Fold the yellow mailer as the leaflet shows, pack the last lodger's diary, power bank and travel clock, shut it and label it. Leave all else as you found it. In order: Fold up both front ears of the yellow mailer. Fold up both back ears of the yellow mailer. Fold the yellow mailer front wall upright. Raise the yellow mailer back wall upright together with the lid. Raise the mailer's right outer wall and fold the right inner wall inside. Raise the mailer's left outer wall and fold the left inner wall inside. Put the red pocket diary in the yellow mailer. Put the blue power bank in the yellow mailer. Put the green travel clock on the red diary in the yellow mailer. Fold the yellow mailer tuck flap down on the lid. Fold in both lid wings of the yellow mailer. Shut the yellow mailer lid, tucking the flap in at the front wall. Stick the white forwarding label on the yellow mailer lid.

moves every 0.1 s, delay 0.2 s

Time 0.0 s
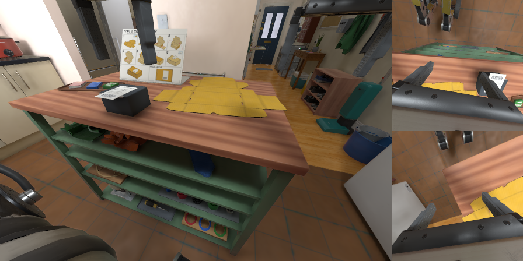C536 R557513317500600500411500545110e569475248 L467508316500600500411500545110e409475279 E527536

hold
R500498500 L500498500
R500494500e500494500 L500494500e500494500
R500490500e500488500 L500489500e500488500
R500485500e501483500 L500485500e499483500
R500480500e500480500 L500480500e500480500
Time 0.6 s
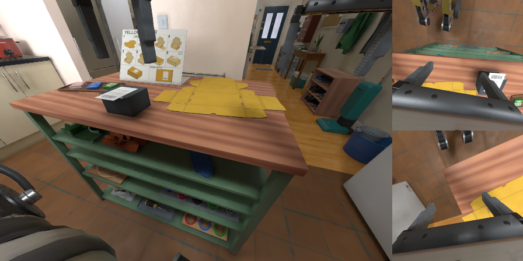C536 R557513317500600500411500545110e569476248 L467508316500600500411500546110e409475279 E527536

R500475500e499479501 L500475500e501478500
R500474500e498479501 L500474500e501478500
R500476500e499479501 L500477500e501479500
R500479500e500480500 L500479500e500479500
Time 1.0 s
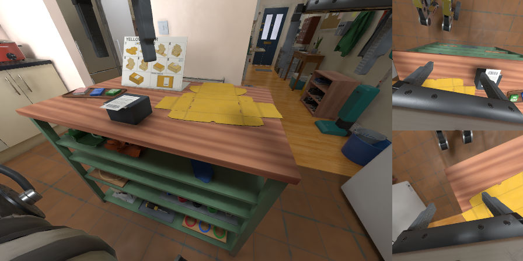C536 R557512317500600500411500545110e569476248 L467507316500600500411500546110e410476279 E527536

R500480500e500480500 L500480500e500480500
R500481500e500480500 L500481500e500480500
R500481500e500480500 L500480500e500480500
R500481500e500480500 L500481500e500480500
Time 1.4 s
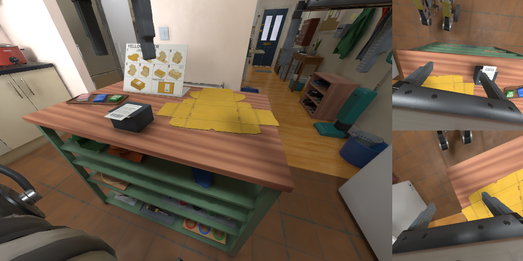C536 R557511317500600500411500545110e569476248 L467506316500600500411500546110e410475279 E527536

R500480500e500480500 L500481500e500480500
R500480500e500480500 L500480500e500480500
R500479500e500480500 L500479500e500480500
R500480500e500480500 L500480500e500480500
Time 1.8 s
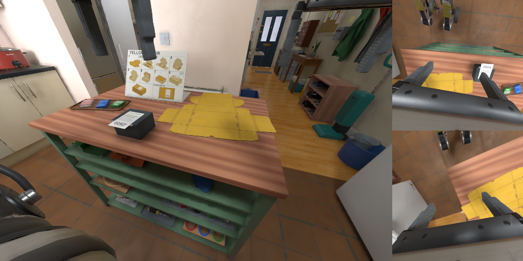C536 R557511317500600500411500545110e569476248 L467507316500600500411500545110e410475279 E527536

R500481500e500480500 L500481500e500480500
R500481500e500480500 L500481500e500480500
R500481500e500480500 L500481500e500480500
R500481500e500480500 L500481500e500480500
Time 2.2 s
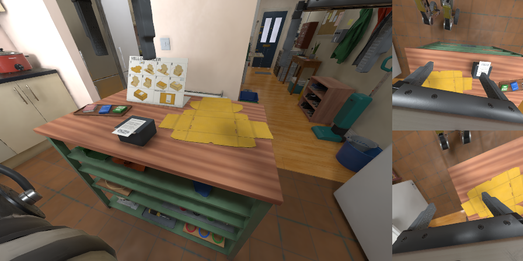C536 R557511317500600500411500545110e569476248 L467506316500600500411500545110e410475279 E527536

R500481500e501480500 L500481500e500480500
R500482500e501480500 L500482500e499481501
R500487500e502481499 L500487500e498483501
R500493500e502488499 L500493500e498489501
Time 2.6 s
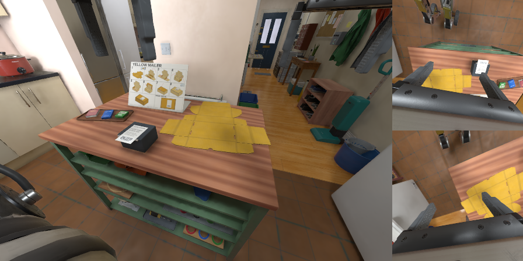C536 R557512317500600500411500545110e569476248 L467507316500600500411500545110e410475279 E527536

hold
hold
hold
hold
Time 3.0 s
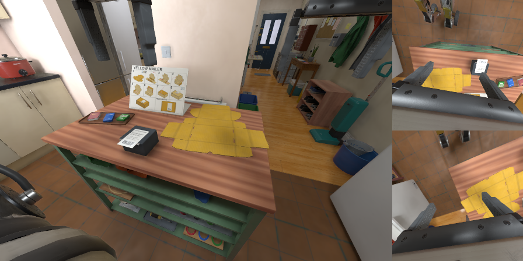C536 R557513317500600500411500545110e570475248 L467509316500600500411500545110e409475279 E527536

E499500
E487501
E464503
E444505
E441505
E459503
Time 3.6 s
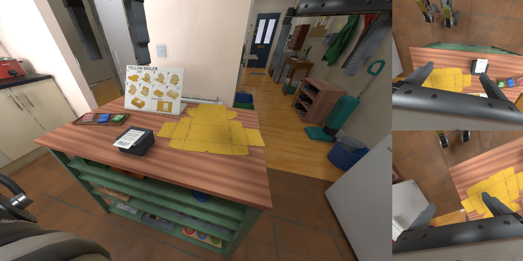C536 R552513320500600500409500540110e569475252 L463508315500600500409500541110e407475275 E523536

hold
hold
hold
hold
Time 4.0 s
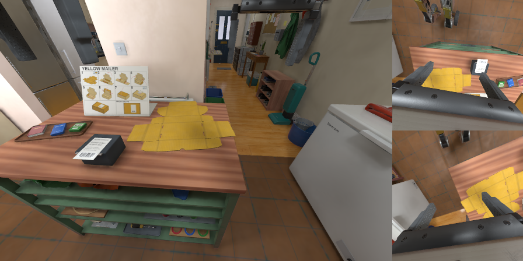C537 R533513329500600500402500521110e562474265 L446508306500600500402500522110e399474255 E512537

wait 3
B500500496
B500500490
B500500484
B500500477
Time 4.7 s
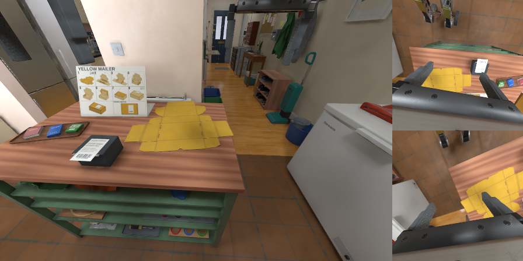C537 R532513329500600500402500521110e562474266 L445508305500600500402500521110e399474255 E511537

B500500471
R501500500 B500500465
L501500500 B500500459
B500500453
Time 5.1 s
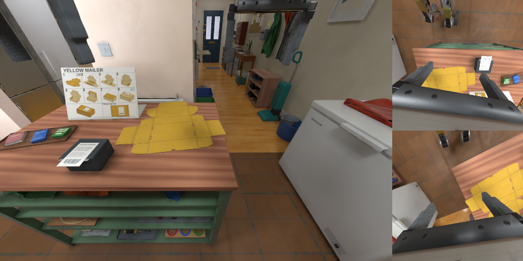C537 R532513329500600500402500521110e562474266 L445508305500600500402500521110e399474255 E511537

B500500448
B500500443
L500500501 B500500439
R501500500 B500500434
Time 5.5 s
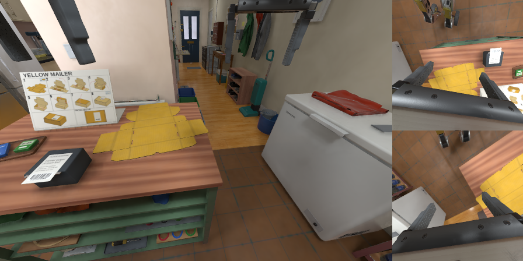C537 R532513329500600500402500521110e562474266 L445508305500600500402500521110e399474255 E511537

B500500430
B500500427
B500500425
B500500422
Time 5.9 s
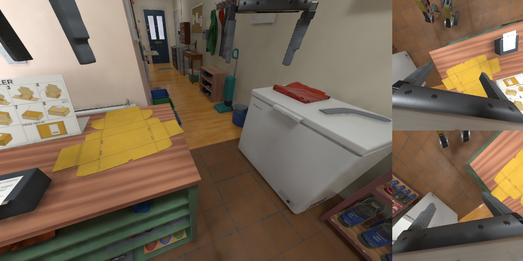C537 R532513329500600500402500521110e562474266 L445508306500600500402500521110e399474255 E511537

B500500420
L501500500 B500500418
B500500417
B500500417
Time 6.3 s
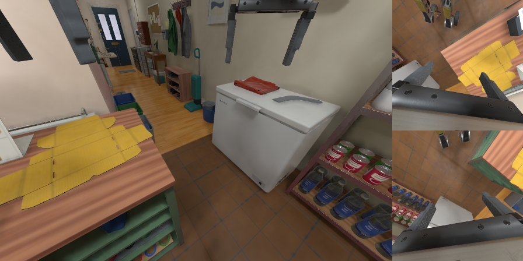C537 R532513329500600500402500521110e562474266 L445508306500600500402500521110e399474255 E511537

B500500417
B500500417
B500500418
B500500420
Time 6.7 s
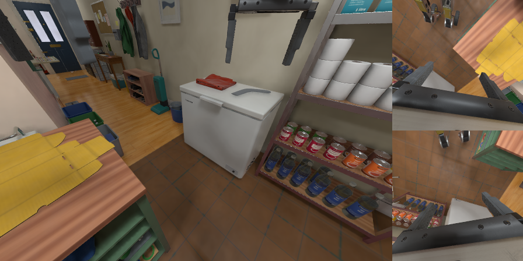C537 R532513329500600500402500521110e562474266 L446508306500600500402500521110e399474255 E511537

B500500422
B500500425
B500500428
B500500431
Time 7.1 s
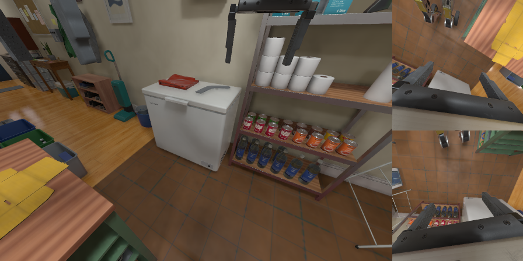C537 R532513329500600500402500521110e562474266 L446508306500600500402500521110e399474255 E511537

B500500435
B500500439
B500500444
L499500499 B500500449
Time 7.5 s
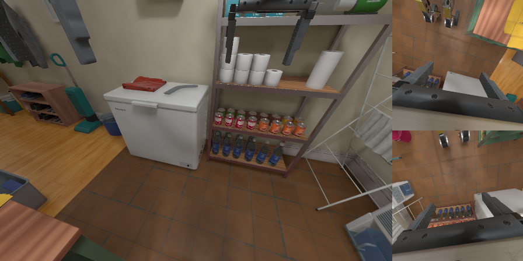C537 R532513329500600500402500521110e562474266 L446508306500600500402500521110e399474255 E511537

B500500454
B500500460
R499500500 B500500466
B500500472
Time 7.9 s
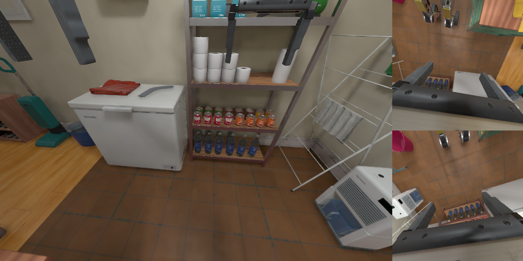C537 R532513329500600500402500521110e562474266 L445508305500600500402500521110e399474255 E511537

B500500478
B500500484
R499500500 L499500500 B500500491
B499500497
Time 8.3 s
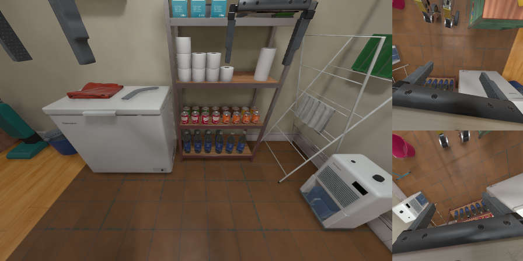C537 R532513329500600500402500521110e562474266 L445508305500600500402500521110e399474255 E511537

B492500500
B481500501
L500499497 B469500500
B458500500
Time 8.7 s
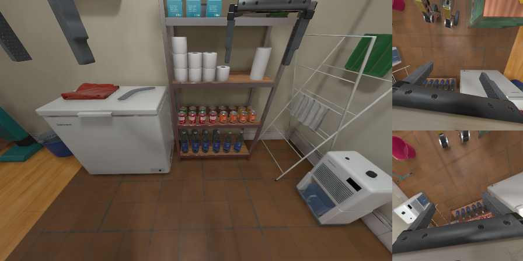C537 R532513329500600500402500521110e562474265 L445508305500600500402500521110e399474254 E511537

B450500500
R500499499 B443500500
B439500500
B436500500
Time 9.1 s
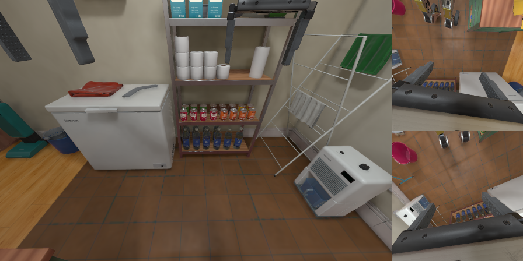C537 R532513329500600500402500521110e562474266 L445508305500600500402500521110e399474254 E511537

B437500500
B439500501
L500500501 B444500501
B450500500
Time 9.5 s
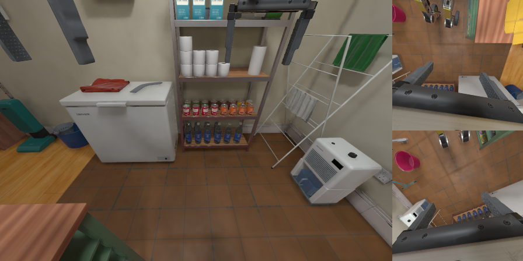C537 R532513329500600500402500521110e562475266 L445508305500600500402500521110e399474255 E511537

B459500500
B469500500
B481500500
B492500500
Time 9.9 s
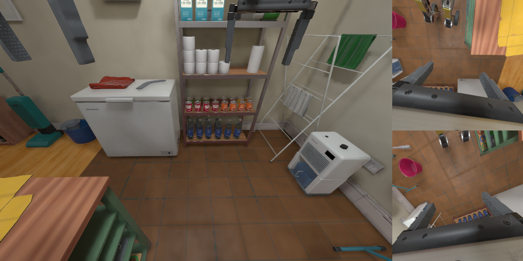C537 R532512329500600500402500521110e562475266 L445508305500600500402500521110e399474255 E511537

B499500503
B501500509
B500500517
B500500525
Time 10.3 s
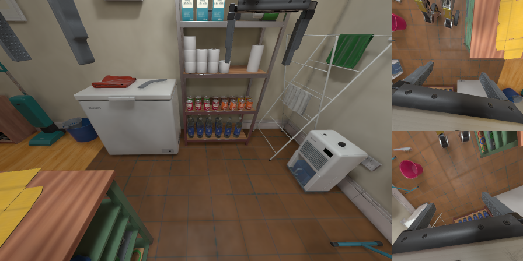C537 R532513329500600500402500521110e562474266 L445508305500600500402500521110e399474255 E511537

B500500532
R499500501 L499500500 B499500538
B499500544
B500500550
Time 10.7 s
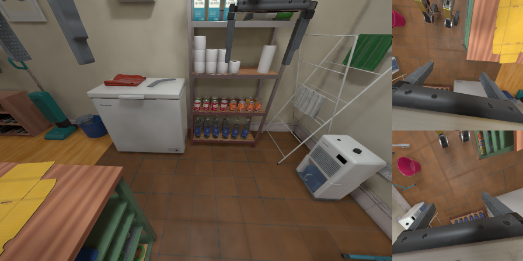C537 R532513329500600500402500521110e562474266 L445508305500600500402500521110e399474255 E511537

B500500556
B500500562
R499500500 B500500566
B500500570
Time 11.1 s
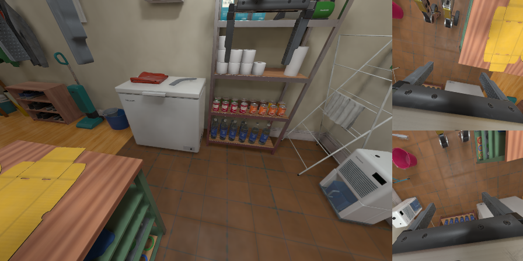C537 R532513330500600500402500521110e562475266 L445508305500600500402500521110e399475254 E511537

B500500574
B500500577
B500500579
B500500581
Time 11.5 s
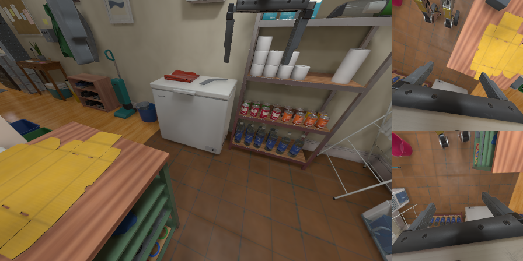C537 R531513330500600500402500521110e562475266 L445508305500600500402500521110e399475254 E511537

B500500582
B500500582
B500500582
B500500581
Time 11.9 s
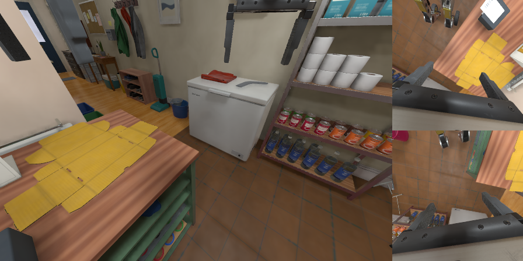C537 R531513330500600500402500521110e562475266 L445508305500600500402500521110e399475254 E511537

B500500579
B500500577
B500500575
B500500571
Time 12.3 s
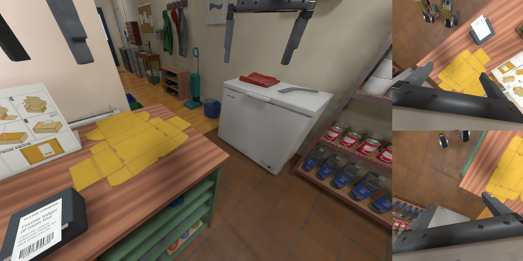C537 R531513330500600500402500521110e562475266 L445508305500600500402500521110e399475254 E511537

B500500567
B500500563
B500500558
B500500552
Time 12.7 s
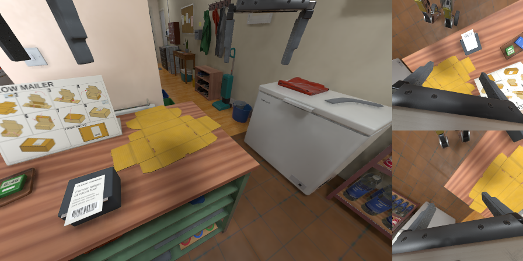C537 R531513330500600500402500521110e562475266 L445508305500600500402500521110e399475254 E511537

B500500545
B500500539
R501500499 B500500533
B500500526
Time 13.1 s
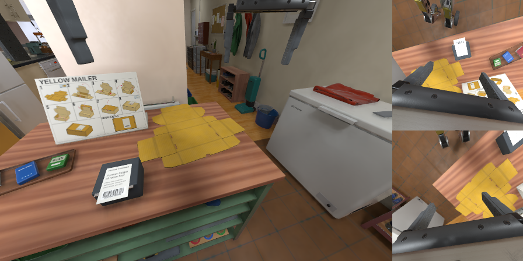C537 R531513330500600500402500521110e562475266 L445508305500600500402500521110e399475254 E511537

B500500519
L501500500 B500500512
R501500500
hold
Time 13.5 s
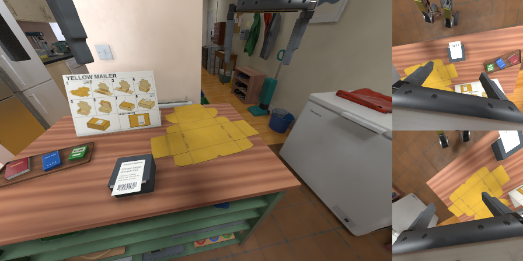C537 R532513329500600500402500521110e562475266 L445508305500600500402500521110e399475254 E511537

hold
hold
hold
hold
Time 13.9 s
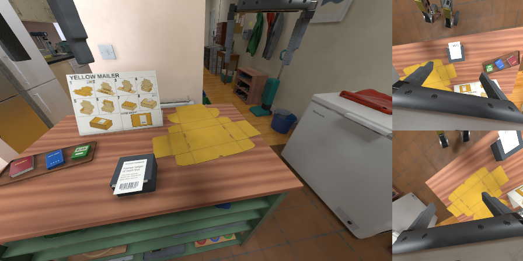C537 R532513329500600500402500521110e562474266 L445508305500600500402500521110e399474254 E511537

L498500500500499500500
L494499501501496499500
L490499501502493499500
L487499501503491499500
L484500501503489498500
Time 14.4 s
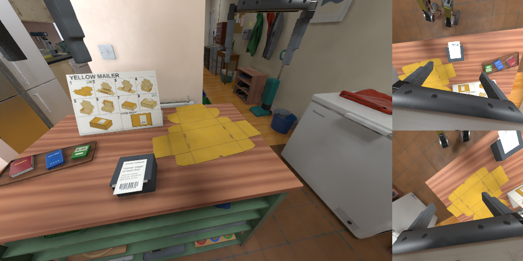C537 R532513329500600500402500521110e562474266 L443508305501600501401500517110e398475254 E511537

L480500501504487497500e489508487
L477501501504484497500
L474502500504482496500
L473504501504481495500
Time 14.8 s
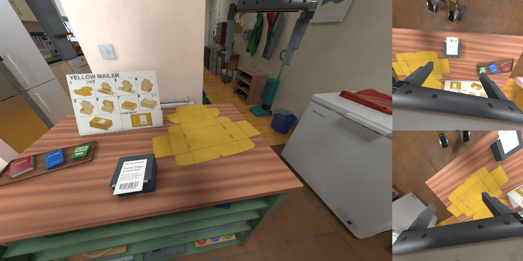C537 R532513329500600500402500521110e562474266 L436508306503600507400504499110e394478250 E511537

L471506501504480494500e484519485
L471508501504479493500
L472511502503479492500
L474514503502479491500
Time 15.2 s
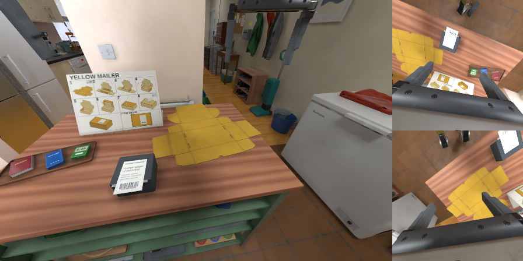C537 R532512329500600500402500521110e562474266 L423509306509599515406513469110e386485243 E511537

L477517505501479489500
L481520508501481488500e482535499
L486523511500483488500e483539506
L493525514499485487500e486539512
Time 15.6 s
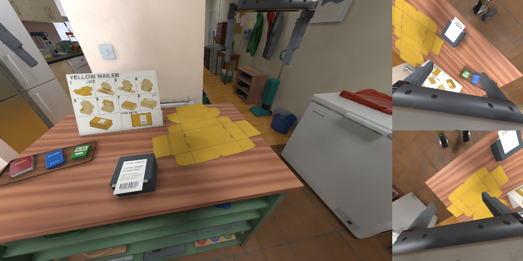C537 R532512329500600500402500521110e562475266 L412516308519596522424528442110e378498239 E511537

L500526518497486487500e489538518
L508525521497489488500e493534524
L516522523497491490500e496532528
L523519524496492491500e499528532
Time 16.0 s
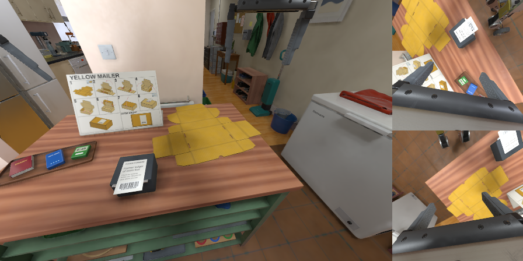C537 R532513329500600500402500521110e562474266 L411528315532591525446540426110e372515244 E511537

L529516525496494493500e504522536
L534511525497496495500e507518539
Re500500500 L538507523498496497500e511511539
Re499500500 L541503521499497499500e513502537
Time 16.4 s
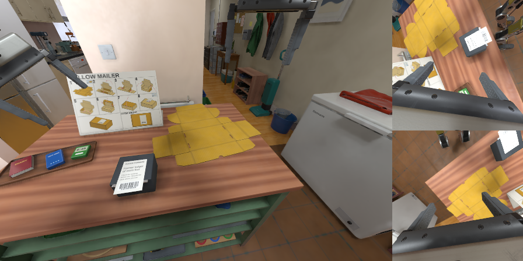C537 R532513329500600500402500521110e562474266 L422535326541588524459541419110e372528258 E511537

L543498519500497501500e517496538
L542496517500497503500e518491535
L540495514502497505500e519487532
L537492511503497506500e519481527
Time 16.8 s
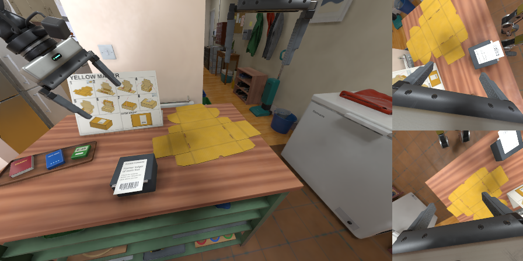C537 R532513329500600500402500520110e562474266 L440536335540588524463540416110e378530275 E511537

L535491509504497506500e519479523
L531490507505497506500e519480520
L528491506505497506500e519478516
L524491505506496506500e518477512
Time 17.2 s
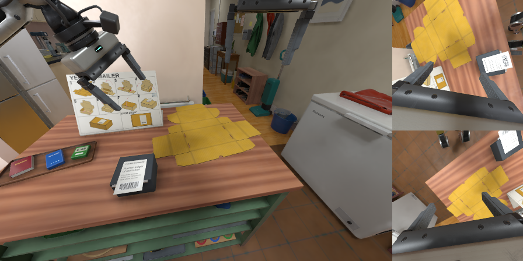C537 R532513329500600500402500521110e562474266 L456533340530590530463540416110e387522288 E511537

L520490504506496506500e516478509
L517491503506496506500e515479507
L514492503506496505500e513481504
L511493502505497504500e511484502
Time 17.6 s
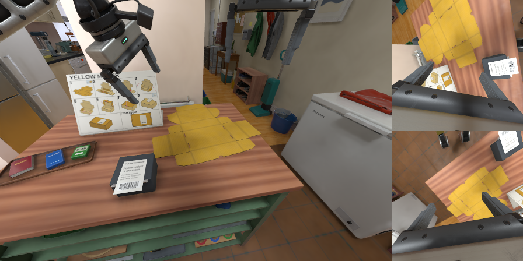C537 R532513329500600500402500520110e562474266 L466528342520590540464544418110e395512294 E511537

L508494501505497503500e509487501
L506495501504498503500e507490501
L504497501502499502500e505493501
L502499501501499501500e502496500
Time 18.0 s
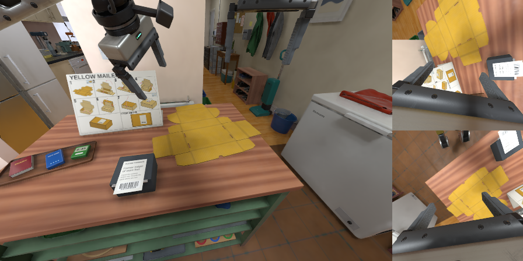C537 R532512329500600500402500521110e562474266 L471526342512587548465549420110e400505295 E511537

hold
hold
R509517511503518501460e515506504 L506520499498483492460
R517535522506536503460e527512507 L511541499496465485460
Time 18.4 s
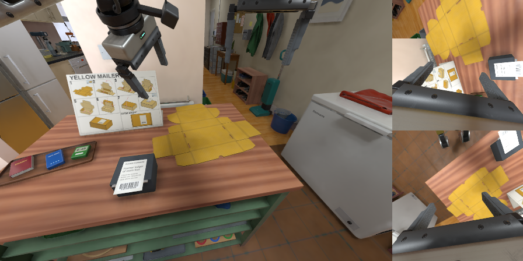C537 R532513329500600500402500521110e562474266 L472525343510587549466549420110e402503295 E511537

R521543526506542505460e530516508 L514549501496458483460
R521541526506542506460e528518509 L514548500497458482460
R519540525506542507460e524517508 L513547498498458482460
R519540525506543508470e522518508 L512547499499457482463
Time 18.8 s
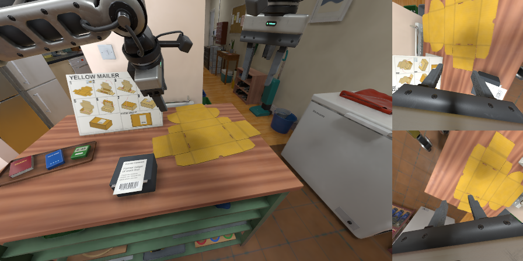C537 R539527338497600508425492565033e571479268 L476542342504587548519547414052e404505299 E511537

R520541525506543509500e521520508 L512548501500457482500
R520541526505542511500e519522508 L510548504501457483500
R520540526505541512500e518525509 L505547508501457483500
R520540525504541513500e516526509 L502547513502458482500
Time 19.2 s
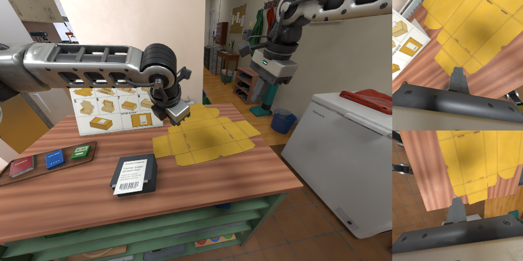C537 R548545349494598520481479596000e581487272 L481563342496588547577533445000e411511305 E511537

R518541525504541514500e514527509 L498546517504458483500
R516542526504541515500e510527510 L495544520504459484500
R512543526503540516500e506530511 L493543522503470488500
R507544525502539517500 L493540522502482493500
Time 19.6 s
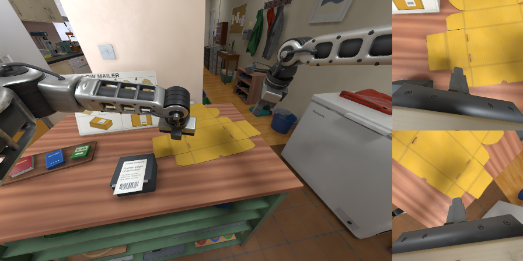C537 R556564361490594531545476586000e588499277 L482584349489588546599510505000e417522311 E511537

R501544525502539519500 L496524513501492497500
R496544525503536518500e494535514 L498508504501498499500
R493545524502524512500e486538516
R493542523501511506500
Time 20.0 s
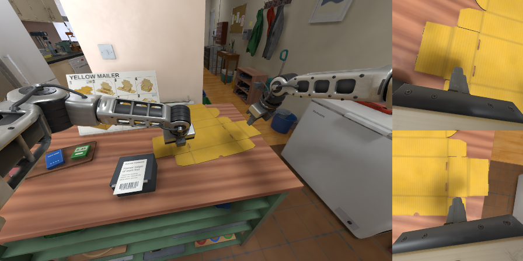C537 R558583372487590541589493544000e588512282 L480597356486588545596500529000e420532312 E511537

R494525515
R498508505 L500499500
hold
hold
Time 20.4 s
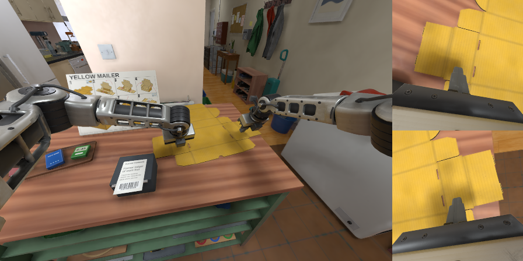C537 R556598380486588545596500529000e581527288 L480597356486588545596500529000e420532312 E511537

R498512507 L500513506499499500500
R498522512 L499524511
R498521508 L499522509
R500511502 L500511503
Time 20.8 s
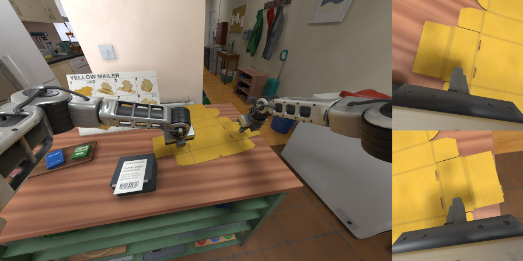C537 R556601382486588545596500529000e579529289 L479601358485588545595500530000e420533313 E511537

R502503492500502500500 L501503498500502499500
R505502483498505499500 L502502496498505499500
R509502472497508499500e526479490 L504502493497508499500
R512502463497510499500e531479487 L505503491497511499500
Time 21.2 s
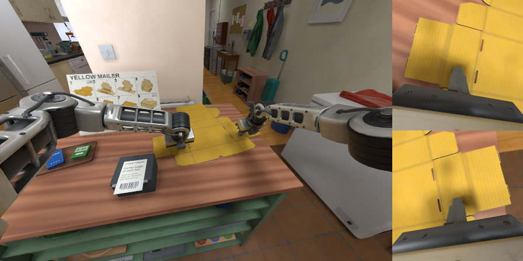C537 R556605381487588545596500527000e577533290 L479605359487588545596500528000e421536313 E511537

R512502459497511500500e531481484 L506503490496512500500
R511502459496511500500e528486483 L506503490496512500500
R510502460496512500500e526493483 L507503490496512499500
R509502460496512500500e526499482 L508502490496512500500
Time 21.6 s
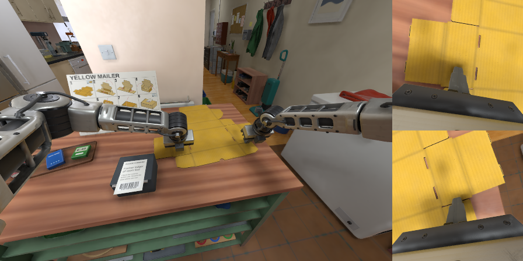C537 R561605365495590543599500512000e590524284 L481605356494590543599500513000e419535312 E511537

R509502460496512500500e524500482 L509502490496512500500
R509502460496512500500 L511502491496512500500
R507502460496512500500 L511502492496512500500
R506502462496511500500e516500485 L511502492497512500500
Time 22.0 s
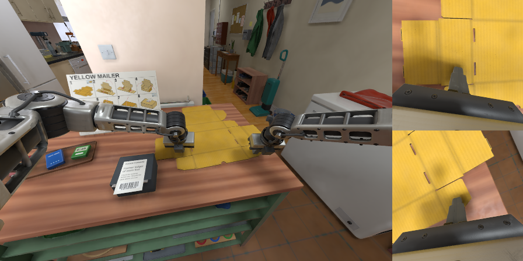C537 R564605348502592539600500494000e601522276 L484605353502592539600500495000e417535312 E511537

R505500470497509500500e515505486 L510502493497510500500
R504500478497507501500 L508502495498507500500
R501501489498504501500 L504502497499504500500
R500500497
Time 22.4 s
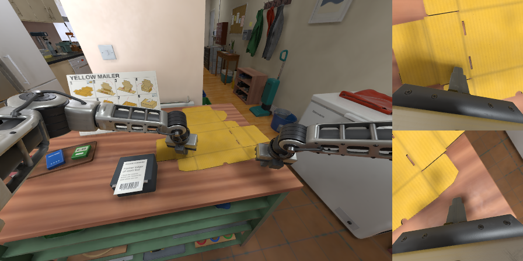C537 R567606333507594534598500479000e608522269 L489605350507594534598500480000e418534312 E511537

R500500500
hold
R500498503
R498489517501497500500
R495481532502494499500
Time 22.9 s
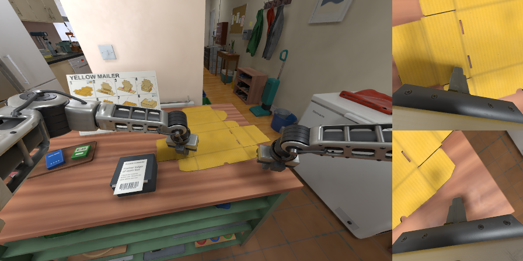C537 R567606331508594533597500477000e609522268 L489605350507594534597500477000e418534312 E511537

R494485543502493499500
R494494549502492500500
R494498551502492500500
R495500550503493500500
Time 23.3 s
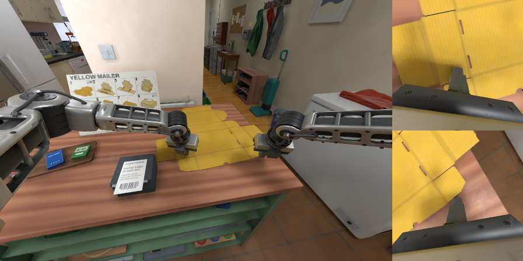C537 R565600343506593536599500484000e605521273 L489605350508594534597500477000e418534312 E511537

R494508546503493500500
R495517539503493500500
R497518523 L500504500
R500514508 L500506500
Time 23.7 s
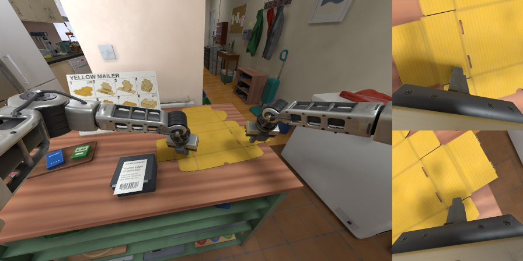C537 R563601365502592539600500495000e593528282 L489605350508594533597500477000e418534312 E511537

R500508502
hold
hold
R502506494 L500506499
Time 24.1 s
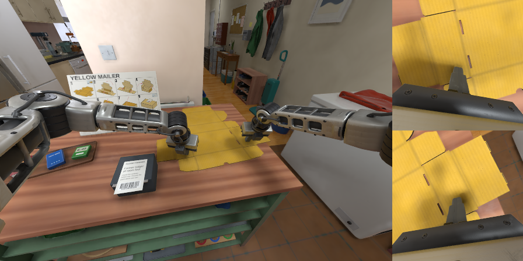C537 R562605371500591541600500499000e588533286 L489605350508594534597500477000e418535312 E511537

R503506487499502500500 L500506498
R504506479498503500500e512490493 L500506496
R505506475498503500500e515490491 L499506495
R505506475497504500500 L499507494
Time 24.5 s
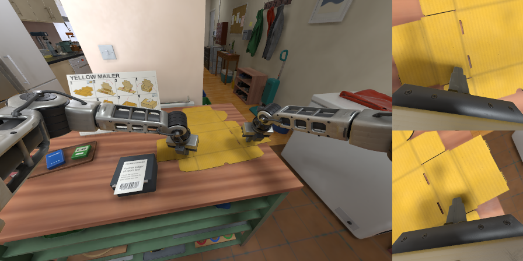C537 R563605369501591541600500498000e591532284 L489605350508594534597500477000e418535312 E511537

R504506478 L499507494
R503506485498502500500
hold
hold
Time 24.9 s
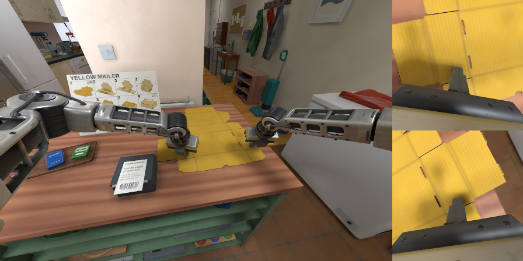C537 R564605360502591540600500494000e596528280 L489605349508593535597500477000e418535312 E511537

hold
R501498497 L499498497
R503490495496499499500 L497490495497498501500
R514488491491494496500 L491488490495492502500
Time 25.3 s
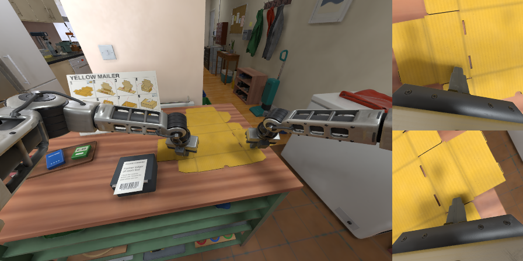C537 R564605359502592540600501493000e597527280 L489605348508594534597500477000e418535312 E511537

R526495485485488493500 L484494482491485504500
R530505484481485492500 L482498478490482505500
R526510486482485493500 L482500478489482505500e498496500
R513511491489491496500 L483505480489482505500e499499500
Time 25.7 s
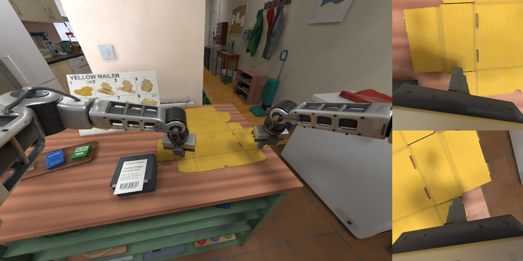C537 R572602354505597525600493505000e598525279 L484602342499597525600503492000e417533311 E511537

R503509497 L485510483490483504500e500504500
R499506499 L492511489494490503500e502503501
R499502500 L499509497e505502502
R494500499 L507505501e508504503
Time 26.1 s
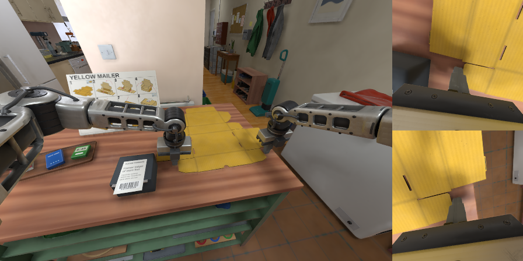C537 R577606351508599512598490517000e596528280 L477604334488599509598510517000e416532311 E511537

R490500498 L511502502500500500500e510503504
R492500499 L508501502
L506501501
R495501500
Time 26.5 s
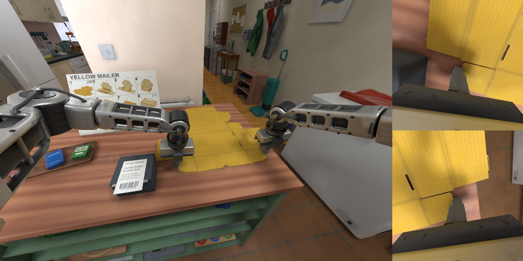C537 R575606351509599512598489517000e596528281 L479606334486599508598512518000e419533312 E511537

hold
R495501499 L505501501
R495501495500501501500 L504501501500502498500
R495501490500502501500 L503502501500503498500
R494501482499504502500 L502502500501505498500
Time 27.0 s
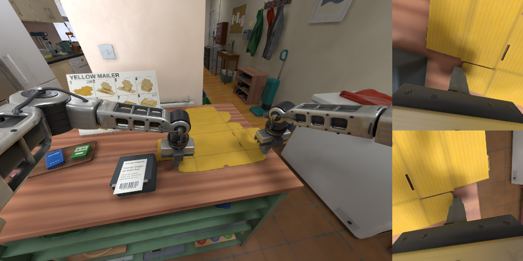C537 R575606350510599512598488517000e596527281 L479606334486599508598513518000e420533312 E511537

R494501476499507502500 L500502500501507498500
R493501469500509502500e515489487 L499502500500509498500
R491501464500510502500e515488486 L499502500500510499500
R490501463499510502500 L499502499500511499500
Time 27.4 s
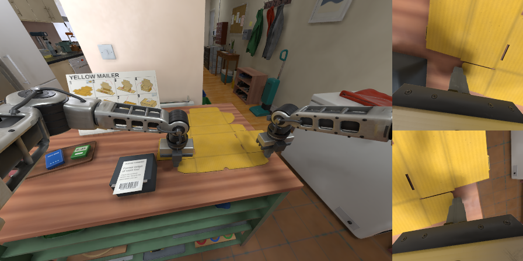C537 R575606344511599512599488510000e600525277 L479606334487599509599512511000e418533312 E511537

R490501463499510502500 L500502499500512499500
R489501464499511502500 L500502500500512498500
R489501465499511503500 L501502500500511498500
R489501469499509503500 L502502500500510499500
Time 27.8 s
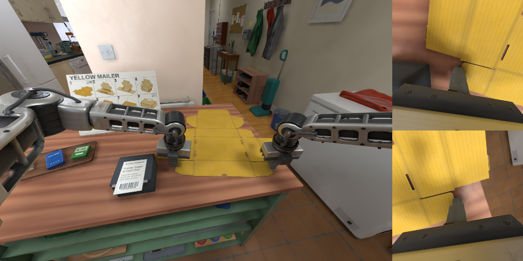C537 R574606329513599511599487495000e606521271 L477606334489599511599512495000e416533311 E511537

R490501474499508502500 L503502500500508499500
R491501481499506502500 L503502500500506499500
R492501487499504502500 L503502500500505499500
R493501493
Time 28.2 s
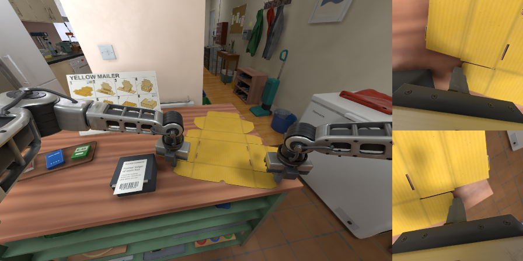C537 R572606316514599509597488480000e610520266 L477606334490599512598512481000e415533311 E511537

hold
hold
hold
R494501500506499507500 L504501499503500492500
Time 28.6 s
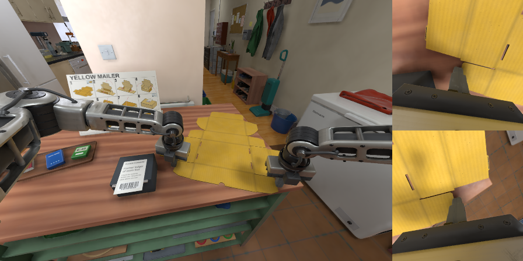C537 R571606312515599508597487477000e611520265 L477606334490599512597512478000e415533311 E511537

R494500500511498511500 L504500498506500486500
R493493501508499509500e515508480 L505494497505500489500
R491485502 L508486497
R489479503 L512478498
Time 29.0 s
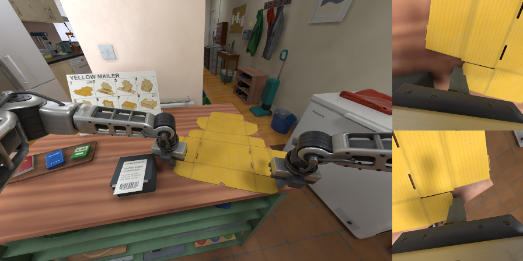C537 R572606312507598516597497477000e615521260 L476606334500598517598503479000e410533308 E511537

R486477503502499502500 L515476497500502497500
R482478504 L518477496
R480481504 L520481495
R483488503 L517488496
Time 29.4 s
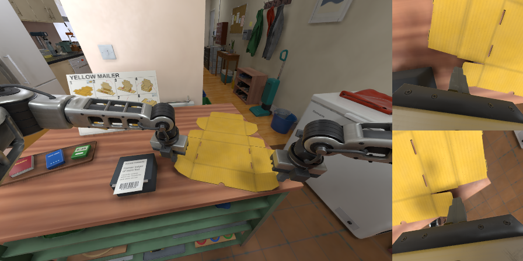C537 R569596313506598518597498477000e616519257 L479596334502598518598502478000e409530308 E511537

R488495502 L513496497
R494499502 L507499499
R498499501500500501500
hold
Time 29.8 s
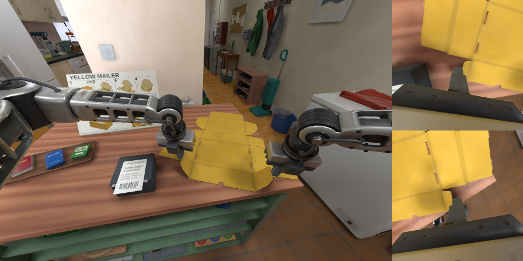C537 R563591314505598519598499478000e614516260 L485592332503598518597501478000e413528309 E511537

hold
R514507497 L487498502e489496494
R526514494 L477500504e479497489
R526522494 L486516502e488505494
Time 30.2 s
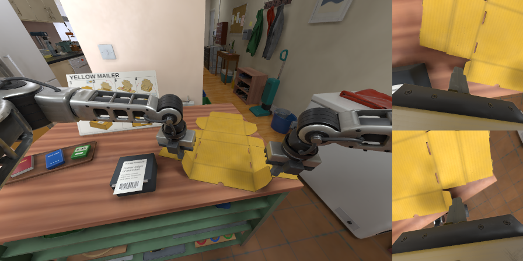C537 R563592314504598519598500478000e614516260 L485591332504598518597500477000e413528309 E511537

R519527496 L499533500
R509526499 L505534500
R498520500 L504525499
R492510501e495501510 L502516499
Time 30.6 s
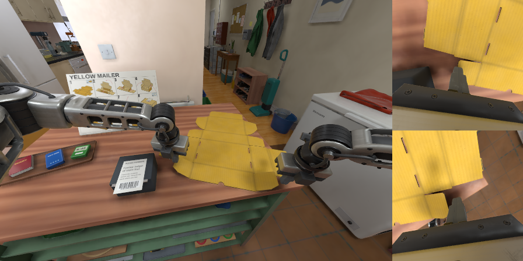C537 R573601312504598518598500478000e619521254 L480600333504598518597500478000e409530307 E511537

R490500502e494495509 L501510500
R489489503
R486481503 L500506500
R483478504
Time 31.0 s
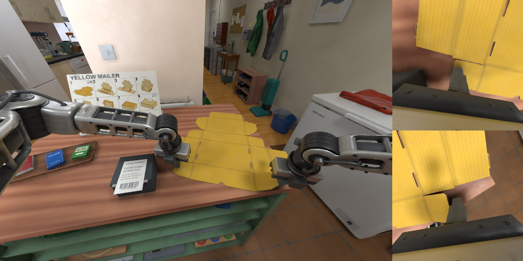C537 R570604313505598519597500478000e617522258 L481605333504598519597501478000e411533309 E511537

R481479505
R478485506
R475491506500500501500
R472494507501500506500
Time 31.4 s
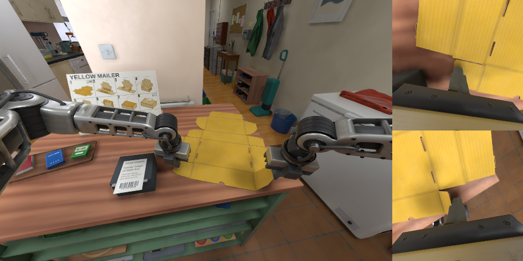C537 R563595314504598519598500478000e614518261 L481605333504598519597500478000e410533309 E511537

R471497507502500510500
R472502507502500508500
R474509507
R477515506e482503520
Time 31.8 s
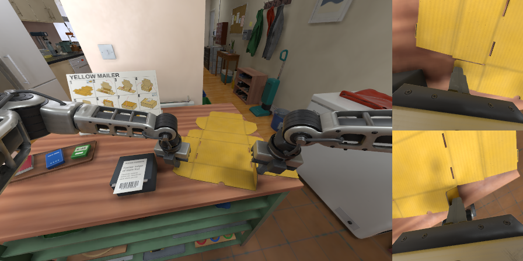C537 R551593317495598521597509478000e610518266 L481605333504598518597500478000e410533309 E511537

R481519505 L500504500
R488517504 L496493501
R493514502 L491484502
R497509500 L482486504
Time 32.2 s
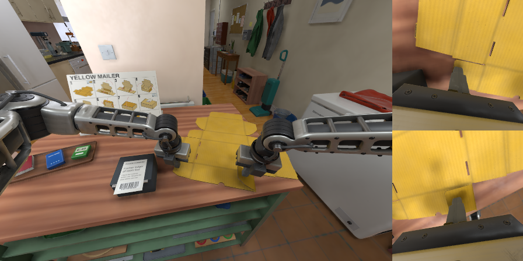C537 R541600319494598521597510478000e604521273 L481605333504598518597500478000e410533309 E511537

R500506499 L476498505
R501505500 L486510503
R501505500 L500516500
L508511499
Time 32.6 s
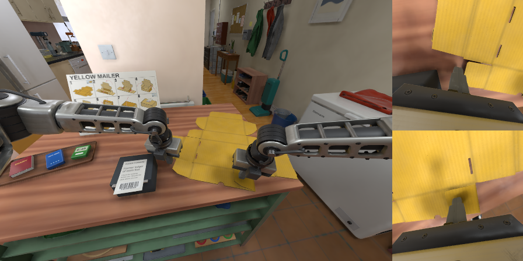C537 R540604319494598521597511478000e602523275 L473602335504598518598500478000e404532305 E511537

L510502498
L511489498
L513480498
L517477497
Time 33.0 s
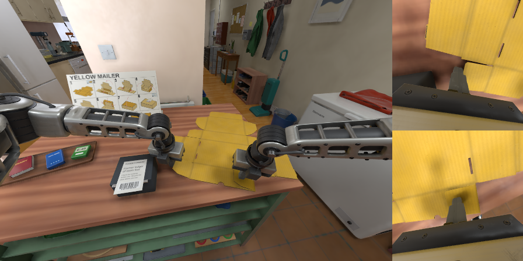C537 R540604319494598521597511478000e602523275 L476605334504598518597500478000e406534306 E511537

L521479496
L525486495
L529493494500500498500e521494510
L530496494499500494500
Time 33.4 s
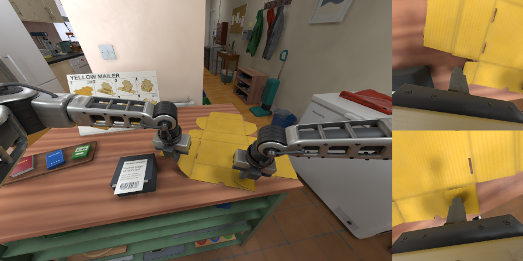C537 R540604319494598521597511478000e602523275 L483595333503598518597501478000e410530308 E511537

L530496494498500490500
L528502494498500492500
L527508494
L523515495
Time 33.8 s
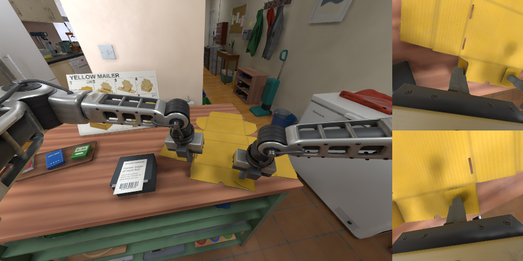C537 R540604319494598521597511478000e602523275 L496594329513598516597491478000e417529311 E511537

L519519496
L512518498
L507513499
L503509500
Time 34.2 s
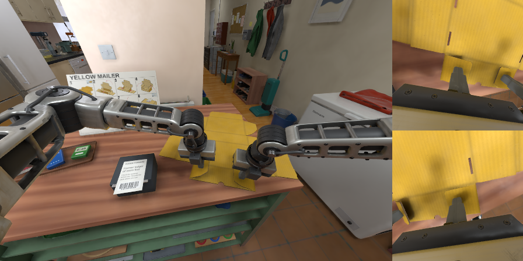C537 R540604319494598521597511478000e602523275 L505600327514598516597490478000e426533314 E511537

L501507500
L500506501
R501501500 L498502501
R506486499 L493486502
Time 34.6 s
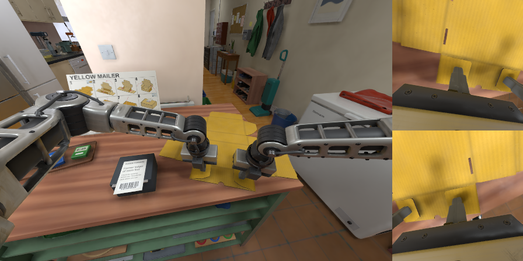C537 R540604319494598521597511478000e602523275 L506604327514598516597490478000e428536315 E511537

R515470497 L485470504
R528466494 L473466506
R538473491 L462473508e464483486
R537484492 L463484508
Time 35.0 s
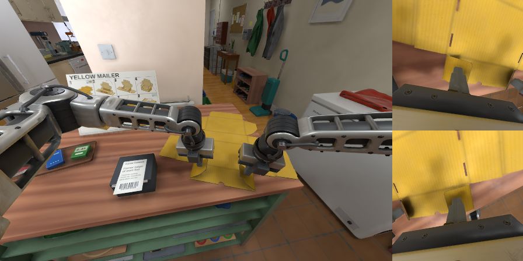C537 R545595318494598521597511478000e605520272 L501595328514598516597489478000e424533314 E511537

R529494494e516498477 L471494506
R516500496 L484500504
hold
hold
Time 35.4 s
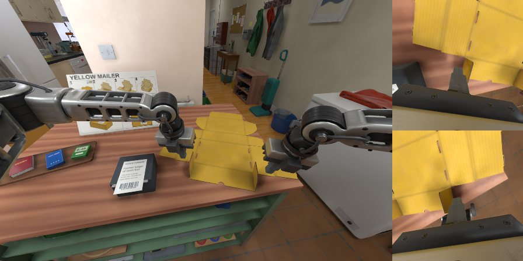C537 R559590315494598521597511478000e615518259 L487590331514598516597489478000e410528308 E511537

L500500500
hold
R501500503 L500500504
R509503518500500499500 L499503523501499501500
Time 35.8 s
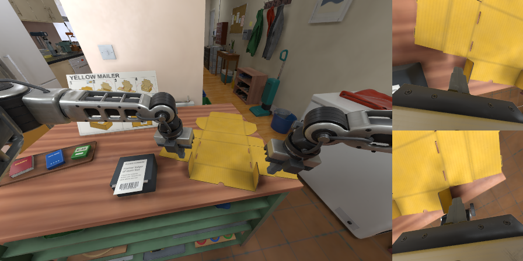C537 R559590315494598521597511478000e616518258 L487590331514598516597490478000e409528307 E511537

R517506533501500498500 L498507543502499502500
R520507540501500497500 L498509553502500502500
R521507540501500497500 L498508554502500502500
R521506540501500497500e487503517 L498507553503500502500
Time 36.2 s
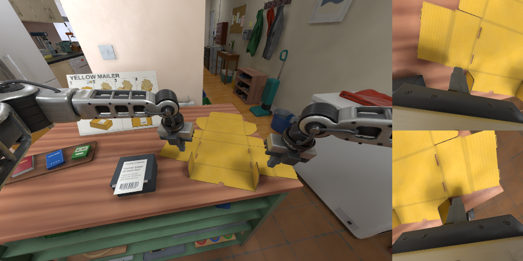C537 R564592324496598522597509478000e614519260 L486592344512598518597492479000e411529309 E511537

R521507540501500497500 L498508553503500502500
R520506540502500497500 L497508554503500502500
R520506540 L498509552503500503500
R521506540501500497500 L500520545504500503500
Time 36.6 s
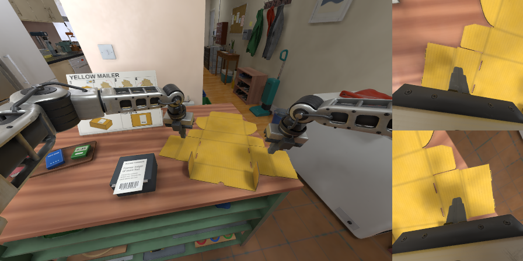C537 R574594342500597522598505478000e609521268 L485595368509597521598496478000e421532313 E511537

R520509539501501497500 L502529536504499502500
R515519534502501497500 L501524520
R510527526502500497500 L503512507
R504522514 L507504500
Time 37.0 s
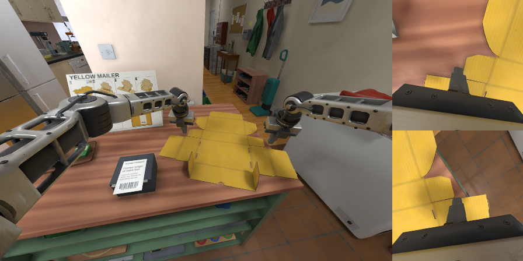C537 R583598359504597524597501478000e600526277 L485604385505597524598500479000e437538316 E511537

R499512505 L510501497
R494504502 L509501497
R491502502 L505501499
R490501502
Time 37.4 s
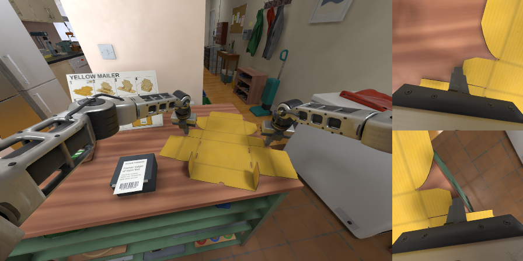C537 R584606365506597525598499478000e593533282 L488606386505597525598500479000e440540316 E511537

hold
hold
hold
R491494501 L505494499
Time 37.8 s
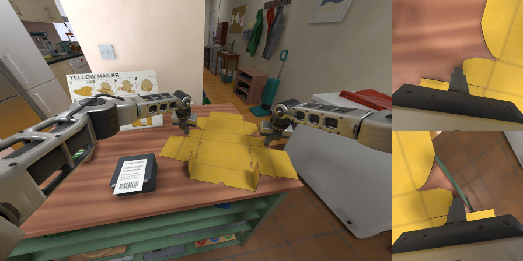C537 R583606365508597525597498477000e592533283 L488606386504597526598501480000e441540316 E511537

R490487501 L507487499
R488479502 L511479497
R485476502 L514476496
R481478503 L518477496
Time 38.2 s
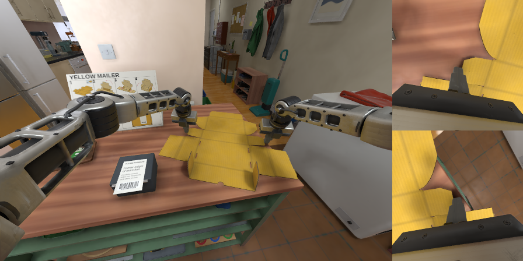C537 R582602365508597525597498477000e593532283 L488602386504597526598502480000e441538316 E511537

R480481504 L520481495
R482488503 L518488495
R489496502 L512495497499501499500
R507507498 L498498500
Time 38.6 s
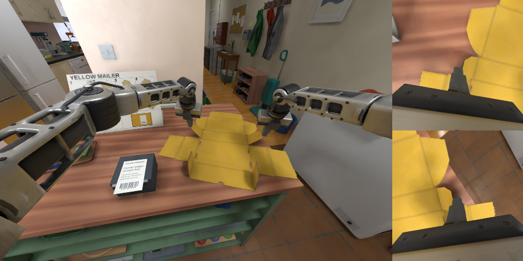C537 R577592367507597525597499478000e591527284 L493592385504596526598501479000e443533317 E511537

R525514494 L485500504
R528521493 L488515503
R520526496 L500532500
R509526499 L505534499
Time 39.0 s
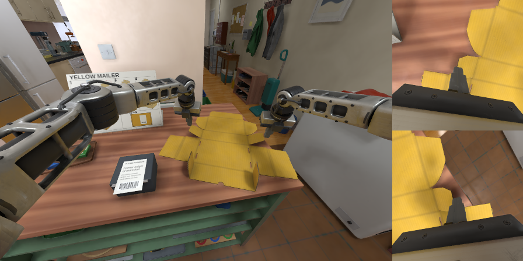C537 R582596365506597525598499478000e593528283 L491592385505597525598500479000e442533317 E511537

R499520500 L504525499
R492510501 L501516499
R490500502 L500510500
R489489503e495491504 L500507500
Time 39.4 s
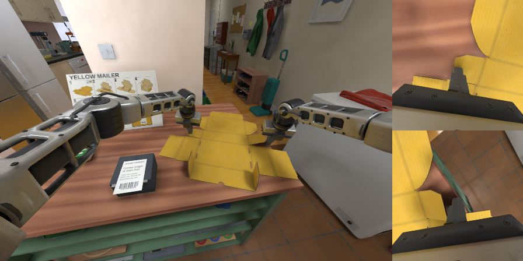C537 R584606364506597525598500478000e594533282 L493605385505597525598500479000e444539316 E511537

R487481504e495486502
R484478504
R482480504
R478485506
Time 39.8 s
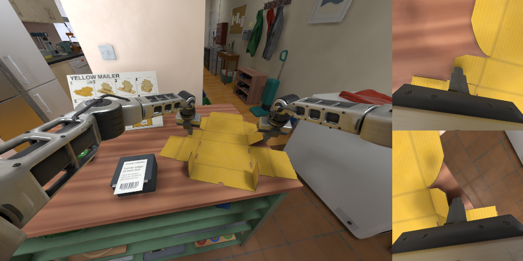C537 R579600366506597525598500478000e592531284 L493605385505596526598500479000e444540317 E511537

R474491507500500501500
R472495507501500506500
R471497507502500510500
R473504507501500507500
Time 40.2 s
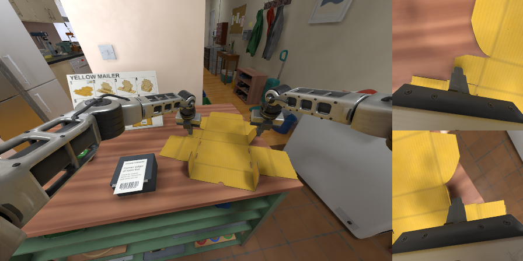C537 R569594368505597526598501478000e587527286 L493605385505597526598500479000e444540317 E511537

R474510507
R476516506500500501500
R481519505 L499505500
R488518504 L496494501
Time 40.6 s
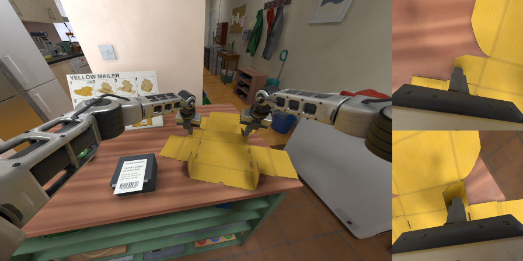C537 R557596371497596527597510478000e583530288 L493605385505597526598500479000e444540317 E511537

R493514502 L490485502
R498509500 L482486505
R499506500 L477498505e484495498
R500506500 L486510503
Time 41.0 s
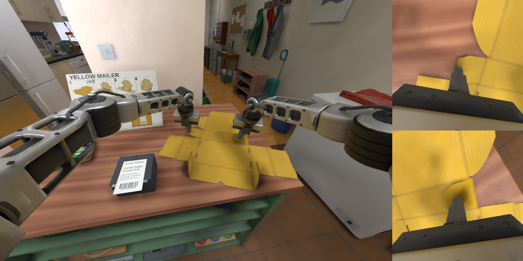C537 R552603371496596527597510478000e577534290 L490601385505597525598500479000e442538316 E511537

R501505500 L499516500
R501505500 L508512499
L510501499
L512489498
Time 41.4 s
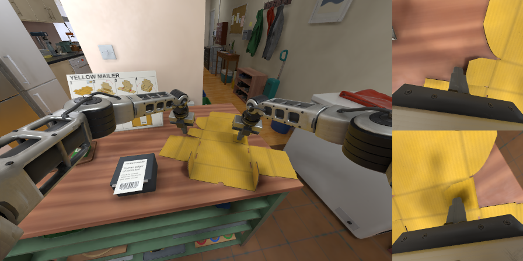C537 R552604372496596527597510478000e577535290 L486606386505597525598500479000e439539316 E511537

L513481498
L518478496
L522480495
L527486494
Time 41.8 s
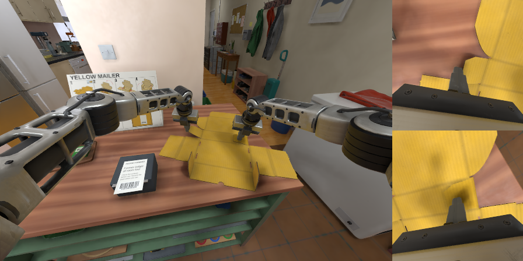C537 R552604372496596527597510478000e577535290 L490600386505597525598501479000e442537317 E511537

L530493494499500499500
L532497494498500494500
L530497494498500490500
L528503495499500492500
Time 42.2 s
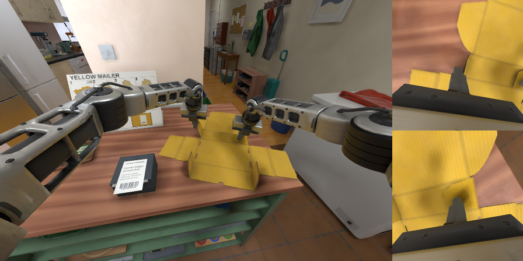C537 R552604372496596527597511478000e577535290 L501594383506597525598499479000e448534317 E511537

L527509495
L524516495
L519519496
L512518498
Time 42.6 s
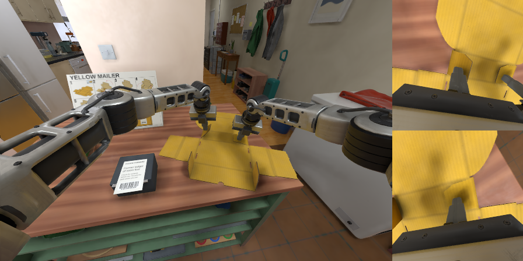C537 R552604372496596527597510478000e577535290 L513596380515596523597490479000e453536316 E511537

L507513499
L503509500
L501508501
L500506501
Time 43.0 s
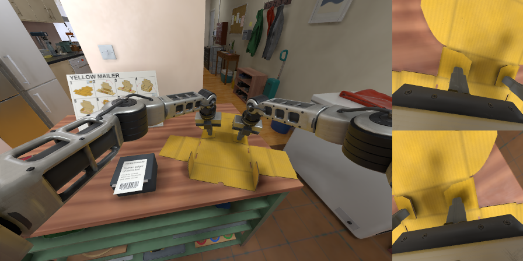C537 R552604372496596527597510478000e577535290 L518602379515596523597490479000e459539315 E511537

R502502500 L498502501
R507488499 L493488502
R515471497 L485471504
R528465494 L472465506
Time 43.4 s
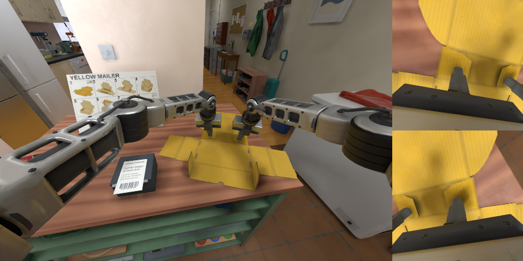C537 R552603371496596527597510478000e577535290 L517603379515596523597490479000e460540315 E511537

R538472491 L462472508
R537485492 L463485509
R529495494 L471495506
R516499497 L484499503
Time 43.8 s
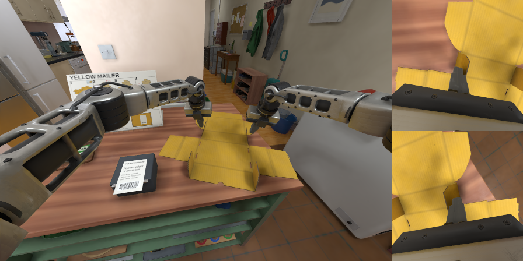C537 R566590369496596527597510478000e587528286 L504590382515596524597490479000e448533317 E511537

R505500499
hold
hold
hold
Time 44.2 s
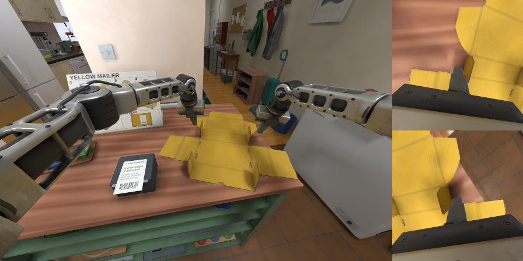C537 R572590367496596527597510478000e592527283 L498590383515596523597490479000e442533317 E511537

R496491480 L497502501497479497500
R490483460500502500540e531477476 L495505502495458493500
R483482453500510504540e529476474 L495505501495451492500
R475487456498519508529e520482479 L495505502494451492540
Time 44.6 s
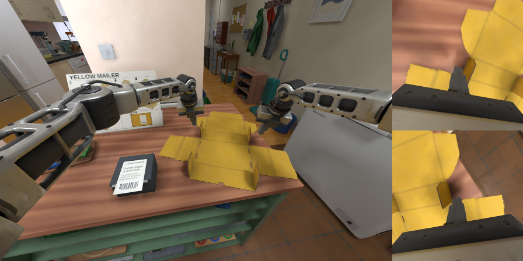C537 R570587361496596527597510478001e595525281 L498591383513596523599486501000e443533316 E511537

R468493460497524510500 L495506503494450491540
R463496464498525510500 L495506502494450491540
R460497465498525510500 L495506502494450492540
R460497466498525511500 L496506502495454493540
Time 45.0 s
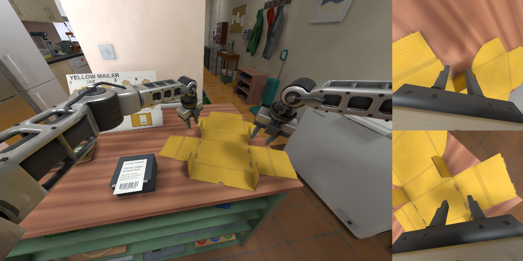C537 R558582343493596527585520451045e604517272 L496593384508597523569478569047e444534317 E511537

R460498466498525511500 L500507500497472495533
R460498466498525510500e492490504 L504508499499490498500
R459499467498524510500e489490507 L509509498
R459502468497524510500e485493511 L515509497
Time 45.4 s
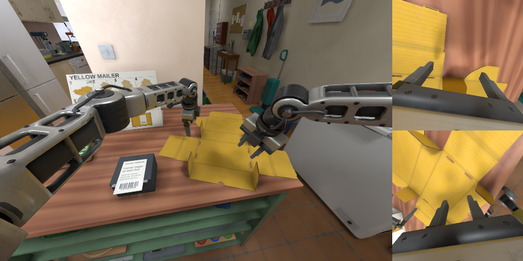C537 R540581328489595529557530423045e604513271 L495596385505598520521479595109e448535317 E511537

R459508471497525511500 L524508494
R459514476498524510500e478509520 L530508492
R468514482498516507500e487540520 L520506494
R481509490499510504500e501571513 L507505498
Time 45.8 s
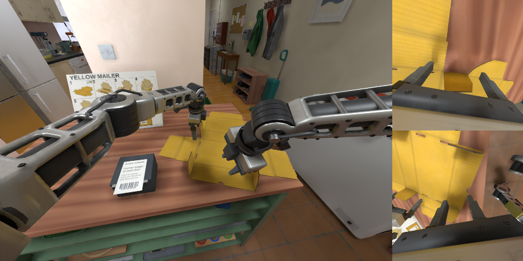C537 R522583315485594531521533408045e598511275 L503600383505598520521479595109e454537316 E511537

R488507495500508503500e499587505 L501504500e500502500
R490506497500507503500e490583499 L500503499e499499501
R490506496500507503500e484569495 L499502499
R490507495500507503500e479557493 L499503499
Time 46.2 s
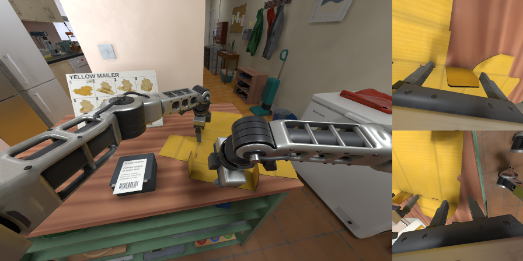C537 R513587310484593532504533406045e594537282 L506601382505598520521479595109e458539315 E511537

R489508495499508503500e475551491 L500504499
R481512494499511504500e460560485 L500506499
R471516493499516506500e444568475 L500510499
R465520495499516506500e441557472 L500513498
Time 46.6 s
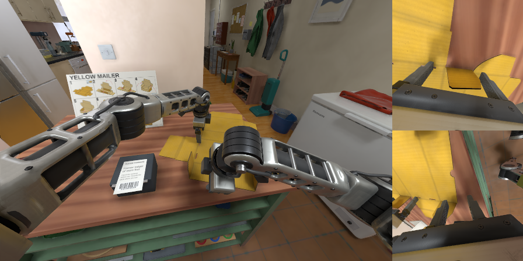C537 R508590308483593533490532406045e585564279 L506602381505598520521479595109e458539315 E511537

R461523504500509504500e453530484 L500514498
R463522510500503501500
R479512508
R494503503
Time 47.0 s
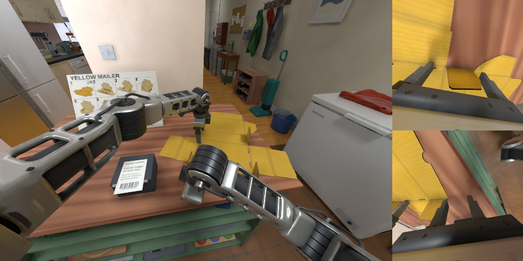C537 R493599308483592535471529409045e562586270 L506603382505598520521480596109e459539315 E511537

hold
hold
R500501508
R501500515500500499500
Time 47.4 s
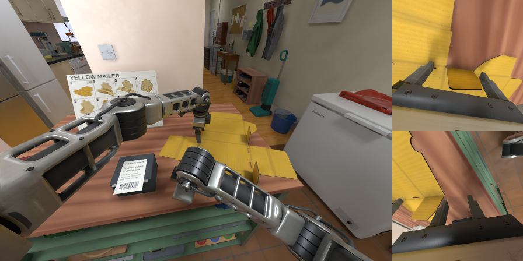C537 R489601309483592535471530409045e558586271 L506603382505598519521480596109e459539315 E511537

R502495515500500498500
R502490512500500497500
R503487514502500496500
R504487517503501495500
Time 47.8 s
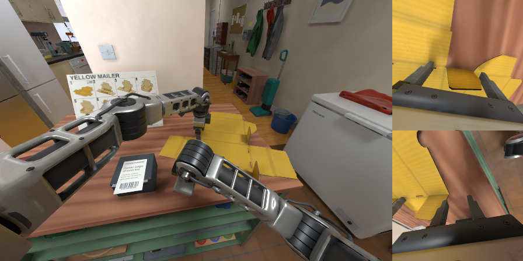C537 R490600314485592535472530409044e558584273 L506603382505598520521480596108e459539315 E511537

R505488520504501496500
R506489523504501496500
R507492525505502495500
R508495527505502495500
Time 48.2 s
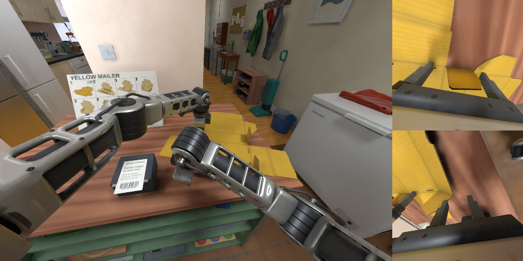C537 R491594320490592539474535410044e556580277 L506603382505598520521479596108e459539316 E511537

R508498528503501496500
R509500529501501498500
R513499529
R518497528
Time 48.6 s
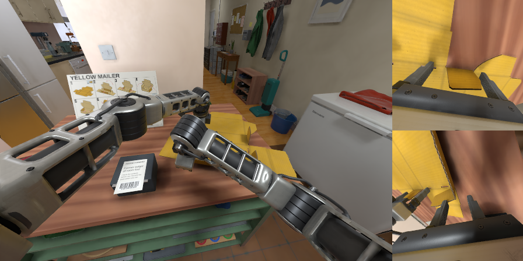C537 R493590330496590544475542413045e555574281 L506603382505598520521479596108e459539316 E511537

R519497520500500502500
R519501510500500505500
R523508503496499509500
R527516500490498512500
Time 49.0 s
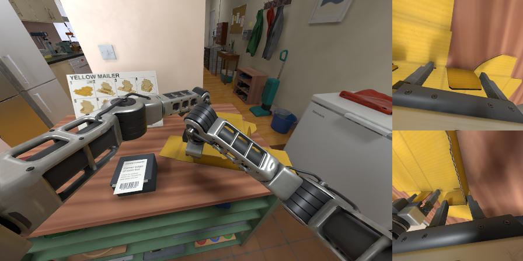C537 R500589339494590544474541413045e558571283 L506603382505598519521480596109e459539315 E511537

R528524499486496514500
R526529500484495514500
R520530502483494510500
R513526503483494505500 L500511499
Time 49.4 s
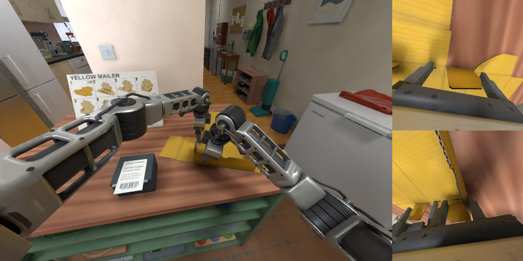C537 R510596338475593528472521406045e569577278 L506603382505598520521480596109e459539315 E511537

R504515498489496502500 L505504501
R500506492496499500460 L509496502
R499502489499500500460 L510494502
R498500489500500500460
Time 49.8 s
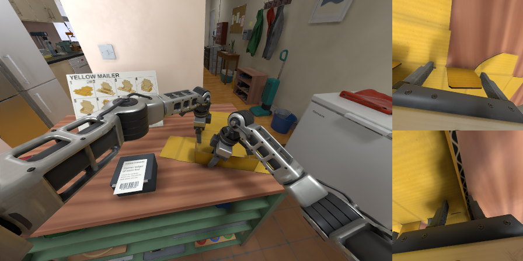C537 R514604337466594508478500402045e570577276 L507602381504598519521481596110e460539315 E511537

R497500493500500500485
R499502497
R500504499
R500505500
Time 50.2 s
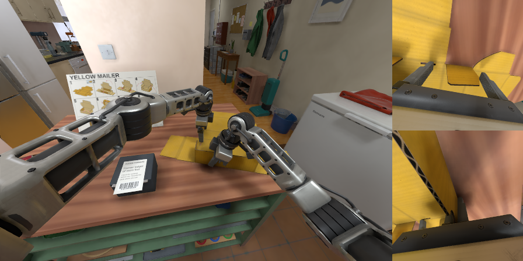C537 R514604334466594508478501402002e571579274 L509601382505598520521479595109e462538314 E511537

R500504500
hold
hold
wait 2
L500501501
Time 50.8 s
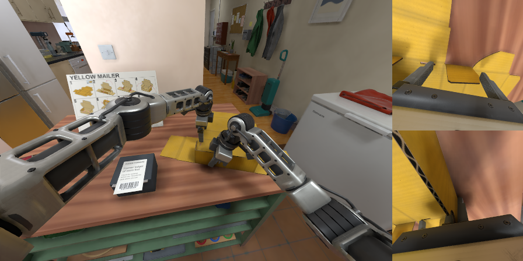C537 R514605334466594508478501402002e571579274 L509601382505598521521479595109e462538315 E511537

hold
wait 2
L497505500500500500490
L495508499500499500488
L495504496
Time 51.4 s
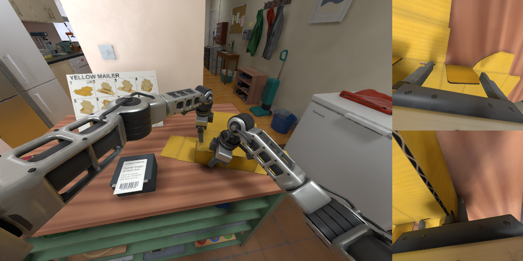C537 R514605334466594508478501402002e571579274 L509601382505598520521479595109e462538315 E511537

L497497492499500500500
L497488489498500501500
L497481484495500501500
L497479481493500501500
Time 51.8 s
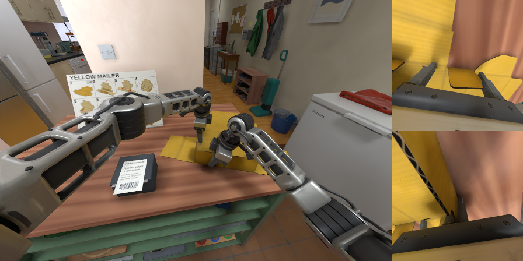C537 R514605334466594508478501402002e571579274 L507602380505598521521479596098e457538316 E511537

L496481477490500502497
L496484474488500503500
L496488472487501503492
L495495472487501503500
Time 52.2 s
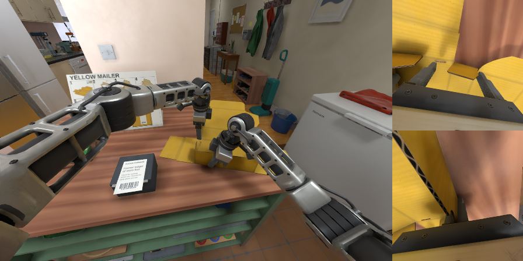C537 R513605333466594507480500402002e571579274 L506592374503599514520486597096e452533317 E511537

L494500474489500502493
L494507474
L494513476497500501497
L495515481499500501500
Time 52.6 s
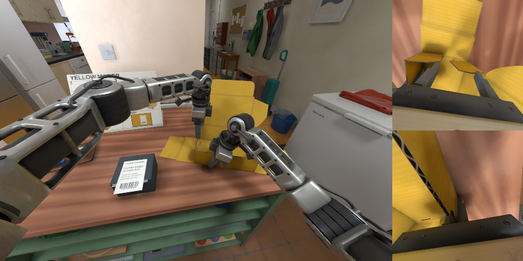C537 R513605333466594507480500402002e571579275 L504587364500600500521500598082e449530317 E511537

L497515487499500500500
L498513494
L498512495497500501500
L499512495
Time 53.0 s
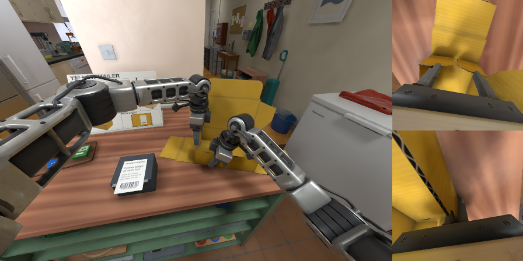C537 R513605333466594508480501402002e571579275 L502588357501600502521497598078e441530317 E511537

hold
R501504502499502500538
R500502501
R500500499
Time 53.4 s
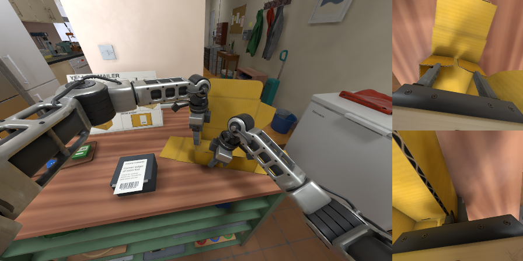C537 R513605333466594508480501402002e571579275 L502588357501600502521498598078e441530317 E511537

R500499500
R499496500500500501500
R499483498501498506500
R499468496503498511500
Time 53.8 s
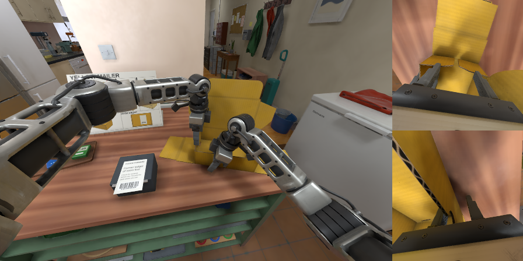C537 R514605333466594508478500402040e572580274 L502588356500600501521499598079e441530317 E511537

R502457498508501512500
R506453502512505510500
R517459512509503505500
R528469519504497500460
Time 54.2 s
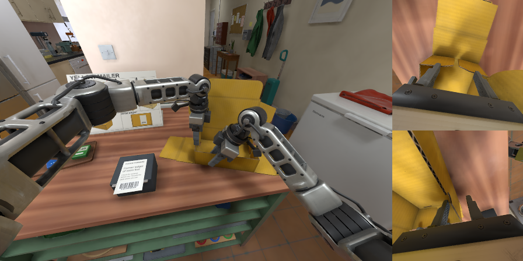C537 R514592332454588514479504402040e575579273 L502588356500600501521499598079e441530317 E511537

R539481513504486493500
R547492503506476487500e537468502
R551497497507472484500e543465497
R552498496507472484500e539466493
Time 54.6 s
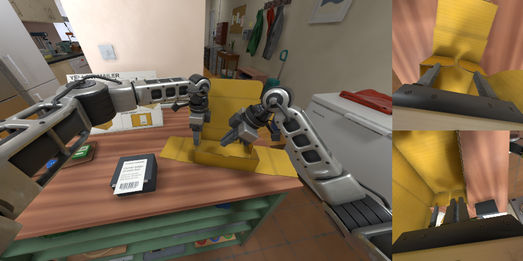C537 R525578337453586520485515402000e582572276 L502588356500600500521499598079e441530317 E511537

R551500496507471484500e534469490
R552501497508471484500e530473487
R551504498508471484500
R550508500507471484500
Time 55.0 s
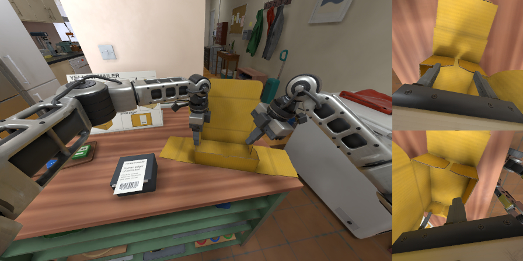C537 R548577335468594513532523408000e599557273 L502588356500600500521500598079e441530317 E511537

R549513503507471484500
R549516505508471484500
R548518505508471484500
R547519505507472484500
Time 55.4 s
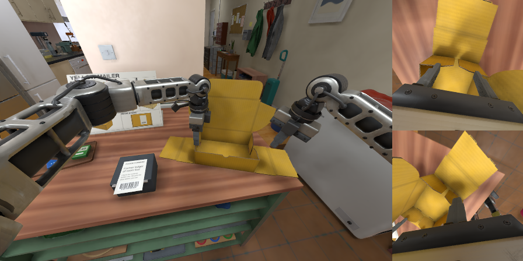C537 R570580334486598514573520434000e608552266 L502588356500600500521500598079e441530317 E511537

R545523506506475486500
R540529506505480489500
R531537506503489493500
R522541507
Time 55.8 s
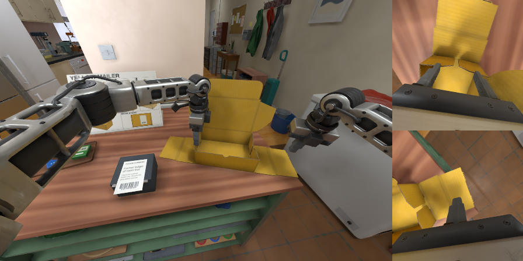C537 R591589336502598522596505471000e614551258 L502588356500600500521500598079e441530317 E511537

R512527505
R503509502
hold
hold
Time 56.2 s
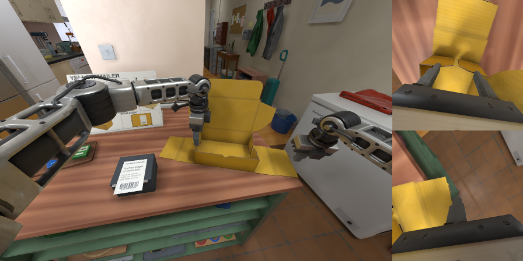C537 R602603338505597525598500481000e615555255 L502588356500600500521500598079e441530317 E511537

hold
R500506500501499500500
R500511500501499501500
R499509501
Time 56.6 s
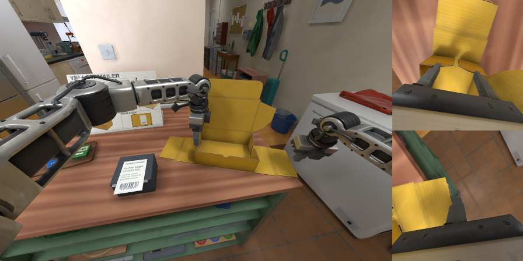C537 R602603338505597525598500480000e615555255 L502588356500600500521500598079e441530317 E511537

R496503502
R492501502
R491500502
R494500502
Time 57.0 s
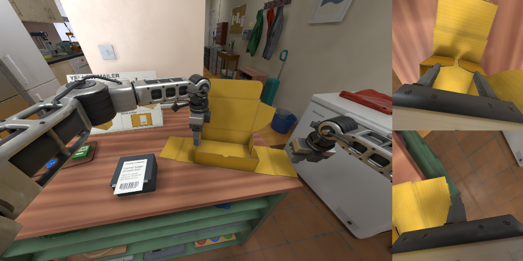C537 R601606338504597526598501481000e615556254 L502588356500600500521500598079e441530317 E511537

R495499502
R495492502
R494485502
R490480503
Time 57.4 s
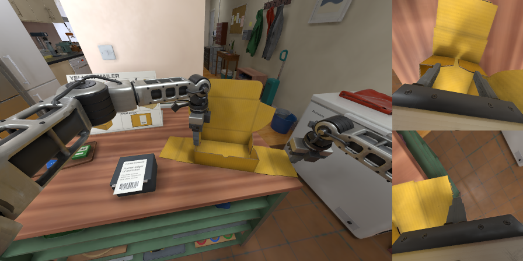C537 R599606339505597526598500481000e614556255 L502588356500600500521500598079e441530317 E511537

R487478503
R482479504
R481482504
R483489504
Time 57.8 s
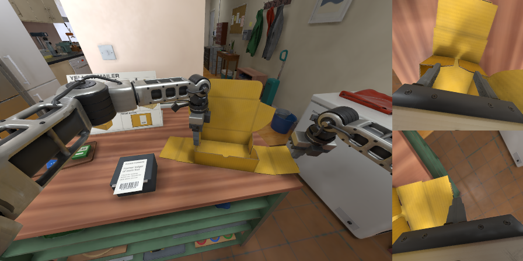C537 R598598339506596526598499481000e614554256 L502588356500600500521500598079e441530317 E511537

R490497503
R505506500
R518513497
R520521497
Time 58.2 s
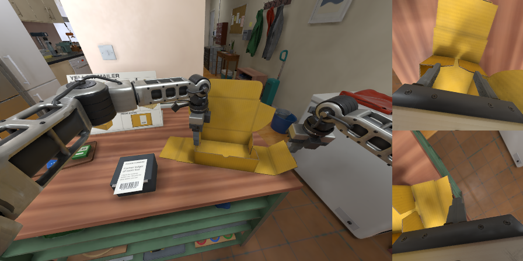C537 R593592340505596526598500481000e613552259 L502588356500600500521500598079e441530317 E511537

R515525498
R507525499
R501521500
R499513501
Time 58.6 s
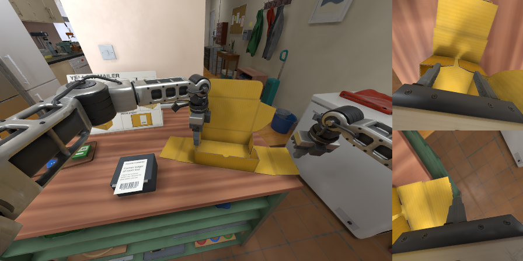C537 R600600339504597526598501481000e615554255 L502588356500600500521500598079e441530317 E511537

hold
hold
hold
R492491502
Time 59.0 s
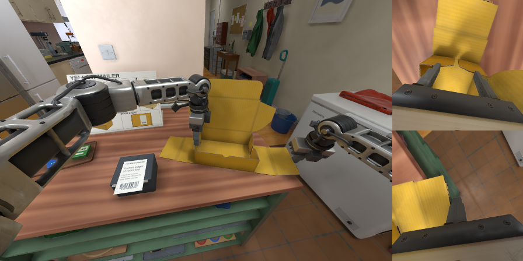C537 R600606339504596526598501481000e615556254 L502588356500600500521500598079e441530317 E511537

R484482504
R480477505504500505500
R475478506508499512500
R471483506510500519500
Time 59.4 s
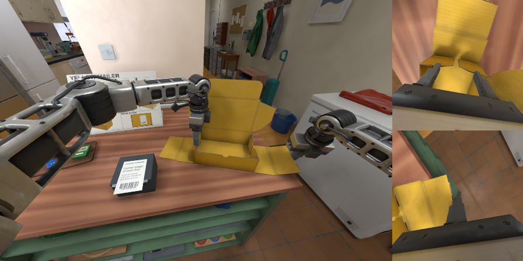C537 R597600339504596526598501481000e614555256 L502588356500600500521500598079e441530317 E511537

R469487506511501524520
R474487506511501524500
R478484506511502521527
R477483506509503514500
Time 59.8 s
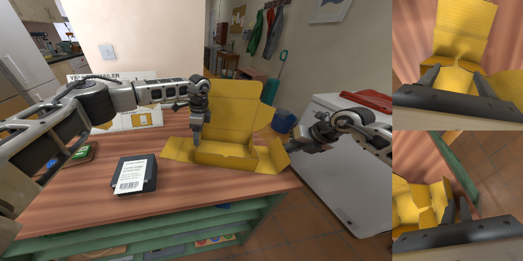C537 R586592341478588541593532482020e617556251 L502588356500600500521500598079e441530317 E511537

R475484507507503508520
R473490507504502505500
R472497507502500505510
R468503508501500506500
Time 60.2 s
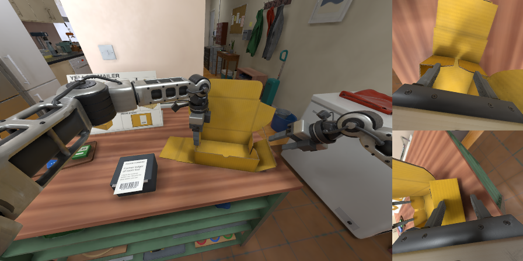C537 R576585344464577553585551484059e618558247 L502588356500600500521500598079e441530317 E511537

R466509508501500508500
R467514508502500510500
R471517506501500509495
R480519504498500492500
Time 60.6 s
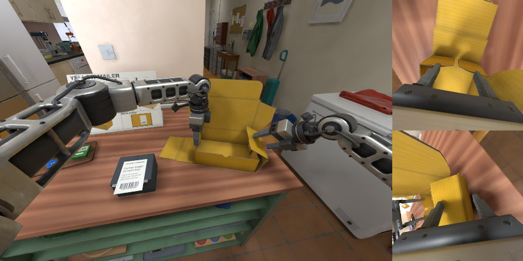C537 R562586347456571555579560486069e614562251 L502588356500600500521500598079e441530317 E511537

R490520502494499472487
R499517501493500466500
R504515500494500468486
R508513500495500473500
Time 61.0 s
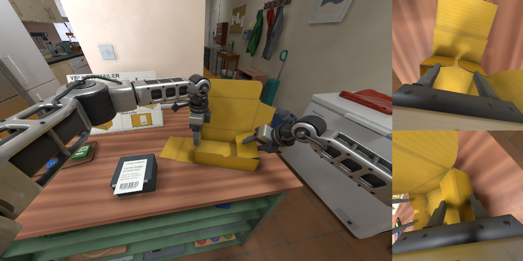C537 R554594348471581552589542484054e609564258 L502588356500600500521500598079e441530317 E511537

R507512500496500477490
R509510500496500480486
R509507499496500483492
R511507499497501485500
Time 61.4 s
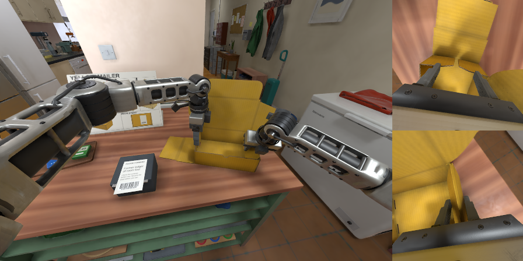C537 R557598348505589546598504482026e602561268 L502588356500600500521500598079e441530317 E511537

R510507499497501487493
R508507500
R506506500498501496500
hold
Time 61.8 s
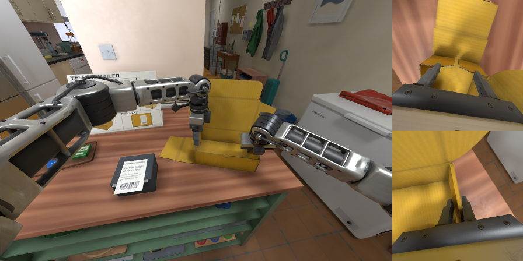C537 R559599347521588543597485482020e598559273 L502588356500600500521500598078e441530317 E511537

hold
R505506500499501497496
R505505500499501497509
R504505500
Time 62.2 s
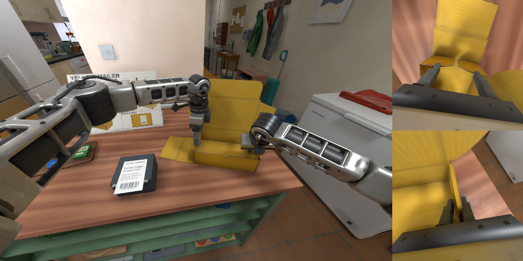C537 R559599347521588543597485482018e598559273 L502588356500600500521500598078e441530317 E511537

hold
R504511501
R504520501499500499500
R503526501499500500500
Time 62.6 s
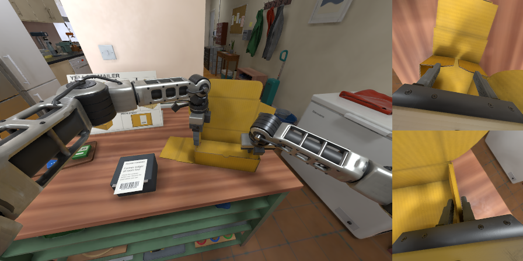C537 R559600347522587543597484482019e598559273 L502588356500600500521500598078e441530317 E511537

R503528501498501500500
R503529501498500500500
hold
hold
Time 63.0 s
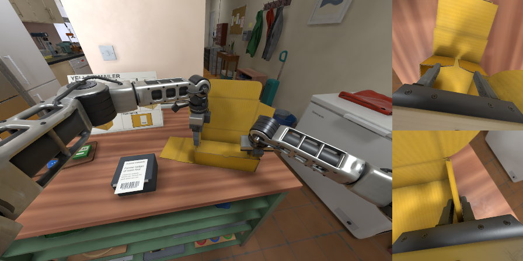C537 R560603348522588542597485481019e598560274 L502589357501600500521500598078e442530318 E511537

R502524503502498499515
R502524504502498497500
R502524504502499495500
R502523504503499495500
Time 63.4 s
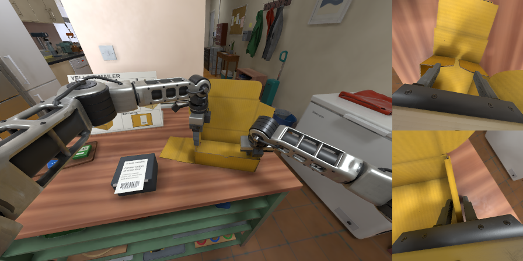C537 R560604348522589539597484482034e597560274 L502588356500600500521500598078e442530318 E511537

hold
R502522505
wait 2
R500508504506501505500
R498495504507501511500 L500511499
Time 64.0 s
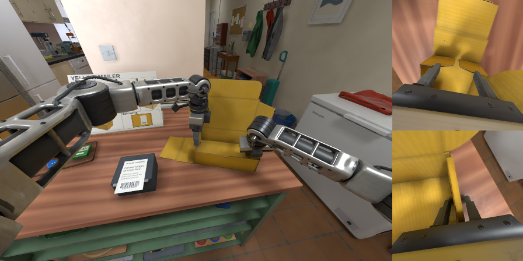C537 R560604347525589538597480484034e596560275 L502588357500600500521500598078e442530318 E511537

R499489504508502512500 L500497499
R499488503507501511500 L496484499500504501500
R498492501504500507500 L479481501504521502500
R499497500502500503474 L460489501507540503460
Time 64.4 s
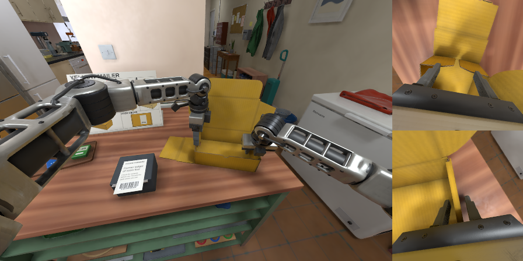C537 R559601347514590542598493482034e600560271 L502588355500600499521501598079e441529317 E511537

L451500503507548504460
L451505506507549505460
R500502500500500500497 L455511510508550506460
R500503500 L457518514508550506467
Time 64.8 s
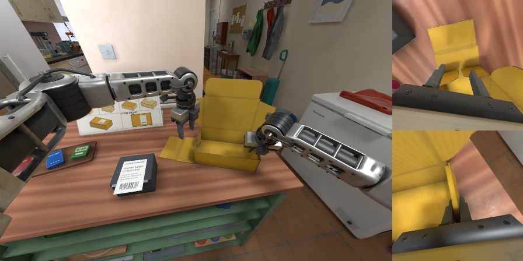C537 R559599347508589545598501482009e602560269 L487583356497600509566495575042e427526314 E511537

R500504500 L460523518508550506500
L463526519507547505500e471509484
L472535514505530503500
L482540509502512501500
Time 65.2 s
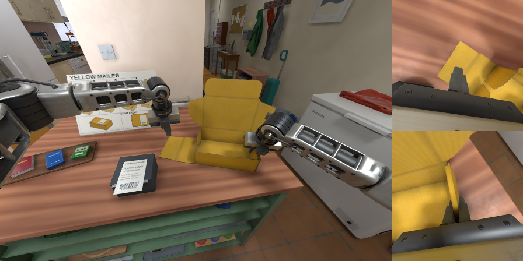C537 R559599347508589545598500482009e602560269 L468590362501598522600497509000e409530308 E511537

L492527505
L498509502
hold
hold
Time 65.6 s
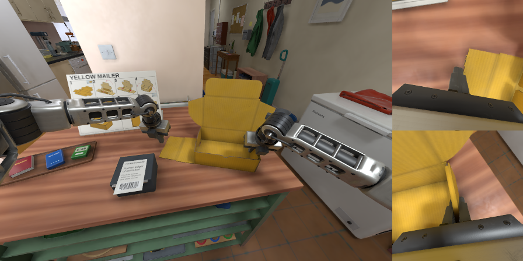C537 R559599347508589545598500482009e602560269 L459603366505597525598500481000e404535305 E511537

L499505498
L499509496
L501508497500499501500
L505504498
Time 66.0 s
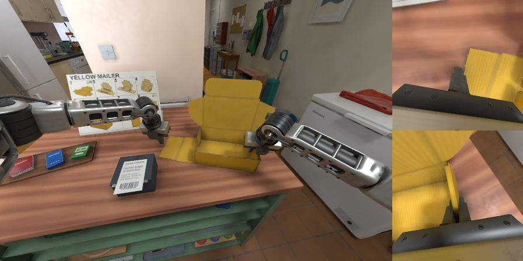C537 R559599347508589545598500482009e601560269 L459605366505597525598500481000e404535305 E511537

L508501499500500500500
L509501499
L506501499
L504500499
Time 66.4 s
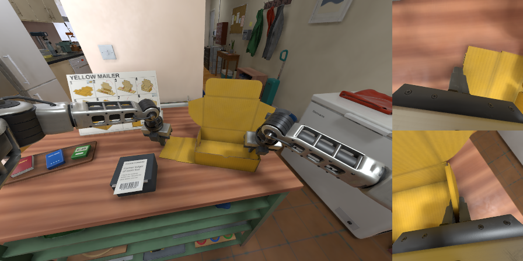C537 R559599347508589545598500482009e602560269 L461606365504597526598501482000e405536305 E511537

L504493499
L505485499
L509479499
L512477498
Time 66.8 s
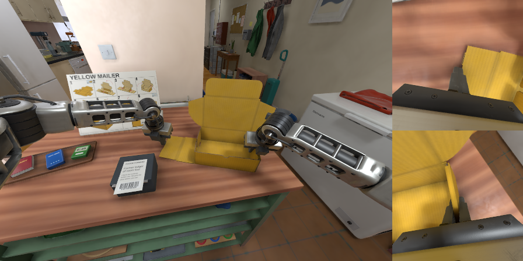C537 R559599347508589545598500482009e602560269 L461604365503597526598501482000e406536306 E511537

L517479497
R499504501 L519482497
L516488497
L510495498
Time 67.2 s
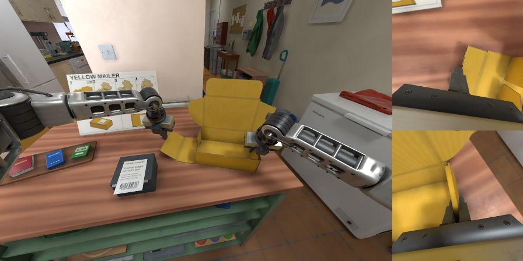C537 R559599347508589544598500482009e602560269 L465595364503597526598502482000e407532306 E511537

L494504501
L481512504
L479521504
L485525503e495507497
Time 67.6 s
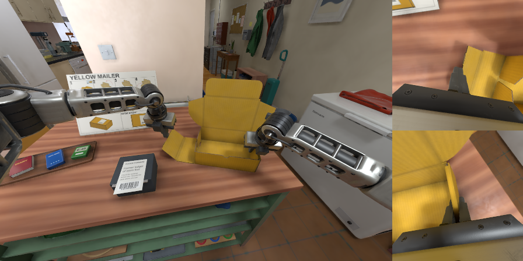C537 R559599347508589544598500482009e601560269 L465593364504597526598501482000e407531307 E511537

L493525502
L499521501
L501513500
hold
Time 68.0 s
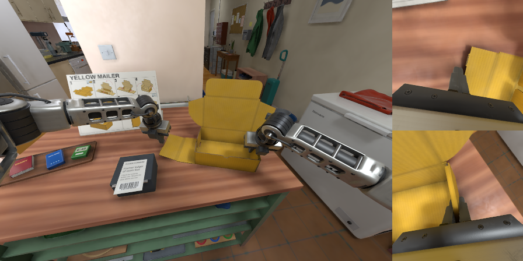C537 R559599347508589544598500482009e602560269 L460604365504597525598500482000e404534305 E511537

hold
L509491499
L517482497500500499500
L521477496502500494500
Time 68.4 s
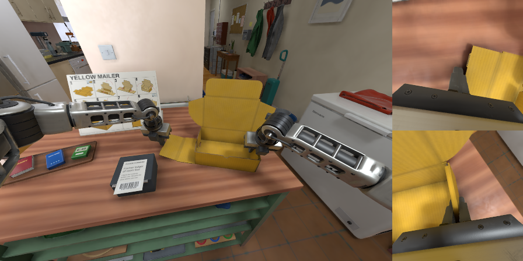C537 R559599347508589544598500482009e602560269 L460605365504597525598500482000e405536305 E511537

L525478496503500487500
L529482495503500479500
L532486494502500473520
L527488495501499473500
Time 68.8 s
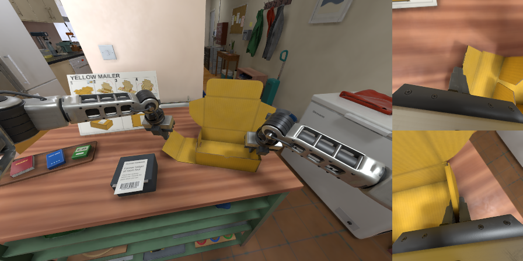C537 R560600347509589544598500481009e602560269 L468595364516594529598489483000e404533305 E511537

L522484497502497476524
L523483497504497483500
L526484497504497490520e501498501
L528490497502499494500e508497507
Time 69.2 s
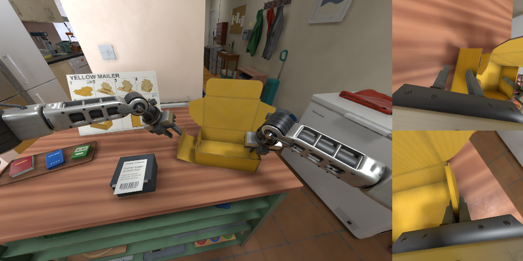C537 R559599347509589544598500482009e602560269 L479588361548581533588455484039e397537299 E511537

L529496497500500495510
L531503496499500494500
L534508495499500492500
L534513495498500490500
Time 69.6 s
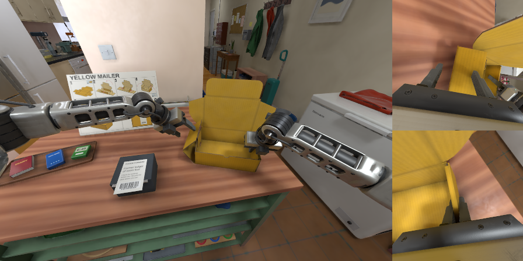C537 R559599347509589544598500481009e602560269 L492584360555575536583446484069e399537301 E511537

L530517495498500491495
L520520497501500509500
L509520498504500528489e536488521
L501516500506500534500e540480521
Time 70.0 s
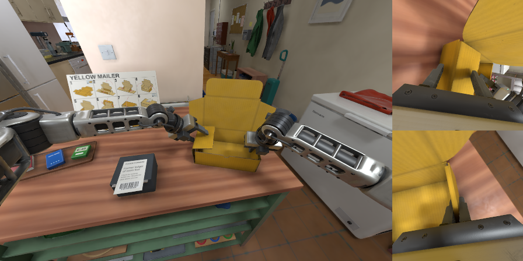C537 R559599347509589544598500481009e602560269 L505590357563570535577438486065e406542305 E511537

L495514502506500532486e539482517
Re501500499 L492512503505500527500
L493511502504500523490
L492510502503500520486
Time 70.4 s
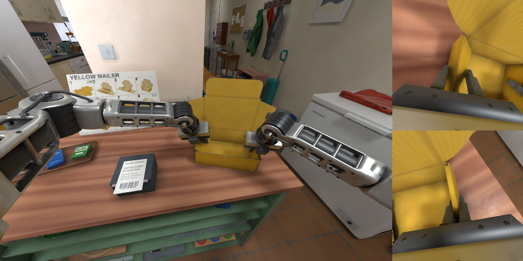C537 R559599347509589544598500481009e602560269 L506596357525587542596481482040e422536313 E511537

L492508502502500517492
L490507502502499515500
L491507502502499513493
L493507502
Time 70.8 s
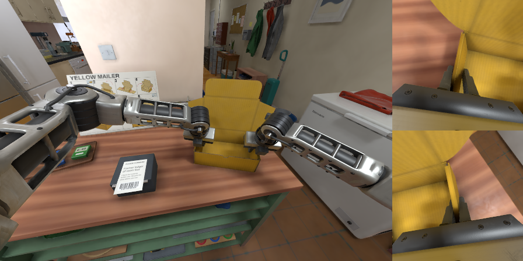C537 R559600348508589545598500482009e601560269 L503599358501589546598508481023e433533316 E511537

L495506502500499505500
hold
hold
L496506501500499503508
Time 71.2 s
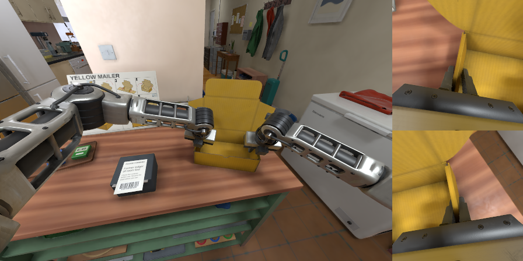C537 R559600348508589545598500482009e602560269 L502599358495588548597515481020e437532317 E511537

hold
hold
L497514502
L498522502500499501500
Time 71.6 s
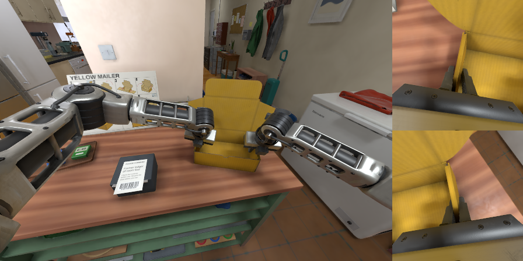C537 R559600348508589545598500482009e601560269 L502599358494588548597516482019e437532317 E511537

L498528502499499500500
L498528501
L498527502500500501500
L499525503
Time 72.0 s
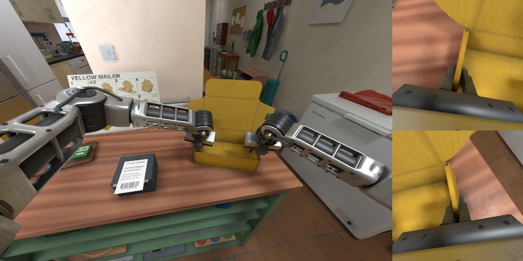C537 R559600348508589545598500481009e602560270 L502602359495588546597515482019e437534317 E511537

hold
L500522504504502500515
L500523504504502503500
L499524503504502505500
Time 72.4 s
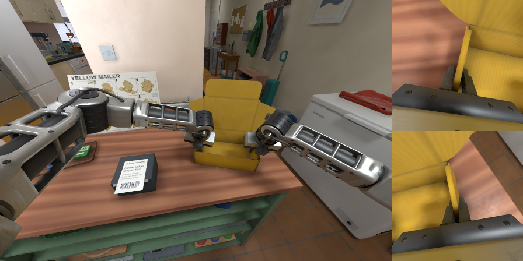C537 R559600348508589545598500481009e602560270 L501603359494589545597515483019e438535317 E511537

L500522504505501504500
hold
hold
hold
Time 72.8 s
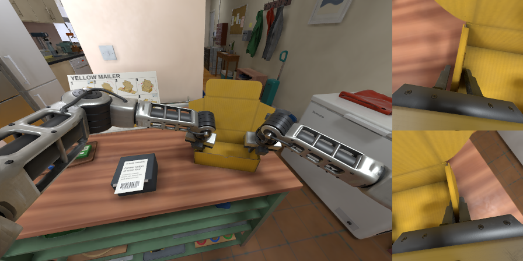C537 R559600348508589545598500481009e602560270 L501604358491589544596520480034e440535318 E511537

hold
L501512503505498496500
L501502503504498492500
L501493502504498490500
L501483500503499490500
L500471492500500493500
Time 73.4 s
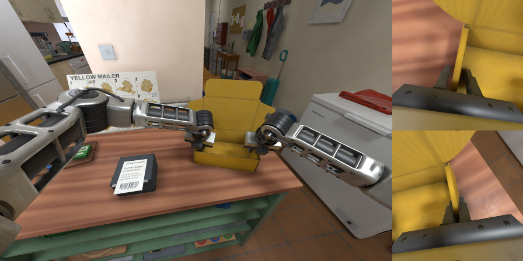C537 R559599347508589545598500481009e601560269 L501603358495590543597515481034e437535317 E511537

L499462483498500496500
L495461478497500499500e486477496
R500504499 L490462479496500499500e486478495
R498503491 L481466481495499499500e478482492
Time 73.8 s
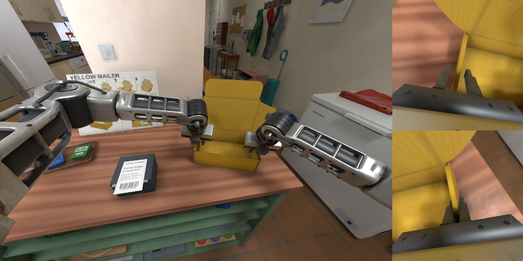C537 R559599347508589545598500481009e602560269 L501592354504590543598505482034e430530315 E511537

R497503481 L472472483494500500500
R496502475500501500500 L464481486495500500500
R496502475 L458489489495500499500
R495501477 L455492490495500499500
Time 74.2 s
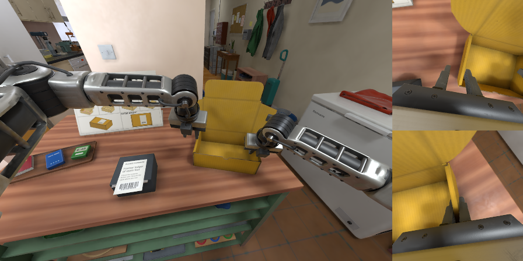C537 R558599343508589545598500481009e603560267 L493577345504593537598503482034e420522312 E511537

R496501478500501500500 L459492491495500500500
R498500486 L476495494
R499500495500500500531 L492499498
hold
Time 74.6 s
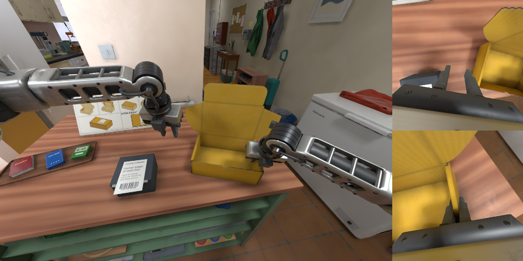C537 R556599333509589544598500480009e606561263 L474572340505595530598500482034e403522303 E511537

R500499500
R500497500
R500493498
R499478488
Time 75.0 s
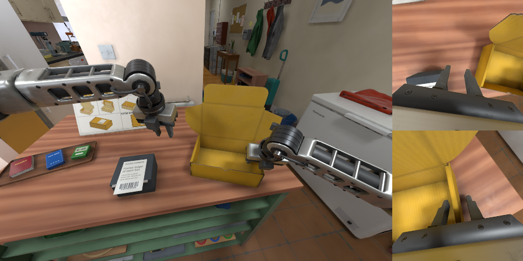C537 R556599332509589544598500480040e606562263 L472572340505595529598501481034e401522302 E511537

R498463477
R502455473
R509454474500500500500
R518455480
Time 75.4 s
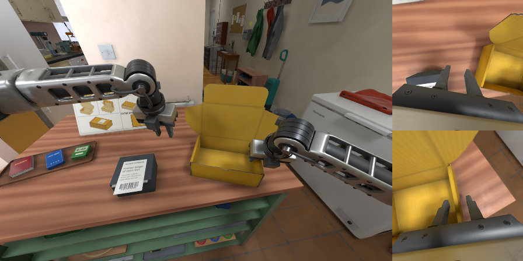C537 R555590327509589545598500480040e608558262 L472572340505595529598501482034e401522302 E511537

R526457486e520470485
R532458489e522465479
R533462492
R521478496
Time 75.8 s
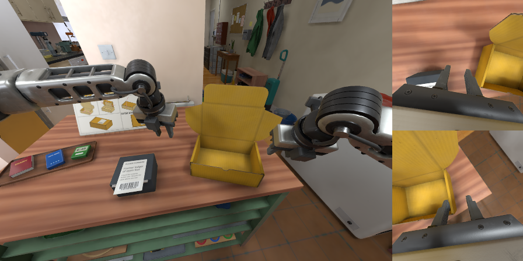C537 R563570318509589545598501480040e615548258 L472572340505596529598501482034e401522302 E511537

R507493499
hold
hold
hold
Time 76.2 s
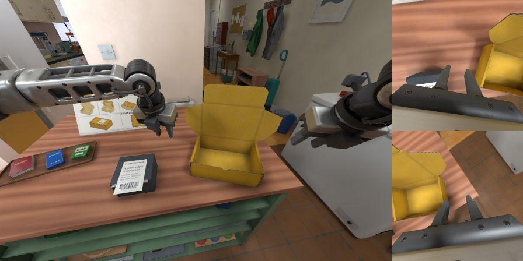C537 R572559315509589545598501480040e620541252 L472572340505595529598501482034e401522302 E511537

hold
E509500
E532500
E560500
E579500
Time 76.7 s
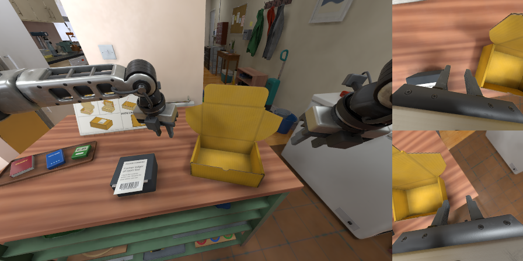C537 R572559315509589545598500479040e620541251 L473572340505595529598501481034e402522302 E512537

E579500
E556500
hold
L500500500499500500500
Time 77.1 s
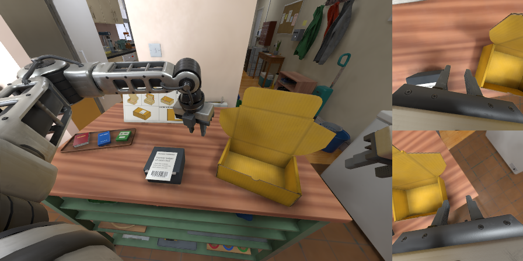C537 R594559290521589540588500452040e622541216 L506572343513595527589501454034e427522327 E528537

hold
hold
hold
hold
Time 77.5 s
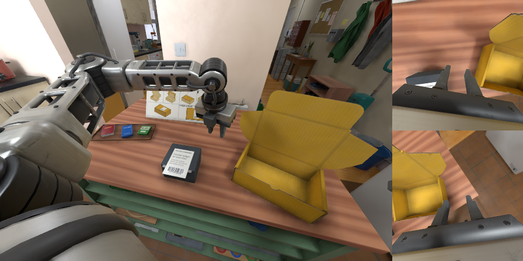C537 R600559280526589538582500443040e620541203 L518572341516596524583500445034e437522334 E534537

L478501508500495500540
L457501515500490500540
L449501518500489500524
L450502517500489500500e458506481
L450502517500488500500e460504478
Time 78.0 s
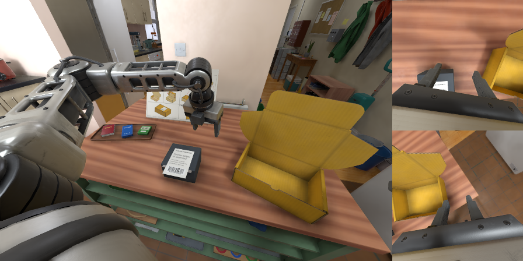C537 R600559280526589538582500443040e620541203 L506572346514596526588500453074e429523332 E534537

L449501517500488500500
L449502517500489500500
L450502518500489501500
L450501518500489501500
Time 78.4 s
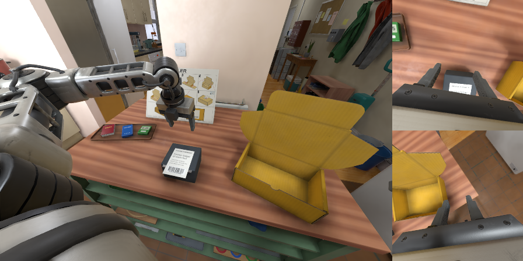C537 R600559280526589538582500443040e620541203 L483572353509596528595499469076e411526322 E534537

L450501517500489500500
L450502517500489500500
L450502518500488500500
L450501518500488501500
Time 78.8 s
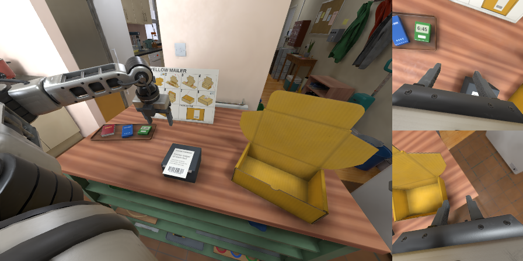C537 R600559280526589538582500443040e620541203 L461573361505596529599499486076e398530311 E534537

L450501517500489501500
L450502517500489500500
L450502518500489500500
L450501518500489500500e496505490
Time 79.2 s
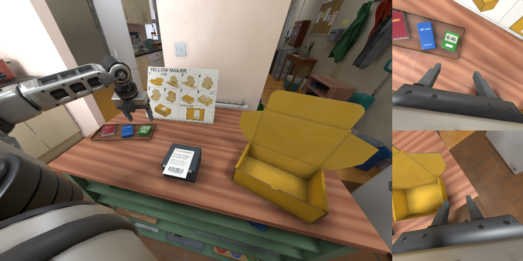C537 R600559280526589538582500443040e620541203 L439574369499596529600500503076e391533302 E534537

L451501517501488500500e497505494
L451501517501488501500e499503497
L450502517500489501500
R500501500 L450502518500489500500
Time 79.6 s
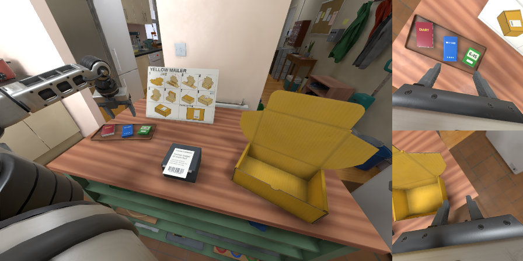C537 R600559280526589538582500443040e620541203 L417574377495596528598499521076e389535298 E534537

L451504517500489500500
L455513516500493501500
L461524514
L471537511
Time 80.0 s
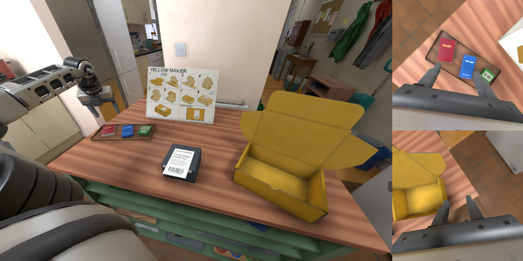C537 R600559280526589538582500443040e620541203 L395577385490596526593499536076e390534299 E534537

L481543507
L492528503
L498509501501500500500
hold
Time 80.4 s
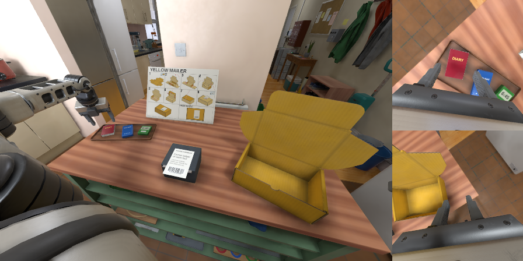C537 R600559280526589538582500443040e620541203 L383592389489596526593500537076e392533302 E534537

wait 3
L501500500
hold
L501500500
hold
hold
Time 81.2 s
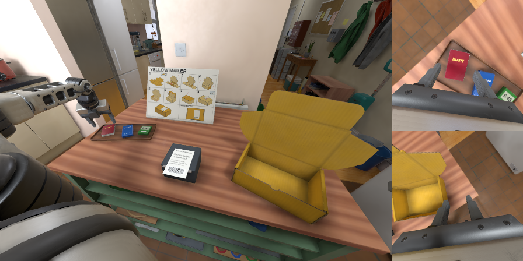C537 R600559280526589538582500443040e620541203 L384593389490596527593500537076e392533302 E534537

hold
L499514500500500500503
L499527501
L499527503
L498520504
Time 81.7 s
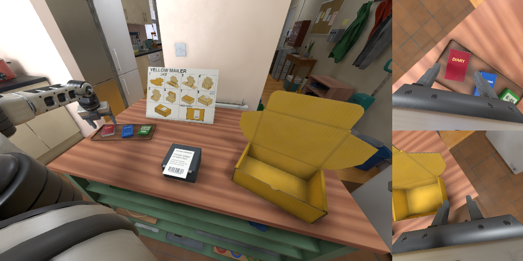C537 R600559280526589538582500443040e620541203 L383597389489596527593500537079e392533303 E534537

L498512503
L500506502500500500497
hold
L500499500500500501497
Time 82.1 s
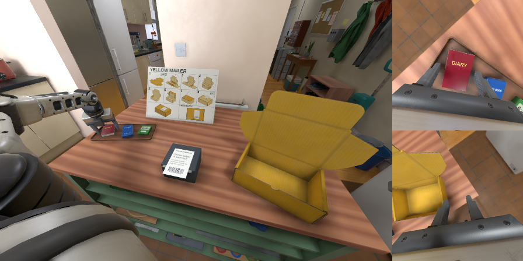C537 R600559280526589538582500443040e620541203 L383605390490596527593500537078e394534306 E534537

hold
L500499500500500500497
hold
L500498500500500500497
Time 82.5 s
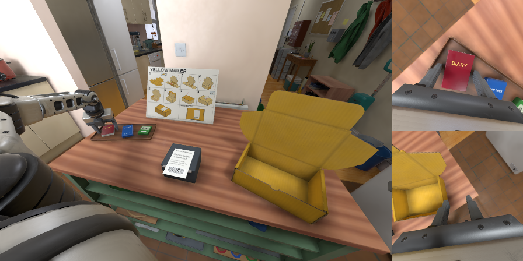C537 R600559280526589538582500443040e620541203 L383605390489596527593501537070e394534306 E534537

L500494500
L500488500500500500497
L500477500
L500470500500500500497
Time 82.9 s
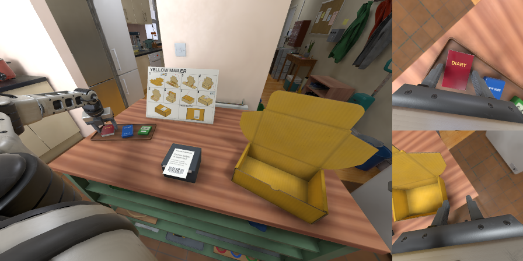C537 R600559280526589538582500443040e620541203 L383603390489596527593500537064e394534306 E534537

L500479500
L499494500500500500497
L499500500
L500501500500500500497
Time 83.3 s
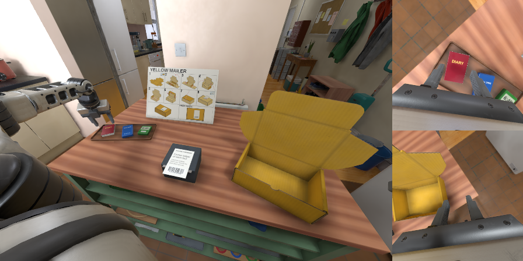C537 R600559280526589538582500443040e620541203 L383593390489596527593500537058e393533304 E534537

hold
L500500500500500500497
hold
L500488500500500500497
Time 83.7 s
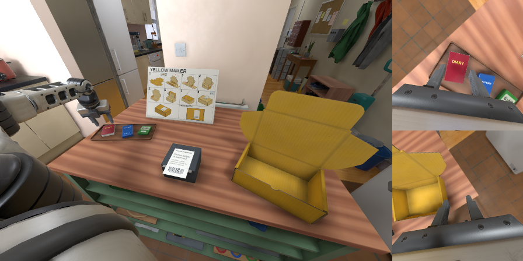C537 R600559280526589538582500443040e620541203 L383593390489596527593500537052e393533304 E534537

L501466500
L508454497500503500500
L519457492500507500500e497503494
L532470487500510500500e495506490
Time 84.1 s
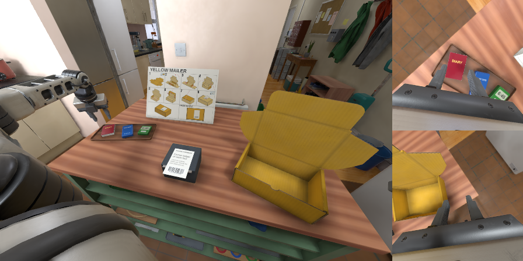C537 R600559280526589538582500443040e620541203 L384584390489596527593500536049e392533303 E534537

L542486483500512500500e494505488
L548496481500512500500e494505488
L551501480500511499500
L551502479500511499500
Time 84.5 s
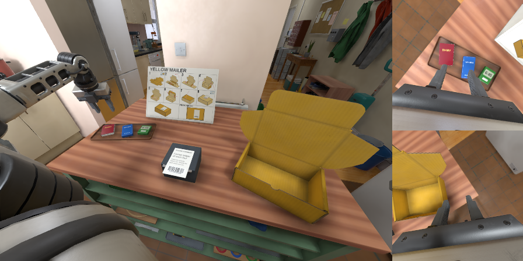C537 R600559280526589538582500443040e620541203 L398572384493595529598500521049e390534299 E534537

L551502479500512500500
L551501479499512500500
L552501480499512499500
L551501480500511499500
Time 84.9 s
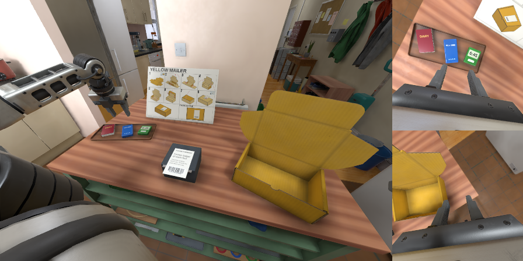C537 R600559280526589538582500443040e620541203 L420573375498595531600501504049e388535296 E534537

L551501479500511499500
L551500480500512499500
L550500480500512500500
L550501480500511500500
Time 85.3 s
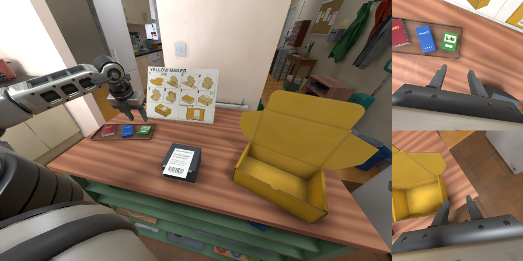C537 R600559280526589538582500443040e620541203 L443573366504595531599500487049e389534299 E534537

L550501480500511500500
L550500480500512499500
L550500479500512499500
L550500479500511500500e526489526
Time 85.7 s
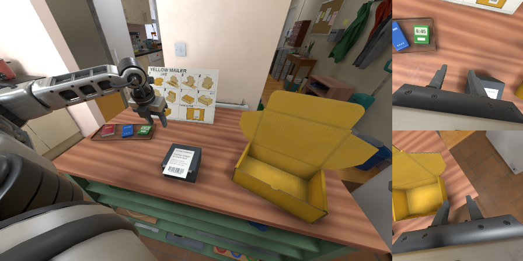C537 R600559280526589538582500443040e620541203 L465573357509595530595501470049e395531307 E534537

L550500480500511500500e529486527
L550499481500511500500
L549500480500511500500
L550500480500510499500
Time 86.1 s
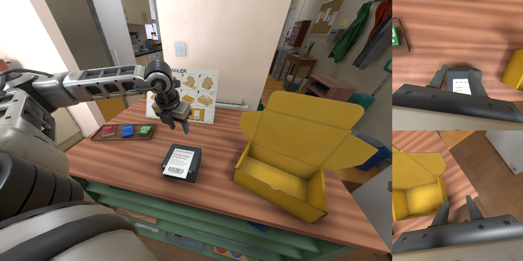C537 R600559280526589538582500443040e620541203 L487573347514595528589501454049e406527319 E534537

L550500480500507499500
L549500480e549487519
L549500480500501500500
L549499480
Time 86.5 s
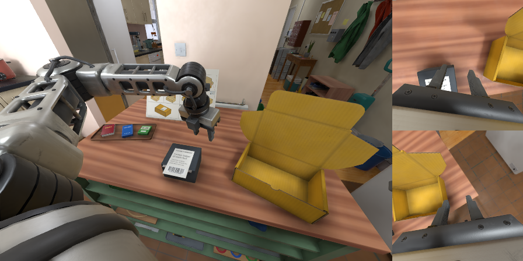C537 R600559280526589538582500443040e620541203 L509573338518595526582500443049e425523330 E534537

L549500480
L549500480
L549500480
L548504481
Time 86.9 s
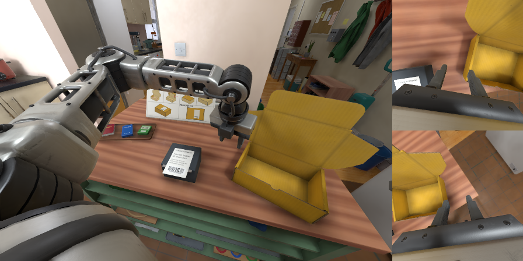C537 R600559280526589538582500443040e620541203 L531573329517595526582501443049e449518335 E534537

L546512483
L538525489e538509493
L525540497
L513549503
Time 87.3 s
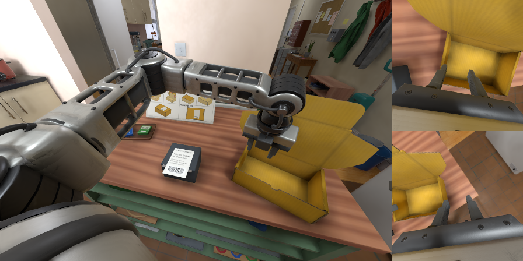C537 R600559280526589538582500443040e620541203 L551576321517595526582501443049e472519333 E534537

L506552506
L503544506
L502531504
L501518503
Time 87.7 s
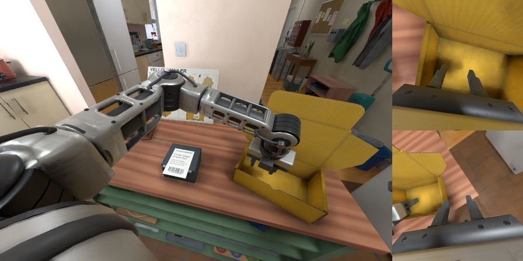C537 R600559280526589538582500443040e620541203 L557598322517595526582501443049e481529332 E534537

L501509502
L501503501
L500501500
hold
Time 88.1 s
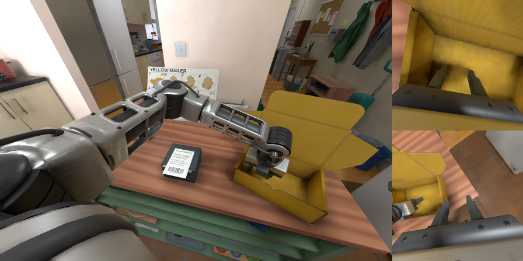C537 R600559280526589538582500443040e620541203 L558605323518595526582501443049e482534331 E534537

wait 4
L499500500
hold
hold
hold
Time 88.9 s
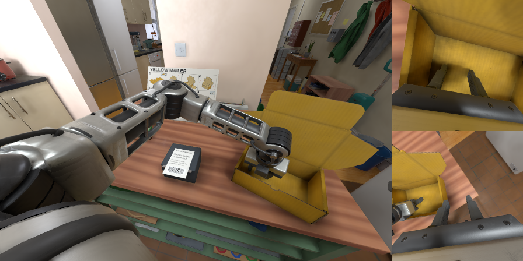C537 R600559280526589538582500443040e620541203 L558605323518595526582500443049e482534331 E534537

L498485497
L497470495
L496459494500499500500e495475501
L493456493499498500500
L484458497499497500500
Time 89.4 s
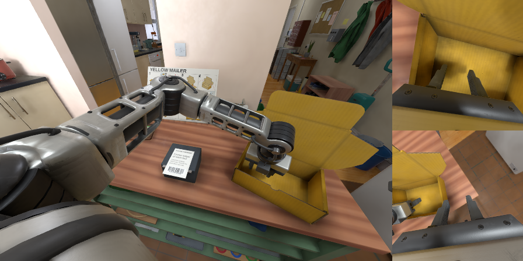C537 R600559280526589538582500443040e620541203 L557598322518595526582500443049e481531332 E534537

L473465502
L463476508500498501500
L457486512499497501500
L455491514499497500500
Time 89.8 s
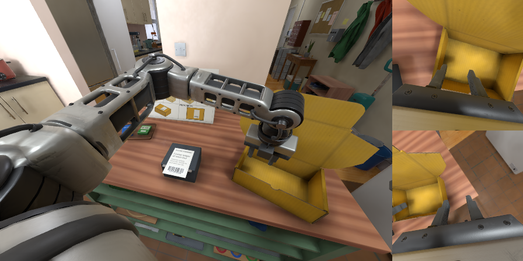C537 R600559280526589538582500443040e620541203 L550580321517595526584500446049e473520333 E534537

L455492515500497500500
L455492515500497501500e453496498
L455493515
L455494516499498501500
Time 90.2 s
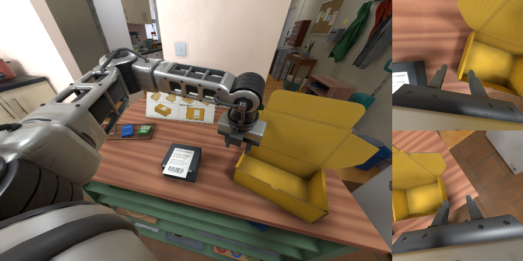C537 R600559280525589538582500443040e620541203 L530575327516595526586499449049e453519335 E534537

L455495517499497501500
L455495519500497501500
L456495519500497500500
L456495519500497500500
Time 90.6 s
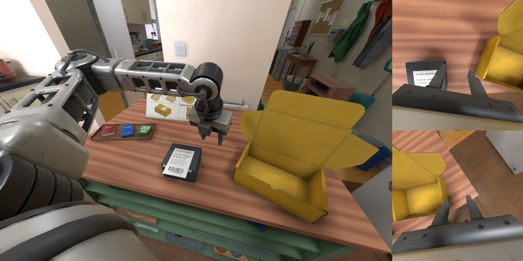C537 R600559280525589538582501443040e620541203 L510572334514596526588500452049e431520332 E534537

L456496520500498501500
L456496520499498501500
L459496518499497501500
L474497511
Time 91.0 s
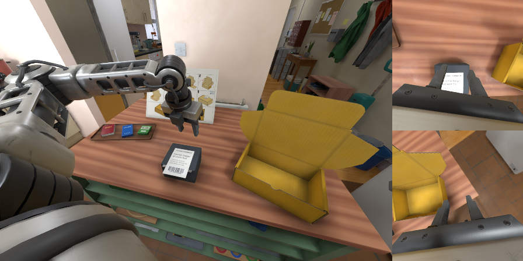C537 R600559280525589538582501443040e620541203 L491570343513596526590500456049e412525323 E534537

hold
hold
hold
hold
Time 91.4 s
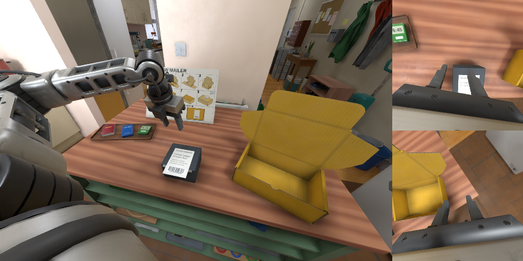C537 R600559280526589538582500443040e620541203 L479569348512596526591500458049e404528316 E534537

hold
L480502509500495500528
L459503518501490500500
L450503520501487499500
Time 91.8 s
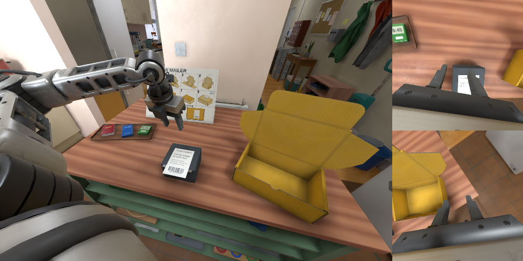C537 R600559280526589538582500443040e619541203 L478569348511596526591500459049e404528317 E534537

L451503519500487500500
L453503520500488500500
L453504520500488500500
L452504520500487500500e491508483
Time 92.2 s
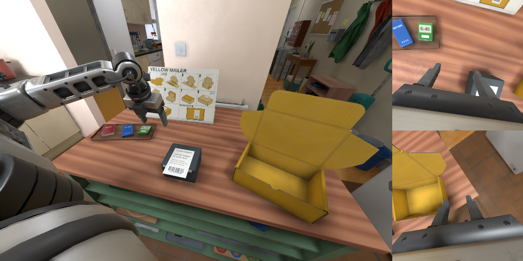C537 R600559280526589538582500443040e620541203 L457570357507596528597500477077e394532306 E534537

L452503520500487501500e492507485
L452503520500488501500e494507488
L452503520501488500500
L452504520501487500500
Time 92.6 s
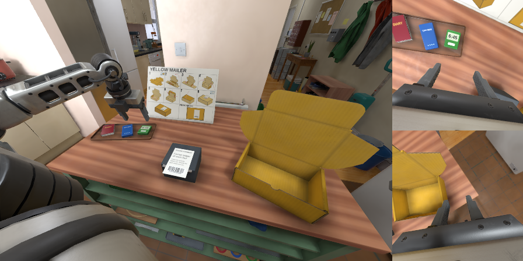C537 R600559280526589538582500443040e620541203 L436572366501596529600500496077e389535298 E534537

L453504520500487501500
L453503520500488501500
L453503520500488500500
L453503520501487500500
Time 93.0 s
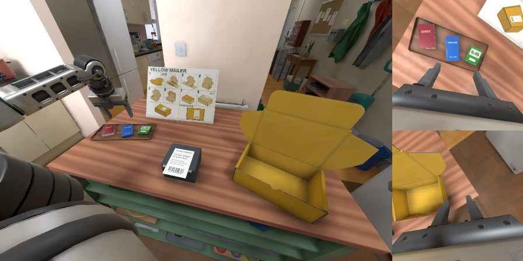C537 R600559280526589538582500443040e620541203 L415574376496596529599500515077e388536295 E534537

L454505520501488501500
L458515518501490501500
L463526516501493500500
L473538512
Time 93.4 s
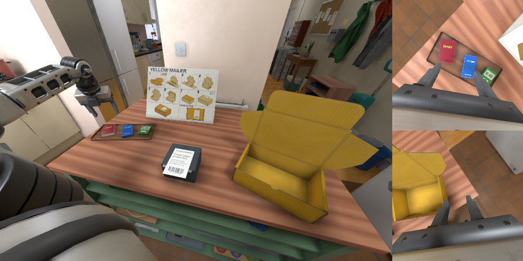C537 R600559280526589538582500443040e620541203 L394576384491596528595500533077e389534298 E534537

L484542508500499501500
L492528504
hold
hold
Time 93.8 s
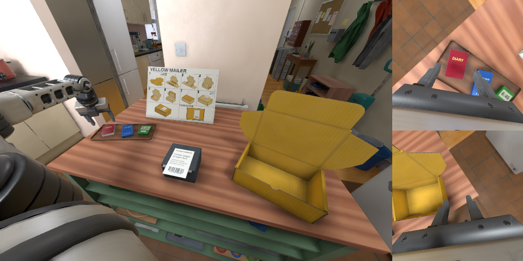C537 R600559280526589538582500443040e620541203 L384592389489596527593500537077e391534301 E534537

hold
hold
hold
L501514501
L501527502500500499500
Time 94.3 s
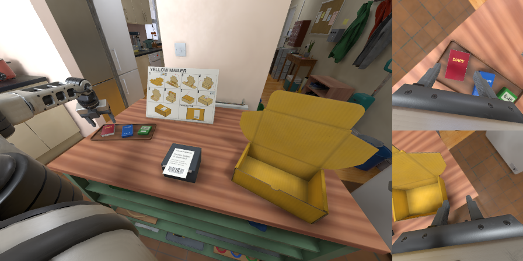C537 R600559280526589538582500443040e620541203 L384593389489596527593500537077e391534302 E534537

L500527503
L498520504
L499512503
L500506502500500500497
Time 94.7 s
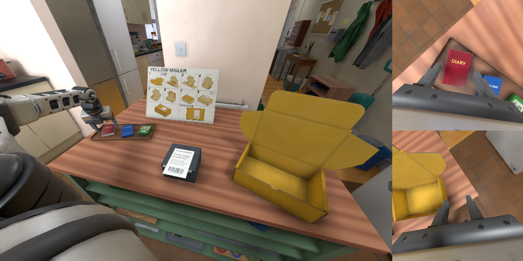C537 R600559280526589538582500443040e620541203 L384602390490596527593500537077e393534304 E534537

hold
L500500500500500500497
hold
L500499500500500500497
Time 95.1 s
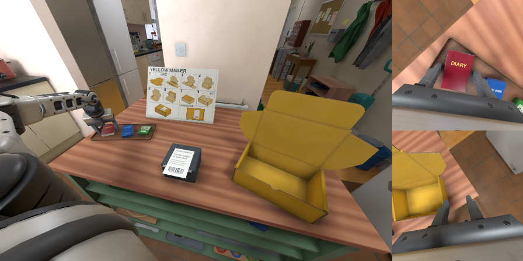C537 R600559280526589538582500443040e620541203 L383605391490596527593500537071e394534306 E534537

hold
L500498500500500500497
L500494500
L500488500500500500497
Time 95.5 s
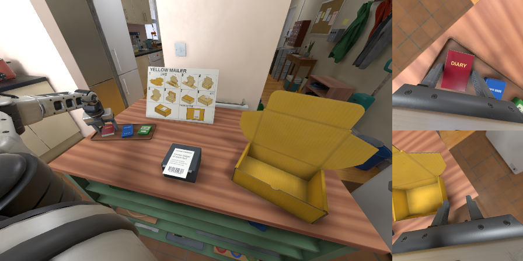C537 R600559280526589538582500443040e620541203 L383604391490596527593500537065e394534306 E534537

L500477500
L499470500500499500497
L500479500
L500493500500500500497
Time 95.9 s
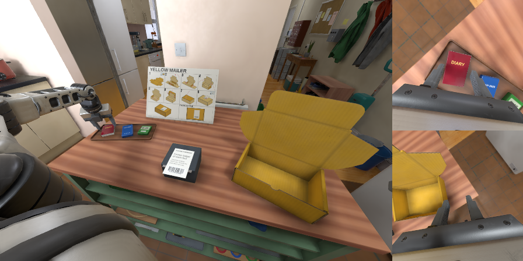C537 R600559280526589538582500443040e620541203 L383597391489596527593500537059e393533305 E534537

hold
L500501500500500500497
hold
L500501499500500500526
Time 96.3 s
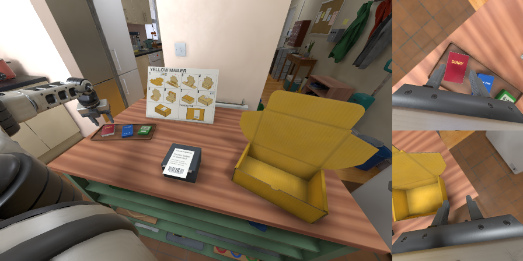C537 R600559280526589538582500443040e620541203 L383593391489596527593499538053e393533304 E534537

L502506495
L503511491500501501500
L501514495
L499516502
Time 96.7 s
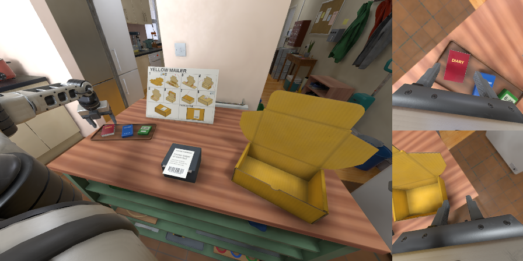C537 R600559280526589538582500443040e620541203 L384595389489596527593500538079e392533303 E534537

L498518506
L498517505
L499512503
L500506502500500500474
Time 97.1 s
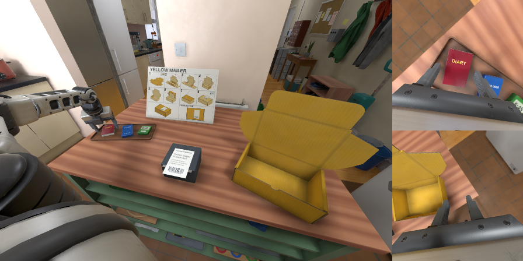C537 R600559280526589538582500443040e620541203 L383602390489596527593500537079e393533304 E534537

hold
hold
hold
L500499500
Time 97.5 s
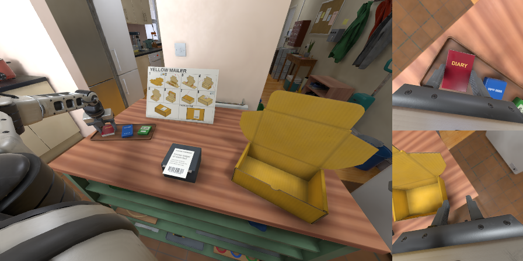C537 R600559280526589538582500443040e620541203 L383605390489596527593500537057e394534306 E534537

L500499500500500500496
L500498500
L500494500
L500488500
L500477500
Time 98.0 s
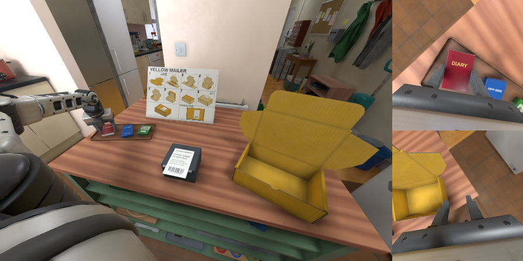C537 R600559280526589538582500443040e620541203 L383604390489596527593500537057e394534306 E534537

L500470500
L500479500
L500493500
hold
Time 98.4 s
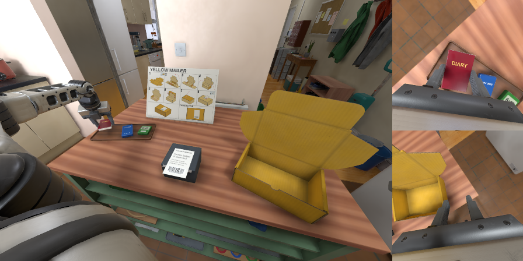C537 R600559280526589538582500443040e620541203 L383594390489596527593500537057e393533304 E534537

L500500500
L500496500
L500477500
L503458499500501500500
L513455494500505500500
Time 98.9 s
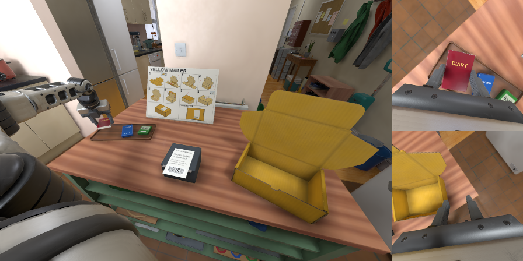C537 R600559280526589538582500443040e620541203 L383593390489596527593500537057e393533304 E534537

L525462490500509500500
L537477485500511500500
L546492481500511500500e494505487
L550499480500511500500e495505489
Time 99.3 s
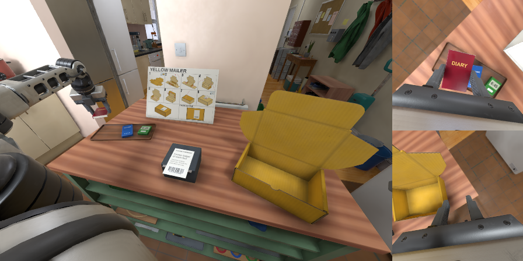C537 R600559280526589538582500443040e620541203 L389575388491595528595500530057e391532301 E534537

L551501480500512499500e496503492
L551501480499512499500e498502495
L550502480499511499500
L551501480500511499500
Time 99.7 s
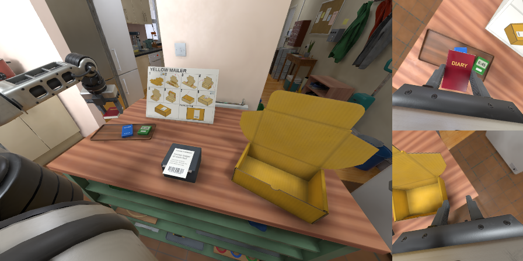C537 R600559280526589538582500443040e620541203 L410573379496595530599500513057e388534296 E534537

L551501479500512499500
L551500479500512500500
L550500480500511500500
L550500480500511500500
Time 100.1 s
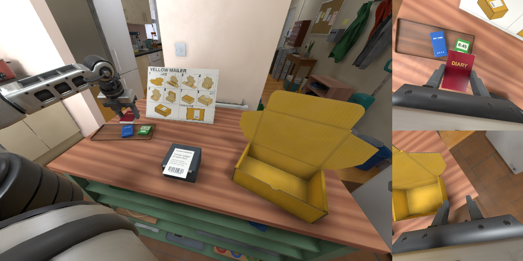C537 R600559280526589538582500443040e620541203 L432573370501595531600500496057e388534297 E534537

L550500480500512499500
L550500480500512499500
L550500480500511500500
L550500480500511500500
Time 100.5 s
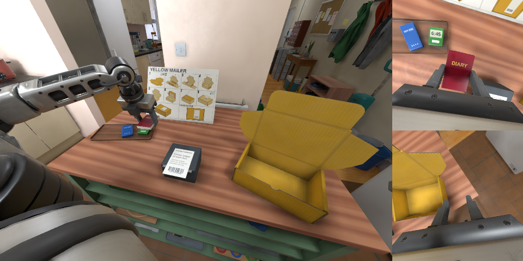C537 R600559280526589538582500443040e620541203 L454573361506595530598500478057e392532303 E534537

L550500480500511500500
Re500500501 L550500480500512499500e527491527
L550500480500512499500
L550499480500511500500
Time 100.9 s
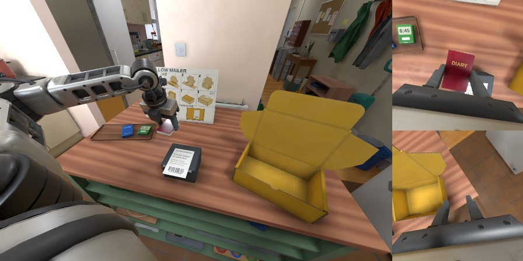C537 R600559280526589538582500443040e620541203 L476573352511595529593501462057e402530315 E534537

L550500480500511500500
L550500480500508499500
L549500480500504499500
L549500480500502500500e551489518
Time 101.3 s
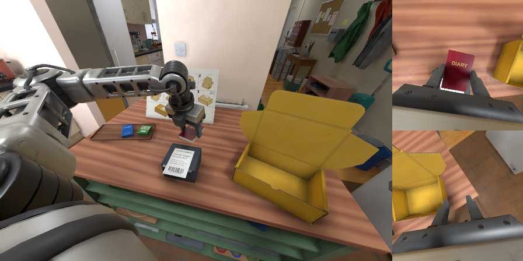C537 R600559280526589538582500443040e620541203 L498573343516595527584501446057e417526326 E534537

L549500480
L549499480
L549500480
L549500480
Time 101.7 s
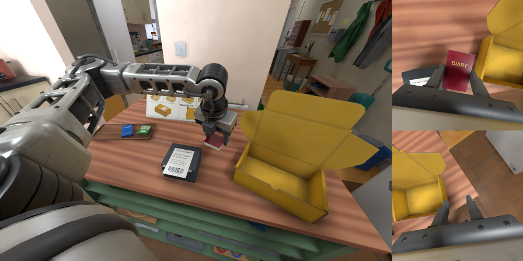C537 R600559280526589538582500443040e620541203 L520573334517595526582501443057e440522335 E534537

L549501480
L547507482
L543517485
L531533493
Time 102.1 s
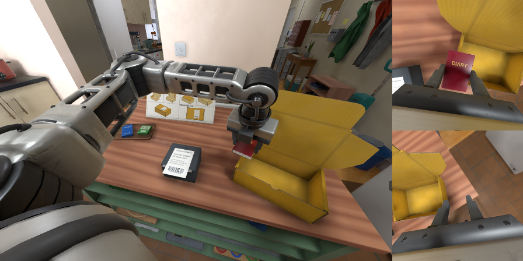C537 R600559280526589538582500443040e620541203 L542573325517595526582501443057e464521335 E534537

L518545500e516519497
L509551505
L505550507
L503538505
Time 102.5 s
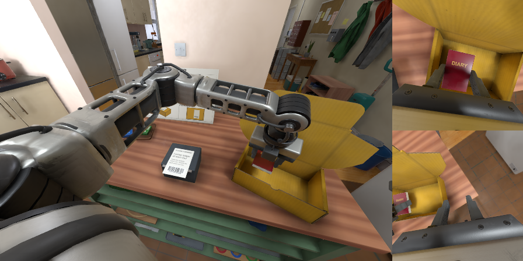C537 R600559280526589538582500443040e619541203 L556586321517595526582501443057e479527332 E534537

L501524504
L500513502
L500506501
L500502501
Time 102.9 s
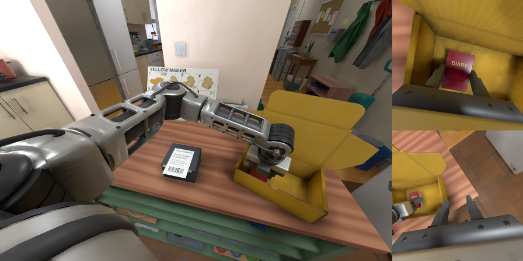C537 R600559280526589538582500443040e620541203 L558603323518595526582500443057e481536331 E534537

hold
hold
L500500500500500500515
hold
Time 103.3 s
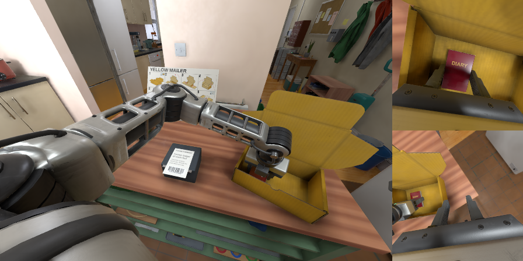C537 R600559280526589538582500443040e620541203 L558605323518595526582500443057e481537331 E534537

hold
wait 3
L499494499
L498482497
L497469495
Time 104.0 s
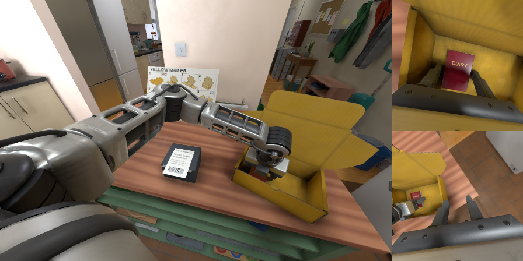C537 R600559280526589538582500443040e620541203 L558605323518595526582500443072e481537331 E534537

L495459494
L495457493
L496462493
L486473500
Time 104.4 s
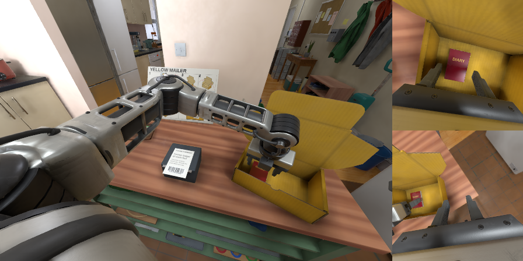C537 R600559280526589538582500443040e620541203 L556592321518595526582500443072e480531332 E534537

L469487512
L457496520e453495510
L453499522
L454499520500498500500
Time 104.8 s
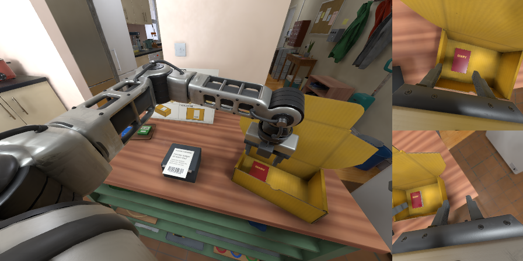C537 R600559280525589538582501443040e619541203 L549580322518595526582500443072e472525334 E534537

L454499520500494500500
L454498521500491500500
L454498521500489501500
L454499521499488501500
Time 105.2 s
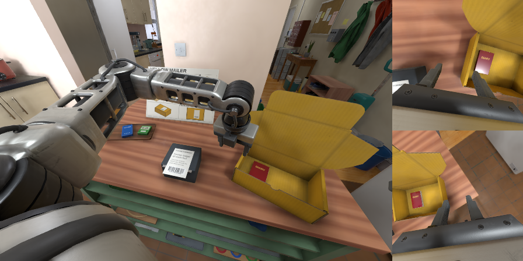C537 R600559280525589538582501443040e620541203 L529580331517595527584500446072e450525336 E534537

L454499521499487501500e457501488
L453498521500487500500e458499484
L454498520500488500500
L454498520500488501500
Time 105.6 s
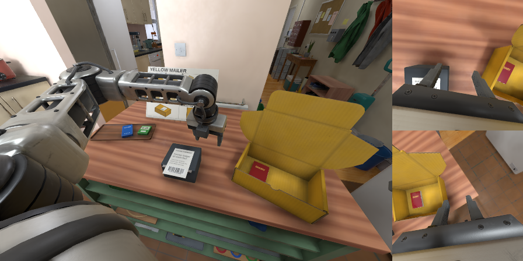C537 R600559280525589538582501443040e620541203 L508579341512595528593500462072e430526332 E534537

L454498521500487501500
L454499521500487500500
L453499521499488500500
L453498521499488501500
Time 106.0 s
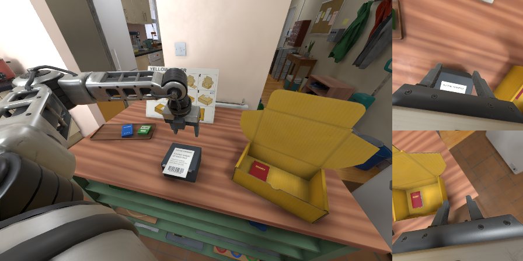C537 R600559280526589538582500443040e620540203 L488577350506595530598500481072e413527324 E534537

L454498520500488501500
L454498520500488500500
L454498521500487500500
L454498521500487501500
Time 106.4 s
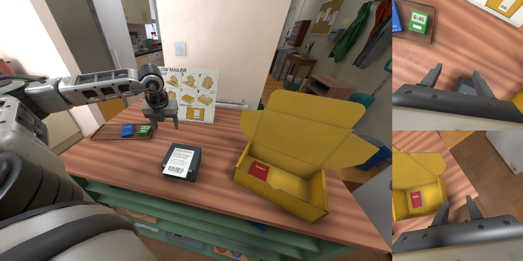C537 R600559280526589538582500443040e620540203 L467577359501595530600500499072e401530314 E534537

L454499521500488501500
L454498521500488500500
L454498521500488500500
L454498520500488500500
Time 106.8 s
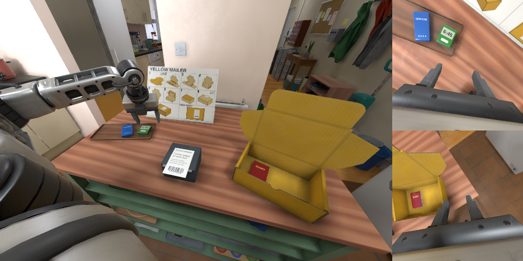C537 R600559280526589538582500443040e620540203 L447576369495596529598500518072e395532307 E534537

L454498521500489501500
L456506520500493501500
L461518517
L468530513
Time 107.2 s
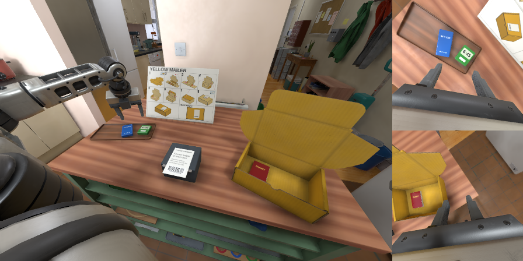C537 R600559280526589538582500443040e620540203 L426575378490596527594500535072e392532304 E534537

L479541510
L489536506
L496518502
hold
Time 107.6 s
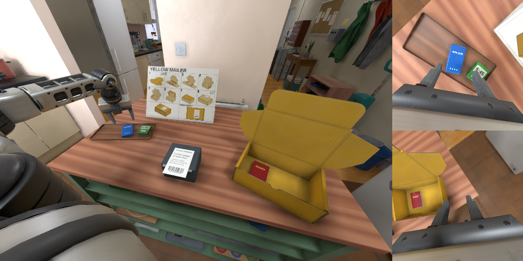C537 R600559280526589538582500443040e620540203 L412588384489596526593500537072e392532303 E534537

hold
hold
L500500500500499500500
L500502501
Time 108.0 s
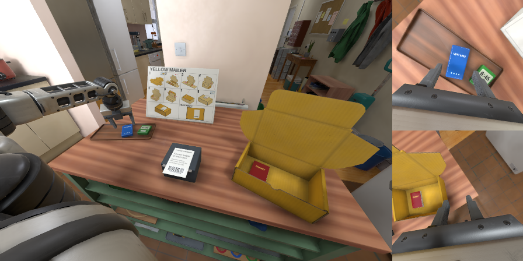C537 R600559280526589538582500443040e620540203 L411592385489596527593500537072e392532303 E534537

L499513504
L497525507501501499500
L496526508
L497520506
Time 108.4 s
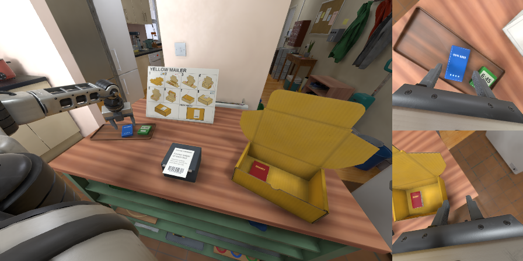C537 R600559280526589538582500443040e620540203 L411596386489596527593500538072e392533304 E534537

L499512503
L499506501500500500475
hold
hold
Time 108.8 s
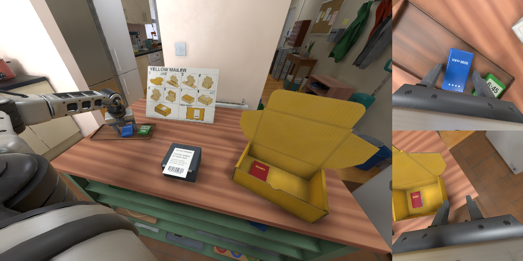C537 R600559280526589538582500443040e620540203 L409604388490596528593499537070e394533306 E534537

L501499500
hold
L500499501500500500494
L500498500
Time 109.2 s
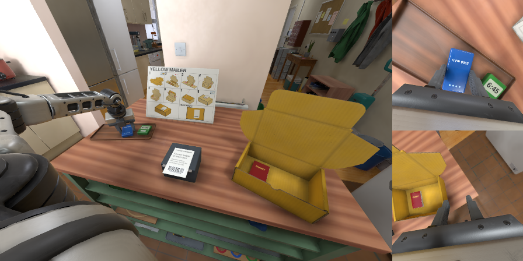C537 R600559280526589538582500443040e620540203 L410604388490596527593499537052e394533306 E534537

L500493500
L500487500
L500477500
L500469500
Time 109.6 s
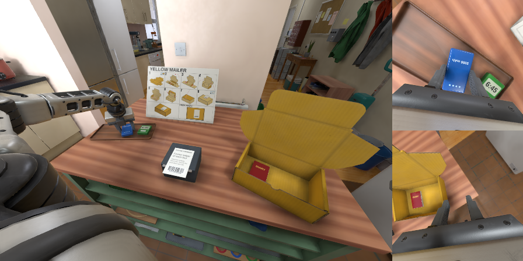C537 R600559280526589538582500443040e620540203 L410602388490596527593499537052e394533306 E534537

L500478499
hold
hold
L500500501
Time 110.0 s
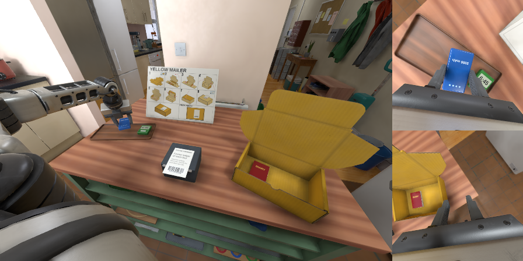C537 R600559280526589538582500443040e620540203 L410593388490596527593499537052e393532305 E534537

hold
L500496500
L500477500
L502458499500501500500
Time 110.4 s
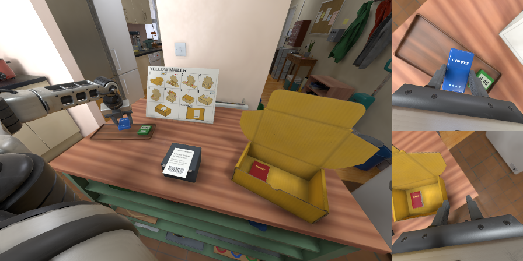C537 R600559280526589538582500443040e620540203 L410593388490596527593499537052e393532305 E534537

L512454494500505500500
L524461488500509501500
L536477482500511501500
L544491478500511500500
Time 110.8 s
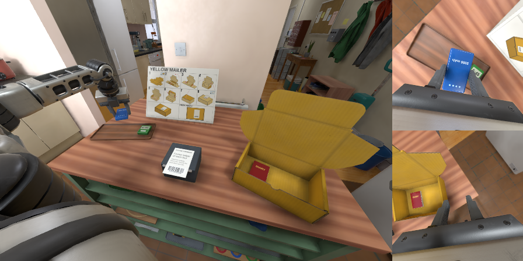C537 R600559280526589538582500443040e620540203 L413576387491596528595499532052e393532304 E534537

L547499477500511499500
L548501477500512499500
L548500477500512500500
L548500477500511500500
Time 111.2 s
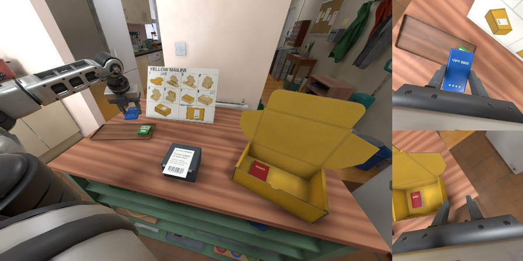C537 R600559280526589538582500443040e620540203 L432572377496595530599500516052e392531303 E534537

L548500476500511500500
L548500476500511499500
L548500477500511499500
L548500477500512500500
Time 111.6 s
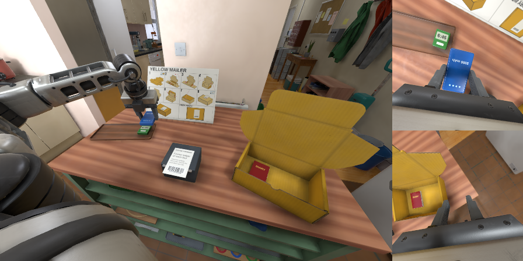C537 R600559280526589538582500443040e620540203 L453572366501595531600500498052e395531307 E534537

Re500500501 L548500477500512500500e520495521
L548500476500511500500
L548499477500511500500
L548500476500511500500
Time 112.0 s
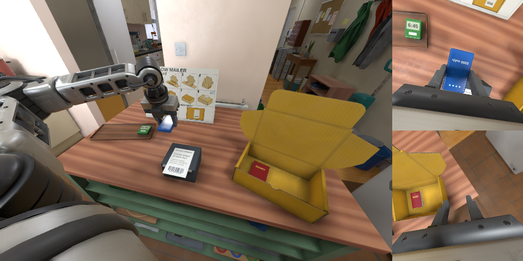C537 R600559280526589538582500443040e620541203 L474572356506595531598500481052e402531315 E534537

L548499476500511499500
L547499477500511499500e536493521
L548500477500512499500
L548500477500512500500
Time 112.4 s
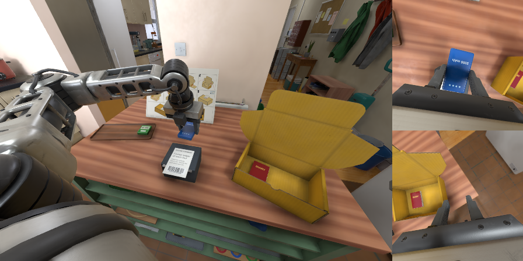C537 R600559280526589538582500443040e620541203 L496572345511595529593500465052e416529326 E534537

L548499477500511500500
L548499477501510499500
L547500476500508499500
L547500476500505500500
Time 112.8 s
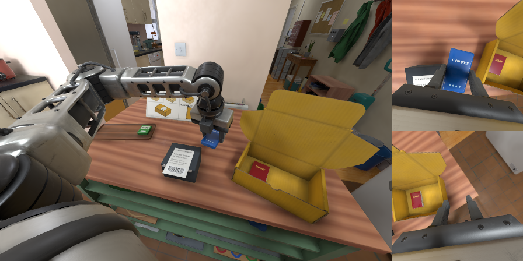C537 R600559280526589538582500443040e620541203 L517572335516595527586500449052e435527334 E534537

L547499477e553492501
L547499477
L547499477
L546500477
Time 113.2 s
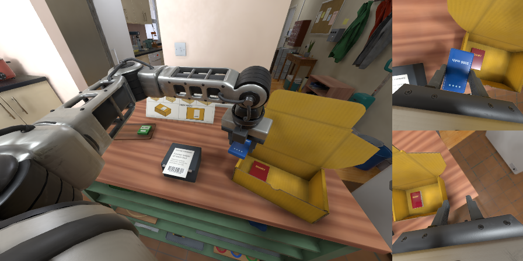C537 R600559280526589538582500443040e619541203 L538572324518595526583500444052e458525336 E534537

L547500477
L547501477
L545508479
L541518483
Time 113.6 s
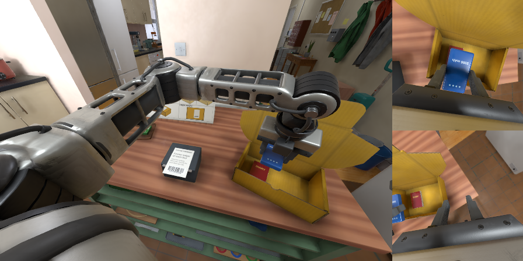C537 R600559280526589538582500443040e620541203 L559572314517595526583500444052e481524331 E534537

L529532491
L517544500
L509551505
L505550506
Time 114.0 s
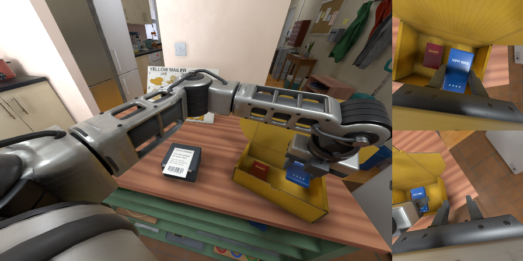C537 R600559280526589538582500443040e619541204 L574583308517595526583500444052e498528323 E534537

L502537505
L501523504
L501512503
L500507502
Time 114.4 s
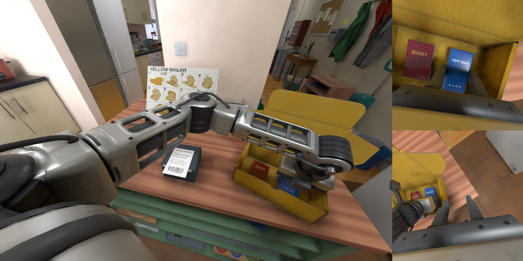C537 R600559280526589538582500443040e619541203 L576601310518595526583500444052e500538321 E534537

hold
hold
L500500500500500500515
hold
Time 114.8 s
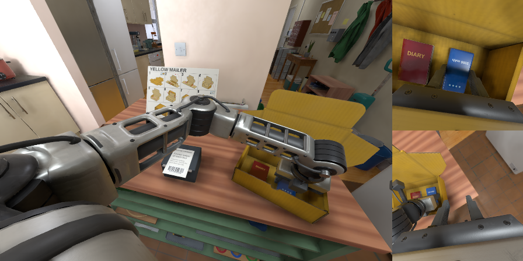C537 R600559280526589538582500443040e620541203 L577604310518595526583500444052e500540321 E534537

hold
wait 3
L500498500
L499488498
L497476496
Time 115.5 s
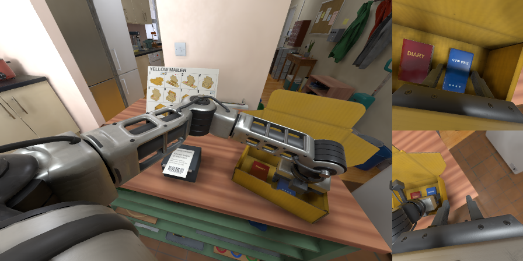C537 R600559280526589538582500443040e620541203 L577604310518595526583500444067e500540321 E534537

L495464494
L495457493
L496459493
L493466496
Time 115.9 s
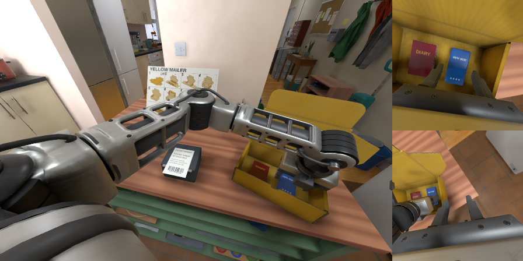C537 R600559280526589538582500443040e620541203 L575594309518595526583500444067e499535322 E534537

L478480508
L462493520
L455498525e455495523
L454499525
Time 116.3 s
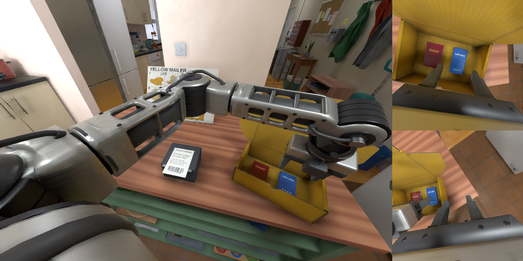C537 R600559280525589538582501443040e619541204 L570580309518595526583500444067e495528325 E534537

L454499525500498500500
L454499525500496500500
L455498525499495501500
L455498525499494501500
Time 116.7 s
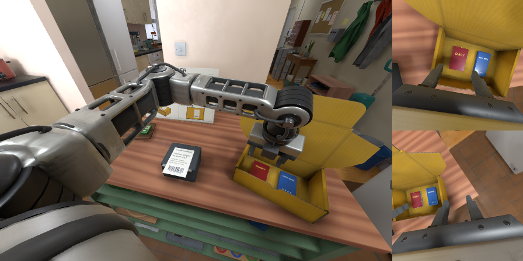C537 R600558280525589538582501443040e620540204 L550579320519595527583499445067e474527334 E534537

L454499525500493501500
L454499525500493501500
L454498525500493501500
L454498525500494500500e453498490
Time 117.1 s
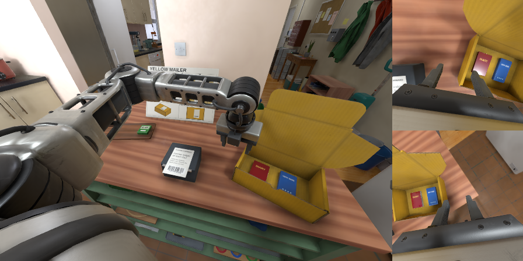C537 R600558280525589538582501443040e620540203 L530578331516595527588499452067e452527336 E534537

L455499525500494500500
L455498525499493501500
L455498525499493501500
L454498526500494500500
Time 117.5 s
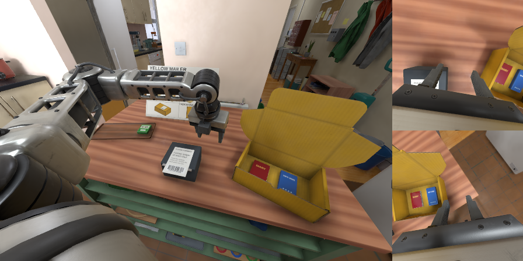C537 R600558280525589538582501443040e620540204 L510576342513595529592499461067e431527333 E534537

L454498525500494500500
L454498525500493501500e468500479
L455499525500493501500
L455499525500493500500
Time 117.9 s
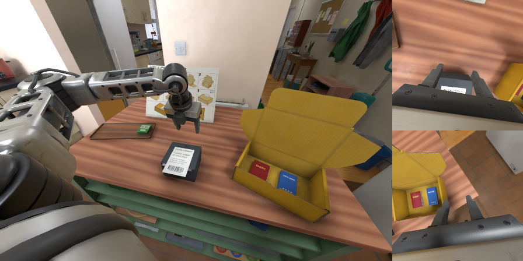C537 R600557280525589538582501443040e620540204 L490575353510595529595499470067e413529324 E534537

L454499525500493500500
L454498525500494500500
L455498525500494501500
L455498525500494501500
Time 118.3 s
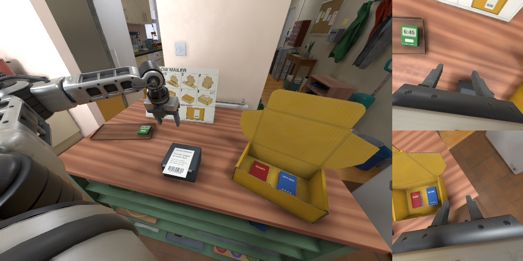C537 R600559280526589538582500443040e620541203 L469576365507595529598499481067e402531315 E534537

L454498525500494500500
L455500525500495500500
L458511523500497501500
L464523520
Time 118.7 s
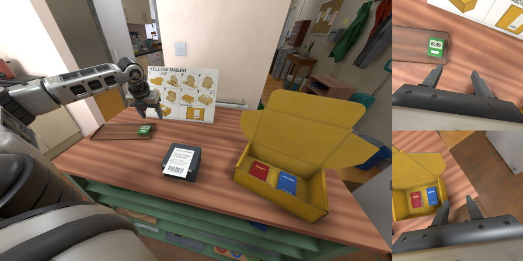C537 R600559280526589538582500443040e620541203 L449575376504596529599499489067e396531309 E534537

L474536514
L483542509
L492528504
L498509501
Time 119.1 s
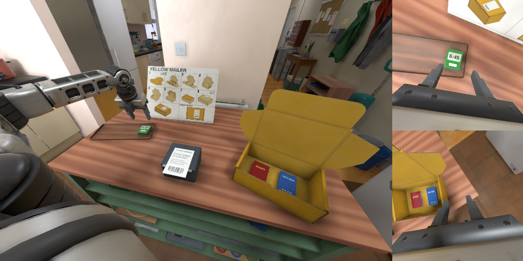C537 R600558280526589538582500443040e620541203 L434584385502596529600500492067e395532307 E534537

L501500500
hold
hold
hold
hold
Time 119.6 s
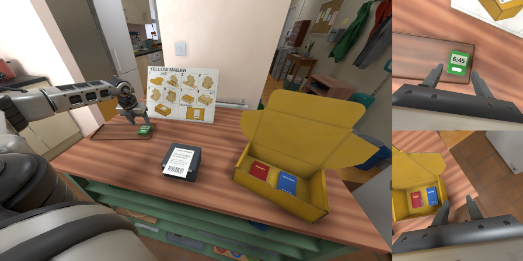C537 R600559280526589538582500443040e620541203 L431592386502596529600500492067e395532307 E534537

L501500500
hold
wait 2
L500514504500499500500
L500527508
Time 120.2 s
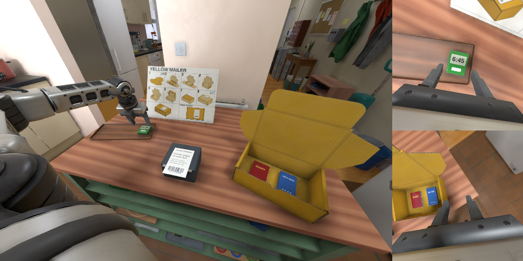C537 R600559280526589538582500443040e620541203 L432592386502596529600500492067e395532307 E534537

L499528508500499500500
L500520506
L500512504
L500507502500500500482
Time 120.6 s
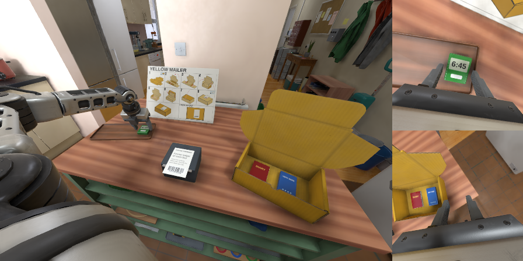C537 R600559280526589538582500443040e620541203 L432601388502596529600500493067e397533310 E534537

hold
L500499500
hold
hold
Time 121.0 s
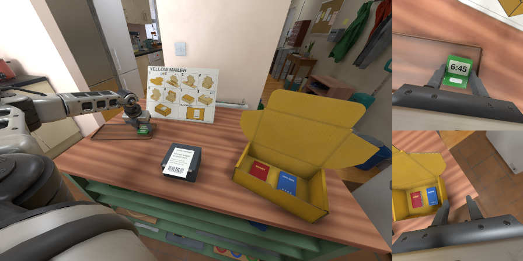C537 R600559280526589538582500443040e620541203 L432604389502596529600500493054e398534311 E534537

L500499500500500500493
L500498500500500500504
L500494500
L499488500
L500477500
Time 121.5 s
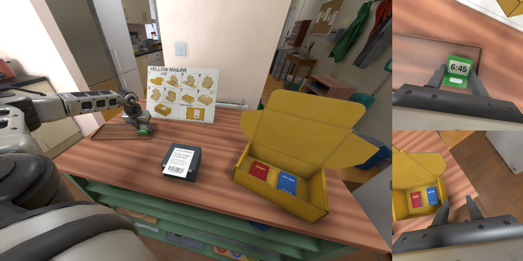C537 R600559280526589538582500443040e620541203 L432603389502596529600500493054e398534311 E534537

L500470500
L500479500
L500493500
hold
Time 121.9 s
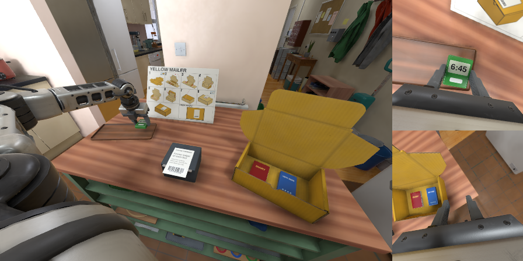C537 R600559280526589538582500443040e620541203 L432593389502596530600500493054e397533310 E534537

hold
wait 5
L500478500500501500500
L502456499500502500500
L512452493500504500500
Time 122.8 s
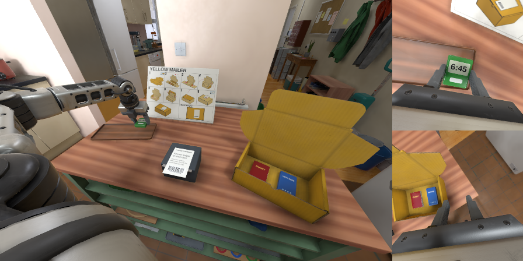C537 R600559280526589538582500443040e620541203 L432592389502596529600500493054e397533310 E534537

L524462486500507500500
L536478480500508500500
L544492476500508500500
L547499475500508500500
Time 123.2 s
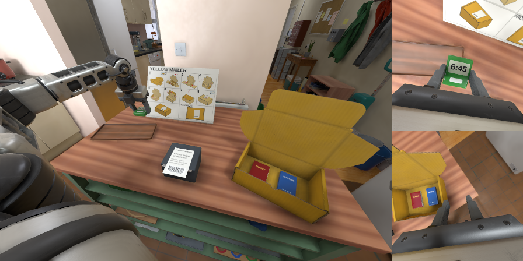C537 R600559280526589538582500443040e620541203 L439573385504595530599500485054e397531309 E534537

L547500474500508499500
L547500473500508499500
L547500474500508499500
L547500474500508500500
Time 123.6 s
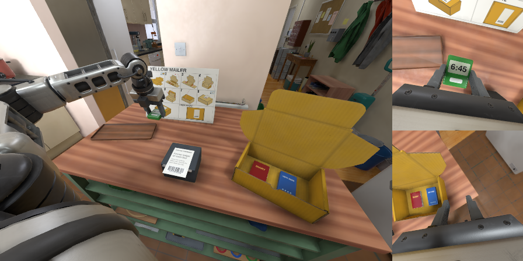C537 R600559280526589538582500443040e620541203 L459572373508595529596500474054e399531312 E534537

Re500499500 L547501474500507500500e520497518
L547501474500507500500
L547499474500508499500
L547500474500508499500
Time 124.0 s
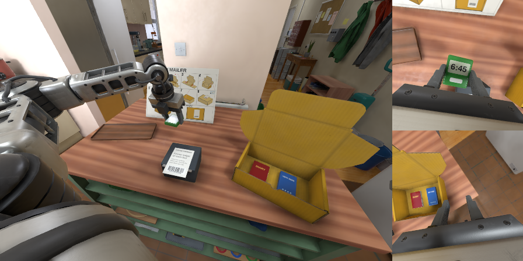C537 R600559280526589538582500443040e620540203 L480572362511595529593500463054e406531319 E534537

L547500474500508500500
L547500474500508500500
L547500474500508499500e539496517
L547500474500507499500e541494515
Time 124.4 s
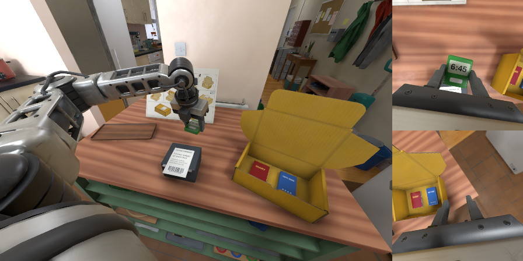C537 R600559280526589538582500443040e620540203 L501572350515595527587500452054e419531328 E534537

L547499474500506500500
L547500474
L546500474
L546500474
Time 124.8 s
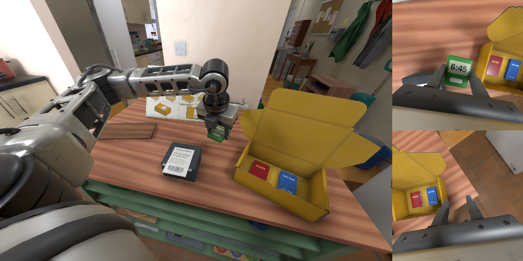C537 R600558280526589538582500443040e620540204 L522571338518595526582500443054e438528335 E534537

L547500474
L546504475
L544510477
L535525485
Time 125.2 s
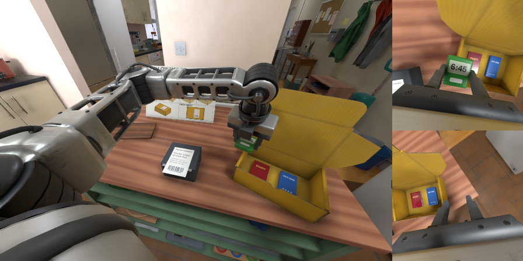C537 R600558280526589538582500443040e620540204 L542572327518595526582500443054e462527336 E534537

L525539494
L514548502
L507549506
L503538506
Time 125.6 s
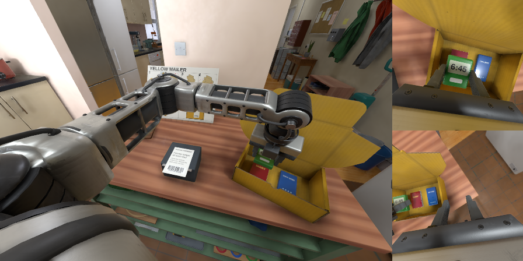C537 R600558280526589538582500443040e620540204 L556585321518595526582500443054e478532333 E534537

L502524504
L501512502
L500506501
L500502501
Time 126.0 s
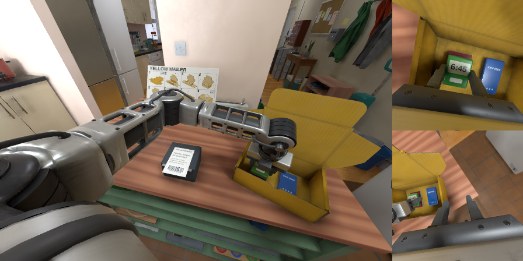C537 R600558280526589538582500443040e620540204 L558599323518595526582500443054e480541332 E534537

L500501500
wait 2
R502494509497507517490e500491506 L500501500500500500515
R504487518493515534500e500488514
R505485521492518540500
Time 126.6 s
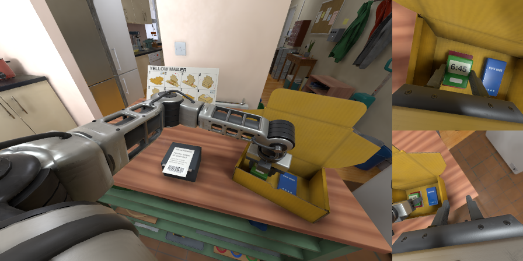C537 R600558280526589538582500443040e620540204 L558600323518595526582500443054e480542332 E534537

R504486521492518540500e497496521 L500498500
R504484521493518540500e497494518 L499487498
R504484521493518540500 L497475496
R504485520493518540500 L496464494
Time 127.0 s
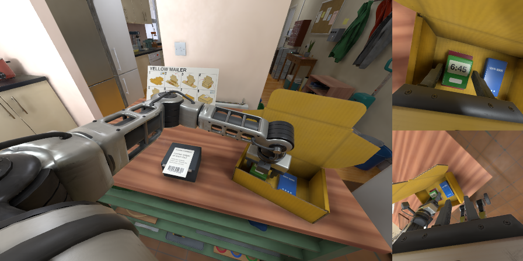C537 R602553288480594526556533424030e619537212 L558601323518595526582500443069e480542331 E534537

R505486520493518539500 L495457494
R505485520493518539500 L495458493
R504486521492518540500 L493464494500503500461
R503488522492517540500 L482472500501515499500
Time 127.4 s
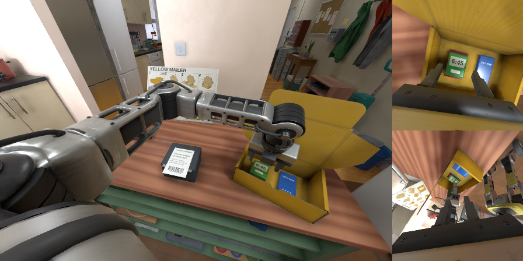C537 R603546297436571529507544410030e617538220 L556586321518595526582500443069e479535332 E534537

R500490524493517539500 L470476507501527497500
R495494525493518539500 L466476514500533496500
R494498523493517537500 L469474518500535497500e444493504
R498500513496510523500 L478473523501535497500
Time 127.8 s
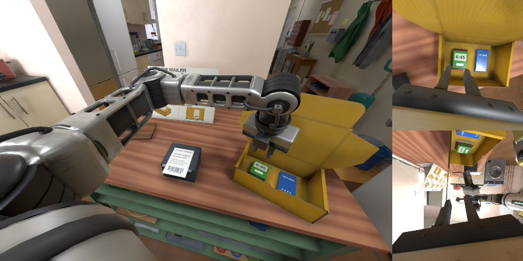C537 R604540307414527544461523411030e614545225 L548572321526594522568499427030e467529335 E534537

R500500504499504508500 L485472529501534496500
R500500500500501501500 L488472533501534497500
L491474534501535497500
L499479536501535497500
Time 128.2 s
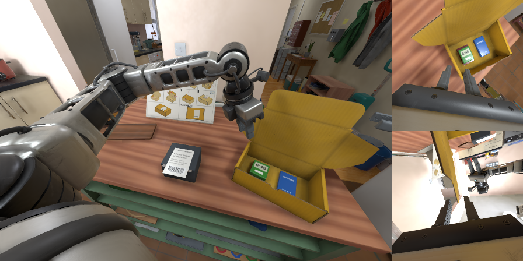C537 R603540314418500557443500418030e613555221 L538561331538592506522497403030e447528336 E534537

R500500500 L507487538501534497500
L514495536501531497500
L517500533501529497500
L513501524501521497500
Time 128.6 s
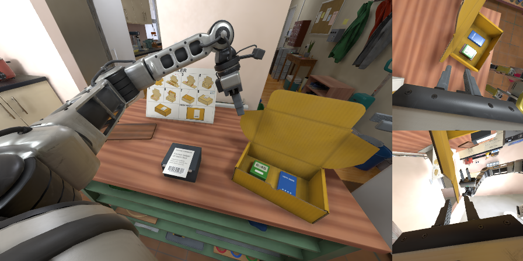C537 R603540313418500557443500418030e613555221 L537551347540590485471497404030e450527336 E534537

L506501511501510499500
hold
hold
hold
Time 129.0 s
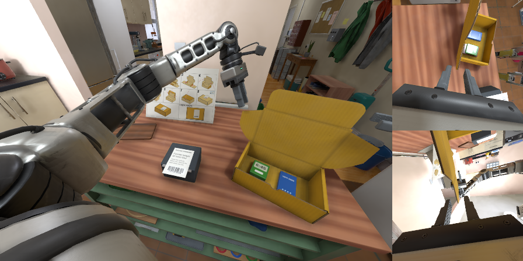C537 R603540313418500557443500418030e613555221 L542551357537589473443499418030e464526336 E534537

E492500
E469500
E440500
E420500
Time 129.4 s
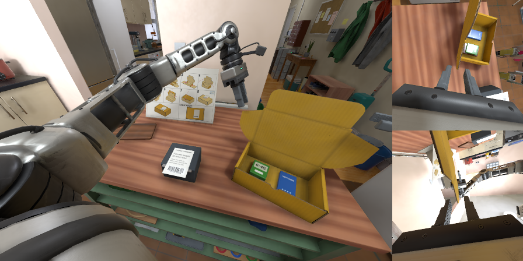C537 R603540314417500557443500417030e613555222 L541551357537589474443499418030e464526335 E534537

E421500
E444500
hold
hold
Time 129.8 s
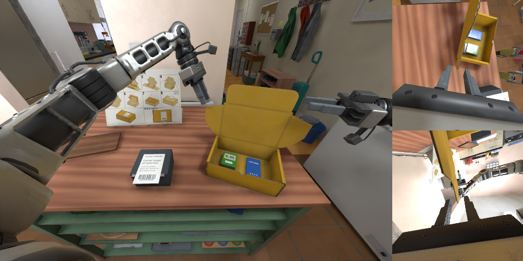C537 R574540340405500531469500405030e610555255 L503551364543589485469499405030e434526321 E517537

hold
hold
hold
hold
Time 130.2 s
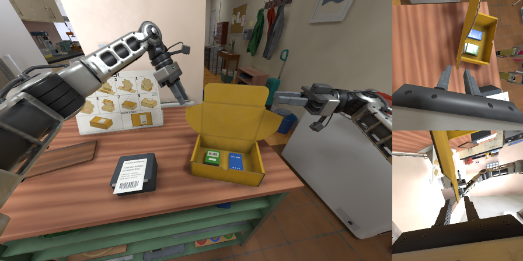C537 R562540347402500521479500402030e607555266 L489551364544589490479499402030e425526314 E512537

R482500503
R467499505501500500470
R474499503
hold
R500501500
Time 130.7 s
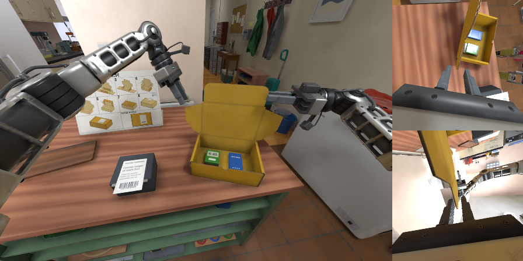C537 R553539349402500520480501402004e605556267 L489551364544589490479499402030e425526314 E511537

hold
hold
R500501499502500499500
R499501495513501497500
R498503490527501494500
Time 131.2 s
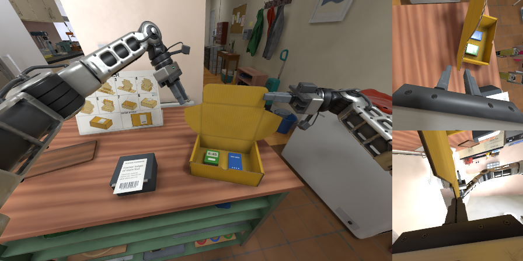C537 R553539349402500521479501402001e605557267 L489551364544589490479499402030e425526314 E511537

R497505486539500491500
R497508484547500489500
R497512485551501489500
R497514487552501488500
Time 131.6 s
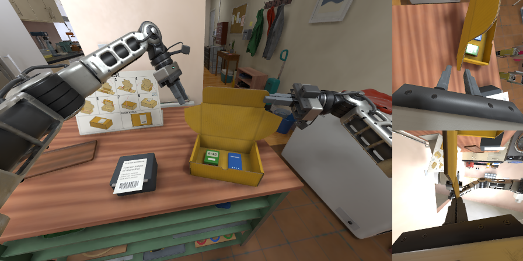C537 R552540345402500521481537409001e606561264 L489551364544589490479499402030e425526314 E511537

R498516491552500488500e492521492
R499518494551500489500e490520495
R499518497551500489500
R500518501551500489500
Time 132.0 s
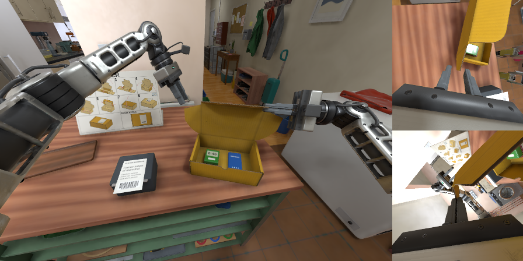C537 R550545339402500521492592461001e605569259 L489551364544589490479499402030e425526314 E511537

R501517505550500490500
R501515507550501490500
R502513509550501490500
R502511511547500490500
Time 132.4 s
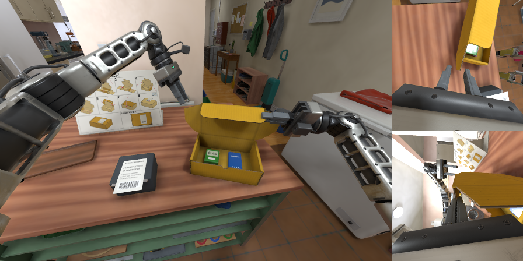C537 R550553339402500521507593535001e600575259 L489551364544589490479499402030e425526314 E511537

R501506508529500494500
R500501502507500499500
R499494495482501504500
R498489490461501508500
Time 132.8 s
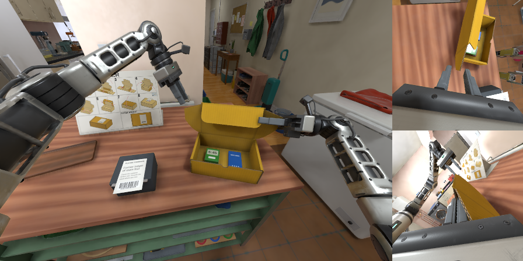C537 R551558342402500521517555582001e595577262 L489551364544589490479499402030e425526314 E511537

R498487490453500510500
R498485492451500510500e511494494
R499483495451500510500
R500484497455500510500
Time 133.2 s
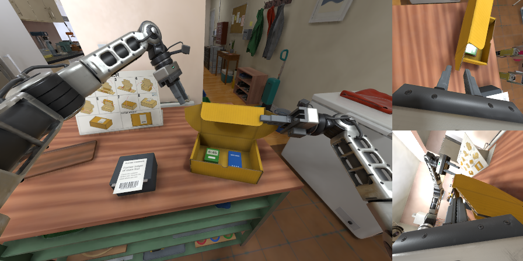C537 R550554339402500521510587548001e599576259 L489551364544589490479499402030e425526314 E511537

R500490499472500506500
R500497500490500502521
hold
hold
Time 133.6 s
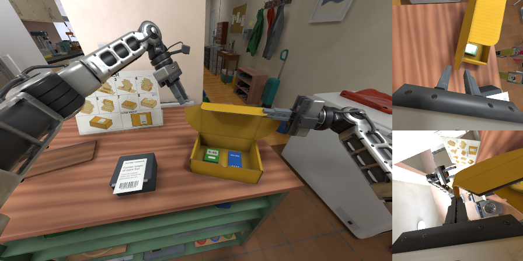C537 R550548338402500522497599488001e603572258 L489551364544589490479499402030e425526314 E511537

R500500500
R503500499
R519499496496500501500
R534498494495498500508
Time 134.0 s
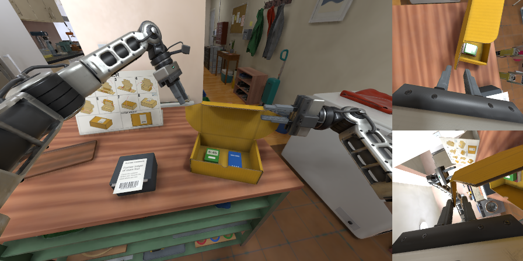C537 R550548338402500522497599487022e603572258 L489551364544589490479499402030e425526314 E511537

R530499498508491490500
R517502505523483481500
R509503508529479477500
R509503508530479476500
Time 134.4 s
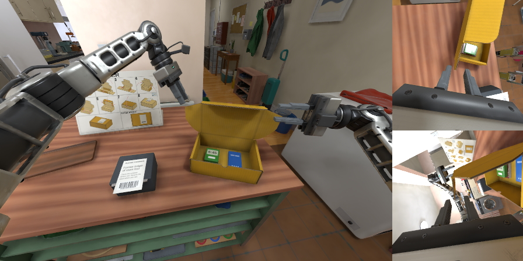C537 R561547336401505516503599488030e606567259 L489551364544589490479499402030e425526314 E511537

R510502507530479476500
R510503507530479476500e490454521
R510503507530479476500e494459512
R511503507531479476500e497469506
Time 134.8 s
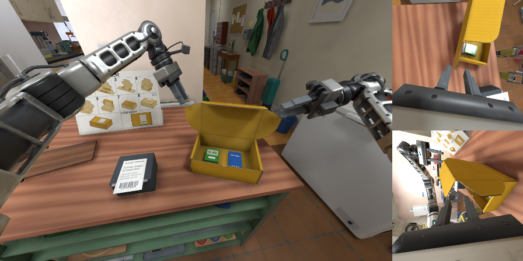C537 R565549340408538494533587538030e600548275 L489551364544589490479499402030e425526314 E511537

R511503508531479476500e503476499
R511503508530479476500
R511503507530479476500
R509502507528481478500
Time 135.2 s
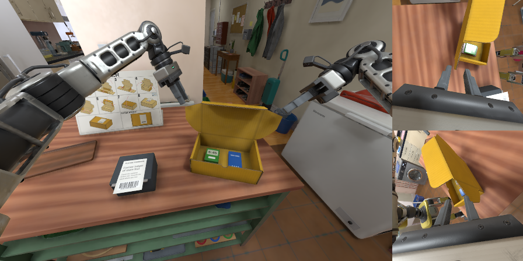C537 R570550343431572494539544581030e599533278 L489551364544589490479499402030e425526314 E511537

R505501504517488487500
R502500501506496496500
hold
hold
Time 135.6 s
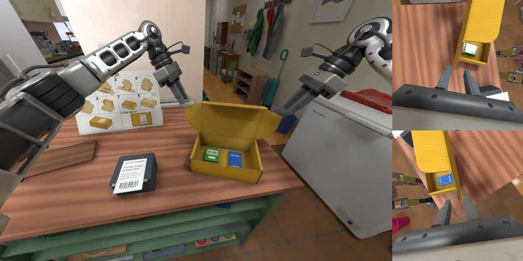C537 R574551346455589509521501598030e603531275 L489551364544589490479499402030e425526314 E511537

R493511500501503501500 L504510499503498499500
R488521501503505500500 L509520498505497499500
R487523502 L510523498
R489520502501501500490 L510520499501500500490
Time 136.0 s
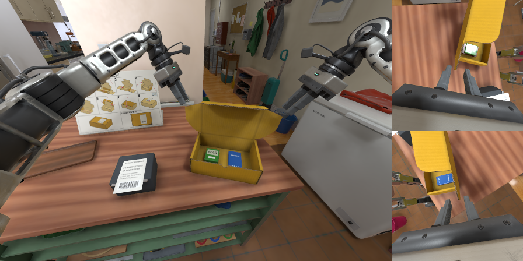C537 R573553346456589511523499597030e604533274 L490553364545589492480501402030e424527314 E511537

R493513501 L507513499501499500500
R498504500500502501476 L503504499500498499470
R500499499500504501500 L499499498500497499500
R499499498500505500500 L499499498500495500500
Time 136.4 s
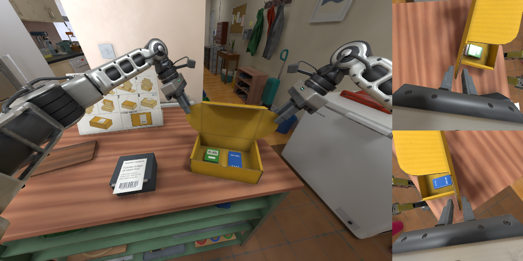C537 R568561346456589515525497597020e606538272 L494561363545589496482504402020e423532313 E511537

R500500497500506501500 L499500498500493499500
R499500496500510501500 L499500497500490499500
R495500495500521501500 L499500495500479499500
R492500494500531501500 L499500492500468499500
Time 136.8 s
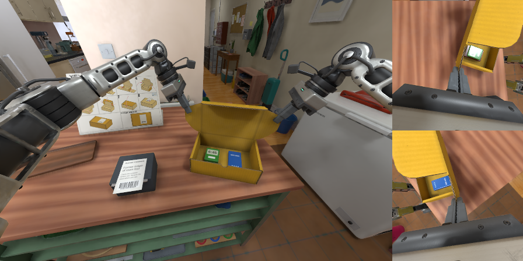C537 R568561346457589518532496595001e607539270 L494561362546589499489504401001e420532313 E511537

R488500493502538502500 L500500489502461498500
R484502492503542502500 L502501488503458497500
R482502493504542502500 L505502488503457496500
R481503494506541503500 L507503489504458495500
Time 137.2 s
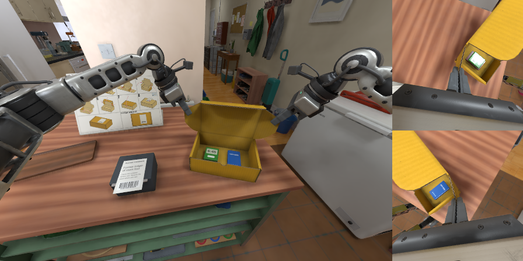C537 R565561343468587536569496572001e613541264 L493561359544588519532505405001e412532309 E511537

R481505496508539504500 L509505490506460494500
R481506497510536504500 L509506490508463493500
R482508497513532504500 L508508491510468492500
R483511496516527504500 L506511492513473491500
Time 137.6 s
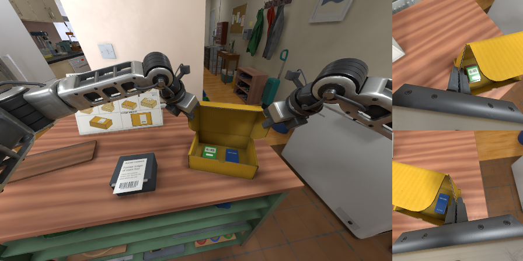C537 R557563340494582557598495518001e612542265 L496563354529582549582506443001e411531309 E511537

R486515494521518502500e490511507 L502516491519480490500e511514504
R490518492524510500500e496525496 L498519490522488491500
R494515493518503499500e499519494 L497515493517496495500
R496509497511499498500e503493499 L497510497510500499500
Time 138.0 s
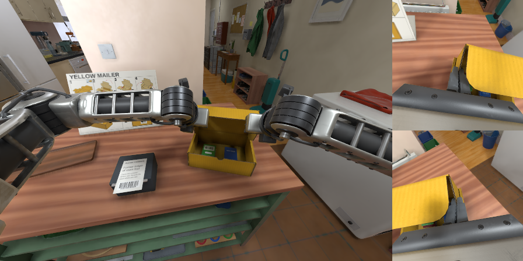C537 R550567338517565574597501477001e606547270 L498567349515565574598499481001e418535312 E511537

R495506499507497497500e505463506 L498507500507501500500e498501500
R496506499506497498500e502444511 L500507498506502500500e502489501
R495507498506496498500e490432515 L503507497506503501500e511462506
R496508497506496498500e477428518 L503508496506503501500e524438507
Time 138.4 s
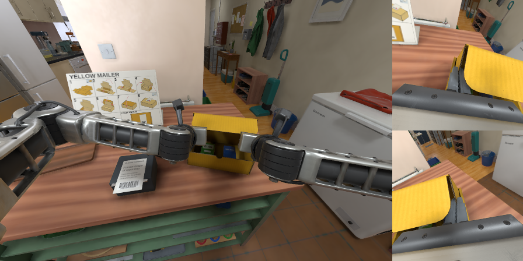C537 R548572336521547586597503475001e606545270 L497572347516547587599497484001e417540311 E511537

R496508498505496497500e461429519 L502508497506503501500e538430504
R500505500504497497500e460443514 L499506500505502502500e538442499
R501502501e477470505 L498503502502502502500e522468497
Re493490500 L499501502
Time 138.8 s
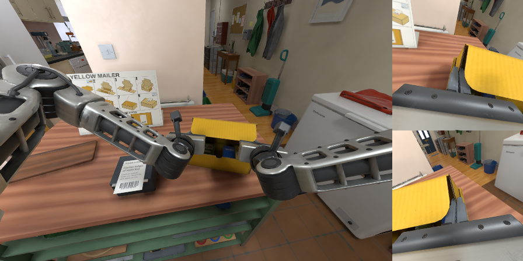C537 R548575335520537591597502478001e597516278 L496575346518537591598498481001e426519313 E511537

hold
hold
R500500500500499500517
R499500499
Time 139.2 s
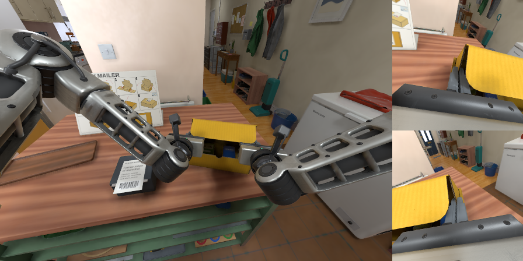C537 R548575335519535592598500479001e591508279 L496575346519535592598500480001e432511313 E511537

R499498496
R498497492
R497494486
R499493482498501502500
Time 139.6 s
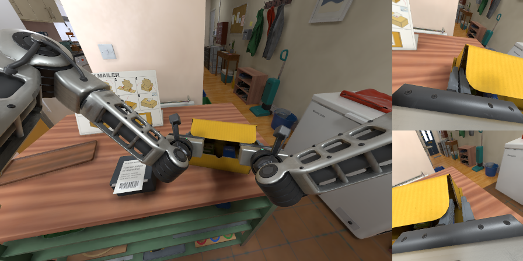C537 R548575334519535592598500480018e591508279 L496575346519535592598500479001e432511313 E511537

R514494487488506511500e524486476
R526495493478510520500e545487456
R519488497478509523500e545494454
R506479498482507523500e528493463
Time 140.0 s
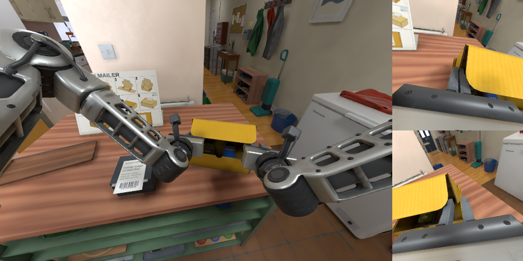C537 R550573328519543588597505476018e596505274 L496575346519535592598500479001e432511312 E511537

R500475499484507521500
R498475500483509521500
R491472505478517522500e497496501
R480471509473525523540
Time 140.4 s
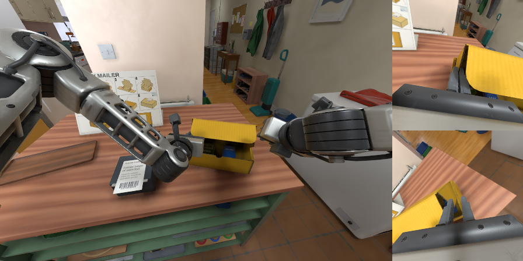C537 R554564327509571569587528460018e610501257 L496575346519535592598500479001e432511313 E511537

R466483511470529524540
R458495513469530524540
R456502515468530524511
R456503516469530524500
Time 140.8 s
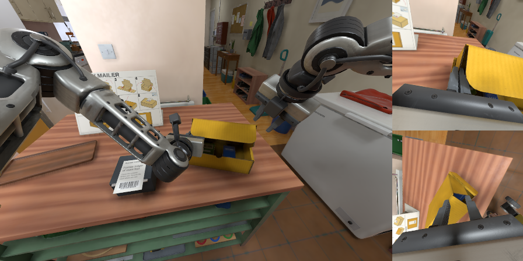C537 R546553330498593537555532423052e603498264 L496575346519535592598500479001e432510313 E511537

R455503516472529522500
R456504515476525519500
R460515513486515511500
R467524511496505504495 L500501501499499500517
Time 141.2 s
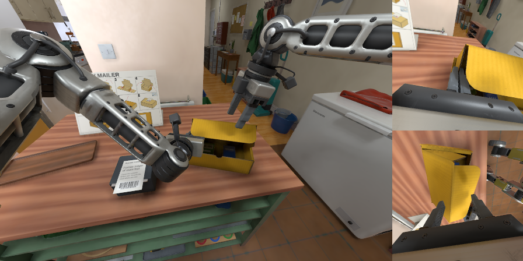C537 R526554337471596498507500400063e586505281 L496575346519535592598500479001e432510312 E511537

R480519505499501501500 L500501500
R494509501499500501500 L500500499500500500500
L499497495
L498496492
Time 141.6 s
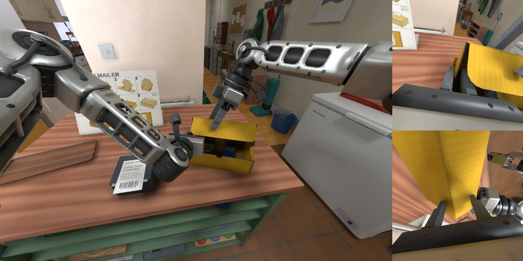C537 R512561341460591490494487401058e576512287 L496575346519536591598500480018e432511312 E511537

L497494486
L494492483497499499500
L482494493485495495500e469486487
R501501500499500499500 L472497505472490489500e446483476
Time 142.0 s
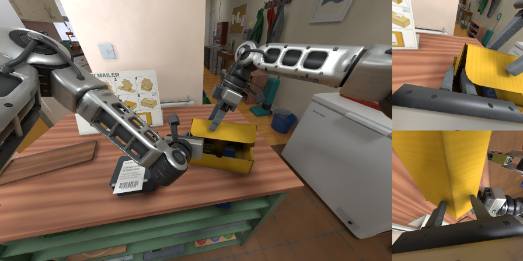C537 R512562341459591490494486401058e576513288 L495574342519536591598500480018e431510312 E511537

L478502511466482482500e456491479
L490506513465474479500
L498509514465470479500
L500511513465469479500
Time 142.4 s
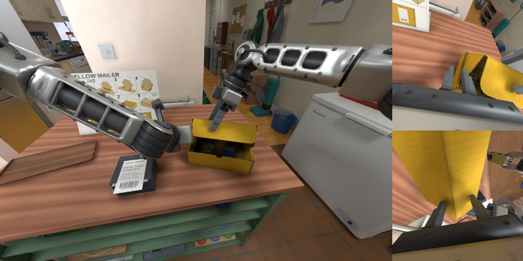C537 R512562341460591489494486401058e576513288 L486573343513563576598480499018e415505305 E511537

L502512512465469479500
L504512511465469479540
L506512511465469479540
L508512510466470479540
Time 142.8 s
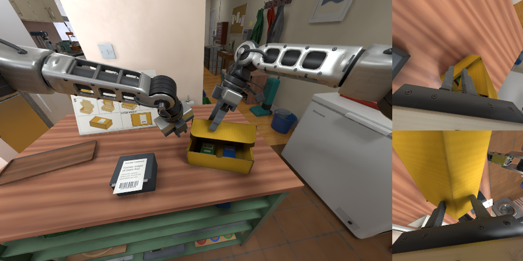C537 R512562341460591489494486401058e575513288 L486577349511591539575467557018e413510306 E511537

L513514506469473481527
L517514502475478485500
L513509500486487491500
hold
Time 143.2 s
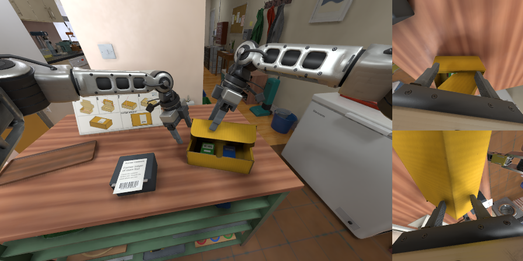C537 R512562341460591489494486401058e575513288 L490582353532595499533490594085e416521310 E511537

hold
hold
R500501499501499500500 L499503500
R500502499502499500500 L499508500
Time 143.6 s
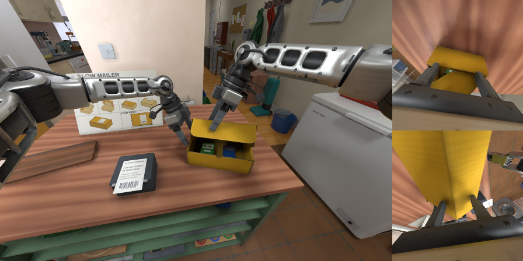C537 R512562341460591489494486401058e575513288 L493585353540591491521500598085e417524311 E511537

R499505497505500499500 L500511500500499501500
R499508495508500498500 L500511500
R499511496514500497500 L500509500500500500500
R500513498519500496496
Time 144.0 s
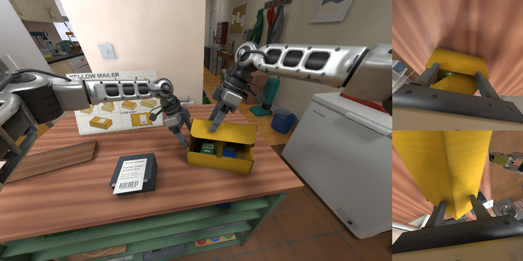C537 R512563341461592493495490401058e577512287 L493587353540591492521500598085e417525311 E511537

R500514500521500496500
R501513502520500496495
R501512503519500496500
R501511503516500496500
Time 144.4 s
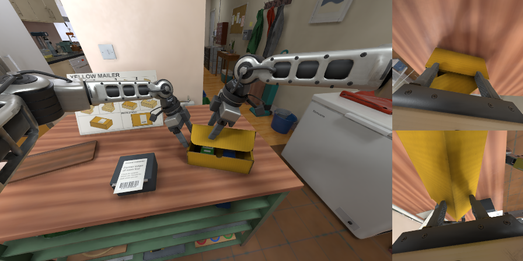C537 R512568340466592518495517402054e584507283 L493587353541591491521500598085e417526312 E511537

R500508502509500498500e497490497
hold
hold
hold
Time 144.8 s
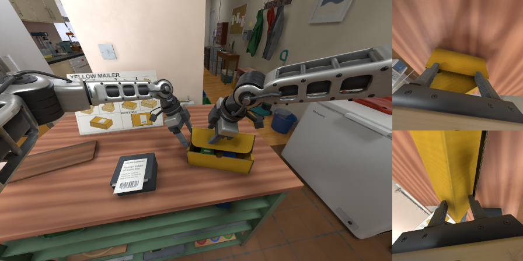C537 R512572340470587539496540408050e585502280 L493587353541591491521500598085e417526312 E511537

R500509501504500498494
R500516498508501498500
R500517496507501498500e498501501
R497516496504499499500e509526507
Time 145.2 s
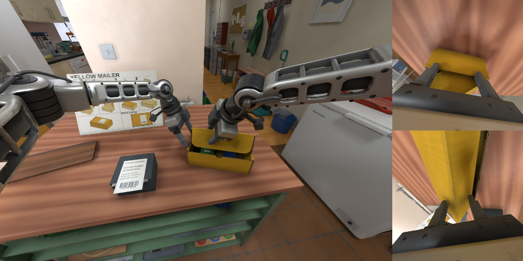C537 R512573340471586542497543410044e584501280 L493587353541591491521500598085e417526312 E511537

R499514498503500499500e524557510
R501508501e519550507
R503504503500501500503e507522502
Re502505500
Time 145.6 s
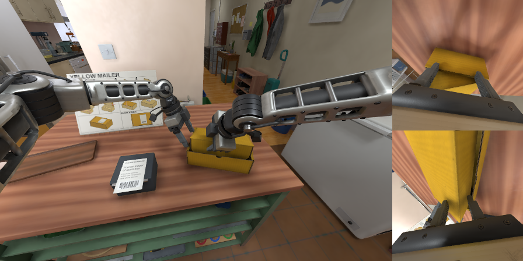C537 R511579337472582549498551414044e589512282 L493587353541591491521500598085e417526311 E511537

hold
R502501503500501499497
hold
hold
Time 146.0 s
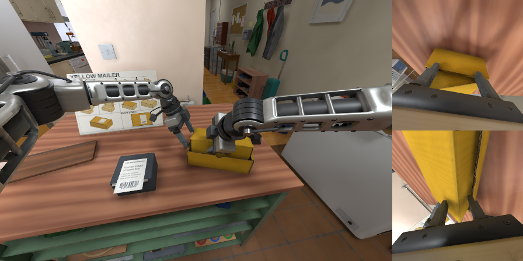C537 R511579337472582550498551414047e591517283 L493587353541591491521500598085e417526312 E511537

R502501500484501502510e500514503
R501501497470500505513
R499505495472499507500
R498511494480499505500 L499507500
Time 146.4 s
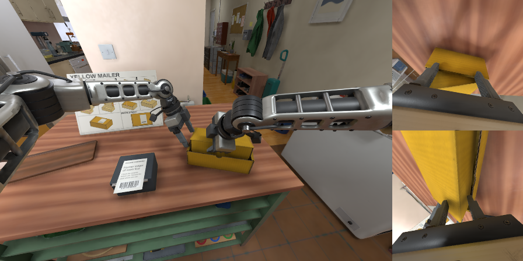C537 R511579337472586543496544410054e591519283 L493587353541591491521500598085e417526312 E511537

R498517495487500502500 L500500501
R498519497492500501500 L498491501
R499518498496500501500 L491480503
R499516499 L484475504
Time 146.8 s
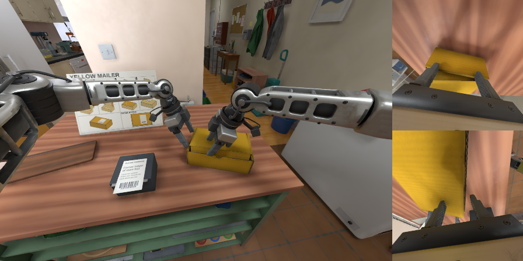C537 R511583335465593515495514401057e588525285 L493587353540591491521500598085e417525311 E511537

R499511499499500500500 L487484503
L495495501
hold
hold
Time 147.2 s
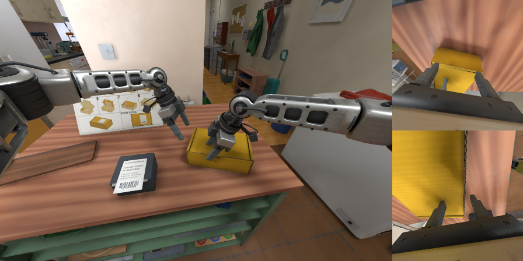C537 R511587335465593513494511401057e588528286 L488579354540591492521500598085e414522310 E511537

R499499499 L499496501
R500489499 L498491501
R504478499 L497489501e500492499
R509474498 L498489500
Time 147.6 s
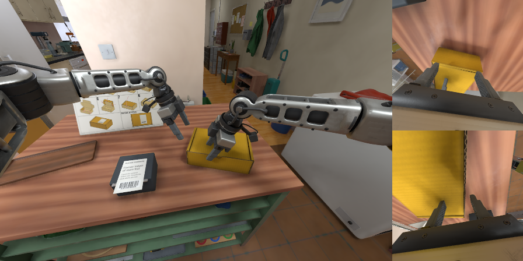C537 R511587334465593512494511401057e588528285 L488578354540591492521500598085e414522309 E511537

R506483498 L499494500
hold
hold
L500500500
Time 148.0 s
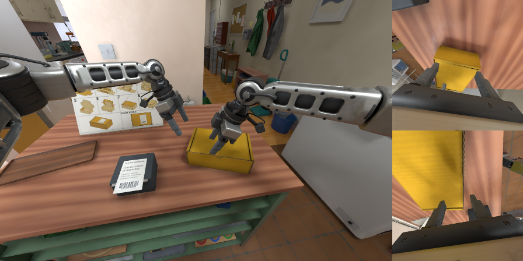C537 R513578334465593511494510401057e590524284 L487574354540591492521500598085e413519309 E511537

B499500501
B492500510
B480500526
L498499498 B467499544
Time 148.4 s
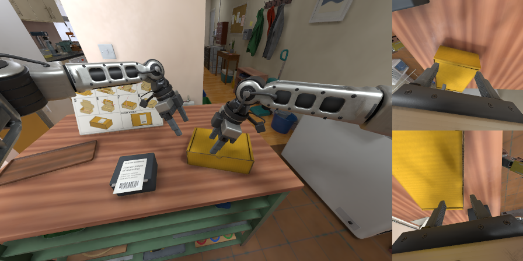C537 R513578334465593511494510401057e590524284 L487574354540591492521500598085e413519309 E511537

R498498498 L497499498 B458498556
R498499499 L498499499 B454497561
B456497558
B463498549
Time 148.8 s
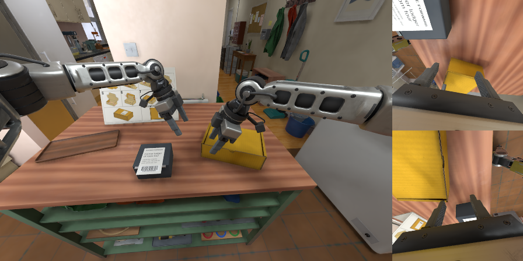C537 R513578334465593511495509401057e590524284 L487574354540591492521500598085e413519308 E511537

R502501501 B474499534
B488500516
R503501502 L503502502
hold
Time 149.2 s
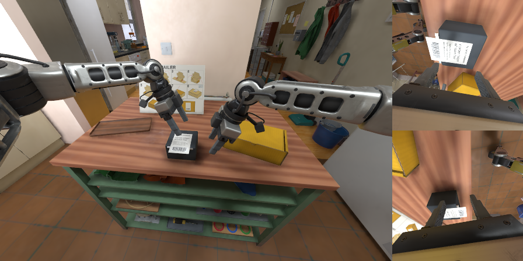C537 R513578334465593511494510401057e590524285 L487574354540591492521500598085e413519309 E512537

hold
hold
R499500499
L500500500
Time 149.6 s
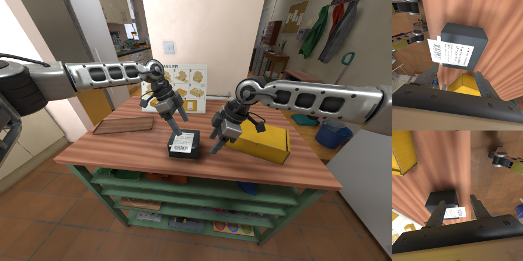C537 R513578334465593511494510401057e590524284 L487574354540591492521500598085e413519309 E511537

hold
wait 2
R514498503502493496483 L499502491512502497460
R527496507505487492500 L498504481525504494460
R532495508506484490500 L497503476530505491460
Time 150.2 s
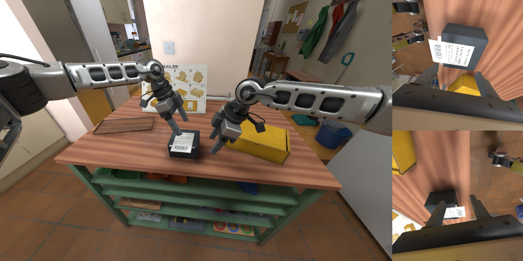C537 R513578334465593511494510401057e590524284 L487574354540591492521500598085e413519309 E511537

R537496509506482488500 L498504474532509489481
R541495511507480488500 L499505472534513488500
R539495510507481488500 L500504472532513487500
R536495509506482489500 L501503474529513487500
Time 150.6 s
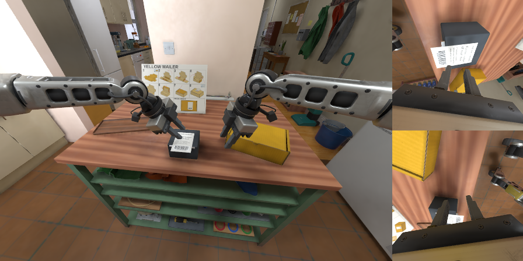C537 R527577337476596512520516403040e593522282 L486576345552582526526457586030e395521296 E511537

R531496508505485490500e505497497 L500503479525511489500e478528469
R519498505503490494500e504495496 L499502488516506493500
R509499502502495497500e502497498 L498503495508502496500
R506499502501497498500 L499503498505500497500
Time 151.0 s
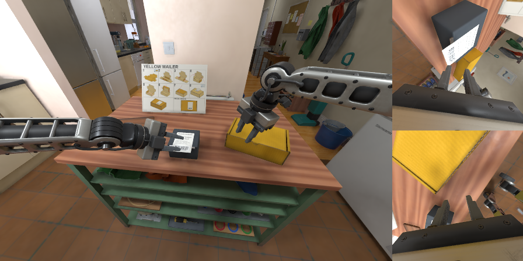C537 R543575341489598516548519414040e597520278 L486577334572554545527420553030e381533282 E511537

R505500502501498498500 L500502499505500498500
R505500501501498499500 L499503499505500498500
R505499501501498499500 L499503499504500498500
R505499501501497498500 L500502498504500498500
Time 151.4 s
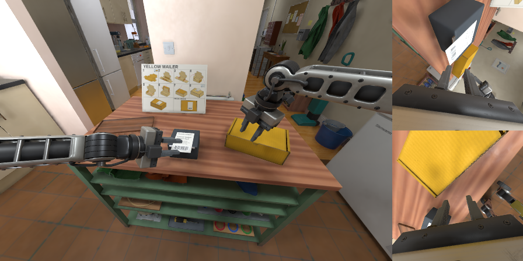C537 R546574342491598517554519418040e598519278 L485578332575545548523413544030e379536278 E511537

R505499501501497498500 L502502497504500497500e498516493
R505499502501497498500 L501502497504500497500e498523489
R505499502501498498500 L498503498505500498500
R505499501501498499500 L499503498505500498500
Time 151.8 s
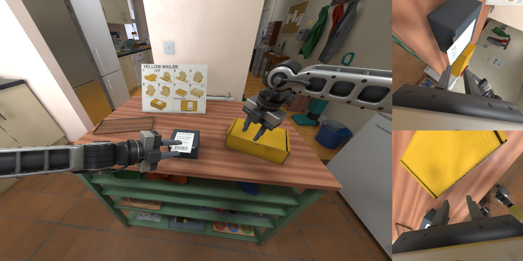C537 R548574342493598518558519420040e599519277 L485579331577539551520410539030e379541276 E511537

R506500501501497499500 L501502498504501497500e500525486
R506500502501497498500 L499503498504500497500e500526483
R505499501501497498500 L496503499505498498500e500523482
R505499501501498498500 L497503499505499498500e501520484
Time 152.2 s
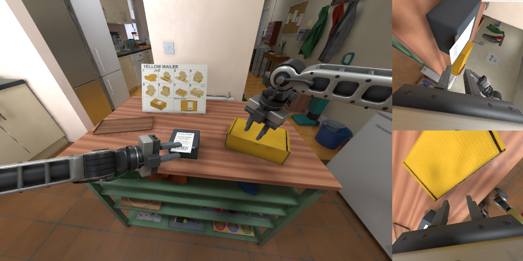C537 R551573343494598519561519423040e600519276 L485580330579532553517407532030e378550270 E511537

R505499501501498498500 L499503498504500498500
R506500502501497498500 L499503499505499497500
R512499503502494497500 L498505501509495496500
R518498504503491495500 L497509503512491495500
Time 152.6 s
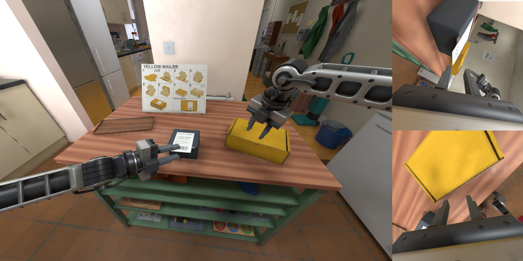C537 R553573343497598521564518426040e600518276 L484581329579526556514404526030e378558264 E511537

R520497505503490494500 L495511505514488495500
R520497505503490494500 L494511505514487495500
R525496506504488492500 L495509503511490496500
R535492507507483489500 L498505501506495498500
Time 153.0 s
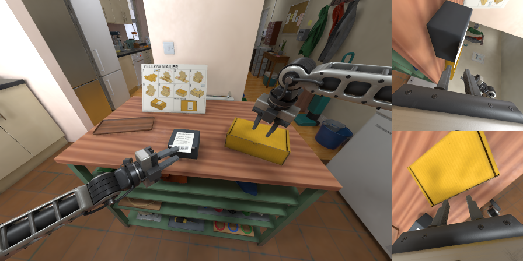C537 R560572345500597524574516435040e602518274 L483585331573510568504401510030e388580246 E511537

R542487508508479487500
R544483507508477486500
R535485504506481489500
R518492501503491494500
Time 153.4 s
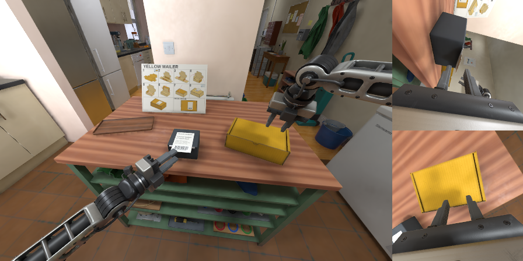C537 R575569348508594534590508456040e608517268 L481587331566500575500400500030e398589236 E511537

R504498501
hold
R500501500500500500500
hold
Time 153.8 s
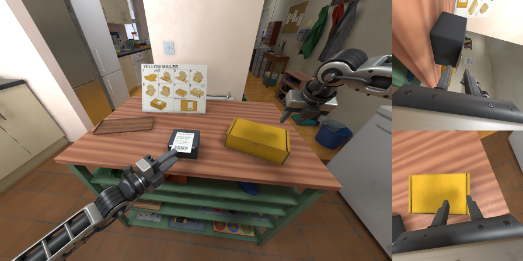C537 R584565349512591541596500473040e612517263 L482587331566500575500400500030e398589236 E511537

R500500500 L504499504
L511499512500501500500
L514500515
L510500512e511509511
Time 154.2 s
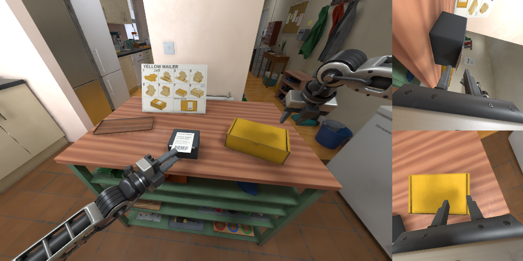C537 R584565349512591541596500473040e612517263 L482587332566500575500400500030e398590237 E511537

L505500506
L502500502
hold
hold
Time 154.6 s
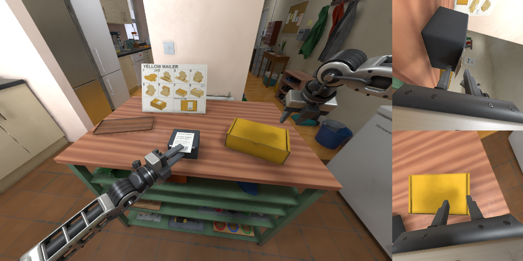C537 R584565349512591541596500473040e612517263 L487587337567500574500400500030e402593242 E511537

L500500500500500500486
hold
hold
hold
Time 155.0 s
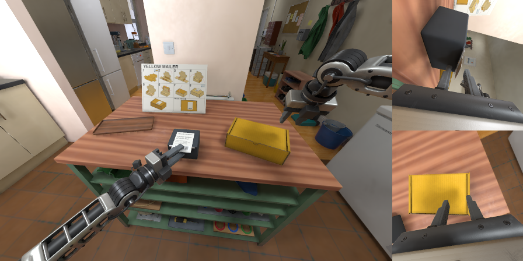C537 R584565349512591541596500473040e612517263 L487587337567500574500400500016e403593242 E511537

L500500500500500500484
hold
hold
hold
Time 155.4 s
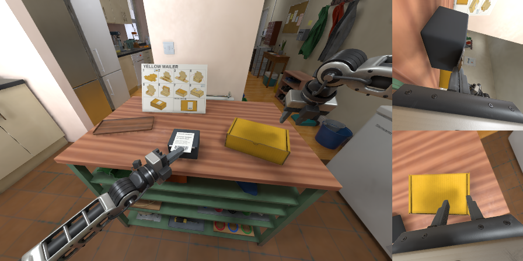C537 R584565349512591541596500473040e612517263 L487587337567500574500400500000e403593242 E511537

L500498500498500500500
L500494500493500501500e503502501
L500490501489500501500e506504503
L500489502487500501500e509506506
L500488502486500502500e511506511
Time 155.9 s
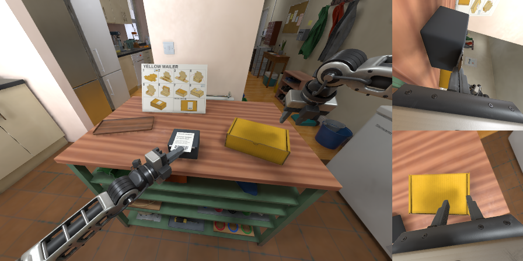C537 R584565349512591541596500473040e612517263 L487586337567504574501400505000e403594243 E511537

L500487502486500502500e509504518
L501482503489500501500e506502522
L500472504496500500500e504500523
L500472502501500500500e502499518
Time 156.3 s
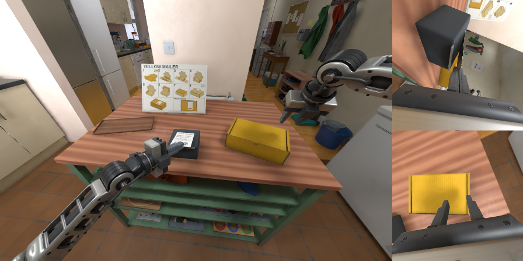C537 R584565349512591541596500473040e612517263 L487580338567521571503403525000e407596248 E511537

L500485501e501499509
hold
hold
hold
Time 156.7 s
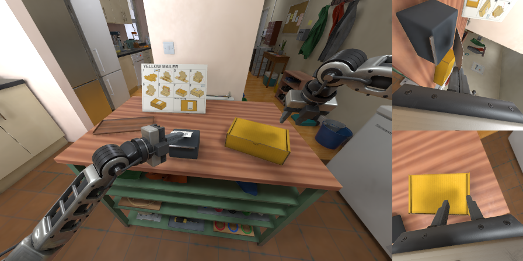C537 R584565349512591541596500473040e612517263 L487571339567523571504404528000e408596255 E511537

L515496516502502499500
L531492532503504499500
L537490538503505499500e528497548
L537490537503506499500
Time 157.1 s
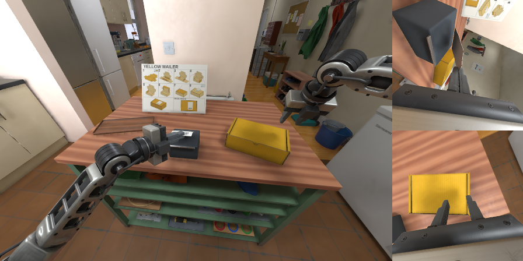C537 R584565349512590541596500473040e612517263 L490570342568522570503404527000e411596259 E511537

L536489537503506499500
L537490536503505499500
L541491530503505499500
L546492522503505499500e532487528
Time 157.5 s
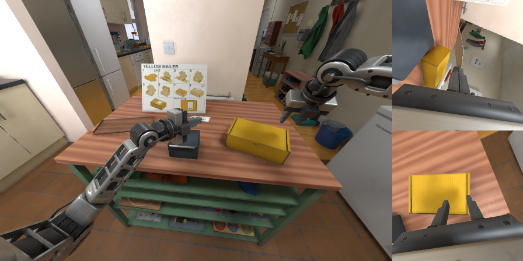C537 R584564349512591541596500473040e612517263 L506565358574518565504403522000e423594278 E511537

L549493510503505499500
R502500502 L551495499503505499500
R512499512 L551497490503505499500
R522497523e492499510 L551498485503505499500
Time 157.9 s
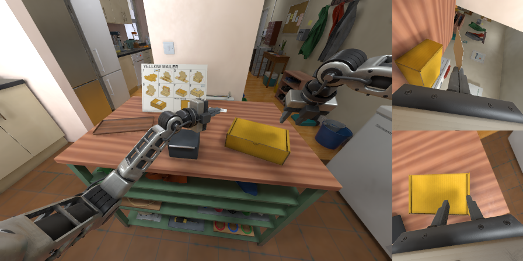C537 R584565349512591541596500473040e612517263 L525562368579514560504402517000e437589290 E511537

R523498528e488498514 L550500483503505499500
R518499528e486501516 L549502482503505499500
R508502524 L545510479503505499500
R496506520 L540520478503506500500e517501493
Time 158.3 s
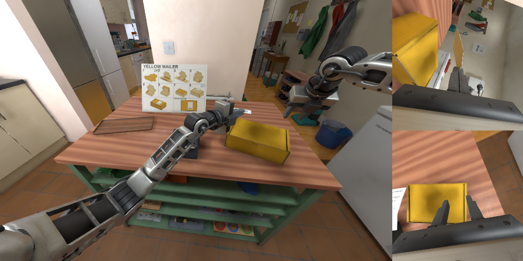C537 R592564357512591541596500473040e609517267 L548561362583510554504401513000e453588291 E511537

R480515518 L532532482503506500500e507501496
R470521518500500500500 L522536487503505499500e500501498
R479516511 L510525493e498501499
R493505504 L502508498
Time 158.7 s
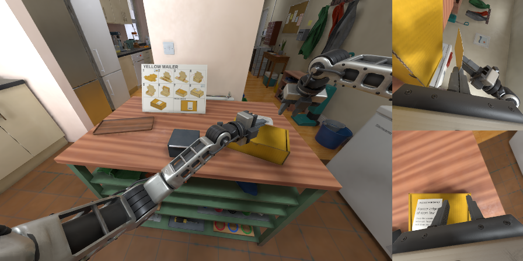C537 R590567367511591541596500473040e601519275 L566570353588507548504400507000e461588288 E511537

hold
hold
hold
hold
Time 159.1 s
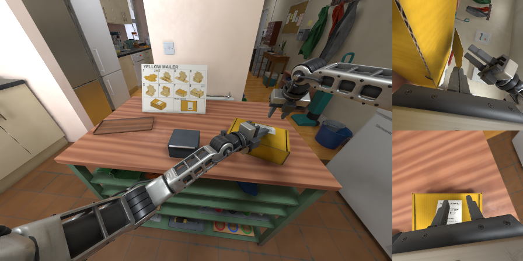C537 R585571370511591540596500473040e598521278 L569576351589506546503400506000e461589288 E511537

L501499500
L501499500
hold
hold
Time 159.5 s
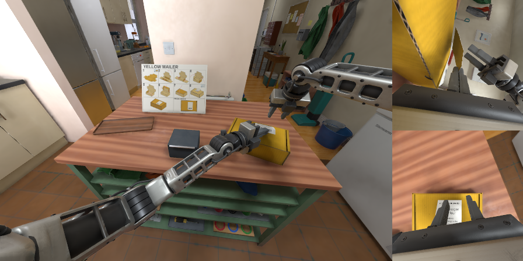C537 R585571370511591540596500473040e598521278 L569576351589506546503400506000e461589288 E511537

R487517505 L503495505493500503500
R477533510 L506492508487500506500
R483532508 L505498506491500505500
R494521502 L501506502497500502500
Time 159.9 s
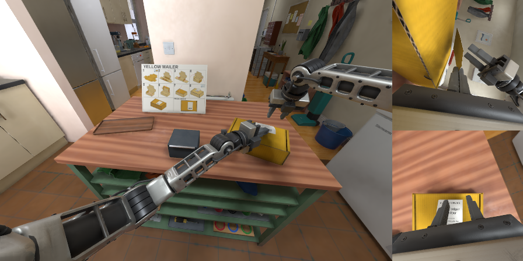C537 R583574371511591541596500473040e596522280 L569575352589509545505401510000e462588289 E511537

R500515499 L500509500
R500514499 L500509500
R501509500 L500505500
hold
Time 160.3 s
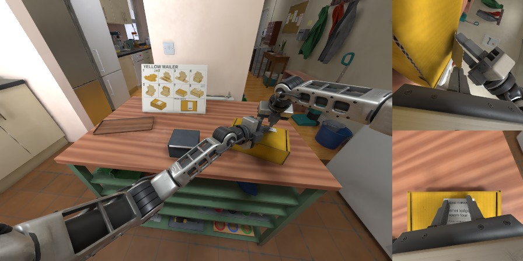C537 R578585373511591541596500473040e593527282 L570576354588517544510402518000e465586290 E511537

R501506500
hold
L500499500500500500513
R501507500 L500498500
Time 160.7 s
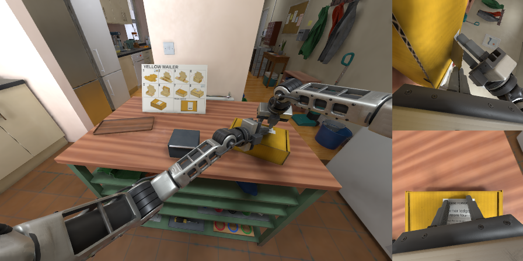C537 R578586373512591541596500473040e594527282 L571578354588517544510402518000e465586290 E511537

R501508500
L499501501
L498500500
L493499498
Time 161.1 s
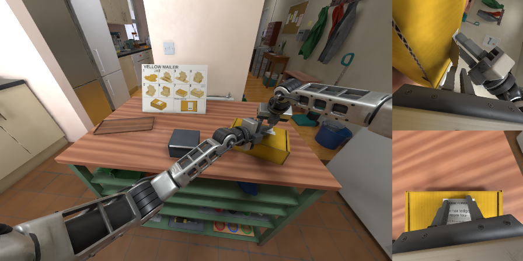C537 R578586373512590541596500473040e594528282 L571577354588517544510402518013e465586290 E511537

L487497496
L479495492
R501506500 L472493492e474510497
R501499500 L465490504e468503506
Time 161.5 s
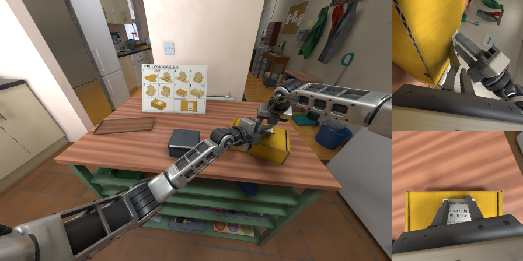C537 R578586373512590541596500473040e594528282 L567576352588517544510402518013e463588289 E511537

R499491497 L462487516500501500537e467495512
R494492487 L461483521e467489514
R489500478 L463484519e470489512
R492509484 L477490511e481493507
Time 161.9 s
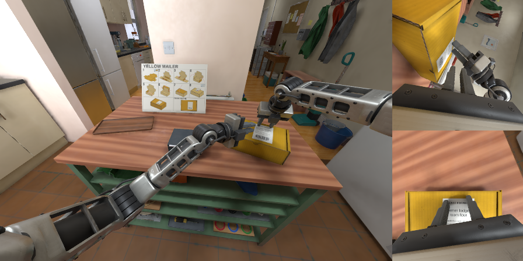C537 R578584372512591540596500473040e594526282 L552571353588517544510402518015e450589290 E511537

R497512495 L493498504e494498502
R500509500 L500500501
hold
R500499500
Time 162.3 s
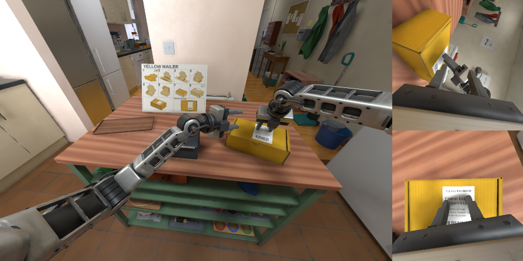C537 R575586366512590541596500473040e598526279 L542567359588517543510402518050e442586294 E511537

R499491497
R494492488
R489500479
R492509484
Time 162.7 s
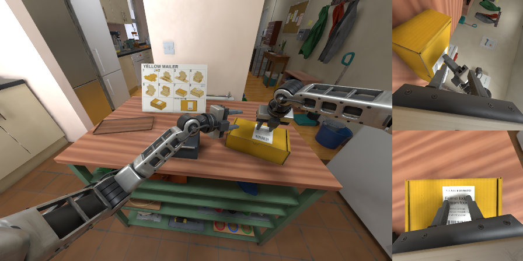C537 R574584366512591540596500473040e598525278 L542567359588517544510402518050e441586293 E511537

R497512494
R500510500
R500506500
R499498500
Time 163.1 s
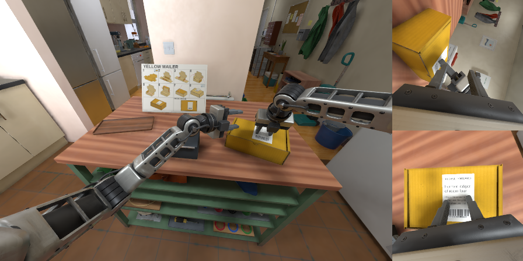C537 R571586360512590541596500473040e601525276 L542567359588517544510402518050e442586294 E511537

R498491497
R493492488
R490501479
R492509484
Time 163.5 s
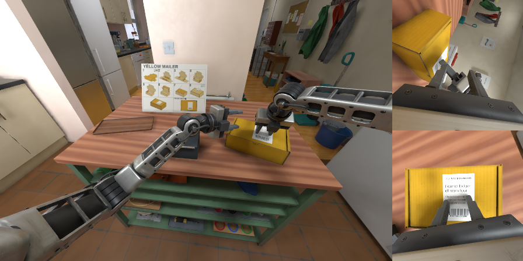C537 R571584359512591540596500473040e601524276 L542567359588517544510402518050e442586293 E511537

R497512495
R499509500
R500507500
hold
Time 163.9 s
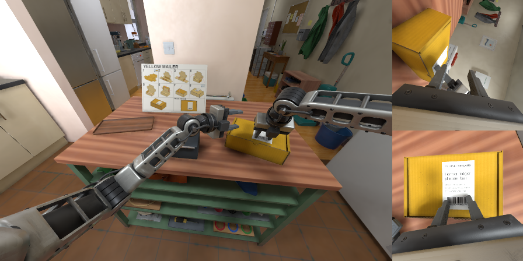C537 R568586353512591541596500473040e604524274 L542567359588517544510402518050e442586294 E511537

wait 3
L501501501
L501502502
hold
hold
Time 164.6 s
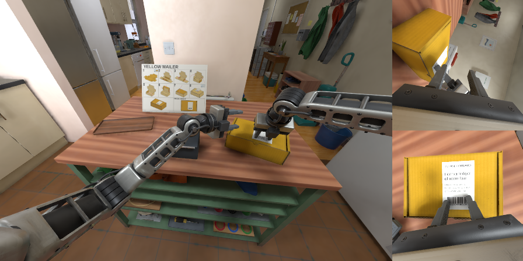C537 R568586353512590541596500473040e604524274 L542567359588517544510402518050e442586294 E511537

hold
R500499500 L492491505
R500489500499499501540 L483481509
R503475497500499501540e504486494 L479477511
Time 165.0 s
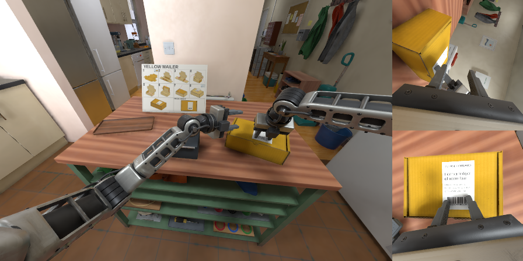C537 R568586353512590541596500473040e604524274 L542567359588517543510402518050e442586294 E511537

R507467493500500500540 L480478510500500500540
R515469490500500500529 L484482508
R521474490500500500500 L489488505
R526478489 L495493503
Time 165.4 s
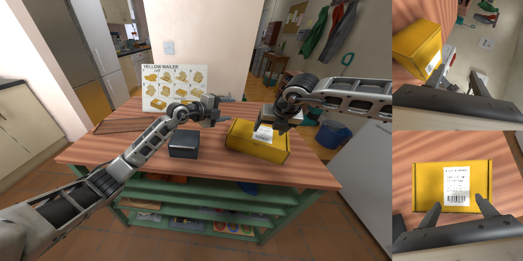C537 R570575351511591541596500473096e606519271 L533558364588517544510402518074e437582297 E511537

R526481489
R516489493
R506497498 L500501500
hold
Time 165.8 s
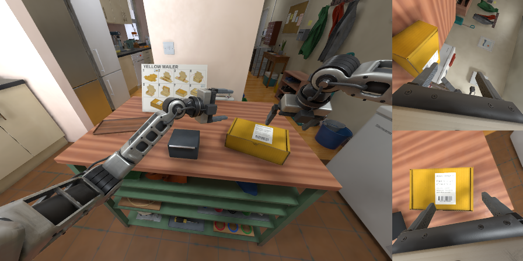C537 R581566346511591541596500473109e612516263 L531555365588517544510402518090e435580299 E511537

hold
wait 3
L500500499
hold
hold
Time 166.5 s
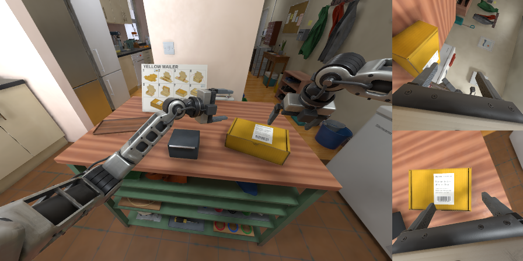C537 R581566346511591541596500473109e612516262 L531555365588517544510402518090e435580298 E511537

hold
hold
hold
hold
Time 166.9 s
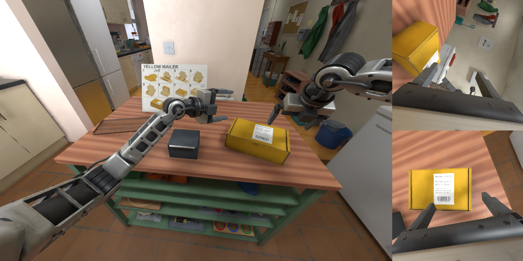C537 R581566346511591541596500473109e612516262 L531555364588517544510402518090e435580298 E511537

hold
hold
hold
hold
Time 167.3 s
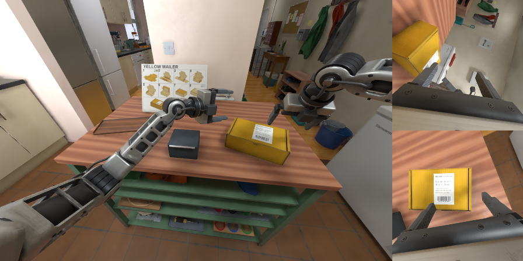C537 R581566346511591541596500473109e612516262 L531555364588517544510402518090e435580298 E511537

done
